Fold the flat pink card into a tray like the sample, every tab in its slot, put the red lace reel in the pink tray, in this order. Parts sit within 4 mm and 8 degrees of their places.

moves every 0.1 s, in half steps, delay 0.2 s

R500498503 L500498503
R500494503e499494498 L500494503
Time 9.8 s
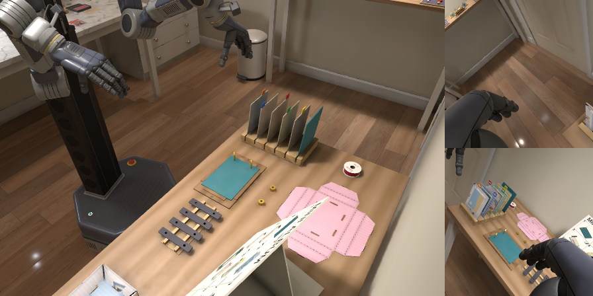C541 R424608434513599509597489479096t515488623i521606624m504606625r487607622l472604602e370623470 L510620492499599485426490434096t515512623i521394624m504394625r487393622l472396602e431601521

R498480504e500480500 L498480504e500480500
R497464502e500466497 L497464502e500466500
R497454502e500460493 L497454502e502458499
R500454503e499458491 L500454503e502456499
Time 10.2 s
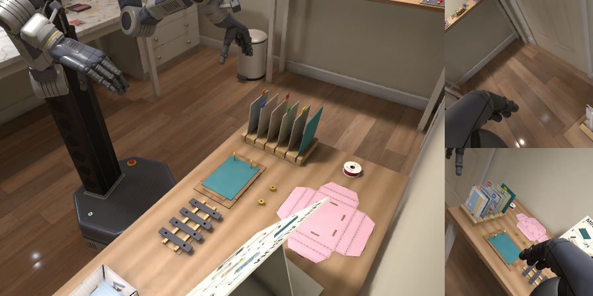C541 R424605434513599509597489479096t515488623i521606624m504606625r487607622l472604602e370621469 L510617493499599486426490434096t515512623i521394624m504394625r487393622l472396602e431599521

R500462503e501460504 L500462503e501460502
R498476501e502470513 L500476503e500472503
hold
hold
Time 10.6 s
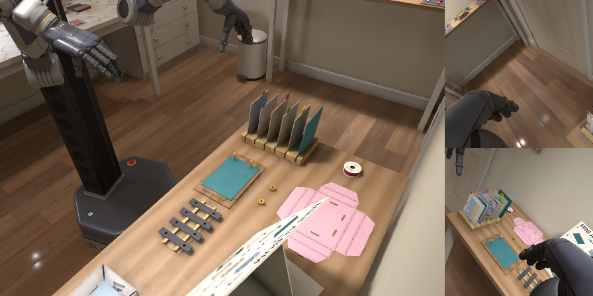C541 R424596434513599509597489479096t515488623i521606624m504606625r487607622l472604602e370612469 L510607492499599486426490434096t515512623i521394624m504394625r487393622l472396602e431589521

hold
L498498501
hold
B501500499
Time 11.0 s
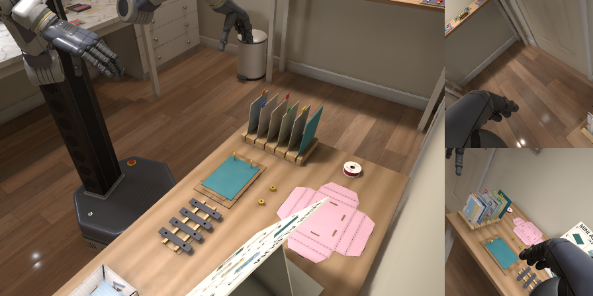C541 R424596433513599509597489479096t515488623i521606624m504606625r487607622l472604602e370611470 L510607493499599486426490434096t515512623i521394624m504394625r487393622l472396602e431588521

B506499496
B513498490
B520498484
B527497479
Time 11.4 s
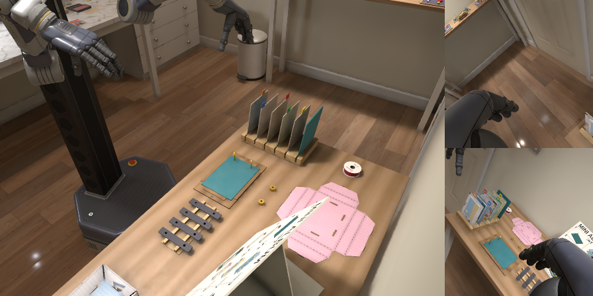C541 R424596433514599509597489478096t515488623i521606624m504606625r487607622l472604602e371611469 L510607492499599485426490434096t515512623i521394624m504394625r487393622l472396602e432588521

B533495475
B538494471
B543494466
B547493463
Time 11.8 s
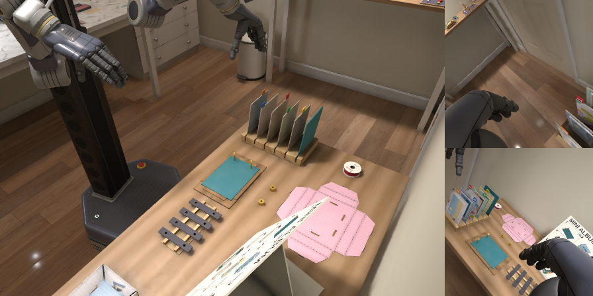C541 R430596423514599508595489471096t515488623i521606624m504606625r487607622l472604602e378611464 L520607475498599486421490440096t515512623i521394624m504394625r487393622l472396602e442588511

B551492460
B554492458
B555492457
B556491456
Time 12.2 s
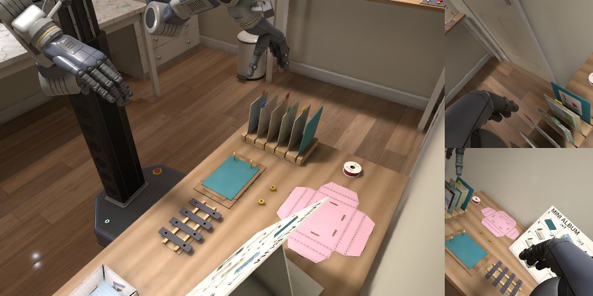C541 R435596408515599507592489462096t515488623i521606624m504606625r487607622l472604602e388611453 L530607451497599486415490448096t515512623i521394624m504394625r487393622l472396602e458588493

B557491455
B557491456
B555491457
B553492459
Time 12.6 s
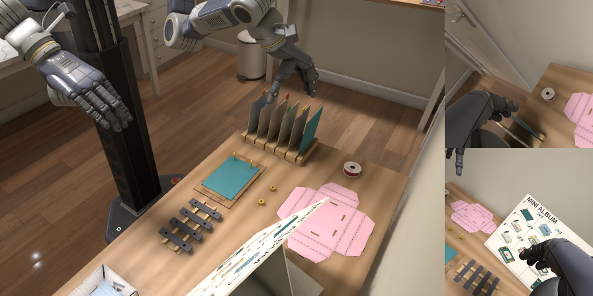C541 R440596385516599504585489448096t515488623i521606624m504606625r487607622l472604602e400611439 L541607412494599487408490462096t515512623i521394624m504394625r487393622l472396602e474588469

B549493461
B545493464
B541494468
B536495472
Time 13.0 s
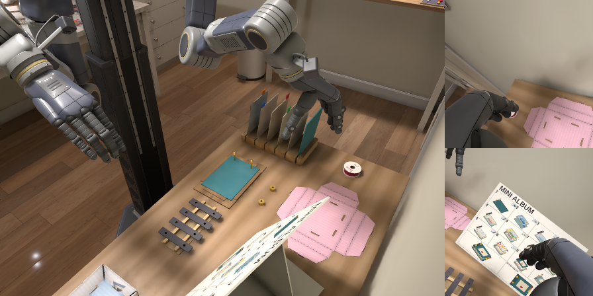C541 R442596366516599502577489438096t515488623i521606624m504606625r487607622l472604602e409611424 L545607380493599488404490474096t515512623i521394624m504394625r487393622l472396602e486588444

B530496476
B524497481
B517498487
B510499492
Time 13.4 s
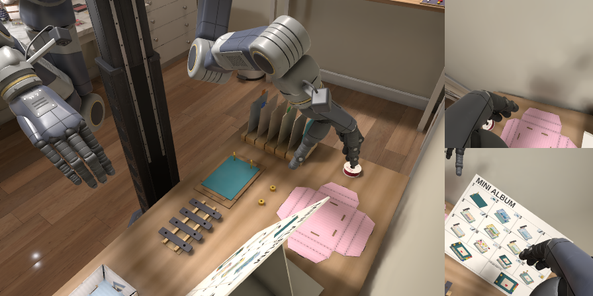C541 R442596353516599501572489431096t515488623i521606624m504606625r487607622l472604602e414611413 L546607359492599488402490482096t515512623i521394624m504394625r487393622l472396602e493588426

hold
hold
hold
hold
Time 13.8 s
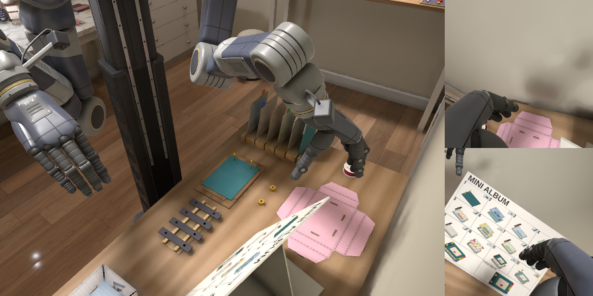C541 R441596350516599501571489430096t515488623i521606624m504606625r487607622l472604602e416611410 L545607354492599488402490484096t515512623i521394624m504394625r487393622l472396602e494588421

hold
hold
hold
hold
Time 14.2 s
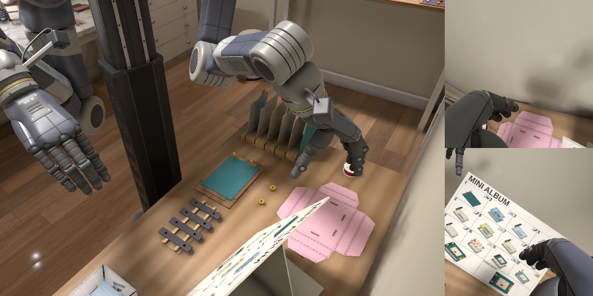C541 R441596350516599501571489430096t515488623i521606624m504606625r487607622l472604602e415611410 L545607354492599488402490484096t515512623i521394624m504394625r487393622l472396602e494588421

hold
hold
hold
Li499500500m500508500r500503501
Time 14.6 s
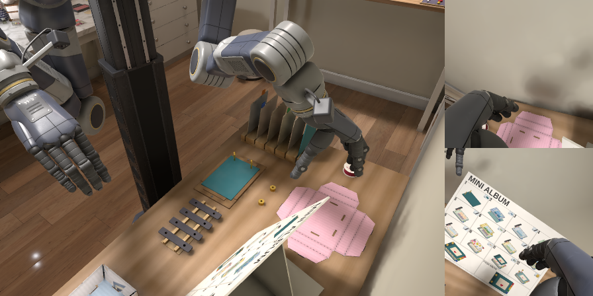C541 R441596350516599501571489430096t515488623i521606624m504606625r487607622l472604602e416611410 L545607354492599488402490484096t515512623i521394624m504394625r487393622l472396602e494588421

Li497500500m500530494r500525500l501510505
Li495500500m501553474r501555484l504540505
Li495500500m502551453r502559458l507562483
Lm502530457r502538446l506552457
Lr502513462l503525456
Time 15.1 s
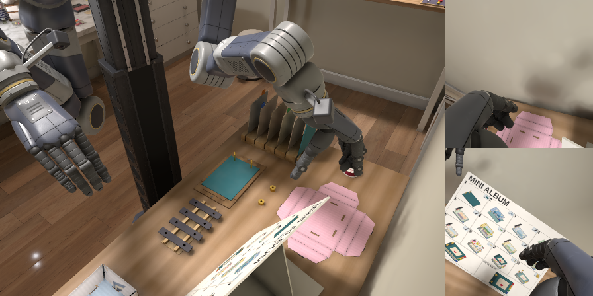C541 R441596350516599501571489430096t515488623i521606624m504606625r487607622l472604602e416611410 L546607354492599488402490484087t515512623i518395624m504426618r488422621l473410608e494588421

Ll500503473
Lm500501498r500500496l500500493
Lr500500498l501500498
Ll501500498
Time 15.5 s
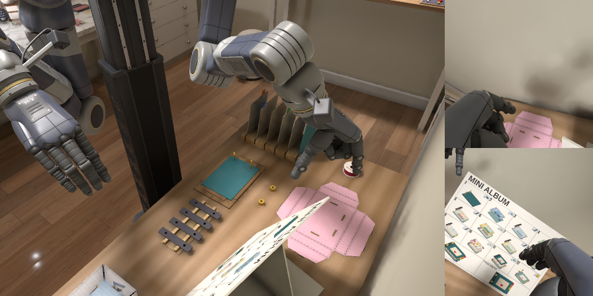C541 R441596350516599501571489430096t515488623i521606624m504606625r487607622l472604602e416611410 L545607354492599488402490484072t515512623i515395624m506456575r490460568l478462564e494588421

Rm500498500
Ri498500500m500481499r500489501l500498501
Ri496500500m500456485r500458494l502476507 Ll500499499
Ri495500500m502445462r502437467l506446496
Rm502458456r503449447l507439468
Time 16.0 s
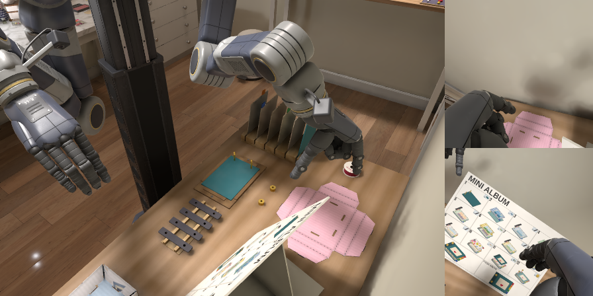C541 R441596350516599501571489430096t515488623i521606624m504601625r487604622l472604603e416611410 L545607354492599488402490484072t515512623i515395624m506457575r490460566l479462560e494588421

Ri498500500m502482468r502476456l505461455
Rr501496479l501489465
Rm500499494l500501483
Rm500500496r500500498
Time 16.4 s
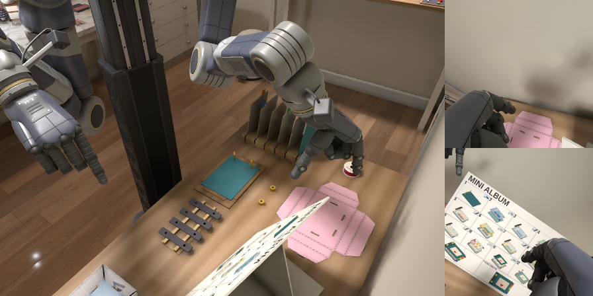C541 R441596350516599501571489430071t515488623i516604624m506544580r490540572l479538570e416611410 L545607354492599488402490484072t515512623i515395624m506457575r490460566l479461559e494588421

Rr500501496l501500497
hold
Rr500500498
Rr500500499
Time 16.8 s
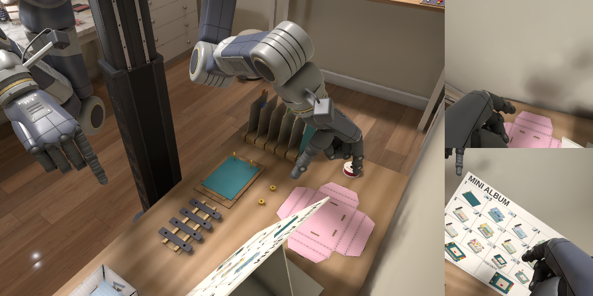C541 R441596350516599501571489430072t515488623i516605624m506544575r490540569l479539560e416611410 L545607354492599488402490484072t515512623i515395624m506457575r490460566l479461559e494588421

hold
Re509500496
hold
hold
Re510500497
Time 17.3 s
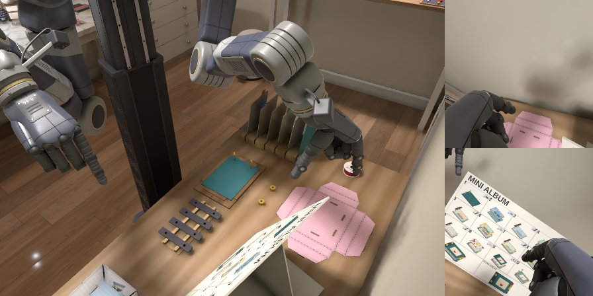C541 R441596350516599501571489430072t515488623i516605624m506544575r490540566l479539560e416611410 L545607354492599488402490484072t515512623i515395624m506457575r490460566l479461559e494588421

hold
hold
Re509500496
hold
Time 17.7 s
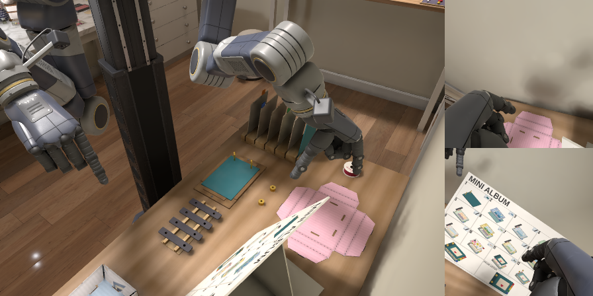C541 R442596350516599501571489430072t515488623i516605624m506544575r490540566l479539560e418611409 L545607354492599488402490484072t515512623i515395624m506457575r490460566l479461559e494588421

hold
Re510500497
hold
hold
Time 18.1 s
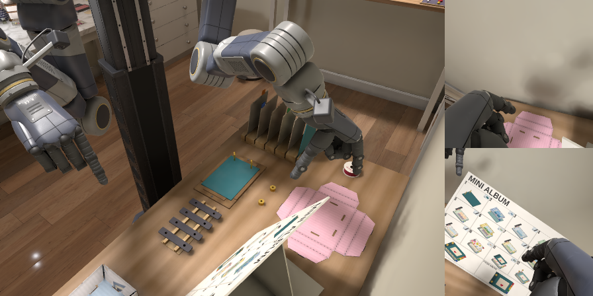C541 R441596350516599501570489430072t515488623i516605624m506544575r490540566l479539560e419611409 L546607354492599488402490484072t515512623i515395624m506457575r490460566l479461559e494588421

R518510512497498500500t500504501i500496501 L511508515498512497500t500496501i500509502
R540522521495496496500t500505501 L521516529494524492500t500488501i500517499
R561530533494496495500t500504501i500496501e462490598 L530522542493532487500t500489501i500516497
R574536538491494494500t500507501i500492501e437478607 L535526546492538486500t500489499i500512490
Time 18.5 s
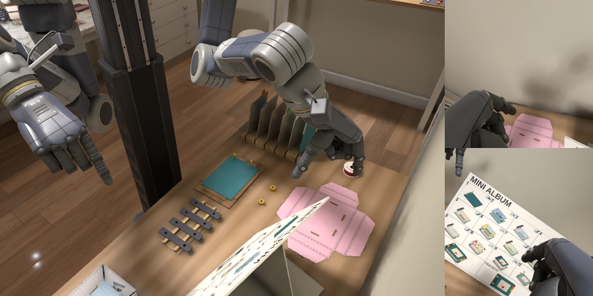C541 R444598351517599500571488431069t515490624i516603625m506544575r490540566l479539560e421611412 L547609356493599488401491490067t515510624i515400625m506457575r490460566l479461559e495590423

R592548542488492494500t500506500e417464607 L537530548492540486500t500490494i501512484
R595550543490492493500e422462580 L537532548492540486500t500488487i501511487
R595548540491492491500t499504500i499496500 L535534546492542486500t500488484i501509492
R597548536490492490500t499505500i499496500 L537534545492542486500t501489487i500503498
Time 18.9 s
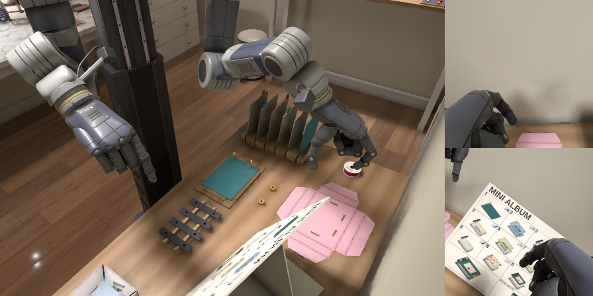C541 R462607359521598495574481436057t515498625i516594626m506544575r490540566l479539560e409606433 L555615365499599484402502520040t515494621i516421612m506457575r490460566l479461559e497601438

R599550535489492491500t500505499i500497499 L537534545492542486500t499498498i500502499
R600548536490492493500t500504498i500497497 L535534546493542487500t500498501i501505499m500500498r500500499l500500499
R601546534491492491500t500505494i500496494 L535536546495542486500t500496499i500501500m500500499r500499500l500501500
R603546530490492490500t500505493i500495492 L536538543495542486500t501494496i500503499r500500499l500500499
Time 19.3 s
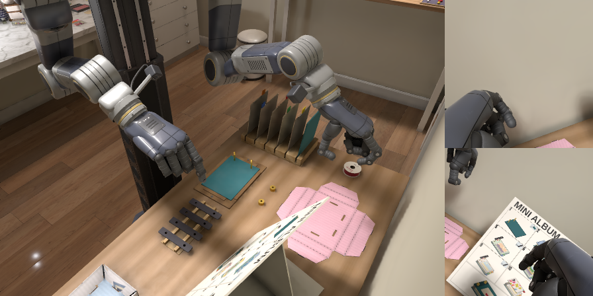C541 R483618366527596489577472442049t515503624i515590625m506544575r490540566l479539560e398602439 L564623375503598478414514550027t516484609i516427607m506457575r490460566l479461559e500609457

R605544526491492491500t500504494i500496493 L536540543496544488500t501491495i501505498m500500497r500500497l500500498
R604544521490492493500t500505491i500496492 L535542541496544488500t501499499i500499501m500500501r500500501l500500501
R603544517491494494500t500505491i500496492 L534544540498542487500
R603546512494494495500t501505492i501496493 L532544538499544486500r500500502
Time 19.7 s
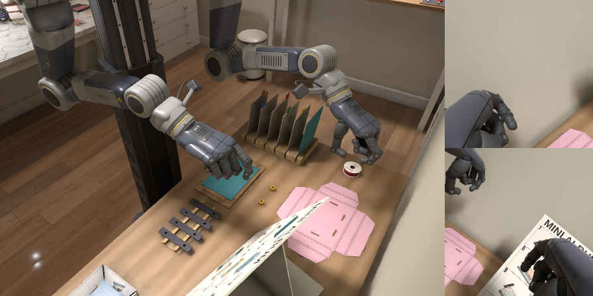C541 R506628372533593485578464449040t515509617i515584616m506544575r490540566l479539560e401605431 L572632384504596474437523574017t516476605i517432606m506457572r490460564l478461558e501611469

R599552508495494496500t501505495i501495495 L531548537501544487500
R597560504496494498500t501505498i501495498 L532550534501544487500
R590566499498496501500t501505499i501496500 L529554531505544486500
R584574494499496506500t501505499i501495500 L529558526508544487500
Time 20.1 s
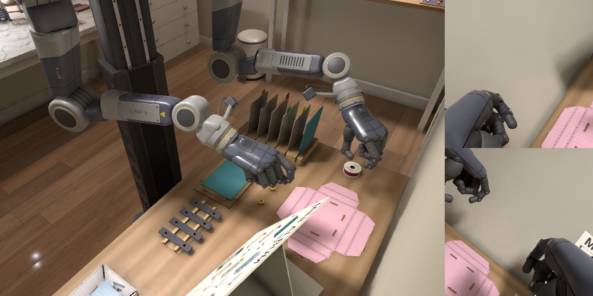C541 R526638375536592482579460454031t516515608i516578608m506544575r490540566l479539560e411610416 L579641392505596472463527589021t517479606i517428608m506457574r490460566l478461560e503610466

R575580488503496510500i500495500 L524562520511542487500
R564582483504498512500t500503500i500495500 L519566513515538487500
R550572481505500511500i500495500 L512560506516530488500
R535560480505502511500t500502500i501495500 L506550501516522491500
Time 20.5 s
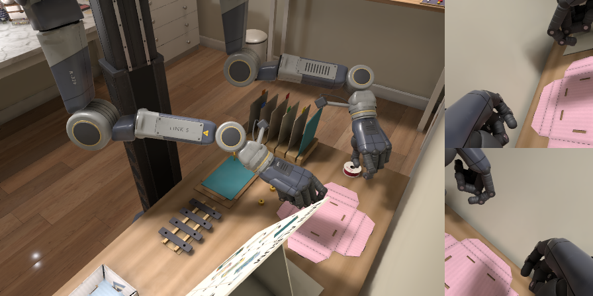C541 R545654374532593484583464457022t517521606i517572608m506544575r490540566l479539560e428609397 L586655397504597476496525597021t517479606i517428608m506457574r490460566l478461560e513608456

R522544482504502509500t501503500i501495500 L499536496514514492500
R512528489502500506500t501503500i501495500 L496524495511508495500
R503512493t500504500i500495500 L496510498
Rt500504500i500495500 L497502500
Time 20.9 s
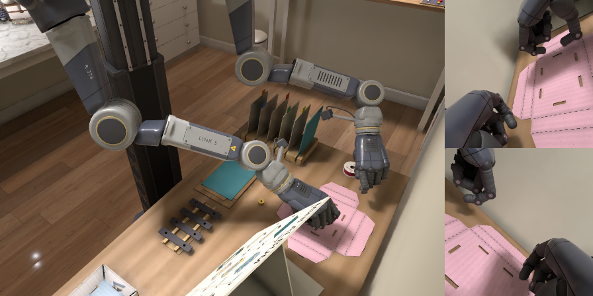C541 R554669371524596488586473456015t517524606i518566608m506544575r490540566l479539560e443604390 L588667398508599487516512598021t517479606i517428608m506457574r490460566l478461560e520605452

Rt500504500i500495500
Rt500504500i501495500
Rt500504500i501495500
Rt500504500i501495500
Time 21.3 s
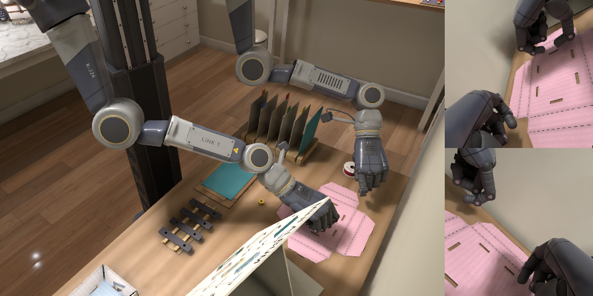C541 R554670370523596488586474456008t517529607i518560608m506544574r490540566l479539560e445603390 L588668398508599488517510598021t517479606i517428608m506457574r490460566l478461560e520605452

Rt500504500i500495500
Rt500504500i500495500 L496496501
Rt500504499i500496499
hold
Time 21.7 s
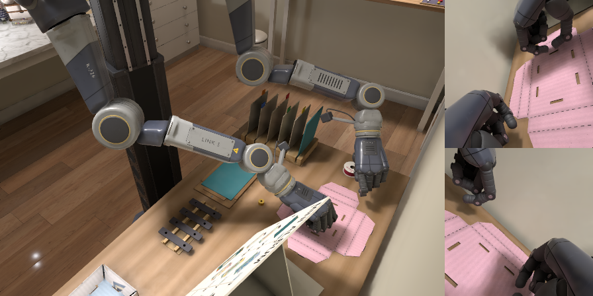C541 R554671370523596488586474456000t517534607i519554608m506544574r490540566l479539560e445603390 L588668398508599488517511598021t517479606i517428608m506457574r490460566l478461560e520605452

R496498501t500503500
Rt500503500
R496508501t500504500 L497506500
R497524500t500505500 L497520500
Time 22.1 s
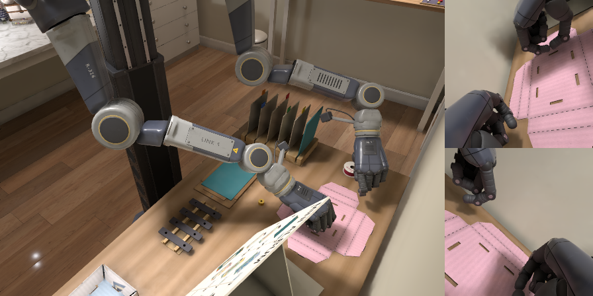C541 R554670370523596488586474456000t517538606i519552608m506544574r490540566l479539560e445603390 L587668398508599488517511598021t517479606i517428608m506457574r490460566l478461560e520605452

R497532500t500500499 L496526501
R498528501t501502498i501497498m500500498r500500498l500500498 L497524500
R498520501i501496498m500500497r500500497l500500497 L497522500
R493524500501500502500t502504499i501495498m500500497r500500497 L496522498
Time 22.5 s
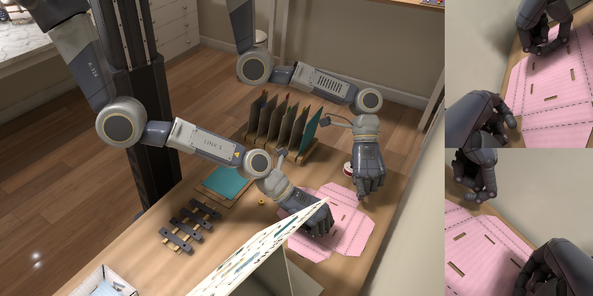C541 R554675370523596487586474456000t517540607i519552608m506544574r490540566l479539560e446603390 L587672397508599488517511598021t517479606i517428608m506457574r490460566l478461560e521605452

R494526499t502504499m500500497r500500497l501500497 L493518490
Rt502501500i500498499m500500497r500500497 L492510481
Rt503502500m500500497l500501498 L493500483
Rt504502501r500501498 L495494489
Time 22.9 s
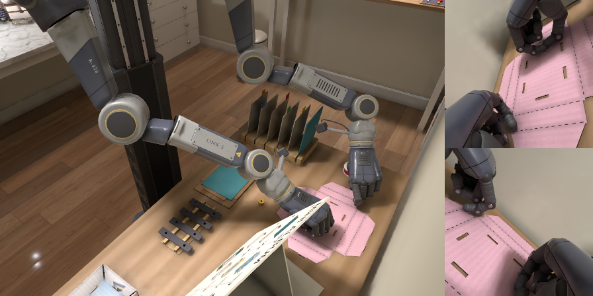C541 R555676371523597489587475457000t514540605i520550607m506544570r490540563l479539556e449601390 L586676396509599488517511598022t517479606i517428608m506457574r490460566l478461560e522604451

L500494497
L507498507t502498499
L510504510t502498499
L509510506
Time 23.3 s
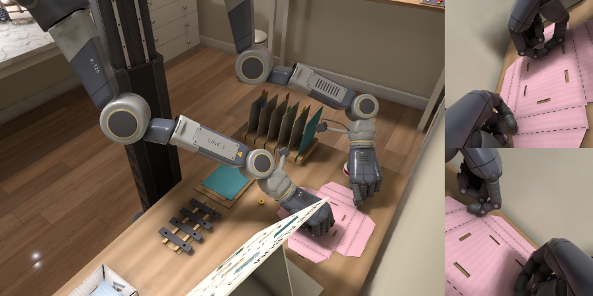C541 R555676371522597489587475457000t513540604i519550607m506544568r490541560l479540555e450601390 L585675396509599488517511598022t516480607i517428608m506457574r490460566l478461560e521605451

L502510496t499500500
L494506485e491500491
L490500483e488500494
L496494491e492502499
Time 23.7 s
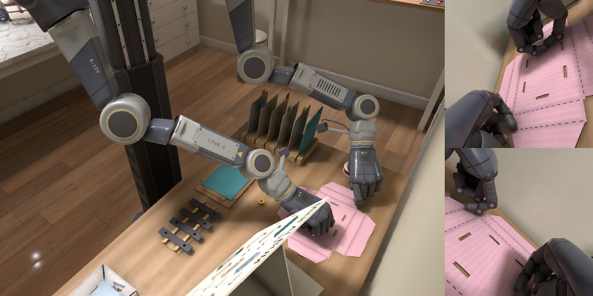C541 R555676371522597489587475457000t513540604i519550607m506544568r490541560l479540555e450601390 L586676396509599488517511598021t516479606i517428608m506457574r490460566l478461560e522604451

L498486494494500502500t502499500
L497480492485502503500
L496476491478504504500t503499499
L495476489476502505500t503498499
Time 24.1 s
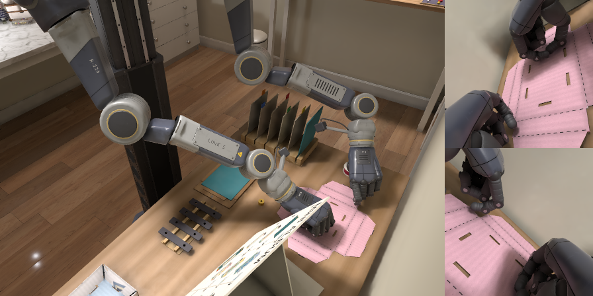C541 R555676371522597488587475457000t513540604i519550607m506544568r490541560l479540555e450601390 L585674395508598485517514598023t515480607i517428608m506457574r490460566l478461560e521605451

L491478487476502505500t503497498
L487480482477506506500
L482484476486508508500t503497499
L478492469499510508500
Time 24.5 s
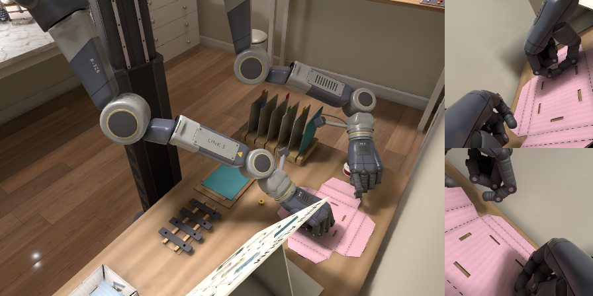C541 R555676371522597488587475457000t513540604i519550607m506544568r490541560l479540555e450601390 L584668393506595469518529594023t515480607i517428608m506457574r490460566l478461560e520605452

L474498464509514509500
L471498459519518509500
L477500465517516507500
hold
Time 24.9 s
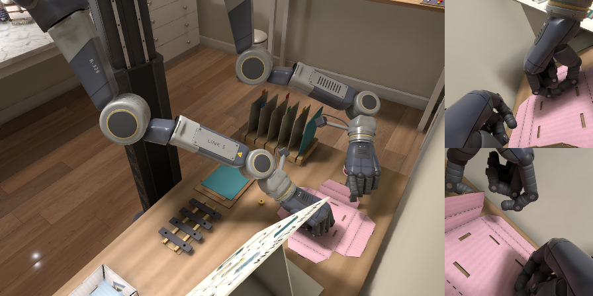C541 R555676371522597489587475457000t513540604i519550607m506544568r490541560l479540555e450601390 L577665387497595468525531592021t518478606i517428608m506457574r490460566l478461560e521604450

L502502496503500500500t500499501
hold
L502502499500500500500
Lt499500500
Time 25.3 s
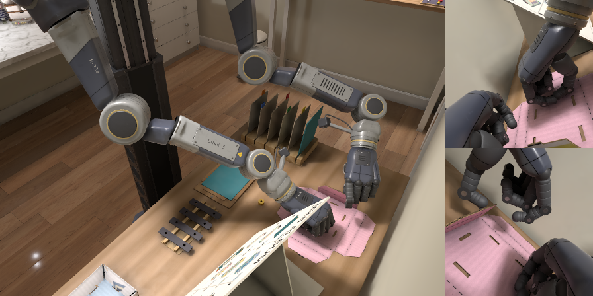C541 R555676371522597489587475457000t513540604i519550607m506544568r490541560l479540555e450601390 L575665384493597475529526592021t518478606i517428608m506457574r490460566l478461560e523603447

R489522495 L498500511501506502500i500505500
R491518494 L491496531504516502500
R491516494 L501492549503518500500i501505500
L525488559503516500500i501505500
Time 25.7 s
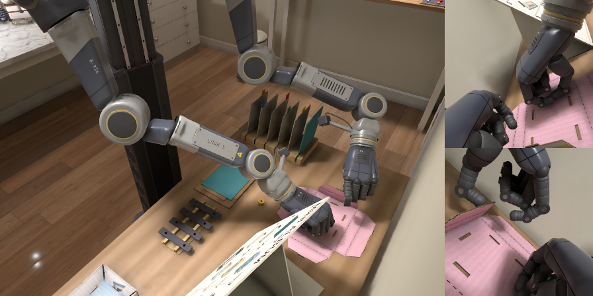C541 R555676371522597489587476457000t513540604i519550607m506544568r490541560l479540555e450601390 L574665385493597475531526592020t517478607i517429608m506457574r490460566l478461560e523603448

L540494562501514502500t500498499i500501499
L541506567500510500500t500494499i500504498m500500498r500500498l501500498
L532516558500506500500t500497500i500502500m500499500r499500500l501500500
L523516535t500496501m500500501r500500501
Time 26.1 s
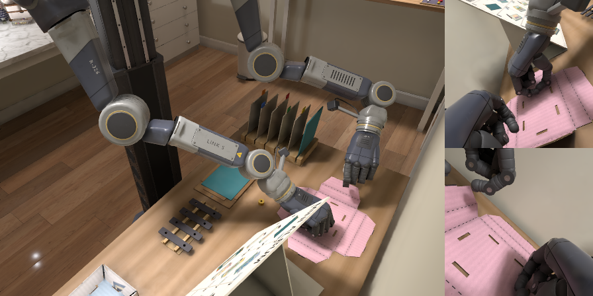C541 R555676371522597489587475457000t514540605i519550607m506544568r490541560l479540555e449602390 L578663397489597478542525587017t517478606i518435608m506457574r490460566l478461560e528602450

L511518515t501497501i500501501m500500501r500500501l500500501
L503522500t501496500
L497520492506500498500t500499499i500502499
L493510487511500495500t500496498i501506498m500500498r500500498l500499498
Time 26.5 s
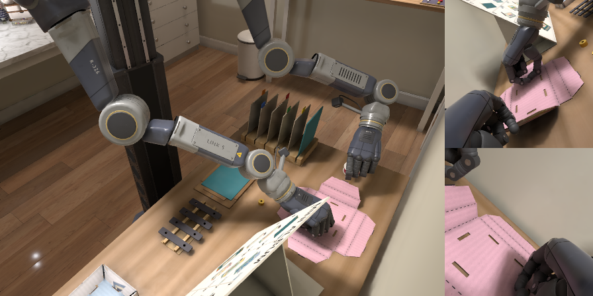C541 R555676371522597489587475457000t514540605i519550607m506544568r490541560l479540555e449602390 L583667406489597478545525586010t517472607i518437608m506457574r490460566l479461560e534600452

Ri500499499 L491502487516500491500t500500499i500501500m500499500r500500499l500500499
L487500485520500490500t500496499i500501500m500500499r500500498l500500499
L487498482522500489500t500500501i499494502m500500501r500500501l500500501
Rt503501500 L484500482525500487500i499492504m500500501
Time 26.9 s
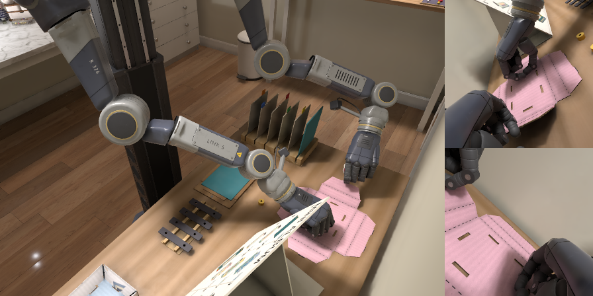C541 R555676371522597489587475457000t514540605i519550607m506544568r490541560l479540555e449602390 L582668404493599487545515588005t517469605i519442605m506456573r490460565l479461559e532601451

L482504478528500487500i498490505
L480510475528500487500i498489506
Rt504501501 L477516475522502489500i497487507
L478522476515502494500i497485508
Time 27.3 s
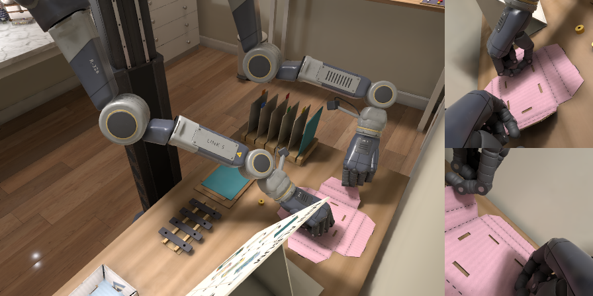C541 R555676371522597488587475457000t514540604i519550607m506544568r490541560l479540555e449602390 L580666402503600505545494589003t517469606i520445601m506456574r490460566l478461560e526603450

L490514483509500496500i498494503
Li500503500
L499500498i501505498
L500500500i501505498
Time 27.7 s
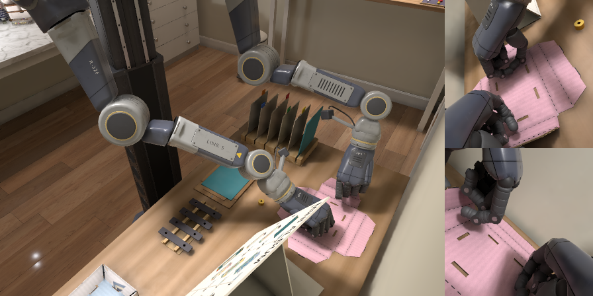C541 R555676371522597489587475457000t515540604i519550607m506544568r490541560l479540555e449602390 L577669398508599515546483587010t517469606i517431610m506456574r490460566l478461560e524603449

hold
hold
hold
Ri500499500 L506504501
hold
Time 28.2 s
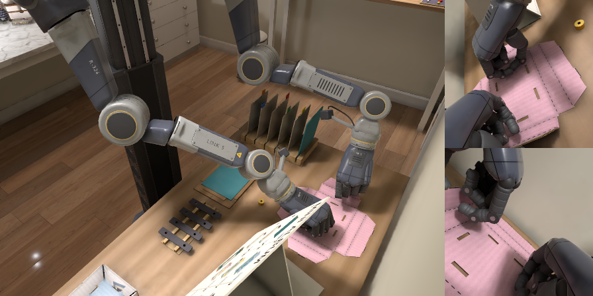C541 R555676371522597489587475457000t514540604i519550607m506544568r490541560l479540555e449602390 L576669398508599515546483587008t517469606i518437608m506456574r490460566l478461560e523603449

hold
hold
L501488504495500504500
L504476509487502507500
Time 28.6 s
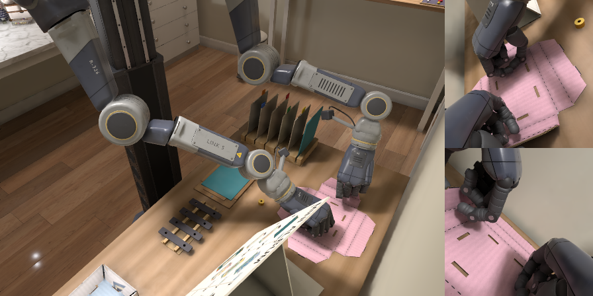C541 R555676371522597489587475457000t514540604i519551608m506544568r490541560l479540555e449602390 L577669398508599515546483587008t517469606i518437608m506456574r490460566l478461560e524603449

L512476516483502507500
L515480521484500509500
L519488526489500508500
L521498526492500506500
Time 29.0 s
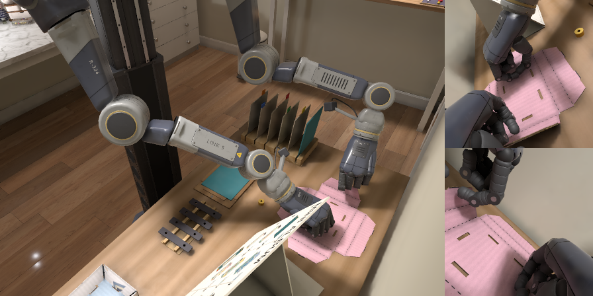C541 R555676371522597489587475457000t514540604i519551608m506544568r490541560l479540555e449602390 L578665400504600507547492588008t517469606i518437608m506456574r490460566l478461560e524603450

L516512518
L506518505
L497516492503500498500
L489510485506500495500
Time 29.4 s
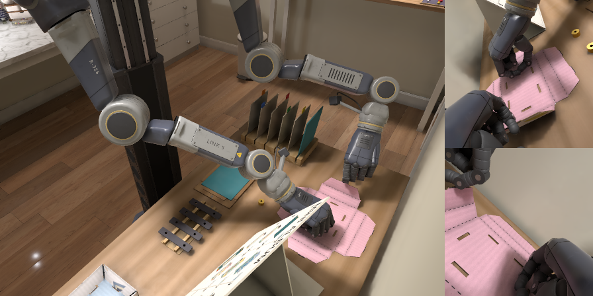C541 R555676371522597489587475457000t514540604i519551608m506544568r490541560l479540555e449602390 L581665405500600500547500588008t517469606i518437608m506456574r490460566l478461560e527603451

L487508482511500495500
L487508482513500493500
L487510482513500493500
L487510482513500493500i499498502
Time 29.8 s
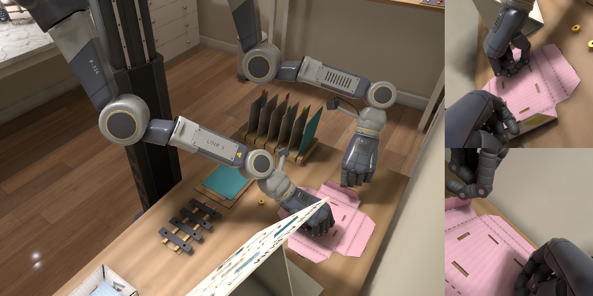C541 R555676371522597489587475457000t514540604i519551608m506544568r490541560l479540555e449602390 L580667402503600505547494588007t517469606i518438607m506456574r490460566l478461560e526603450

L487510482511500495500e489498488
L488510484509500496500
hold
hold
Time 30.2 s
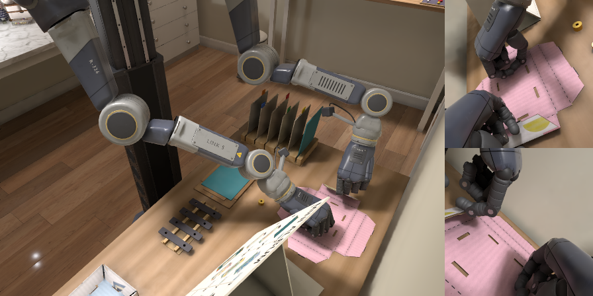C541 R555676371522597489587475457000t514540604i519551608m506544568r490541560l479540555e449602390 L577668398508599514546484587007t517469606i518437608m506456574r490460566l478461560e524603449

L502502499
hold
hold
Li500500499
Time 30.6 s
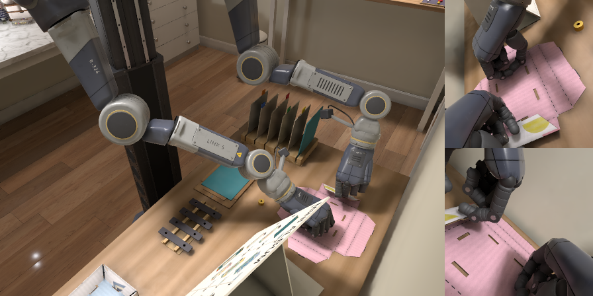C541 R555676371522597489587475457000t514540604i519551608m506544568r490541560l479540555e449601390 L576669398508599515546483587008t517469606i518436609m506456574r490460566l478461560e523603448

hold
hold
hold
L496506495
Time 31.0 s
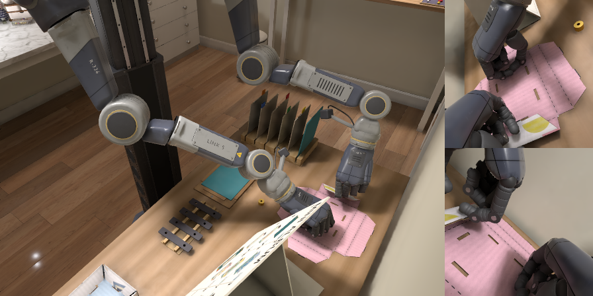C541 R555676371522597489587475457000t514540604i519551608m506544568r490541560l479540555e449601390 L576669398508599515546483587008t517469606i518437608m506456574r490460566l478461560e523603448

L492510489
L489514485497500502500
L491514487494500505500i500501500
L493516490489500505500
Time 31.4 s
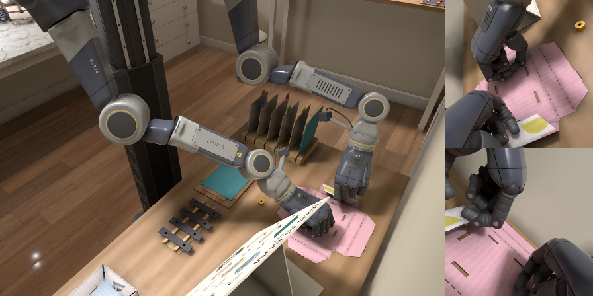C541 R555676371522597489587475457000t514540604i519551608m506544568r490541560l479540555e449601390 L575670396508599515546483587008t517469606i518437607m506456574r490460566l478461560e523603448

L497516492486500508500t500496500i500503501
L499514491487500507500t500495500i500504501
L499512488491500504500
L501510492492500503500t500499499i500502499
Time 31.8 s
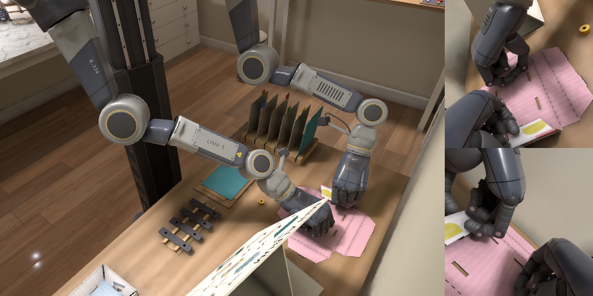C541 R555676371522597489587475457000t514540604i519551608m506544568r490541560l479540555e449601390 L573673393503600506547494588005t517468606i518439607m506456574r490460566l478461560e523603448

L503508498492500503500t500498498i500502498m500500499r500500499l501500499
L504508502495500504500t501496498i501503499m500500497r500500498l501500498
L505506504t501495498i501504499r500500497
L506504505m500500497l500500498
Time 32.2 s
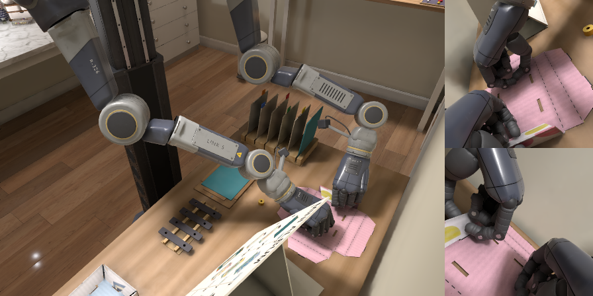C541 R555676371522597489587475457000t514540604i519551608m506544568r490541560l479540555e449601390 L573674392500600500547500588002t517466605i518441606m506456574r490460565l479461559e525602448

L507504507t500496499m500500498r500499498l500500498
L505504504i500505498m500500498r500499498l500499498
L503504500
L500504497
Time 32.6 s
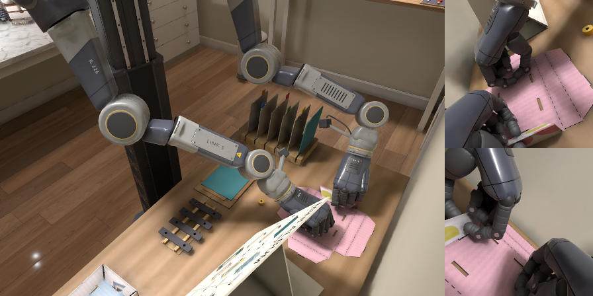C541 R555676371522597489587475457000t515540604i519551608m506544568r490541560l479540555e449601390 L573674392500600499547501588001t518464605i519441607m506456570r490460563l479461557e525602447

L499504496i501506498m500500499
Lt501494498i501507498r500500499l500500499
Lt501493497i501507497m500500499
Lt501492497m500500499
Lt501491496i501507496m500500499r500499499l500500499
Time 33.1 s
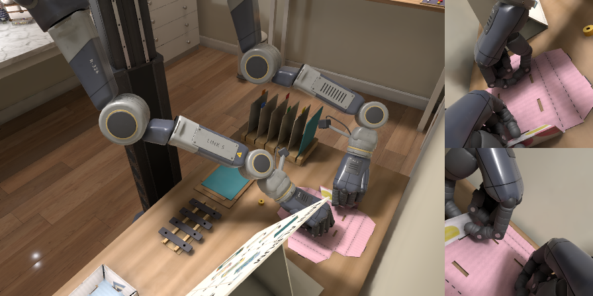C541 R555676371522597489587475457000t514540604i519551608m506544568r490541560l479540555e449601390 L573674392500600499547501588001t518466606i519442607m506456569r490459561l479460556e525602447

Lt501490496i501508496m500500498r500499498
R492510496t503500500 L503502500502502499500i502509496m500499498l500499498
R492500496 L504502502502504499500t501489495i502509495m500499498r499499498
R493486497i501499499 L504502502500504500500t501489495i502510495m500499498r499499498l500499498
R494472499 L500502503500500500500m500500498r500499498
R497458502t501501500 L490502503502492499500m500500498
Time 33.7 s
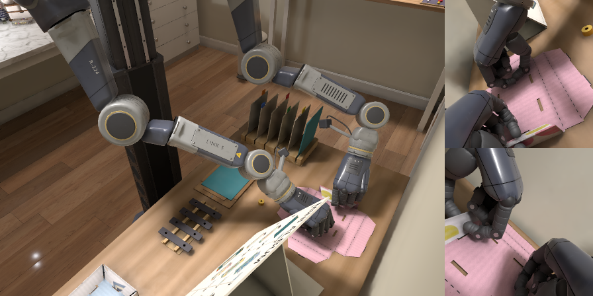C541 R554676370522597489587475456000t516540605i519551608m506544568r490541560l479540555e448602390 L573674392500600500549500587001t518465606i519442607m506455566r490458559l478459553e525602447

R494456502i500500499 L481502501502482499500r500500499
R486452495500500497500t501498501i500503500m500500502r500500501l500500501 L470502502500468500500
R479446491499498496500t501492501i499511501m500500504r500500502l501499503 L462504505501458502500
R473436497498494497500t501489501i499515501m500500506e457512494 L461504508503454500500i501506497l500500499
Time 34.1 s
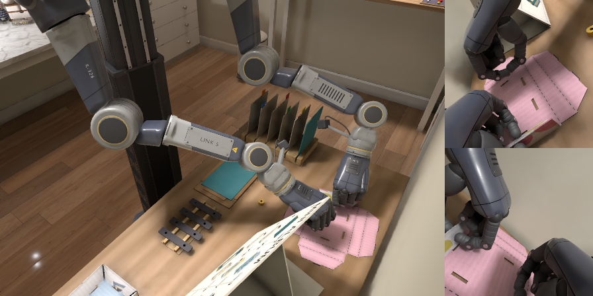C541 R554668370523597488586474456000t516539605i520551607m506544568r490541560l479540555e444604390 L572674392500600499543500590000t518465606i519444606m506455563r490457557l478458552e522604449

R472424505498492497500t500489502i497513500r500500502l500499504e457510499 L461504508502454499500
R472420513498492494500t500494501i498507500r500500502l500500502e460510509 L463504507500454500500
R474420519497492492500i499502500r500500502l500500502e465510513 L465504506500454500500
R476422522498492494500r500500502 L465504503500454500500i501506498r500499499
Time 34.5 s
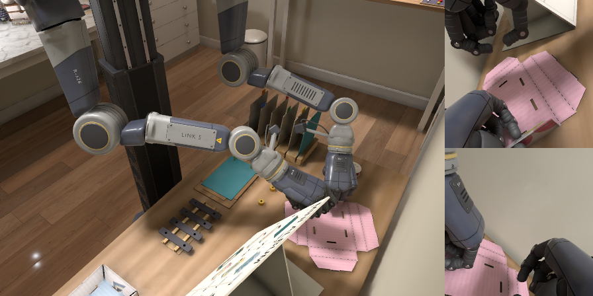C541 R549654369526596488587471460010t517529606i519565608m506544574r490541563l479539558e434606390 L565674393500600500511500599000t517465606i519445605m506455563r490457556l478458551e508609459

R478424521498492494500i500499500r500500502 L466504500500454500500
R480430520498494494500 L466504497501452502500
R481440518496494495500 L465504493501450502500
R486454515498494497500t500501500 L467504489500450500500
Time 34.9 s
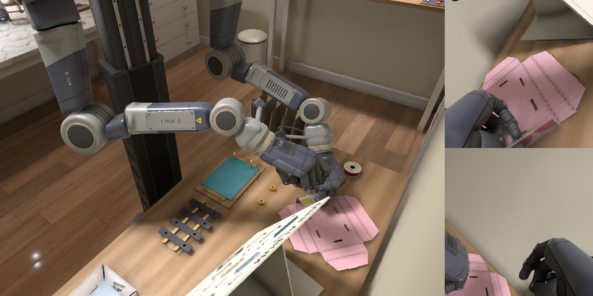C541 R544636374532594488588466466013t517527607i518567608m506544574r490541565l479539560e427608393 L558674393500600500476500597000t517465606i519444605m506455563r490457556l478458551e501611473

R491468511500496497500 L468504486500450500500
R495484506 L470504482500450500500
L473504480500450500500
L479504478500456500500t502489494i501506499
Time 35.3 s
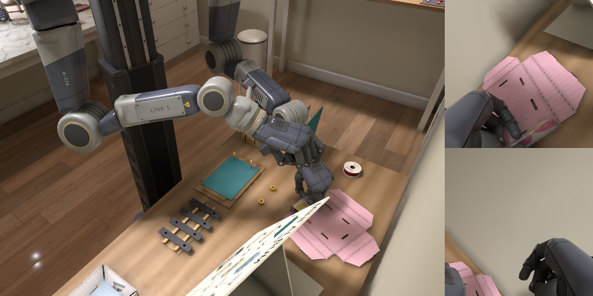C541 R541625377535593488588463470013t517527607i518566608m506544574r490541566l479539560e424609395 L552674391500600500441500581000t517465606i519444605m506455563r490457556l478458551e500610480

L484504482502464499500
L490504490502478499500
hold
hold
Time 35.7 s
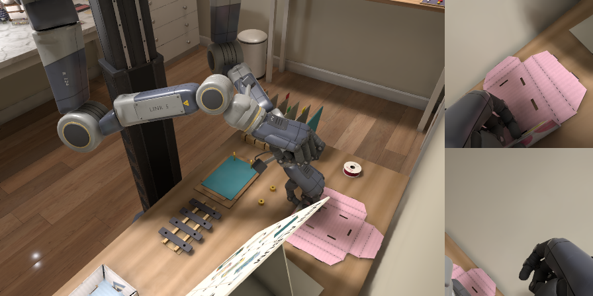C541 R541625378535593488588463470012t517528607i518566608m506544574r490541566l479539560e424609395 L548674386500600500418500557000t518465606i520444605m506455563r490457556l478458551e501611476

L496504501501500502500
hold
hold
R498494501 Lt502492495i500504499
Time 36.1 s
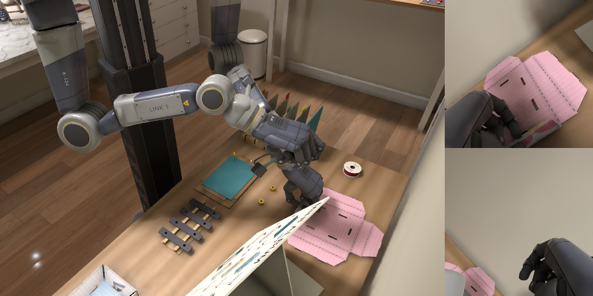C541 R541625377535593488588463470012t517528607i518566608m506544574r490541566l479539560e424609395 L548674386500600499416501555000t518465606i520445605m506455563r490457556l478458551e501611475

R498490501 L497502500t501497499i500502500
R498488501 L498498501t500501500i500499500
R498488501 L497494502t500502500i500498500
R498488501 L498484501t500504500i500496500
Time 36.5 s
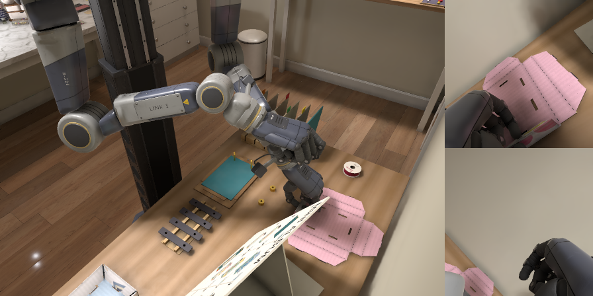C541 R541624377535593488588463470012t517528607i518566608m506544574r490541566l479539560e425609395 L548674386500600500416500555000t518465606i519444605m506455563r490457556l478458551e501611475

R498490501 L500472503499502498500t500500499i501500500
R498492501 L511472512499510498500t500507500i499492501m500501505r500502504l501501504
R500500503 L524476522500520497500t499511500i498487501m500500506r500501503l500501503
R502520506502504503500 L535482531499530496500t499509500i497487502m500500506r500502507l501502506
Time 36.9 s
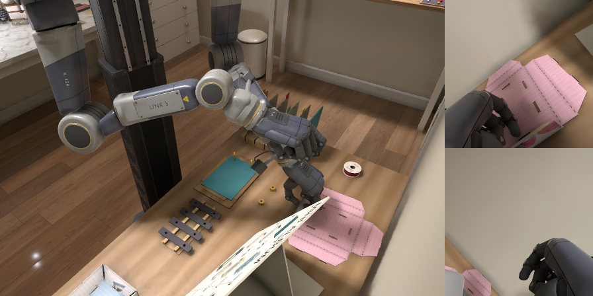C541 R541622377535593488588463469012t517528607i518566608m506544574r490541566l479539560e425609394 L548671386500600500416500555004t518467606i519442606m506455563r490457556l478458551e501611476

R507540510507508507500 L542484538498536494500t499506500i498492501m500500506r500501504l500500503
R511560512514510509500 L548486539498540494500m500501505r500500504l500500503
R513574515517514513500 L548490537498542494500r500500502l500500502
R514584517518516514500 L549492527497542492500t500501500r500500502
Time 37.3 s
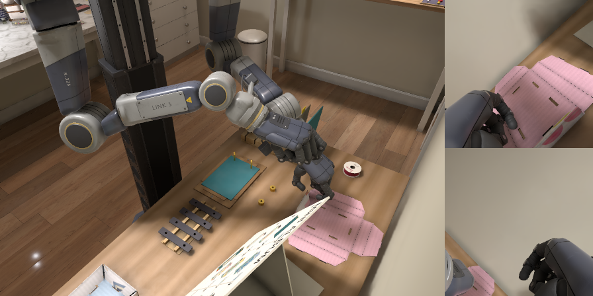C541 R541624378533594489588465467012t517528607i518566608m506544574r490541566l479539560e426609394 L554667391502600499427502569019t517477606i517429607m506456569r490459561l478460555e500610481

R513586515518516514500 L547496518497540492500
R513588515519514513500 L545500507497542492500r500500502l501500501
R513588515519514513500 L543504498500542493500r500501501
R512584513517514513500 L544508493500542493500r500501501
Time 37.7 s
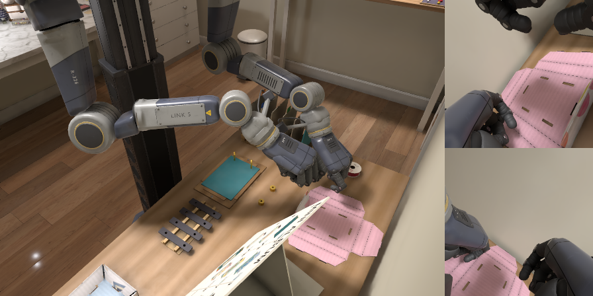C541 R544642382523597499586479454012t517528607i518566608m506544574r490541566l479539560e432607392 L565665398506600496452506588021t517479606i517428608m506457574r490459564l478460558e499610479

R511576512513512511500 L542516490497540492500l500501501
R507564510510510507500 L533526491498532494500
R503550508506506505500t500504500i500496500 L521532495499524496500e531490451
R498536504i500495500e517492493 L509530499499514496500e519492469
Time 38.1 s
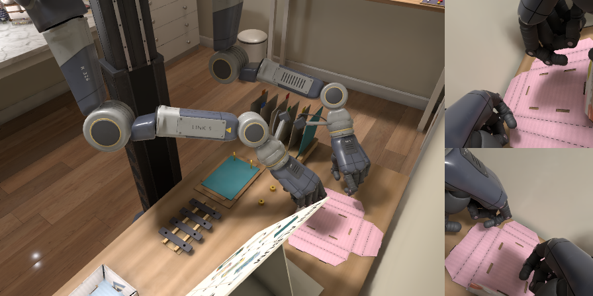C541 R547664385512599511582496442012t517528607i518566608m506544574r490541566l479539560e441605390 L577667397509599491485510598022t517479606i517428608m506457574r490460566l479461559e505610464

R496530501t500504500i500495500 L500522500
R497528500i501495500 L498510501
R498524501t500502500i501495500
R497516500502500499500i501495500
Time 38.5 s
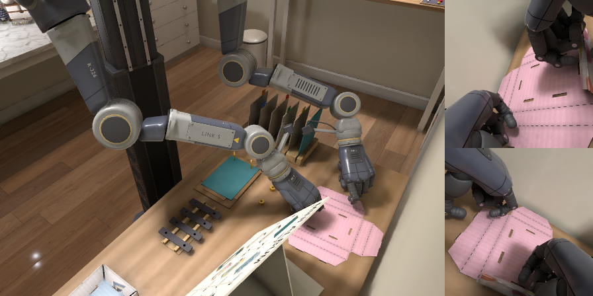C541 R548672386510599513580500440007t517531607i518563608m506544574r490541566l479539560e445603389 L580673396510599489497511599022t517479606i517428608m506457574r490460566l478461560e509608457

R496516501t500500499i500498499
R494516502t501505497i501495497m500500497r500500499l500500498
Rt501510495i501492496r500500497l501500497 L500500500
Rt501511495i501491496m500500497r500500497
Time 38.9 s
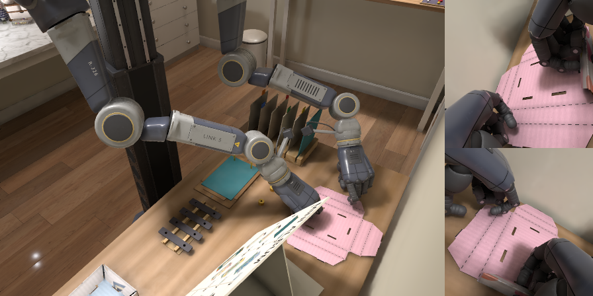C541 R549676386511598514580499440005t517531607i519559608m506544574r490541565l479539560e446603390 L580674396511599490497511599022t517479606i517428608m506457574r490460566l478461560e509608457

Rt501510495m500500497r500500497l501501497
Rm500500497r499500497
Rm500500497l500500498
Rm500500497r500500497l500500498 L498498501
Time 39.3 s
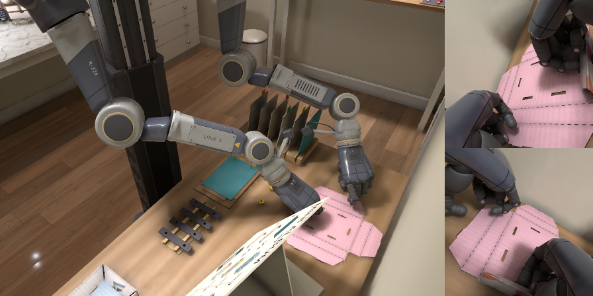C541 R549676386511598514580499440005t517532606i518559607m506544571r490541561l479539557e446603390 L580674396511599490497511599022t517479606i517428608m506457574r490460566l478461560e509608457

hold
Rm500500497r500501497l500501498
hold
Rm500500497l500501498
hold
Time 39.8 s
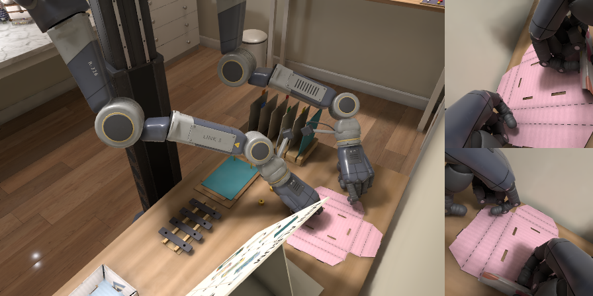C541 R549676386512598514580499440005t517532606i518559607m506544566r490542557l479540553e446603390 L580674396511599490497511599022t517479606i517428608m506457574r490460566l478461560e509608457

R493516500m500501498r500501499l500501499 L498504497500504500500
R493520500 L493514490500512500500
R493522500 L490516483500514500500
L488508479
L490500483
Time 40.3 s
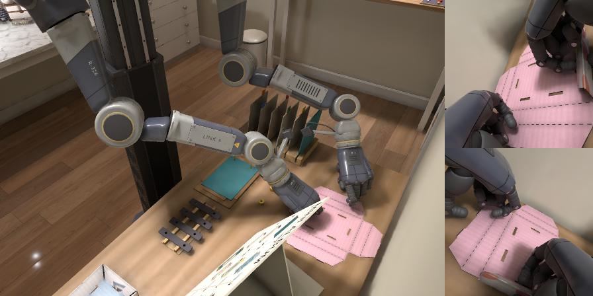C541 R549676386512598514580499440005t517532606i518560607m506545563r490543556l478542551e446603390 L579675395510599489501511599022t517479606i517428608m506457574r490460566l478461560e511608456

L494492492
L498490501
L505496511
L508502514t503499499
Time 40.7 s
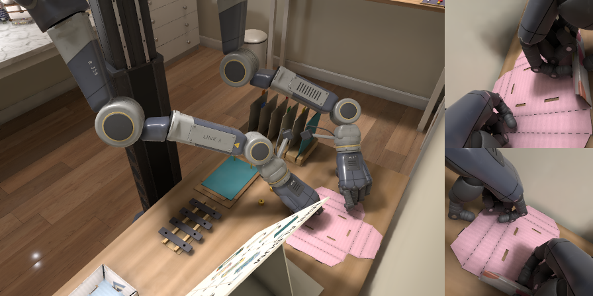C541 R549676386512598514580499440005t518532606i518560606m506545563r490543556l478542551e446603390 L578675392510599489505511599023t514480607i517428608m506457574r490460566l478461560e511608455

L506508508t501500500
L499510498
L492504486t499500500
L488498484
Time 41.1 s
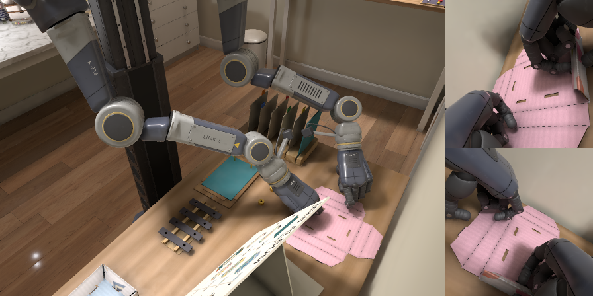C541 R549676386512598514580499440005t518532606i518560606m506545563r490543556l478542551e446603390 L579676394510599489505511599022t517479606i517428608m506457574r490460566l478461560e512608455

L494492492
L496484495496500501500
L496478495491502501500
L494476495488502501500t502499500
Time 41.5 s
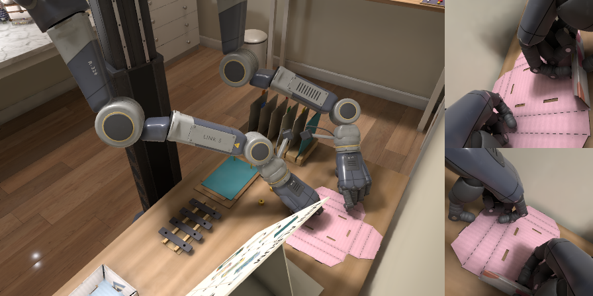C541 R549676386512598514580499440005t518532606i518560606m506545563r490543556l478542551e446603390 L578675392510599489504511599022t515480607i517428608m506457574r490460566l478461560e511608455

R492520503 L494474492486500501500
L491476487487502502500
L486476483487506502500
L480480480488508504500t503498499
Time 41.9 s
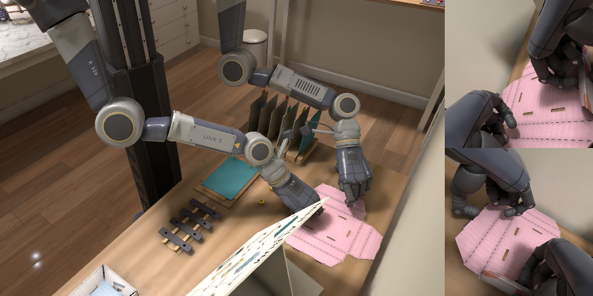C541 R549676386512598514580499440005t518532606i518560606m506545563r490543556l478542551e446603390 L577671391510598481505519598023t515480607i517428608m506457574r490460566l478461560e510608457

L476486473493512507500
L471492467497518510500t505498499
L470496465503520510500
L475498469504518509500t501500500i501505500
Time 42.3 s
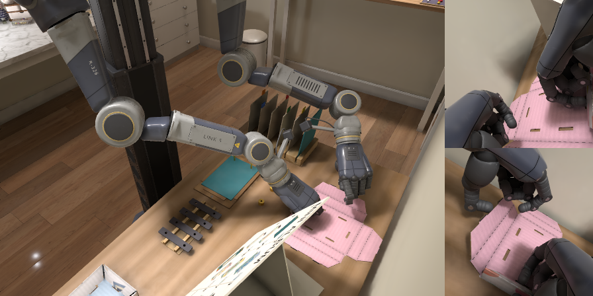C541 R549676386512598514580499440005t519532606i518560606m506545563r490543556l478542551e447603390 L574666387506596473510527596022t515479606i517428608m506457574r490460566l478461560e510608456

L479500474506514508500t499500500i500505500
L482504481505510504500
L488508487504510499500i500505500
L487512489504510499500i501505500
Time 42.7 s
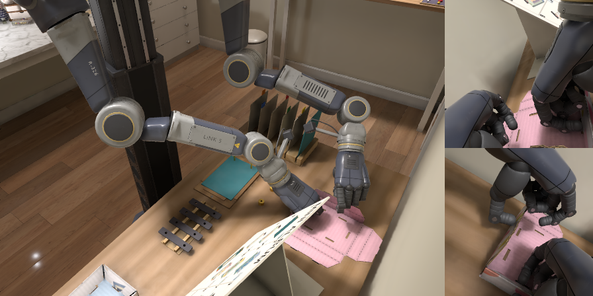C541 R549676386512598514580499440005t519532606i518560606m506545563r490543556l478542551e446603390 L568665380495597476521525594021t517479606i517431608m506457574r490460566l478461560e514606451

L489514491504510499500t501498500i500501499
L491512494503508500500t501496500i500501499m500500499r500500498l501499498
L494508499t501495500i500502499m500500497r500500497
Lt501495500i500503499r500500497l501500497
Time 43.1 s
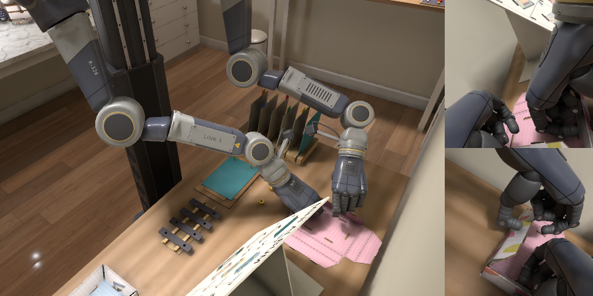C541 R549676386512598514580499440005t519532606i518560606m506545563r490543556l478542551e447603390 L566667378494598479529521593018t516479605i518436607m506457574r490460566l478461560e516605448

Lt502495500i501504499m500500497r500500497l500500498
Lt502495500i501504499m500500497l500500498
Lt502495499i501505499m500500497r500499498l500499498
R491520504 Lt501494499i500505499m500500497r500499498l500499498
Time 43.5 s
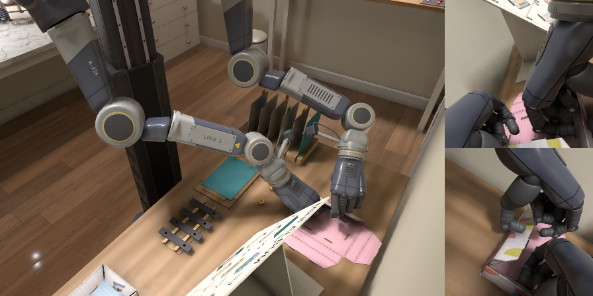C541 R549676386512598514580499440005t519532606i518560606m506545563r490543556l478542551e447603390 L565668378493598480530521593011t516474605i518438606m507457571r490460563l479461557e517605448

Lt501494499i500504499r500499498l500499498
L500502500502502499500t501500502i499494503m500500504r500500503l500501502
L508496504502510499500i499493503l500501503
L514490509503516498500t500503504
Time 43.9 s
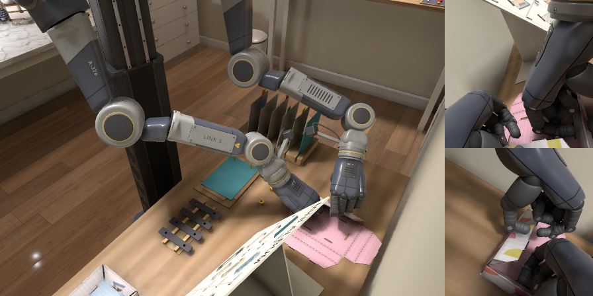C541 R549676386512598514580499440005t519532606i518560606m506545563r490543556l478542551e446603390 L565668378493598480530521593002t517468604i519444605m507457567r490459560l479460554e517605448

L517488513503518498500m500500504r500500502l500500502
L521486515505518496500r500500502
L533484528508512497500l500500502
L543484543511508495500r500500502
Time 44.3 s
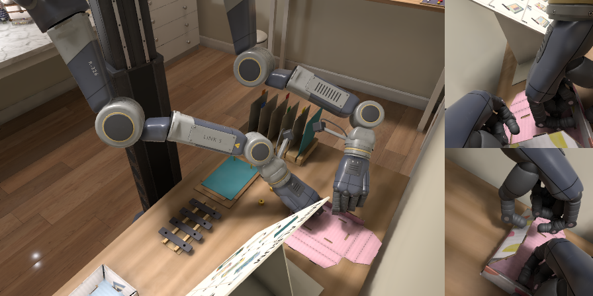C541 R549676386512598514580499440005t519532606i518560606m506545563r490543556l478542551e446603390 L567666379493598482539519590007t518469606i518437608m507457572r490459564l478461557e521603446

L539490548513506493500l501500501
L533498545513504493500t500499499
L523504532511504495500
L514510517509504496500t500499499
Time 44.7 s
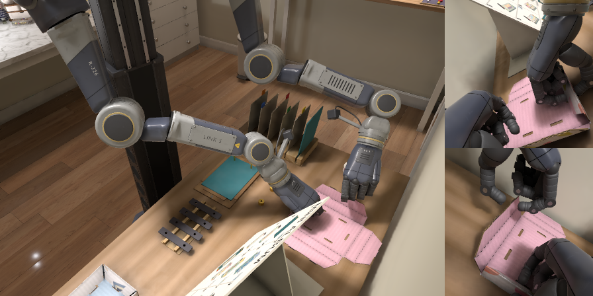C541 R549676386512598514580499440005t519532606i518560606m506545563r490543556l478542551e446603390 L576663388495599491547510587008t517470608i518437608m507457574r490459566l478461559e527601446

L507516507508504497500
L500518500506502495500
L493512493508500494500
L487510489508500494500
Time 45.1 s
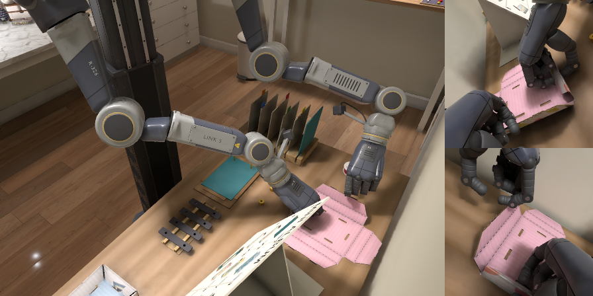C541 R549676386512598514580499440005t519532606i518560606m506545563r490543556l478542551e446603390 L580665393498600498550502586007t517469607i518437608m507457574r490459566l479461559e530600446

L484512484511502495500
L483512483513504493500
L481514484513504493500i498495504
L482514486513502493500i498494504
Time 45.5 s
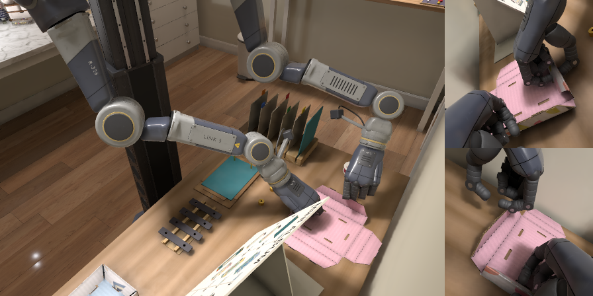C541 R549676386512598514580499440005t519532606i518560606m506545563r490543556l478542551e447603390 L578666391503600504551495586005t517469607i519441605m507457574r490459566l479461559e529600445

L485514486513502493500i498494504
L485512486508502494500i499495502
L485510486505502496500
L485512486
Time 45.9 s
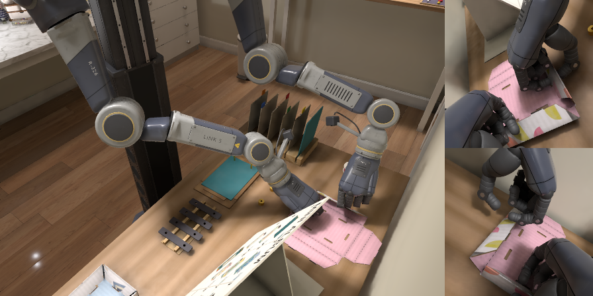C541 R549676386512598514580499440005t519532606i518560606m506545563r490543556l478542551e447603390 L575668388508599513552485584007t517469607i518437608m507457574r490459566l479461559e527600443

L486514488497500502500i499499501
L489516488492500506500
L490518493489500508500i499499501
L493518493487500509500t500495500i500504501
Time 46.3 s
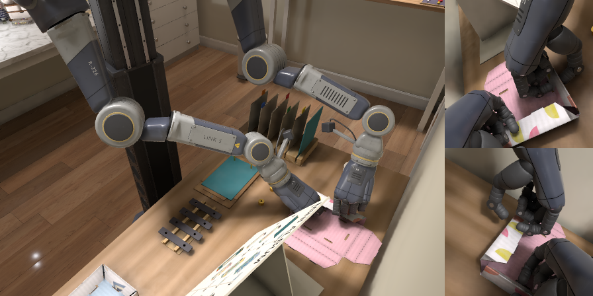C541 R549676386512598514580499440005t519532606i518560606m506545563r490543556l478542551e446603390 L573670385509599513553484583008t517469607i517436608m507457574r490459566l479461559e526600442

L493518493489500508500t500496500i500505500
L495514494491500504500i500505500
L496512498494500505500t501498498i501503498r500500499
L498510501494500505500m500500498r500500498l500500499
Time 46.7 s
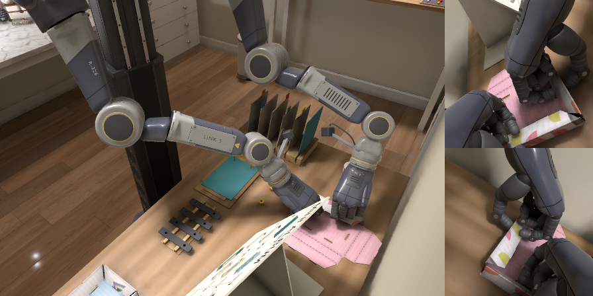C541 R549676386512598514580499440005t519532606i518560606m506545563r490543556l478542551e447603390 L571673382503600505554494584004t517467607i518438608m507457574r490459566l479461559e528599442

L499508506i500501499l500500498
L500508507m500500497r500500498
L501506509
L501506509
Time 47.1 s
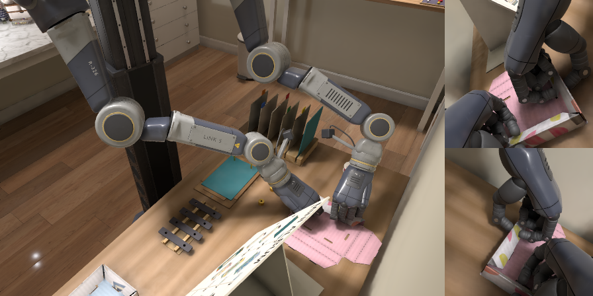C541 R549676386512598514580499440005t519532606i518560606m506545563r490543556l478542551e446603390 L571674382501600500554500584003t518466605i519440606m507457573r490459565l479461558e529598442

L498506504t500499500r500500499l500500499
L493506500i500501501
L490504497t500498500i500502501
L492504496t500497499i500503500m500500499
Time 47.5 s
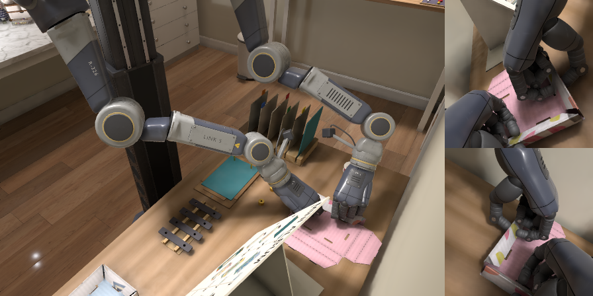C541 R549676386512598514580499440005t519532606i518560606m506545563r490543556l478542551e446603390 L571674383500600500554500584002t518466605i518441606m507457571r490460564l479461557e529598442

L493504497t501496499r499499499
L493504497t501495498i500503499l500500499
Lt501494498i500504499m500499499r500500499
Li501504499r500500499
R491518504t499506497i501493498 L494502499t502493497i501505498m500499498r500500498
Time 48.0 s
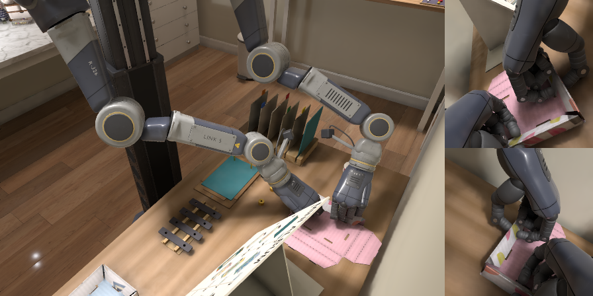C541 R549676386512598514580499440005t519532606i518560606m506545563r490543556l478542551e446603390 L571674382501600500554500584002t517466606i518442607m507456570r490459562l478460556e529599442

R491508504t500502499i500498499 L496500501498502501500t502492497l500499499
R491496504t500499500i500501500 L497498502500504500500t502491496i501506497m500500498r500499498l500499498
R492484503t500497500i500502500 L498496504t501490496i501508497m500500498r500499498
R494474502t500495502i500503500 L495498504500498500500t501490495i501508496m500500498r500499498l501499498
R497468502t500496500m500500501r500500501 L490498507500490500500t501489495i501508497m500500498r500499498
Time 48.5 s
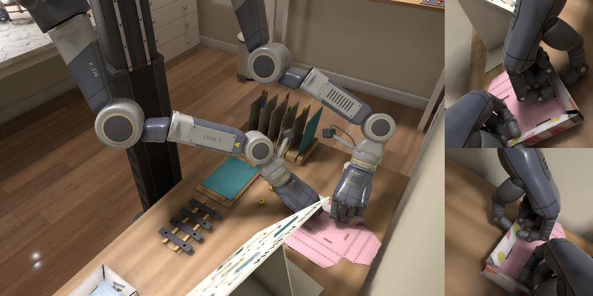C541 R548676386511598514580500440006t519532606i518561606m506545563r490543556l478542551e446603390 L571674382500600500556500583002t518465606i519442607m507456568r490459560l478460554e529599442

R494468502t499498500i499503501m500499504r500500503l501498502 L487500512500480500500t501488494i501509496m500500498r500499498l500499498
R478468496496498498500i499502501m500500506r500499504l501498503 L482500516500466500500i502509496m500499497r500499498e446526524
R457470492490496497500t498500500i499502501m500500506r500498507l501498506 L477500519500456500500
R438474493488496497500m500500506 L474500519500452500500l500500499
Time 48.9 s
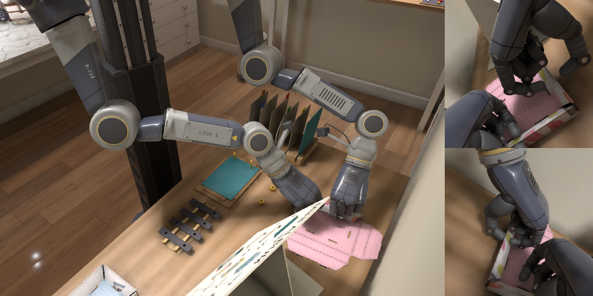C541 R547669386511598514580500440012t519528606i518564607m506544565r490542558l478540552e443604390 L569674384500600499546501589000t518464606i519443607m507456565r490457557l478458552e525601445

R426480497486494495500m500499505r500500503 L474502516503450500500
R420486498485494493500m500499504r500500502l500500502 L475502513503450500500
R420488498484494492500m500500502r500500502l500500502 L475502510500452500500
R420490498484494492500m500500501 L476502508500452500500
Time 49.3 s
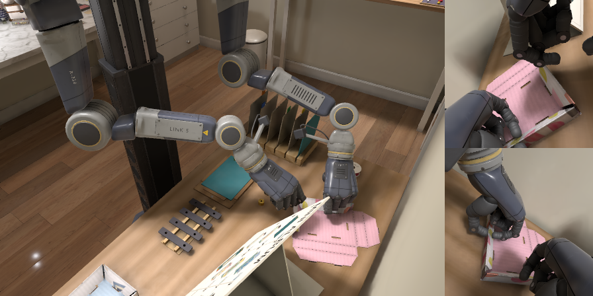C541 R533664384514599505582491444012t517528606i517566607m506544573r490541563l479539558e428609396 L564674387500600500511500599000t518464607i520443606m507455563r490457557l478458551e510608455

R423494499483494493500 L476502505500452500500
R431496500484494494500r500499501 L474502501500450500500
R441496500486494495500 L474502499500448500500i500508497r500500499
R454498498490496497500 L475502496500446500500
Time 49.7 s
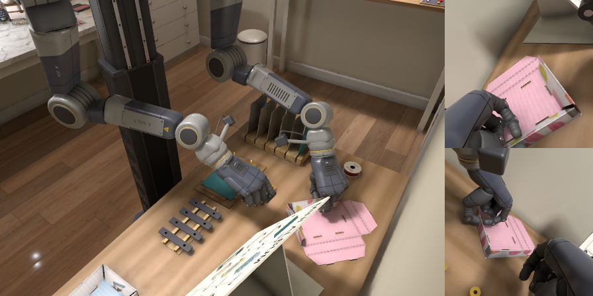C541 R518662384519598495584481449012t517528606i517566607m506544574r490541565l479539559e410609419 L560674389500600500478500598000t518464607i520443606m507455563r490457556l478458551e502610467

R467500499493498497500 L474502494501446502500
R483500500 L475502493501448502500
L479502491500448500500
L481502491500454500500
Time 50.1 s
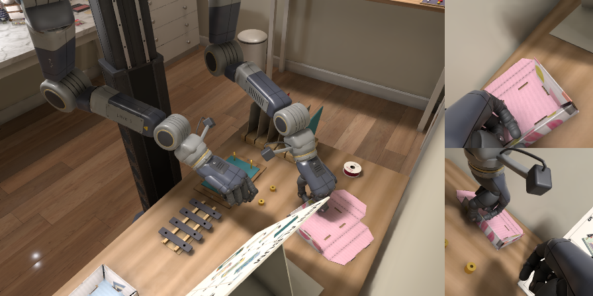C541 R507661383523597487584474453012t517528606i517566607m506544574r490540566l479539559e403606430 L554674388500600500438500578000t518464607i519444606m507455563r490457556l478458551e500610476

R500500500 L484502492501462502500
L492502496501478502500
hold
hold
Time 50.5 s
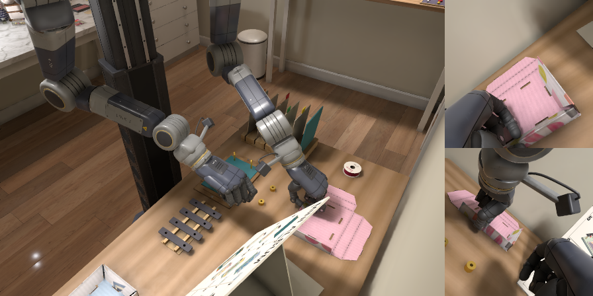C541 R507661383523597487584474453012t517528606i517566607m506544574r490540566l479539559e402606431 L551674386500600499418501557000t518464607i519443606m507455563r490457556l478458551e501611474

hold
Lt502488493i501507498
R500500503
R501500504
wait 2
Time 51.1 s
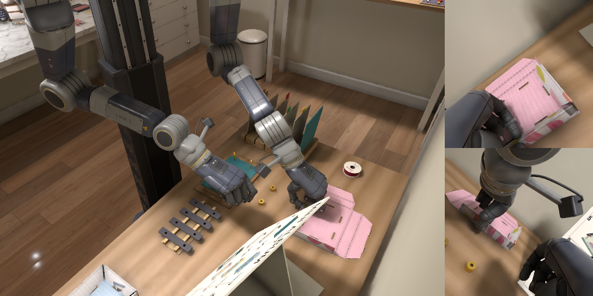C541 R507661383523597487584474453012t517528606i517566607m506544574r490540566l479539559e402606431 L550674385500600499416501555000t518464607i519444607m507455563r490457556l478458551e501611474

Lt502489493i501506498
L498500501t501494497i501503499
Lt500501500i500501500
L498496501t500502500i500498500
L500492503t500503500i500497500
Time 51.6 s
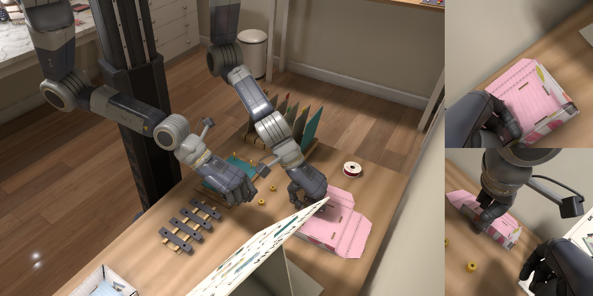C541 R507661383523597487584474453012t517528606i517566607m506544574r490540566l479539559e402606431 L550674386500600499416501555000t518464607i519444607m507455563r490457556l478458551e501611474

R498498501 L500482503t500504501i499495500
L500472503t500503500m500501503r500501502l500501502
L506466505502506499500t499510500i498489501m500501506r500501504l500501503
R503500500 L518464512500514497500t499510500i499489501r500503505l501502506
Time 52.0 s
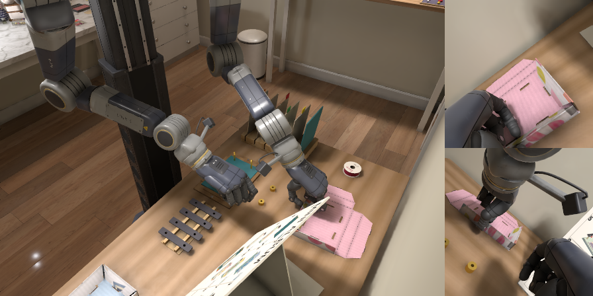C541 R507661383523597487584474453012t517528606i517566607m506544574r490540566l479539559e402606431 L550672386500600500416500554005t518468607i519441607m507455563r490457556l478458551e501611474

R520502498504502502500 L535470522498524497500m499500506r500501506
R543504494511504505500 L551478533499534496500t499503499m499500505l500500503
R566506489515504507500 L560486536498538494500m500501505r500499503l500500502
R581508489517504507500 L561490533497542492500i499499500r500500502l500500502
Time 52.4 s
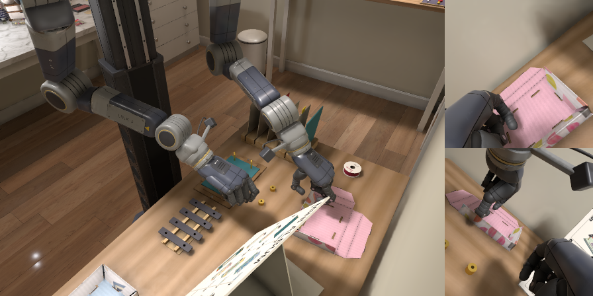C541 R509661383522597488584475452012t517528606i517566607m506544574r490540566l479539559e404606429 L555664388501600499422501563020t517478607i517429608m507456569r490460561l478461556e501610477

R586510485519506509500 L558496530499544491500r500500502l501501502
R588514486519506509500 L555500522499542491500
R586516485517506507500 L551504515497542492500r500501501
R579516487517506507500 L545508512498544494500
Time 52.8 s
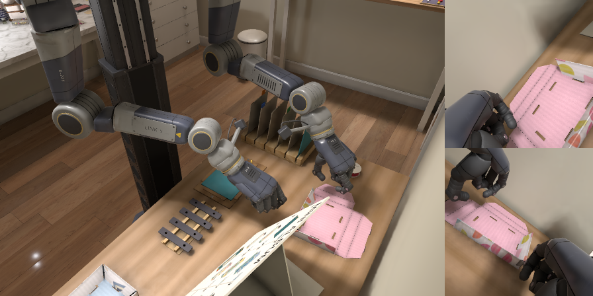C541 R526664381516599500584487447012t517528606i517566607m506544574r490540566l479539559e418610406 L568663395506600497446505584021t517478606i517428608m507457574r490459565l478461559e500610476

R562520490514504505500 L543514506499544491500
R541524495508504501500t500504500i500496500 L540520501499542491500
R517526500504502499500t500505500 L532530499498534494500e541488441
R502528499i500495500 L522536499499524496500e536488454
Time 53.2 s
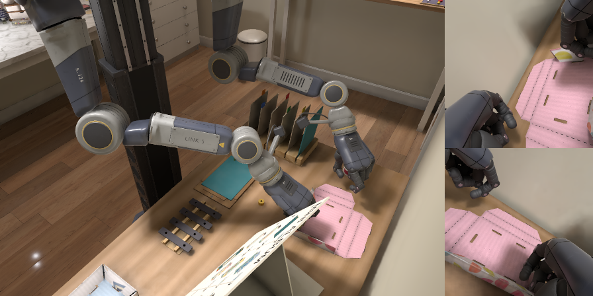C541 R543668378510599512582499442012t517528606i517566607m506544574r490540566l479539559e438605388 L580665397509599493475509597021t517478606i517427608m507457574r490460566l479461559e504610464

R496528498i500495500 L507530500499514496500
R496524501i500495500 L501522502500506497500
R497516502t500501500i500498500 L498512501
R494516502t501501499i501497499r500501500
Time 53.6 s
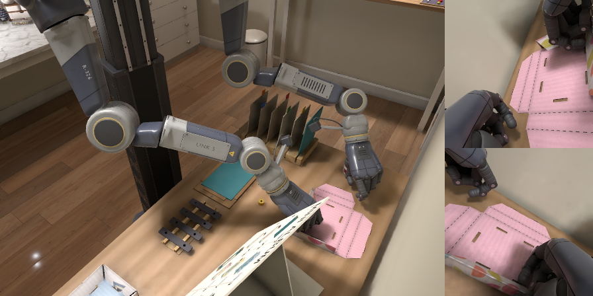C541 R546675378510599514581500441005t517533606i518561608m506544574r490540566l479539559e443603387 L585672397510599490495511599021t517478606i517427608m507457574r490460566l479461559e512608455

R492516503t501502499m500500498r500501499l500500498
R492516503m500500497r500501499 L500500500
Rt500502499m500500497r499500499l500500498
Rm500500497r499500498l500501498
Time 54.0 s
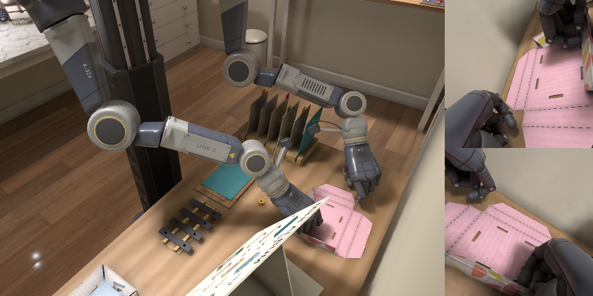C541 R546676377511598513581499442004t518532606i519559607m506544574r491541564l479539559e444603387 L585674397511599490496511599021t517478606i517427608m507457574r490460566l479461559e512607454

Rt500503499i500497500m500500497 L498500501
R492518503 L496510498
R492522503t500504498i500495499m500500498r500501498l501500498 L495518494
L491512487
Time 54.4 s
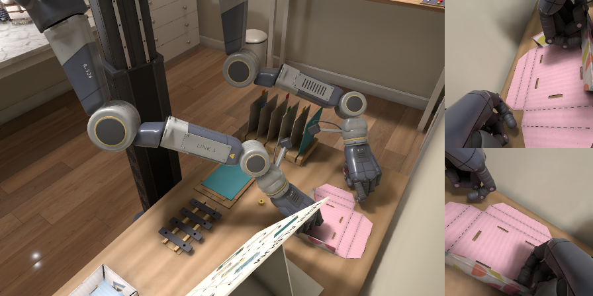C541 R547676377511598514581499442004t518533606i519560606m506544569r490541561l478540556e444603387 L585674397511599490496510599021t517478606i517427608m507457574r490460566l479461559e513607454

Rt501505498i501494499m500500497r500501498l501501498 L490504483
L492496489
Rt500506497i501492498m500500497r500501498l500501498 L496490495t502500500
L502492506
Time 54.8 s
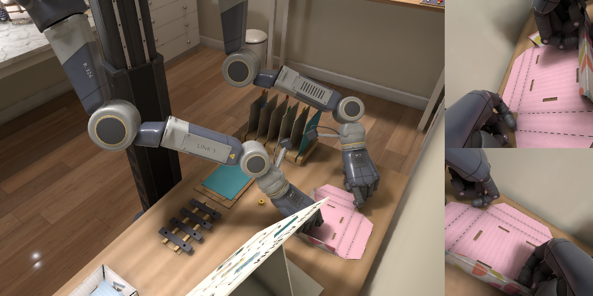C541 R547676377512598513581498442005t518533605i519560605m506545567r490542559l479541554e444603387 L584676395511599490495510599022t514479607i517427608m507457574r490460566l479461559e513607454

Rt500508497m500500498r500500498l500500498 L505498514
Rt500508496i501491497r500500498 L507506513
L502510503
L496506491
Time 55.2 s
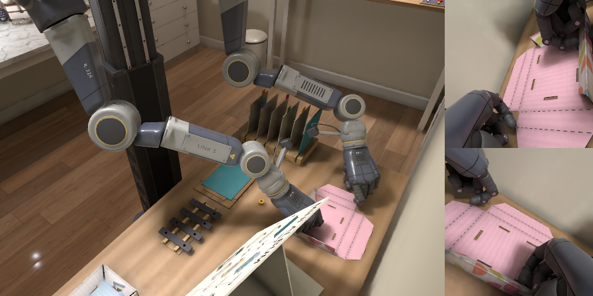C541 R547676377512598514581498442005t518533605i518560605m506545564r490542557l478541552e444603387 L584675396511599490496510599022t517479606i517427608m507457574r490460566l479461559e512607454

L488500484
L491496487
Rm500500499r500501499l500501499 L495488494
L496480495493500500500
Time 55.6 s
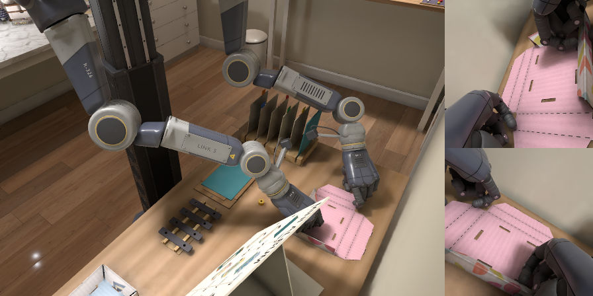C541 R547676377512598514581498442005t518533605i518560605m506545564r490542556l478541552e444603387 L583676395511599490495510599022t516479606i517427608m507457574r490460566l479461559e512607454

L495476496488500501500
L493476493487502499500
L490476490486502498500
L488476487486504501500
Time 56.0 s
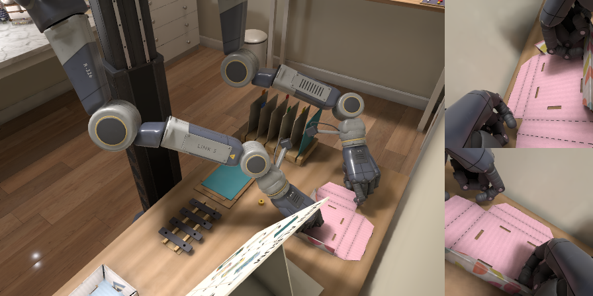C541 R547676377512598513581498442005t518533605i518560605m506545563r490543556l478542551e444603387 L583672394511598485496516599022t516479607i517427608m507457574r490460566l479461559e511608455

L484478482487508502500
L480482475489512505500t503499500
L475490469494516509500t503499500
L472496464500520510500t503499500
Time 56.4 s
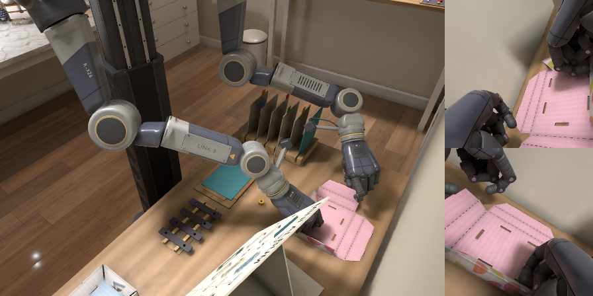C541 R547676377512598513581498442005t518533605i518560605m506545563r490543556l478542551e444603387 L581667390510596474500526597022t515479606i517427608m507457574r490460566l479461559e510608456

L474494464504522509500t501500500i501504500
L479498474506520508500i501505500
L483502480505514506500t499500500
L485506486504512502500i500505500
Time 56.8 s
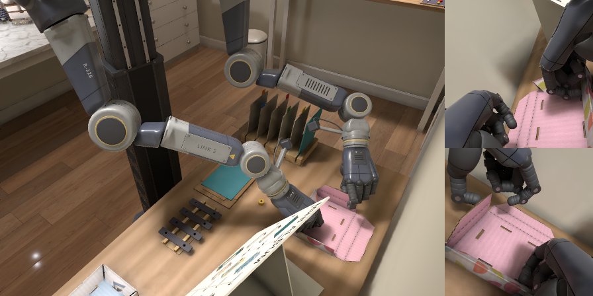C541 R547676377512598514581498442005t518533605i518560605m506545563r490543556l478542551e444603387 L575665383499597474513526596021t517479606i517429608m507457574r490460566l479461559e514606452

L486508488504512499500i500505500
L489512491504512499500t501498500i500501500
L491510494504510499500t501494499i500503498m500500498r500500499l500500499
L495506496502506499500t502493499i501503498m500500497r500500497l500500498
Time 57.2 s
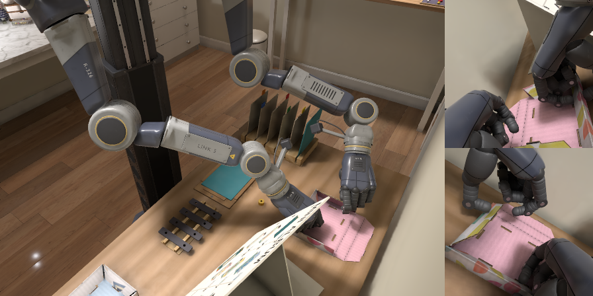C541 R547676377512598513581498441005t518533605i518560605m506545563r490543556l478542551e444603387 L572667380495597478522522595018t516479606i518435608m507457574r490460566l479461559e517605448

Lt501494499i501504498m500500497l500500497
L498502501500500500500t501495499i501504499m500500497r500500497
Lt501495499i501504499m500500497r500500497l501499498
Lt501495499i500505499m500500497l501499498
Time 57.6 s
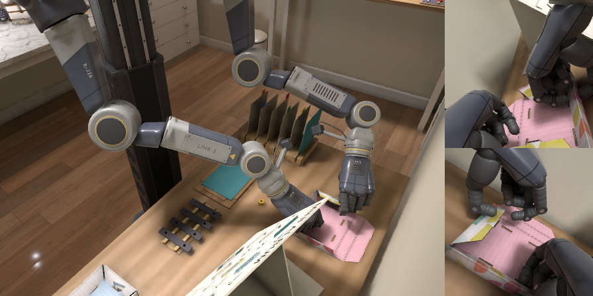C541 R547676377512598513581498441005t519533605i518560605m506545563r490543556l478542551e444603387 L571668379495598480526521594011t517473605i518438606m507457572r490460563l479461557e519604447

Rt500510495i502489497 L500498503500502500500t501494499i500504499m500500497r500499498
R489522505t501515492i503484493 L499488523504512499500t500500502i499495503m499500506r500500503l500500502
R489524505t501516492 L502476548508520497500t500502503
L518476559509516496500t500504504
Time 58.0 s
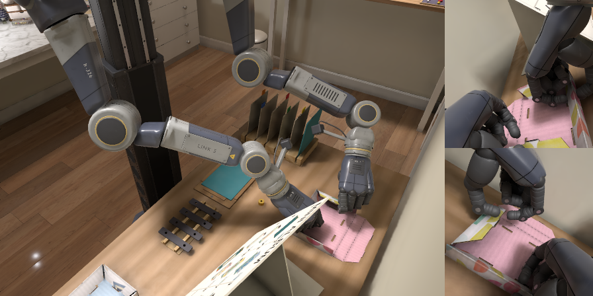C541 R547676377512598513581498441005t519533605i519560605m506545563r490543556l478542551e444603387 L571667381494598480528521594001t517466603i519444605m507457568r491460561l479460555e519604447

L533482555512510496500r500500502l500500502
L531488554514508495500t500501501r499500502
L523496550514506495500t500499499l500500502
R488524504 L516504536511506495500t500499499
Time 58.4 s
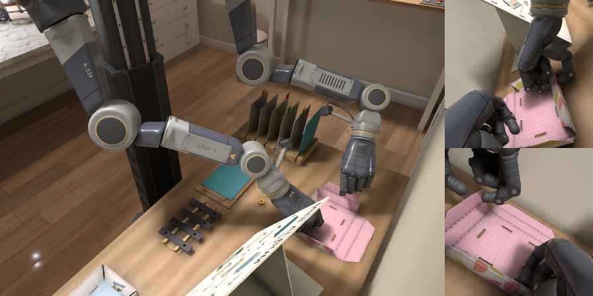C541 R547676377512598513581498442004t519533605i519560605m506545563r490543555l478542551e444603387 L574663392495599488538513592008t517470607i518437608m506457574r491460564l479460558e522604449

L514508519509506496500
L507514507508504497500
L500518500508500497500
L494514495509500496500
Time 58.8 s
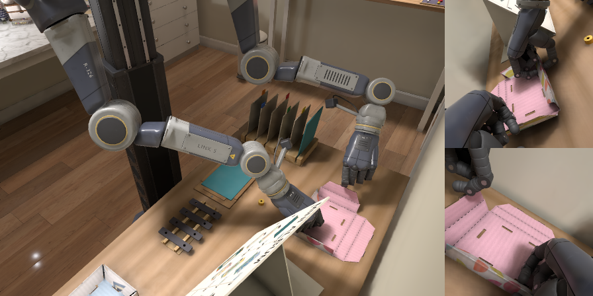C541 R547676377512598513581498442004t519533605i519560605m506545563r490543555l478542551e444603387 L579664400499600497543503590007t517469607i518437608m506457575r490460566l479460559e524603450

L489510488509500496500e490498490
L487510485511502495500
L484510482511504495500i499498501
L486510483513504493500
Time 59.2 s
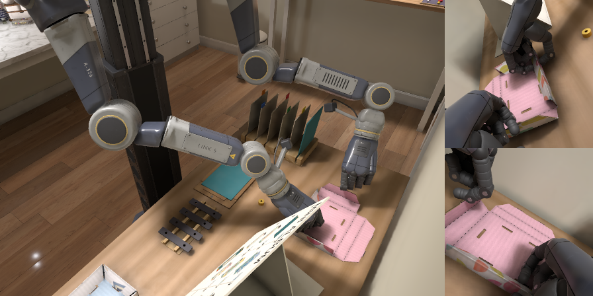C541 R547676377512598513581498442004t519533605i519560605m506545563r490543555l478542551e444602387 L578666399502600503543496590006t517469607i518438607m506457575r490460566l479460559e524603449

L487510485513502493500
L488508484511502495500i499498502
L488508484509504496500
L488508484
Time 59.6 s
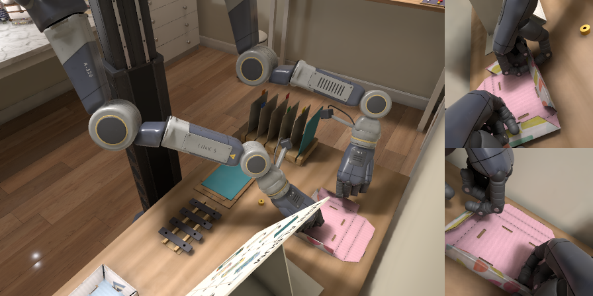C541 R547676377512598513581498442004t519533605i519560605m506545563r490543555l478542551e445602387 L576668396507599512545486588007t517469606i518437607m506457575r490460566l479460559e522603447

L488510484500502500500
L489512485497502502500i500501500
L489512488492500503500
L491514491489500505500
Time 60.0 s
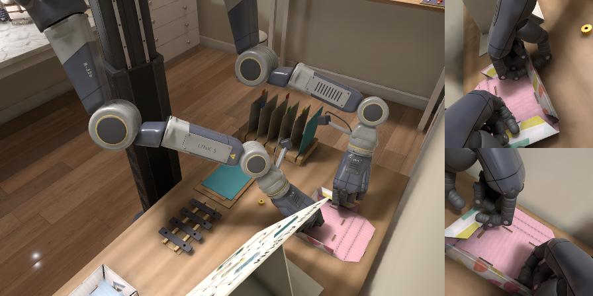C541 R547676377512598513581498442004t519533605i519560605m506545563r490543555l478542551e445602387 L573670392508599515547483587007t517469606i517436609m506457575r490460566l479460559e522602446

L493516493486500508500t500496500i500505500
L497512490487500507500t500495500i501506500
L499512491491500504500t500501500
L501508494491500504500t501497498i501503497m500499499r500500499l500500499
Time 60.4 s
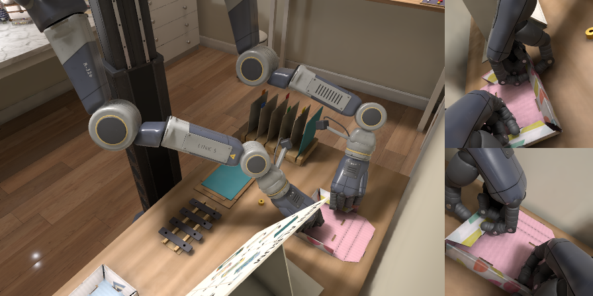C541 R547676377512598513581498442004t519533605i519560605m506545563r490543555l478542551e445602387 L571673390503600506547493588005t517468607i518439609m506457574r490460566l479460559e522602446

L502508499494498505500m500500498r500499498l500500498
L502506503497498502500t501494498i500502499m500500497
L504504505r500499498l501500498
L504504505t500495498i500504499m500500498r500500498
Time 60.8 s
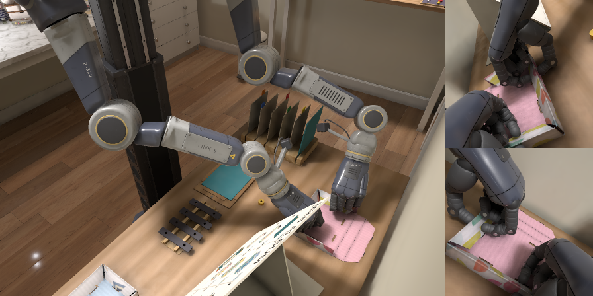C541 R547676377512598513581498442004t519533605i519560605m506545563r490543555l478542551e445602387 L571674389500600500547500588004t518468606i519441607m506456573r490460565l478460559e524602446

L504504505t500495499m500500498
L502504503i501505498r500500498l500500499
L500504500i501506498m500500498
L498504497t501495498l500500499
L495504494
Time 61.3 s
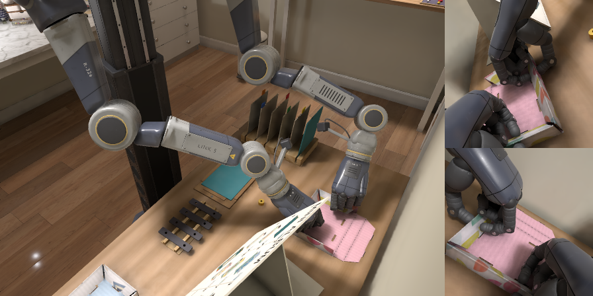C541 R547676377512598513581498442004t519533605i519560605m506545563r490543555l478542551e445602387 L571674389500600500547500588001t518465605i518441607m506457570r490459563l479460557e524602446

Lt501493497i501507497m500499499r500499499
Lt501492497l500499499
Lt501491496i501507497m500499499r500499498
Lt501490495m500500499l500499498
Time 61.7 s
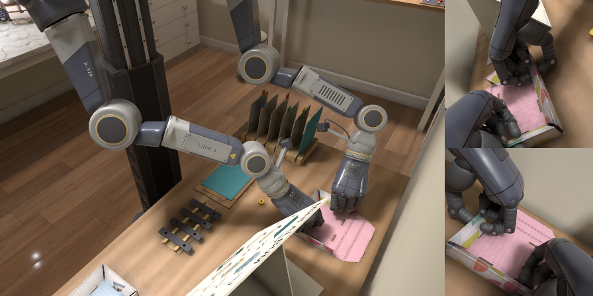C541 R547676377512598513581498442004t519533605i519560605m506545563r490543555l478542551e445602387 L571674389500600500547500588002t518466606i518442607m506456568r490459561l478460555e524602446

R488522504t500513495i502487495 L498504497500502500500i501508496m500500498
R488512504t500504498i501495499 L499502498500504500500t501489495r500500498
R488498504t500499500i500501500 L501498502500504500500i502509495m500500498r500499498l501500499
R491486504t500497500i500502500 Lt501488494m500499498r500499498l501499498
R492476503t499496501i499503500 Lt501489495m500499498r500499498l500499498
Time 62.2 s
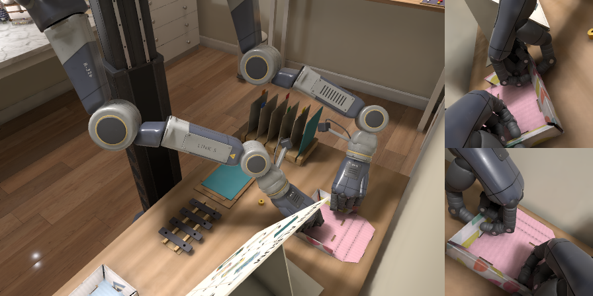C541 R547676377511598514581499442004t519533605i519560605m506545563r490543555l478542551e444603387 L571674389500600499549501587002t518466605i518442607m506456566r490458559l478459553e524602445

R495468504t500497500 L491500504502492499500i501507498m500499498
R494468502i500502500 L484500504502482499500
R480470500497500500500t500499500i500501500m500500501 L475502506500468500500
R462470498493498497500t499499500i499501501m500499504r500499502l500500502 L467502509500458500500
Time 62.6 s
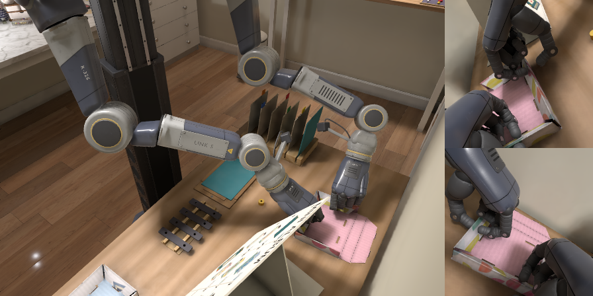C541 R546671378510599514581500441010t519529606i518563606m506545563r490543555l478542551e442604387 L571674389500600500546500589000t518464606i519444606m506455564r490457556l478458551e523602446

R442474502489496495500i499502502m500499507r500498506l501498505 L464504511501454502500
R428478510485494493500t499499501m500499507r500498505l501498506 L464504511501454502500
R422484512484494492500m500500506r500497505l500499503 L464504508502454499500
R423488513484494492500m500500504r500498503l500500502 L466504507502452499500i500505498
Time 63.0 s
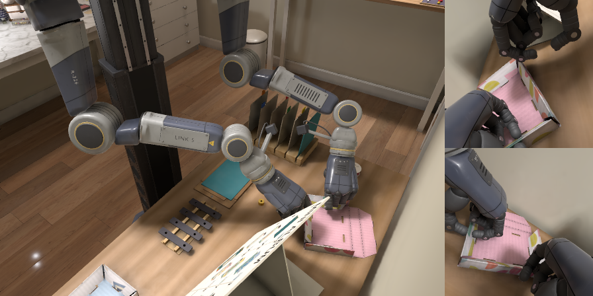C541 R536665378513599508582494443011t518528606i518565607m506543568r490541559l478541554e432607392 L565674390500600499516501599000t518464606i519444606m506455563r490457556l478458551e511608455

R424492515483494493500t499500500m500500503r500499503l500500502 L468504503501452502500
R426492514484496494500 L469504498501454502500
R433494513486496495500r500500502 L468504493500452500500
R443498509488496494500r500501502l500500501 L467504492500450500500
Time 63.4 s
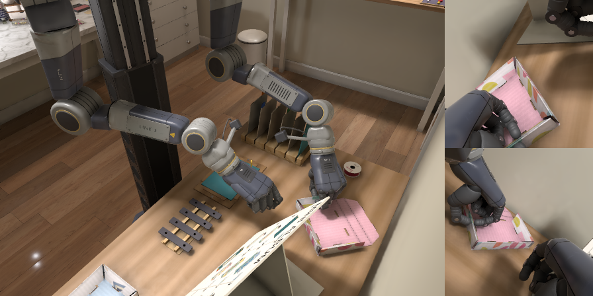C541 R519662380519598496584482449012t518528607i518566607m506543574r490539564l478540557e414610413 L558674391500600500480500598000t518464606i519444606m506455563r490457556l478458551e502610468

R454500508489496495500 L469502488500450500500
R467500506492498499500 L471504484500450500500
R484498502l501499501 L473504480500450500500
R496500501 L476504478501450502500t502490493i501505499
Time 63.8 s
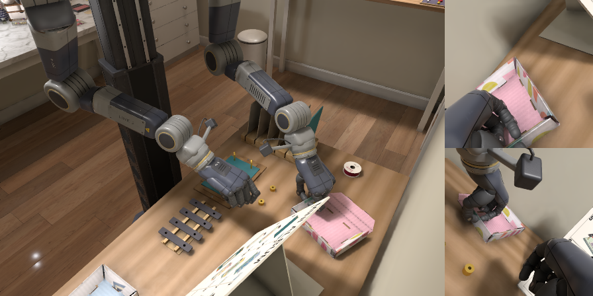C541 R508661382522597488584475453012t517528606i518566607m506543574r490540566l478540559e405606431 L552674389500600500445500584000t518464606i519444606m506455563r490457556l478458551e500610477

L482502476500454500500
L489502478502462499500
L493502487502478499500
R498500501
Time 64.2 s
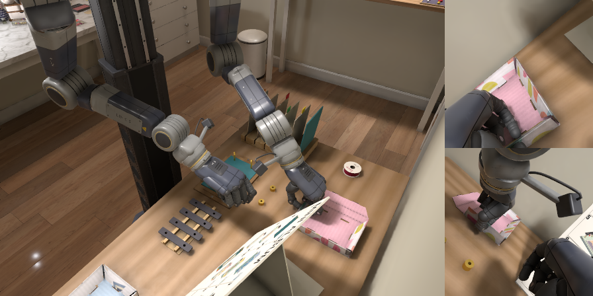C541 R507661382522597487584474453012t517528606i518566607m506543574r490540566l479539559e403605433 L548674384500600499420500560000t518464606i519444606m506455563r490457556l478458551e501611474

hold
hold
L498500501t501492496i500504500
Lt500497498i500501500
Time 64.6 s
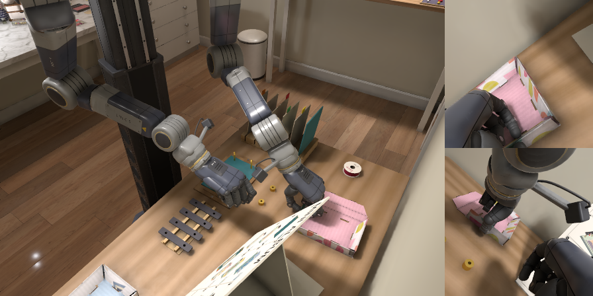C541 R507661382522597487584474453012t517528606i518566607m506543574r490540566l479539559e403605433 L548674383500600500416500554000t518464606i519444606m506455563r490457556l478458551e501611471

L498496501t500501500i500499500
L498492501t500502500i500498500
L498482501t500504500i500497500
R498498501 L500472503500502500500t500501500i500500499
L507464510499508498500t500507501i499492501m500501505r500501502l501502502
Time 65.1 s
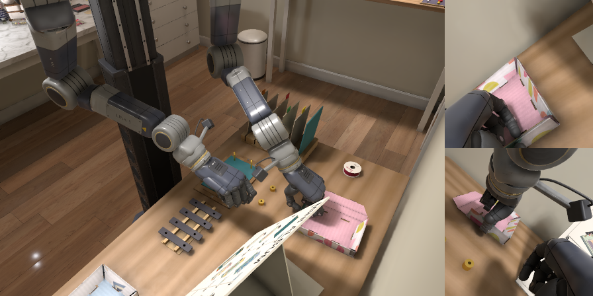C541 R507661382522597487584474453012t517528606i518566607m506543574r490540566l479539559e403605433 L548673382500600500416500554001t518465606i519443606m506455563r490457556l478458551e501611471

L516460518499518498500t499511501i498487502m500500506r500502506l500501503
L528468529498530497500m500500506r500502506l501502505
R504500502 L541480540498540494500t499507500i499493501m500500505r500501502l500501503
R524502502506500501500 L545488542498544494500i499497500m500501505r500500502l500500502
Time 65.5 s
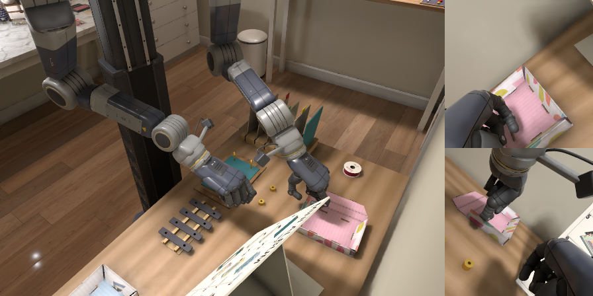C541 R506661382522597487584474453012t517528606i518566607m506543574r490540566l479539559e403605433 L551665385501600499422501563016t518475607i518432607m506455568r490459560l478459554e501611475

R547504503510502503500e535518460 L547492538498546494500r500500502l500500502
R570506499514504505500 L545496529497546492500r500499503
R585508498517506507500 L544500520497546492500r500500502
R590512499519506509500 L544504510498546494500m500500501r500500502l500500502
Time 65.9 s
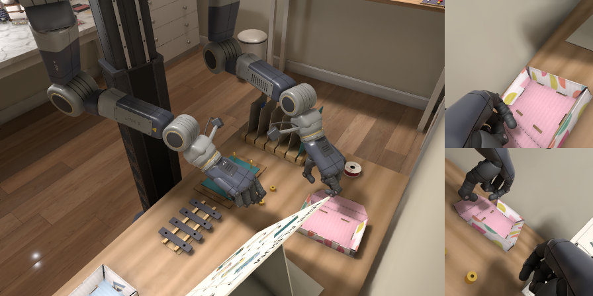C541 R514662383520598492584478451012t517528606i518566607m506543574r490540566l479539559e407607428 L561662394505600497447505585022t517479607i517427607m506456573r490459563l478460557e499610480

R593516499519506509500 L541508502498548494500
R593516499519508509500 L541512495497548492500
R587514501519506506500 L541518492497546492500l501501501e536490417
R568518503515504504500 L535528494500540493500
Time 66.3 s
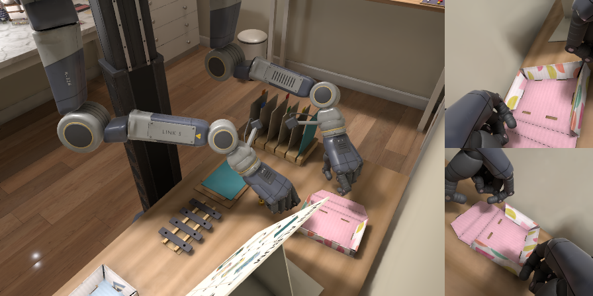C541 R534666382513599505583492445012t517528606i518566607m506543574r490540566l479539559e424609395 L571664395507599493480509598022t517479607i517427607m506456574r490459566l478460559e501610470

R546522502508504501500t500504500i500496500 L524536495498530494500
R521526502504502499500t500505500 L513534498499518496500
R503528500i500495500 L502524499500508497500
R496526501i500495500 L497512500
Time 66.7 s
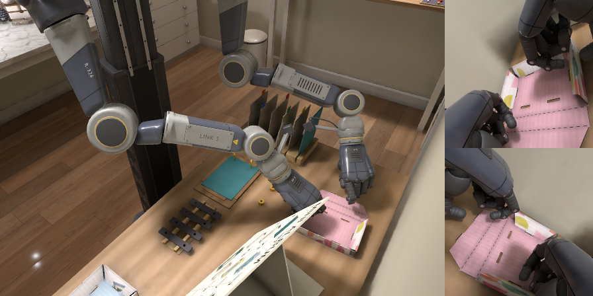C541 R548671383510599513581500442009t517530606i518564608m506543574r490540566l479539559e444602384 L579671393509599488507511599022t517479607i517427607m506456574r490459566l479461560e510608455

R496524501t500502500i500495500
R497518500i500495500
R496516501t500500499i500499499
R494516502t501503498i501498499m500500498r500500499l500500498
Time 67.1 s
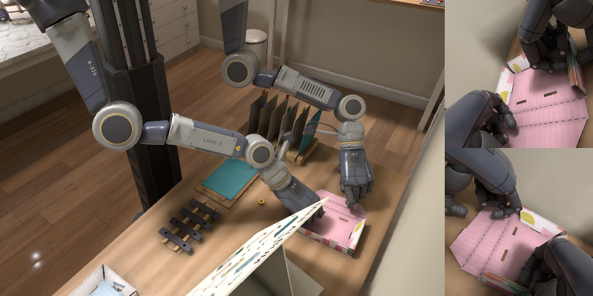C541 R548675383511598514581499442004t517532607i518559607m506543574r490540565l479539559e446601385 L579674393509599489509511599022t517479607i517427607m506456574r490459566l479461560e512607453

Rm500500497r500500498
Rm500500497r500500498l500500497
R494514502t500504498i500497500m500500497r500500497
L500500500
R494518502t500505497i500495499m500500497r500501498l500501498 L498510494500502500500
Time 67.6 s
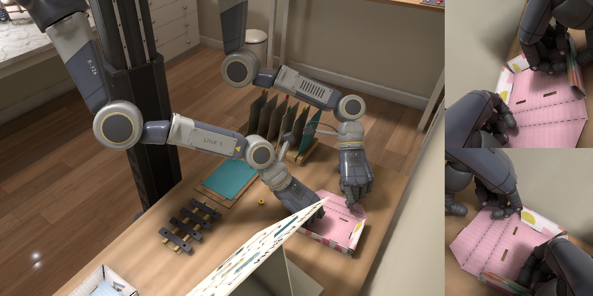C541 R549676383511598514581499442004t518532606i519559606m506543572r490541563l479539557e447601385 L579674393509599489509510599022t517479607i517427607m506456574r490459566l479461560e512607453

R493522500 L495520489
Rt501506497i501493498m500500497r500501498l501501498 L491514484500502500500
L489504481
Rt501507497i501492498m500500497r499501498l500501498 L492496489
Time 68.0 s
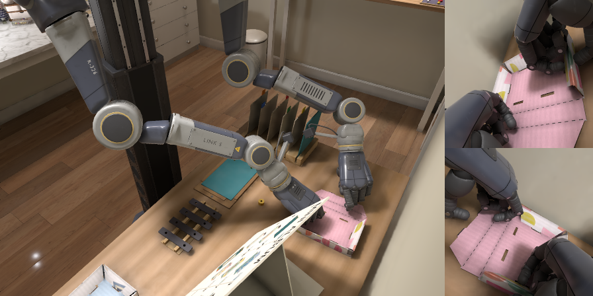C541 R549676383511598514581499442005t518532606i519559606m506544569r490542560l478540555e447601385 L578676392509599489510510599022t517479607i517427607m506456574r490459566l479461560e513607452

L495492496t501499500
Rt500509496m500500497r500501498l500501498 L502492506
Rt501509496i502491497 L507498513t502498499
L508506511
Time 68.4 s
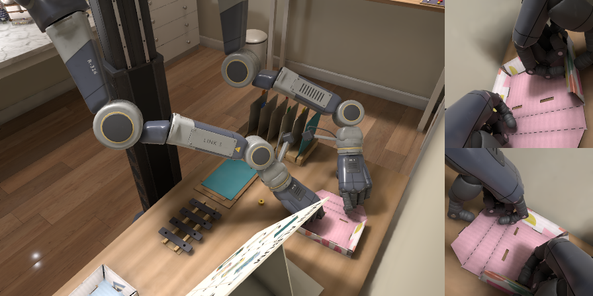C541 R549676383511598514581499442005t518532606i519559605m506545566r490542558l478541553e447601385 L577675390510599489510510599023t515480607i517427607m506456574r490459566l479461560e512607452

L504510505
R494520502m500500498r499500499l500500499 L497506492t500501500
L491502484t500501500
L491496487
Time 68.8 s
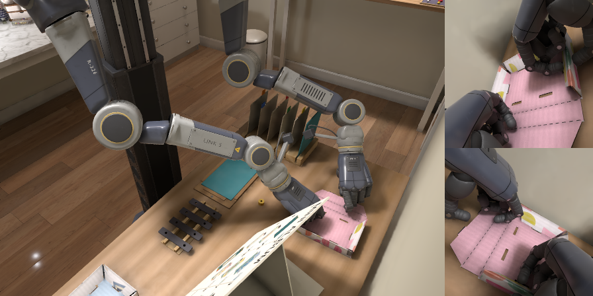C541 R549676383511598514581499442005t519532605i520559605m506545564r490543557l479542552e447601385 L578676392509599489511510599022t517478606i517427607m506456574r490459566l479461560e513607452

L494488495
L495480496494500502500t501499500
L495476496488502501500
L493476493486502501500t502498499
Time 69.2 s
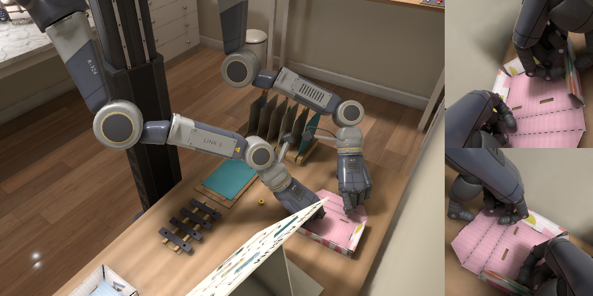C541 R549676383511598514581499442005t519532605i520559605m506545562r490543556l478542551e447601385 L577675390510599489510510599023t515480607i517427607m506456574r490459566l479461560e512607452

L490476490485502503500t503498499
L488476487486504505500
L484478482488504504500t504497499
L479482474490508507500
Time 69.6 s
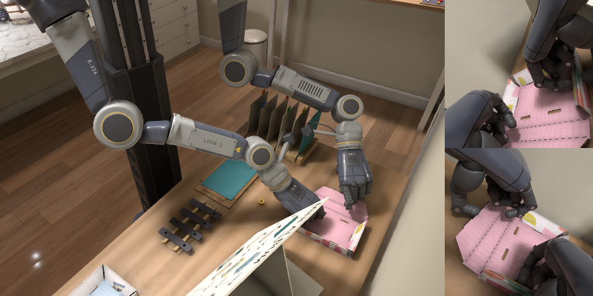C541 R549676382511598514581499442005t519532605i520559605m506545562r490543556l478542551e447601385 L576670388508597479512520597023t515480607i517427607m506456574r490459566l479461560e511608454

L474488467494514509500
L472496464500516510500t505497500
L473498465504516509500t502500500i501504500
L477498472506512508500t500499500i501505500
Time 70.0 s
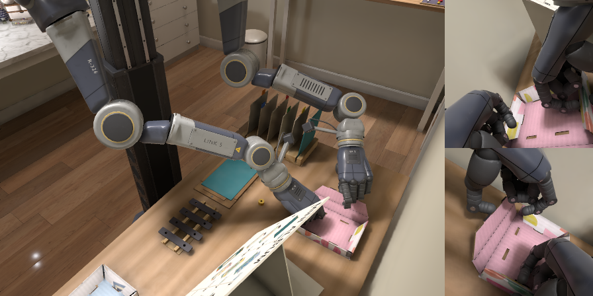C541 R549676382511598514581499442005t519532605i520559605m506545562r490543556l478542551e447601385 L572666383502596472517527595022t516479606i517427607m506456574r490459566l479461560e512607452

L483502480506510505500t499497500i500502500m500500499l500499499
L487506485504508502500t499493499i500503498m500500497r500500497l500500498
L486510488504508499500t500496499i500500499l500500497
L487512489504508499500m500500497r500500497l500500497
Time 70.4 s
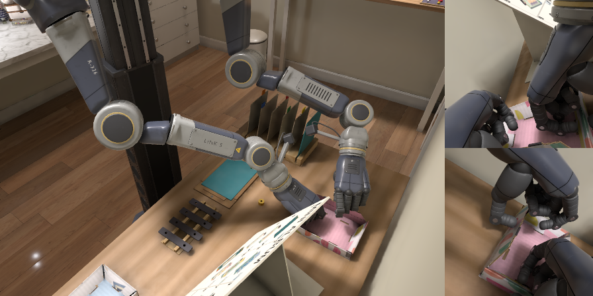C541 R549676382512598514581499442005t519533606i520559605m506545562r490543556l478542551e447601385 L567666377494597476525524594021t517479606i517431607m506456574r490459566l479461560e515605448

L490512490504508499500m500500497
Lt502496500i500502500r500500499l500499499
Lt501495500i500503500r500499499l500499499
Lt501495500i500504499m500500499r500499498l500499499
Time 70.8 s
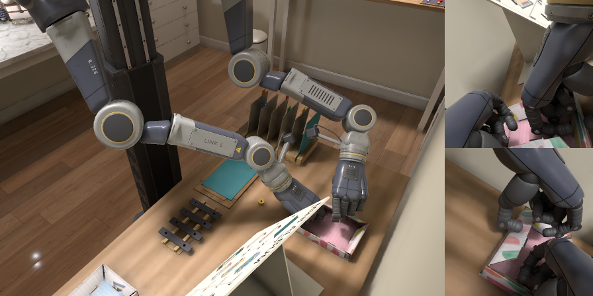C541 R549676382512598514581499441004t520533606i520559605m506545562r490543556l478542551e447601385 L565667375493598480530521593018t516477605i517432606m506456571r490459563l479461557e517604446

Lt501494499i500504499m500500498l500499498
L497502500t501494499i500504499r500500498
Lt501494499i500504499m500500498
Lt502494500i501504499m500500498r499499498l501500499
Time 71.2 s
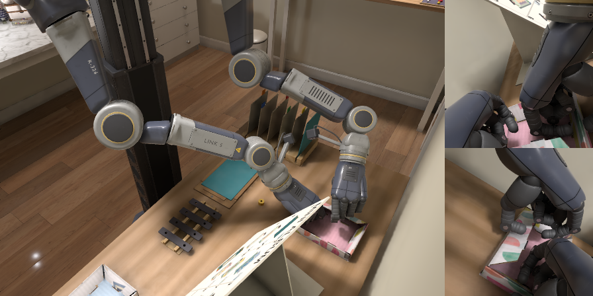C541 R549676382512598514581499442004t520533606i520559605m506545562r490543556l478542551e447601385 L565668375493598480531521593012t516472604i518435606m506456568r490459561l478460555e517604446

Lt502494500i501505499
L506496505502508499500t502494500i501505499l500500499
L522484516505520496500t501494499i501505499m500499499r500499498l500500499
L539476531508520497500t499506504i498495504m500502506r500502507l501502505
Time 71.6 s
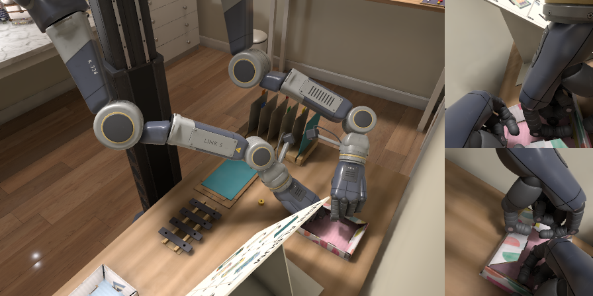C541 R549676382512598514581499442004t520533606i520559605m506545562r490543556l478542551e447601385 L565668375493598480531521593004t517467603i519440605m506456566r490458559l479459554e517604446

L547478545511512495500t498509505i498493504m500500504l501502506
L543484550513506493500t498511505m500500507
L535492549513504493500t500505501m500499505r500500502e519492499
L526500540511504495500t500500499m500501503r500500501l500500501e515492497
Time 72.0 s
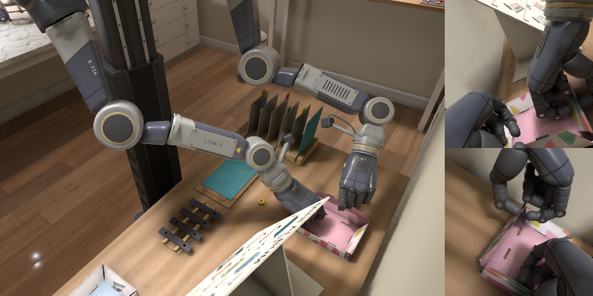C541 R549676382512598514581499442004t520533606i520559605m506545562r490543556l478542551e447601385 L572664381494599487543514589004t518467606i518439607m506457569r490460563l479461557e524601444

L519506526509504496500t500498499m500500502e515494497
L511512515509504496500t500498499e513496498
L504518505509502496500
L498518497508500497500
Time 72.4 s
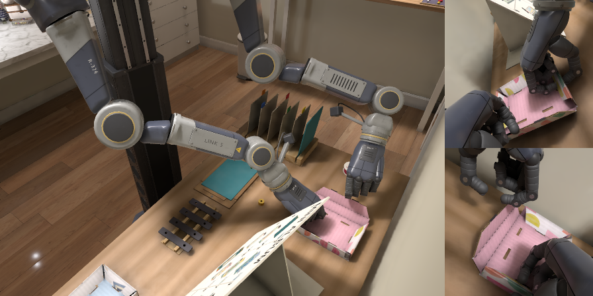C541 R549676382512598514581499442004t520533606i520559605m506545562r490543556l478542551e447600385 L579663390498600495546505588009t517470607i518436608m506457574r490460566l479461559e527600444

L493510490506500495500
L487508485508502494500
L483510483513502493500
L483512483513502493500
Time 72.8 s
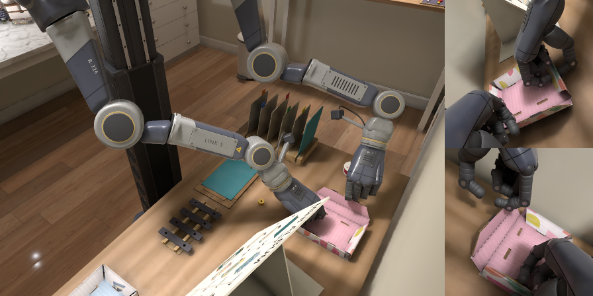C541 R549676382512598514581499442004t520533606i520559605m506545562r490543556l478542551e447600385 L579666391500600500547500588007t517470606i518439607m506457574r490460566l479461559e528599444

L483512483513502493500i499495503
L482514486513502493500
L482514486511504495500i498493504
L484514484508504497500i499494504
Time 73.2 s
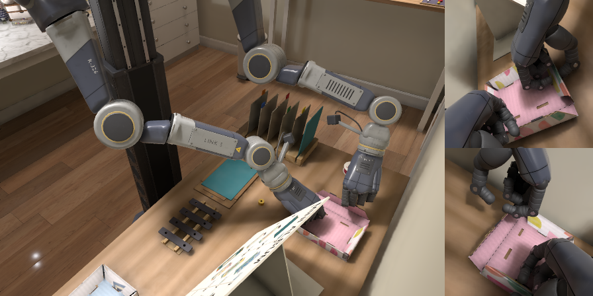C541 R549676383512598514581499442004t520533606i520559605m506545562r490543556l478542551e447600385 L577667387506599509548489587006t517469606i519441605m506457574r490460566l479461559e526599442

L486512483
L487512485500500500500
L487514489497500502500
L489516491491500504500i499499501
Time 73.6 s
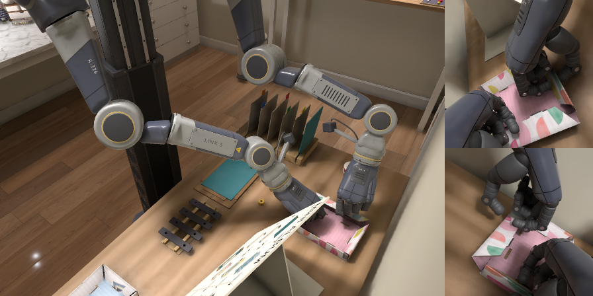C541 R549676383512598514581499442004t520533606i520559605m506545562r490543556l478542551e447600385 L573669384508599515550483585008t517469606i518435609m506456574r490460566l479461559e525599440

L491518491486500508500i499499501
L493518493487500509500t500495500i500505500
L494514492490500507500
L495512494491500504500t500499500i501506499
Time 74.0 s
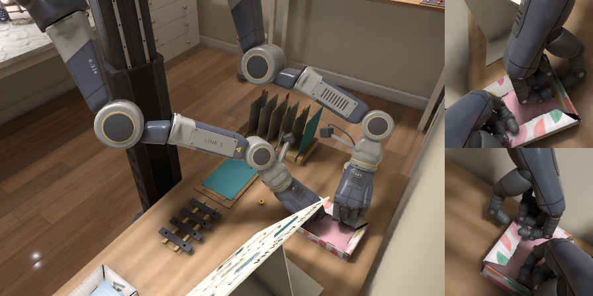C541 R549676383512598514581499442004t520533606i520559605m506545562r490543556l478542551e448600385 L571672381505600508550490586008t517469606i517435608m506456574r490460566l479461559e526598440

L497508500491500504500t501498498i501504497m500500499
L500506503t501497498m500500498r500500498l500499499
L499506506497498502500t501495498i501503498m500500497l500499498
L500504507m500500497r500500497
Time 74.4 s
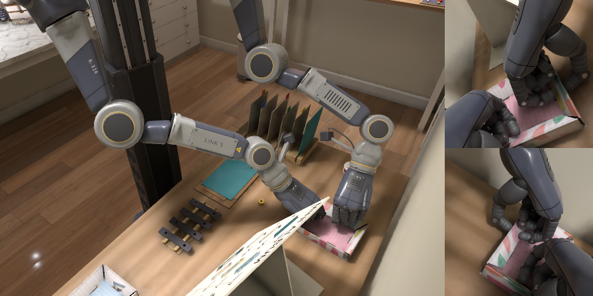C541 R549676383512598514581499442004t520533606i520559605m506545562r490543556l478542551e448600385 L570674380501600501551499586005t517468606i518439608m506457574r490460566l479461559e528598440

L501504509500500500500i501504499r500499498l501500498
L501504504t501496499i500505499m500500498r500499498l501500498
L497504500t501496499i500506498
L495502496t501495499m500500498r500500498
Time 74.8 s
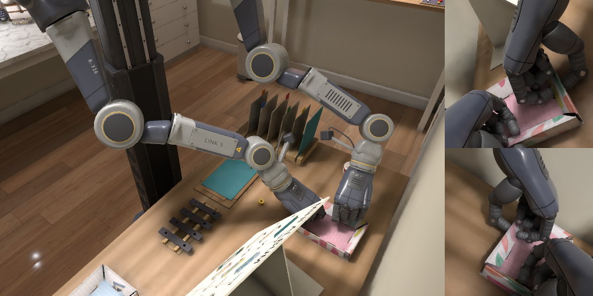C541 R549676383512598514581499442004t520533606i520559605m506545562r490543556l478542551e447600385 L571674381500600500550500587002t517466605i519440607m506456571r490460563l478460557e528598441

L494502495t501493498i501506498l500500499
L491502494i501506498
L492504496t501491497i501507498r500499499
Lt502490496i501507497m500500499l500499499
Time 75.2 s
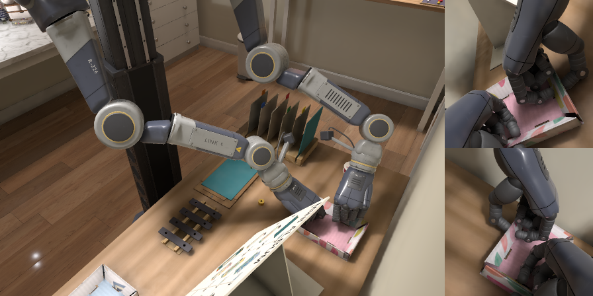C541 R549676383512598514581499442004t520533606i520559605m506545562r490543556l478542551e447600385 L571674380500600500550500587002t517466605i518442607m506457569r490459561l479460556e528598440

Lr500499499
Lt502489495m500499498r500500499l500499499
R491512504t499505498i500495499 L494504499t501494497i501504498m500500499
R491502504t499500500i500499500 L494500499t500501500i500501500m500500501r500500501l500501501
R492490503t500498500i500501500 L496496501t500502500i500499500r500500501l500501501
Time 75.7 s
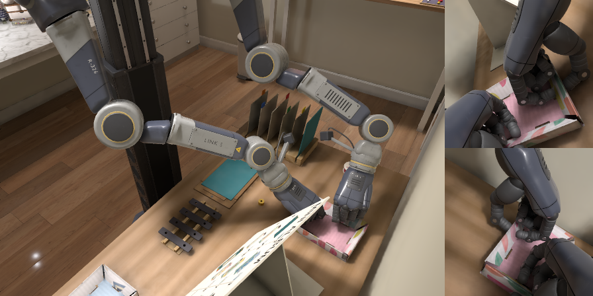C541 R549676383512598514581499441004t520533606i520559605m506545562r490543556l478542551e447600385 L570674380500600499550500587001t517466606i519442607m506456567r490458560l478459554e528598440

R492480503t500496500i500502499 L496492501t500504501i499497500
R494470502t500496500i500503500 L496482501t500504501i499496500
R496470501t499497500i499504501m500499505r500499502l500499504 L496474501t500504500i499494500m500500502r500500501l501500501
R497468500496500498500t498498500i498504502m500499506r500498507l500499503 L499464506500496503500i499495501r500500502l501501502
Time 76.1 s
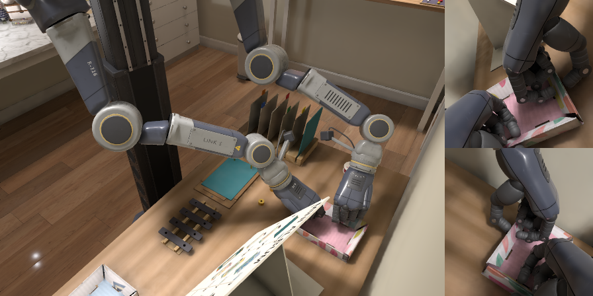C541 R548674383510598514581500441007t520531606i520560605m506545562r490543556l478542551e446601385 L570674379500600500550500586004t517468606i518441607m506456568r490459560l478460555e527598441

R495462494490498493500i498503502m500500506r500499505l501498506 L505454511501486509500m500500504l501501503
R492460486482494486500m500500506l501499503 L510454517503476515500t500507501i499492500m500500504r500500502
R489466478475492479500m500500506r500500502l500500503 L513462525504466522500t499514504i498485503r500500502l500500502
R490472475469492473500i500501501l500500502 L517470530503462525500t499513503m500500502r500500502
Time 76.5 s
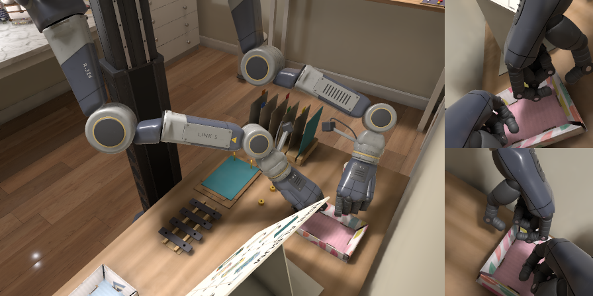C541 R548667382513599511581496442012t518527606i518565607m506544568r490541562l478540555e442602385 L571666381497600500546501589011t517472606i517435608m506456570r490459562l479461557e524600442

R489478474467492472500r500500502 L518476529503462525500l500500501
R488484477470492475500r500500502 L518482529505462524500t499503500r500501501l500500501
R490490480474494477500l501500501 L515486528505462524500r500501501
R493494487481496484500 L512490521503472518500
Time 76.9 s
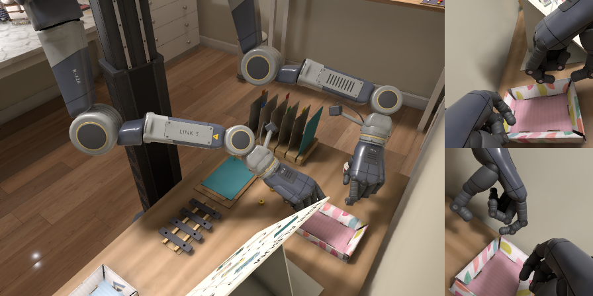C541 R546660376531595490581469451013t518527606i518566608m507544574r490541564l478540558e431607390 L574659386479598499519505598032t516486609i516421611m506457574r490459564l479461559e524600443

Rr500499501 L505496511500488507500r500500501
Rl500500501
R497500500
hold
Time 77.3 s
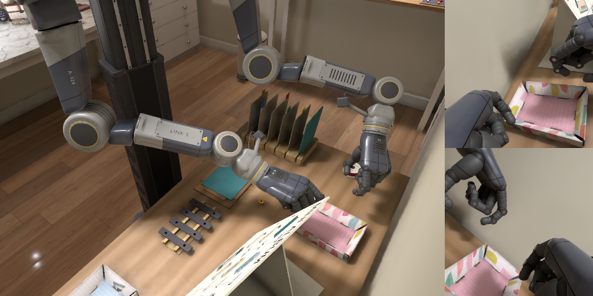C541 R546658372542588479579453459013t518527606i518566608m506544574r490541565l479539559e427609395 L577657391467594496498504600033t515486609i515420611m506457574r490460566l478461560e525601444

L496498501
hold
R497498500
hold
hold
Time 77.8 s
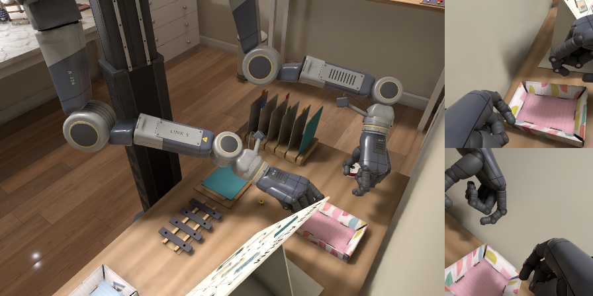C541 R546658372541588479578453459013t518527606i518566608m506544574r490540566l478539560e427609395 L576657391468595496498504600033t515486609i515420611m506457574r490459566l478461560e525601444

hold
Lt500501501i500499501m500500501
Lt501504507i501493508m499499512
Lt502512513i502484513m498490532
Lt500520513i504479512m499461547
Lt497520507i507483505m501441537
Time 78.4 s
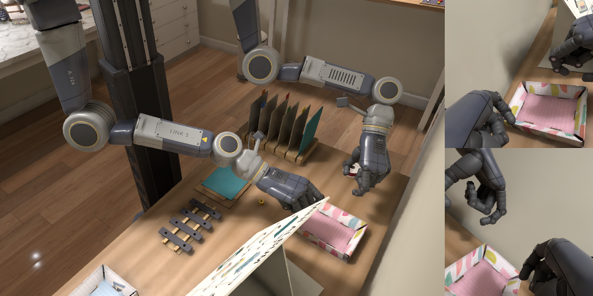C541 R546658372541588479579453459013t518527606i518566608m506544574r490540566l478539560e427609395 L576657391468595496498504600036t515488611i515418613m506457577r490459566l478461560e525601444

Lt500513501m502455518
Lt500505500i504498500m502474502
Lt501502499m500489499
Lm500493500
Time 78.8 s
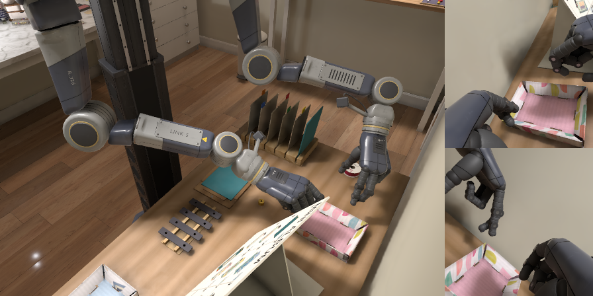C541 R546658372541588479579453459013t518527606i518566608m506544574r490540566l478539560e427609395 L576657391468595496498504600094t514510624i522396625m506405626r490459566l478461560e525601444

hold
L500498503t500490501i500507501m500506500
L508496519501498502500t500482502i500515501m500512500
L518494539501496502500i500514501m500512500
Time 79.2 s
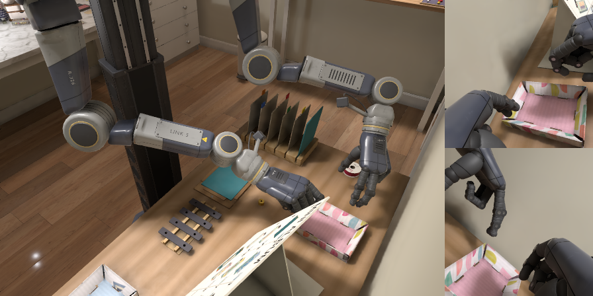C541 R546658372541588479579453459013t518527606i518566608m506544574r490540566l478539560e427609395 L576657391468595496498504600096t515512623i523394624m506394625r490459566l478461560e525601444

L529492558501490504500t500493500i500510500m500512500
L537492572501486509500t500497500m500505500
L543494580501482512500m500505500e533490508
L543498580502480513500t500494500m500501500
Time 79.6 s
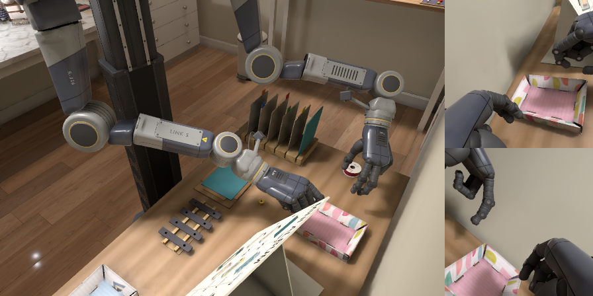C541 R546658372541588479579453459013t518527606i518566608m506544574r490540566l478539560e427609395 L580656398466594495494503600071t515495625i523410626m506408625r490459566l478461560e527601446

L536512570503484510500t500499500m500502500
L526528557502488506500
L514532537
R497498500499498498500 L506526518501498502500
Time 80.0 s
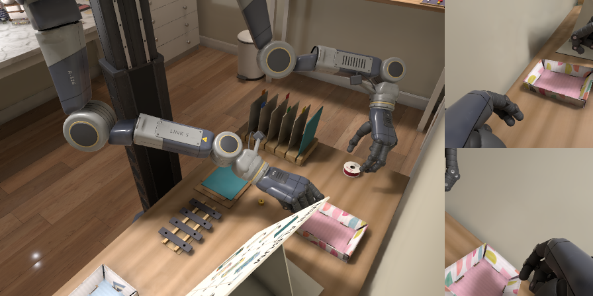C541 R546658372541588479579453459013t518527606i518566608m506544574r490540566l478539560e427609395 L590656415458590491481501598065t515492624i523412626m506412625r490459566l478461560e534599449

L500514507
R496500501500500500500
hold
hold
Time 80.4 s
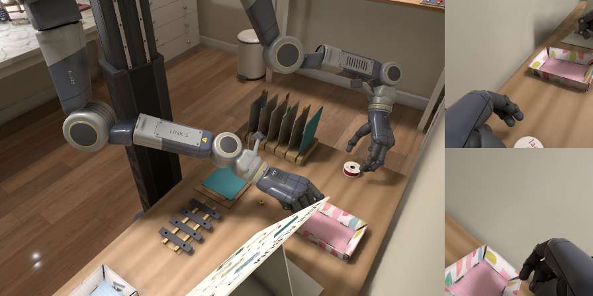C541 R546658372542588479579453460013t518527606i518566608m506544574r490540566l478539560e426609396 L592662420457590490478500597066t515493624i523412626m506412625r490459566l478461560e538598452

hold
R497498500
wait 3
L494520499t500498500m500501500
L493540500t500493500i500503500m500503500r500500499l501500499
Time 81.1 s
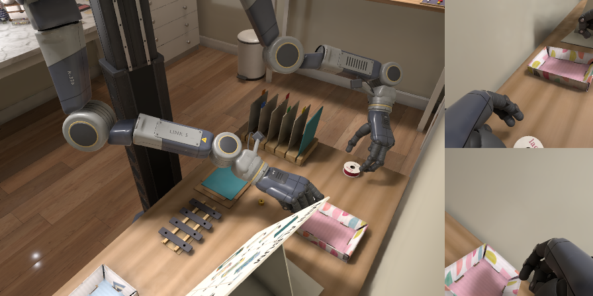C541 R546658372542588479579453460013t518527606i518566608m506544574r490540566l478539560e426609396 L592662420457590490478500597066t515493624i523412626m506412625r490459566l478461560e538598452

L493538500t500498500i500501500m500501500r500501500l501500500
L494526499t500493500i500504500m500504500r500500499l500500499
L497512500t500503500i500501500m500501500r500500501l500500501
hold
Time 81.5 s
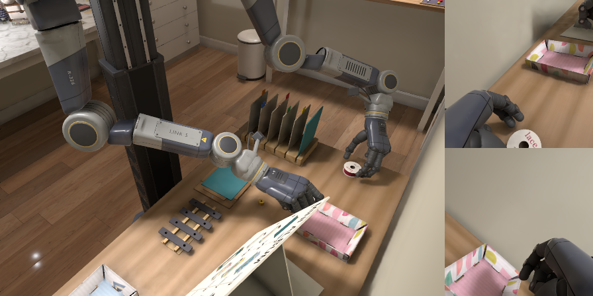C541 R546658372542588479579453460013t518527606i518566608m506544574r490540566l478539560e426609396 L591669420457590490478500597060t515489624i523414626m506414625r490460566l479461559e540597453

Lm500499500
Lt500496500i500504500m500504500
Lt500488500i500511500m500512500
Li500511500m500512500
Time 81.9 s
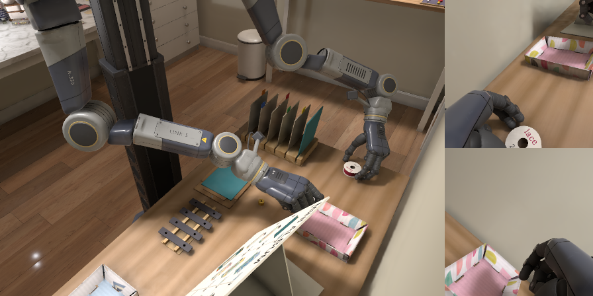C541 R546658372542588479579453460013t518527606i518566608m506544574r490540566l478539560e426609396 L591671420457590490478500597061t515491624i523415626m506415625r490460566l479461560e540597454

Lt500489500i500512500m500512500
Lt500499500i500500499m500500499r500500499l500500499
Lt500492498i500500499m500502498r500500498l500500498
Lt501486497i500502499m500504498r500500497l501500497
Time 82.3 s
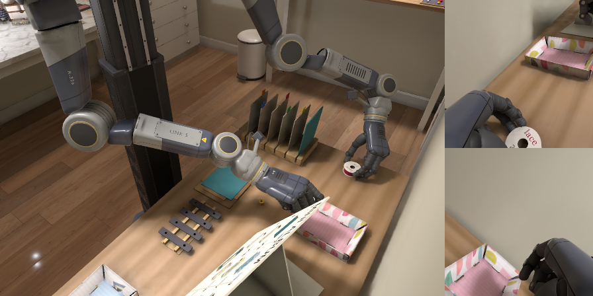C541 R546658372542588479579453460013t518527606i518566608m506544574r490540566l478539560e426609396 L591671420457590490478500597043t515483625i523426626m506425626r490460566l479461560e540597454

Li500505499r500500497
Lt500487498i499508499m500509498r500500497l501499497
Lr500500497
Lr500500497l500500498
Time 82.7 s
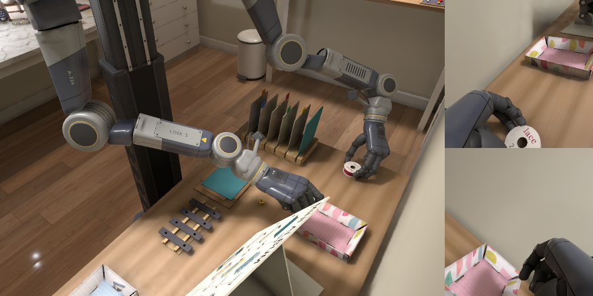C541 R546658372542588479579453460013t518527606i518566608m506544574r490540566l478539560e426609396 L591671420457590490478500597042t516481624i524424625m506424625r490460564l479461557e540597454

Lr500500497l500500498
hold
L497496500t501486497r500499497l500499498
L496482498
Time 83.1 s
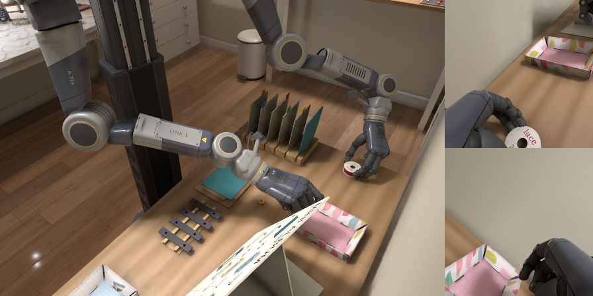C541 R546658372542588479579453460013t518527606i518566608m506544574r490540566l478539560e426609396 L591671420457590490478500597041t515482624i523426625m506425625r491460560l479460554e540597454

L494466495
L486450481r499499498l500499498
L475442466
L466448446
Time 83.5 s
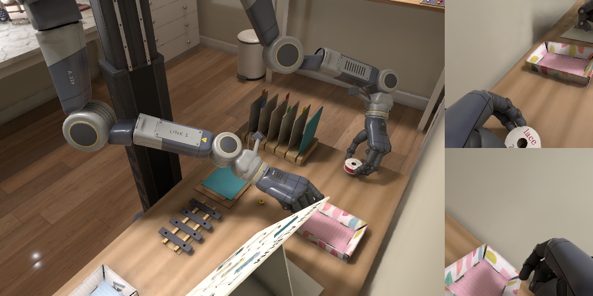C541 R546658372542588479579453460013t518527606i518566608m506544574r490540566l478539560e426609396 L591666419457590490477500597041t515482624i523426625m506425625r491459557l479459552e538598453

L457462430t501486498r500498499
L451476422
L452488419
L452498419
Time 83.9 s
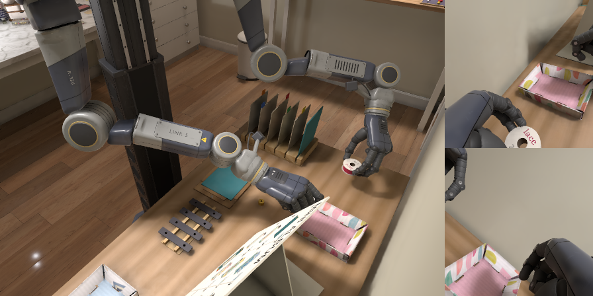C541 R545658372542588479579453460013t518527606i518566608m506544574r490540566l478539560e426609396 L584656408457590491478500597041t515482624i523426625m506425625r490458556l478459551e528601448

L449502419e469502481
L450506420e472498478
L453508421
L457514427
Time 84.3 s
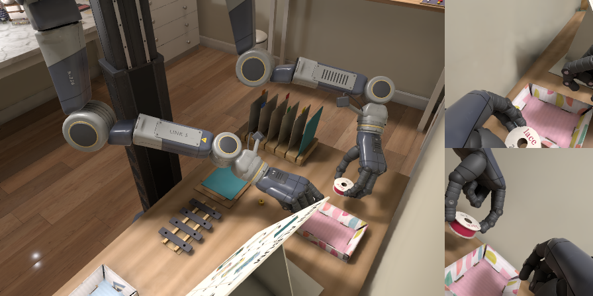C541 R546658372542588479579453460013t518527606i518566608m506544574r490540566l478539560e426609396 L572656387457590491478500597041t516482624i523426625m506425625r490457556l478459551e520602445

L462520441
L475524461
L486522481
L494512492
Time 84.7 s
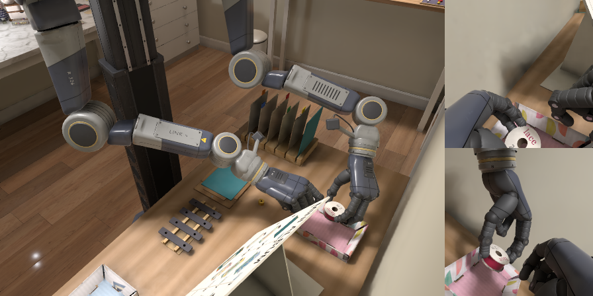C541 R545658372542588479579453460013t518527606i518566608m506544574r490540566l478539560e426609396 L563660373457590491478499598041t516482624i523426625m506425625r490457556l478459551e517601441

hold
hold
hold
hold
L495518504
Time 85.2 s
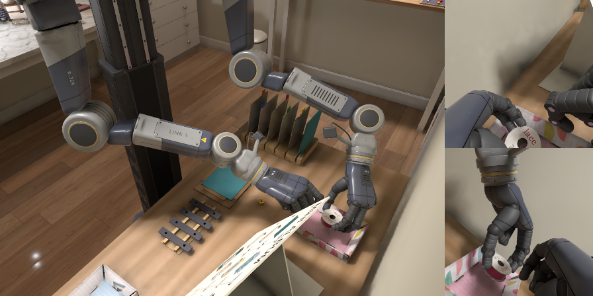C541 R545658372542588479579453460013t518527606i518566608m506544574r490540566l478539560e426609396 L562662371457590490478500597041t516482624i523426625m506425625r490457556l478459551e517601440

L494538505
L495536504
L497524502t500489499i500505500m500506499
L497512502t500496500i500502500m500502500
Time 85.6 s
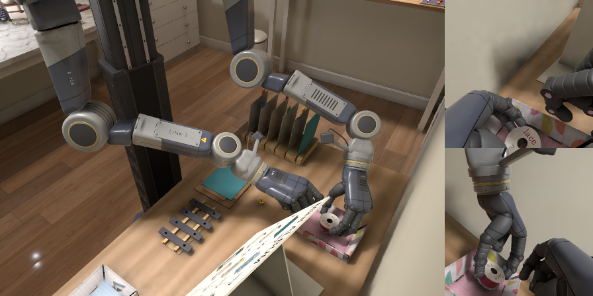C541 R545658372542588479579453460013t518527606i518566608m506544574r490540566l478539560e426609396 L562667371457590490478500597041t516482624i523426625m506425625r490457556l478459551e518601440

Lt500501500i500499500m500499500
Lt500502500i500498500m500498500
L498500501t500503500i500496500m500497500
Lt500504500i500496500m500496500
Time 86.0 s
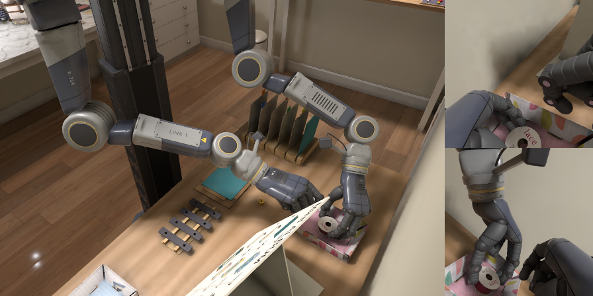C541 R545658372542588479579453460013t518527606i518566608m506544574r490540566l478539560e426609396 L562670371457590490478500597043t515483625i524425625m506424625r490457556l478459551e519601440

L498498501t500505500i500495500m500495500r500502504l500500503
Ll500501503
Lt500502500r500502507l501502506
Li500499500r500500504l500501504
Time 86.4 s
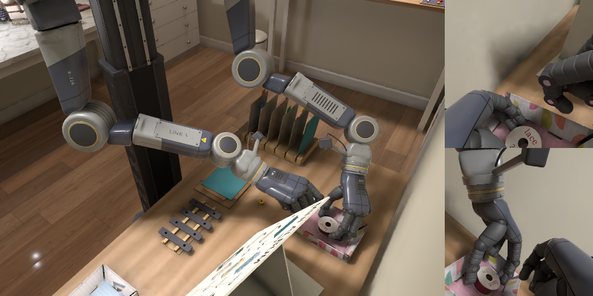C541 R545658372542588479579453460013t518527606i518566608m506544574r490540566l478539560e426609396 L562670371457590490478500597052t515487625i524420625m506420625r490457556l478459551e519601440

Lr500500502l500500503
Lr500500502l500500502
hold
Lr500500502
Lr500500502l500500501
R497498502 L498496501t500504500i500495500m500496500
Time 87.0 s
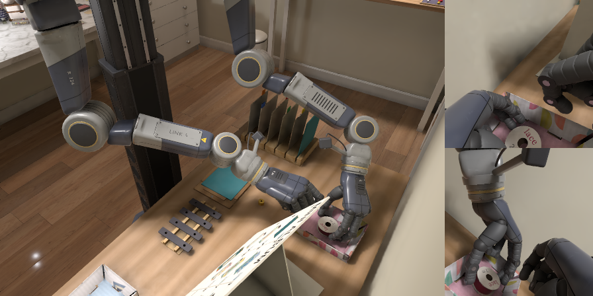C541 R545658372542588479579453460013t518527606i518566608m506544574r490540566l478539560e426609396 L562670371457590490478500597056t515489625i524418625m506418625r490459564l478460558e519601440

R494488505 L498482501m500495500r500501501
R487478509 L498468504m500496500r500501501
R479468515 L497450510l501501501
R472464520 L496436515
R468462523 L497432530
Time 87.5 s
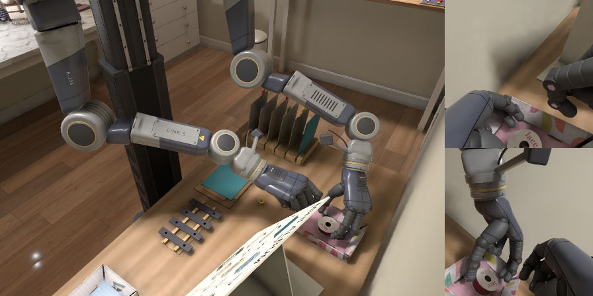C541 R544656373542588479579453460013t518527606i518566608m506544574r490540566l478539560e424609397 L562667371457590490478500597064t515493625i524414625m506414625r490460566l478460559e517601441

R465464527 L495432541
R467472526 L494444546
R471480521 L494458546
R479486515 L495472538
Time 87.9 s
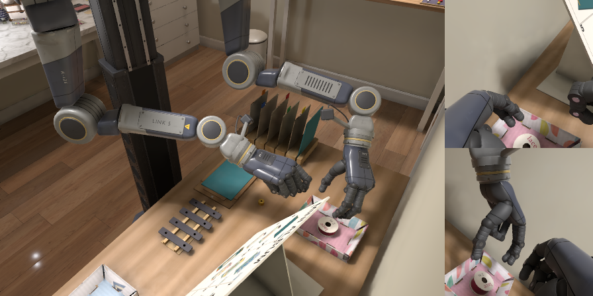C541 R539649377542588479579453460013t518527606i518566608m506544574r490540566l478539560e417610406 L561654376458590490477500597065t515493625i524413625m506413625r490460566l479461560e513604445

R485490511 L497482527
R491494504 L498492514
hold
L498500501
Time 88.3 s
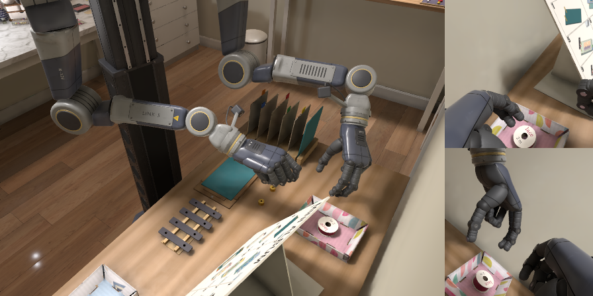C541 R533645382542588479579453460013t518527606i518566608m506544574r490540566l478539560e413610414 L560646386457590490477500597065t515493625i524413625m506413625r490460566l479461560e510606450

hold
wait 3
R500500503
hold
L498498501
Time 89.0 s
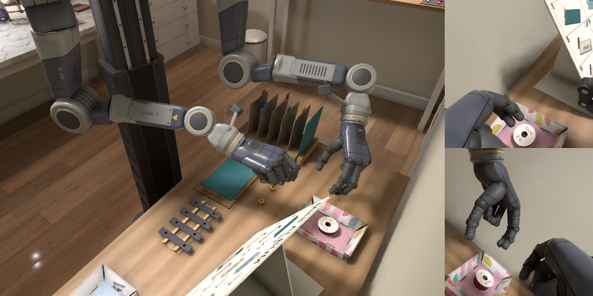C541 R532645382542588479579453460013t518527606i518566608m506544574r490540566l478539560e413610415 L560645386457590490478500597065t515493625i524413625m506413625r490460566l479461560e510606450

hold
hold
hold
hold
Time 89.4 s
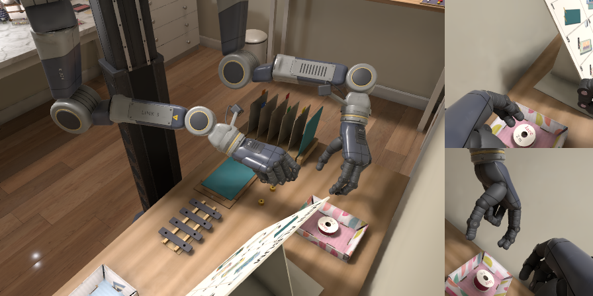C541 R533645382542588479579453460013t518527606i518566608m506544574r490540566l478539560e413610414 L560645386457590490478500597065t515493625i524413625m506413625r490460566l479461560e510606450

hold
hold
hold
hold
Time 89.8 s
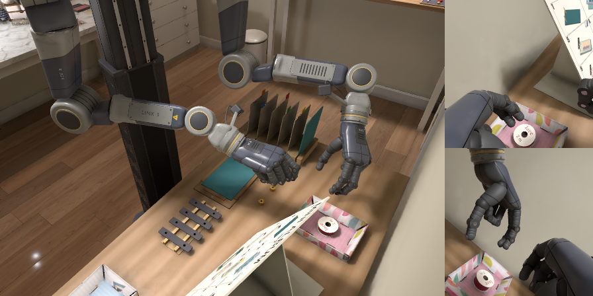C541 R533645382542588479579453460013t518527606i518566608m506544574r490540566l478539560e413610414 L560645386457590490478500597065t515493625i524413625m506413625r490460566l479461560e510606450

done
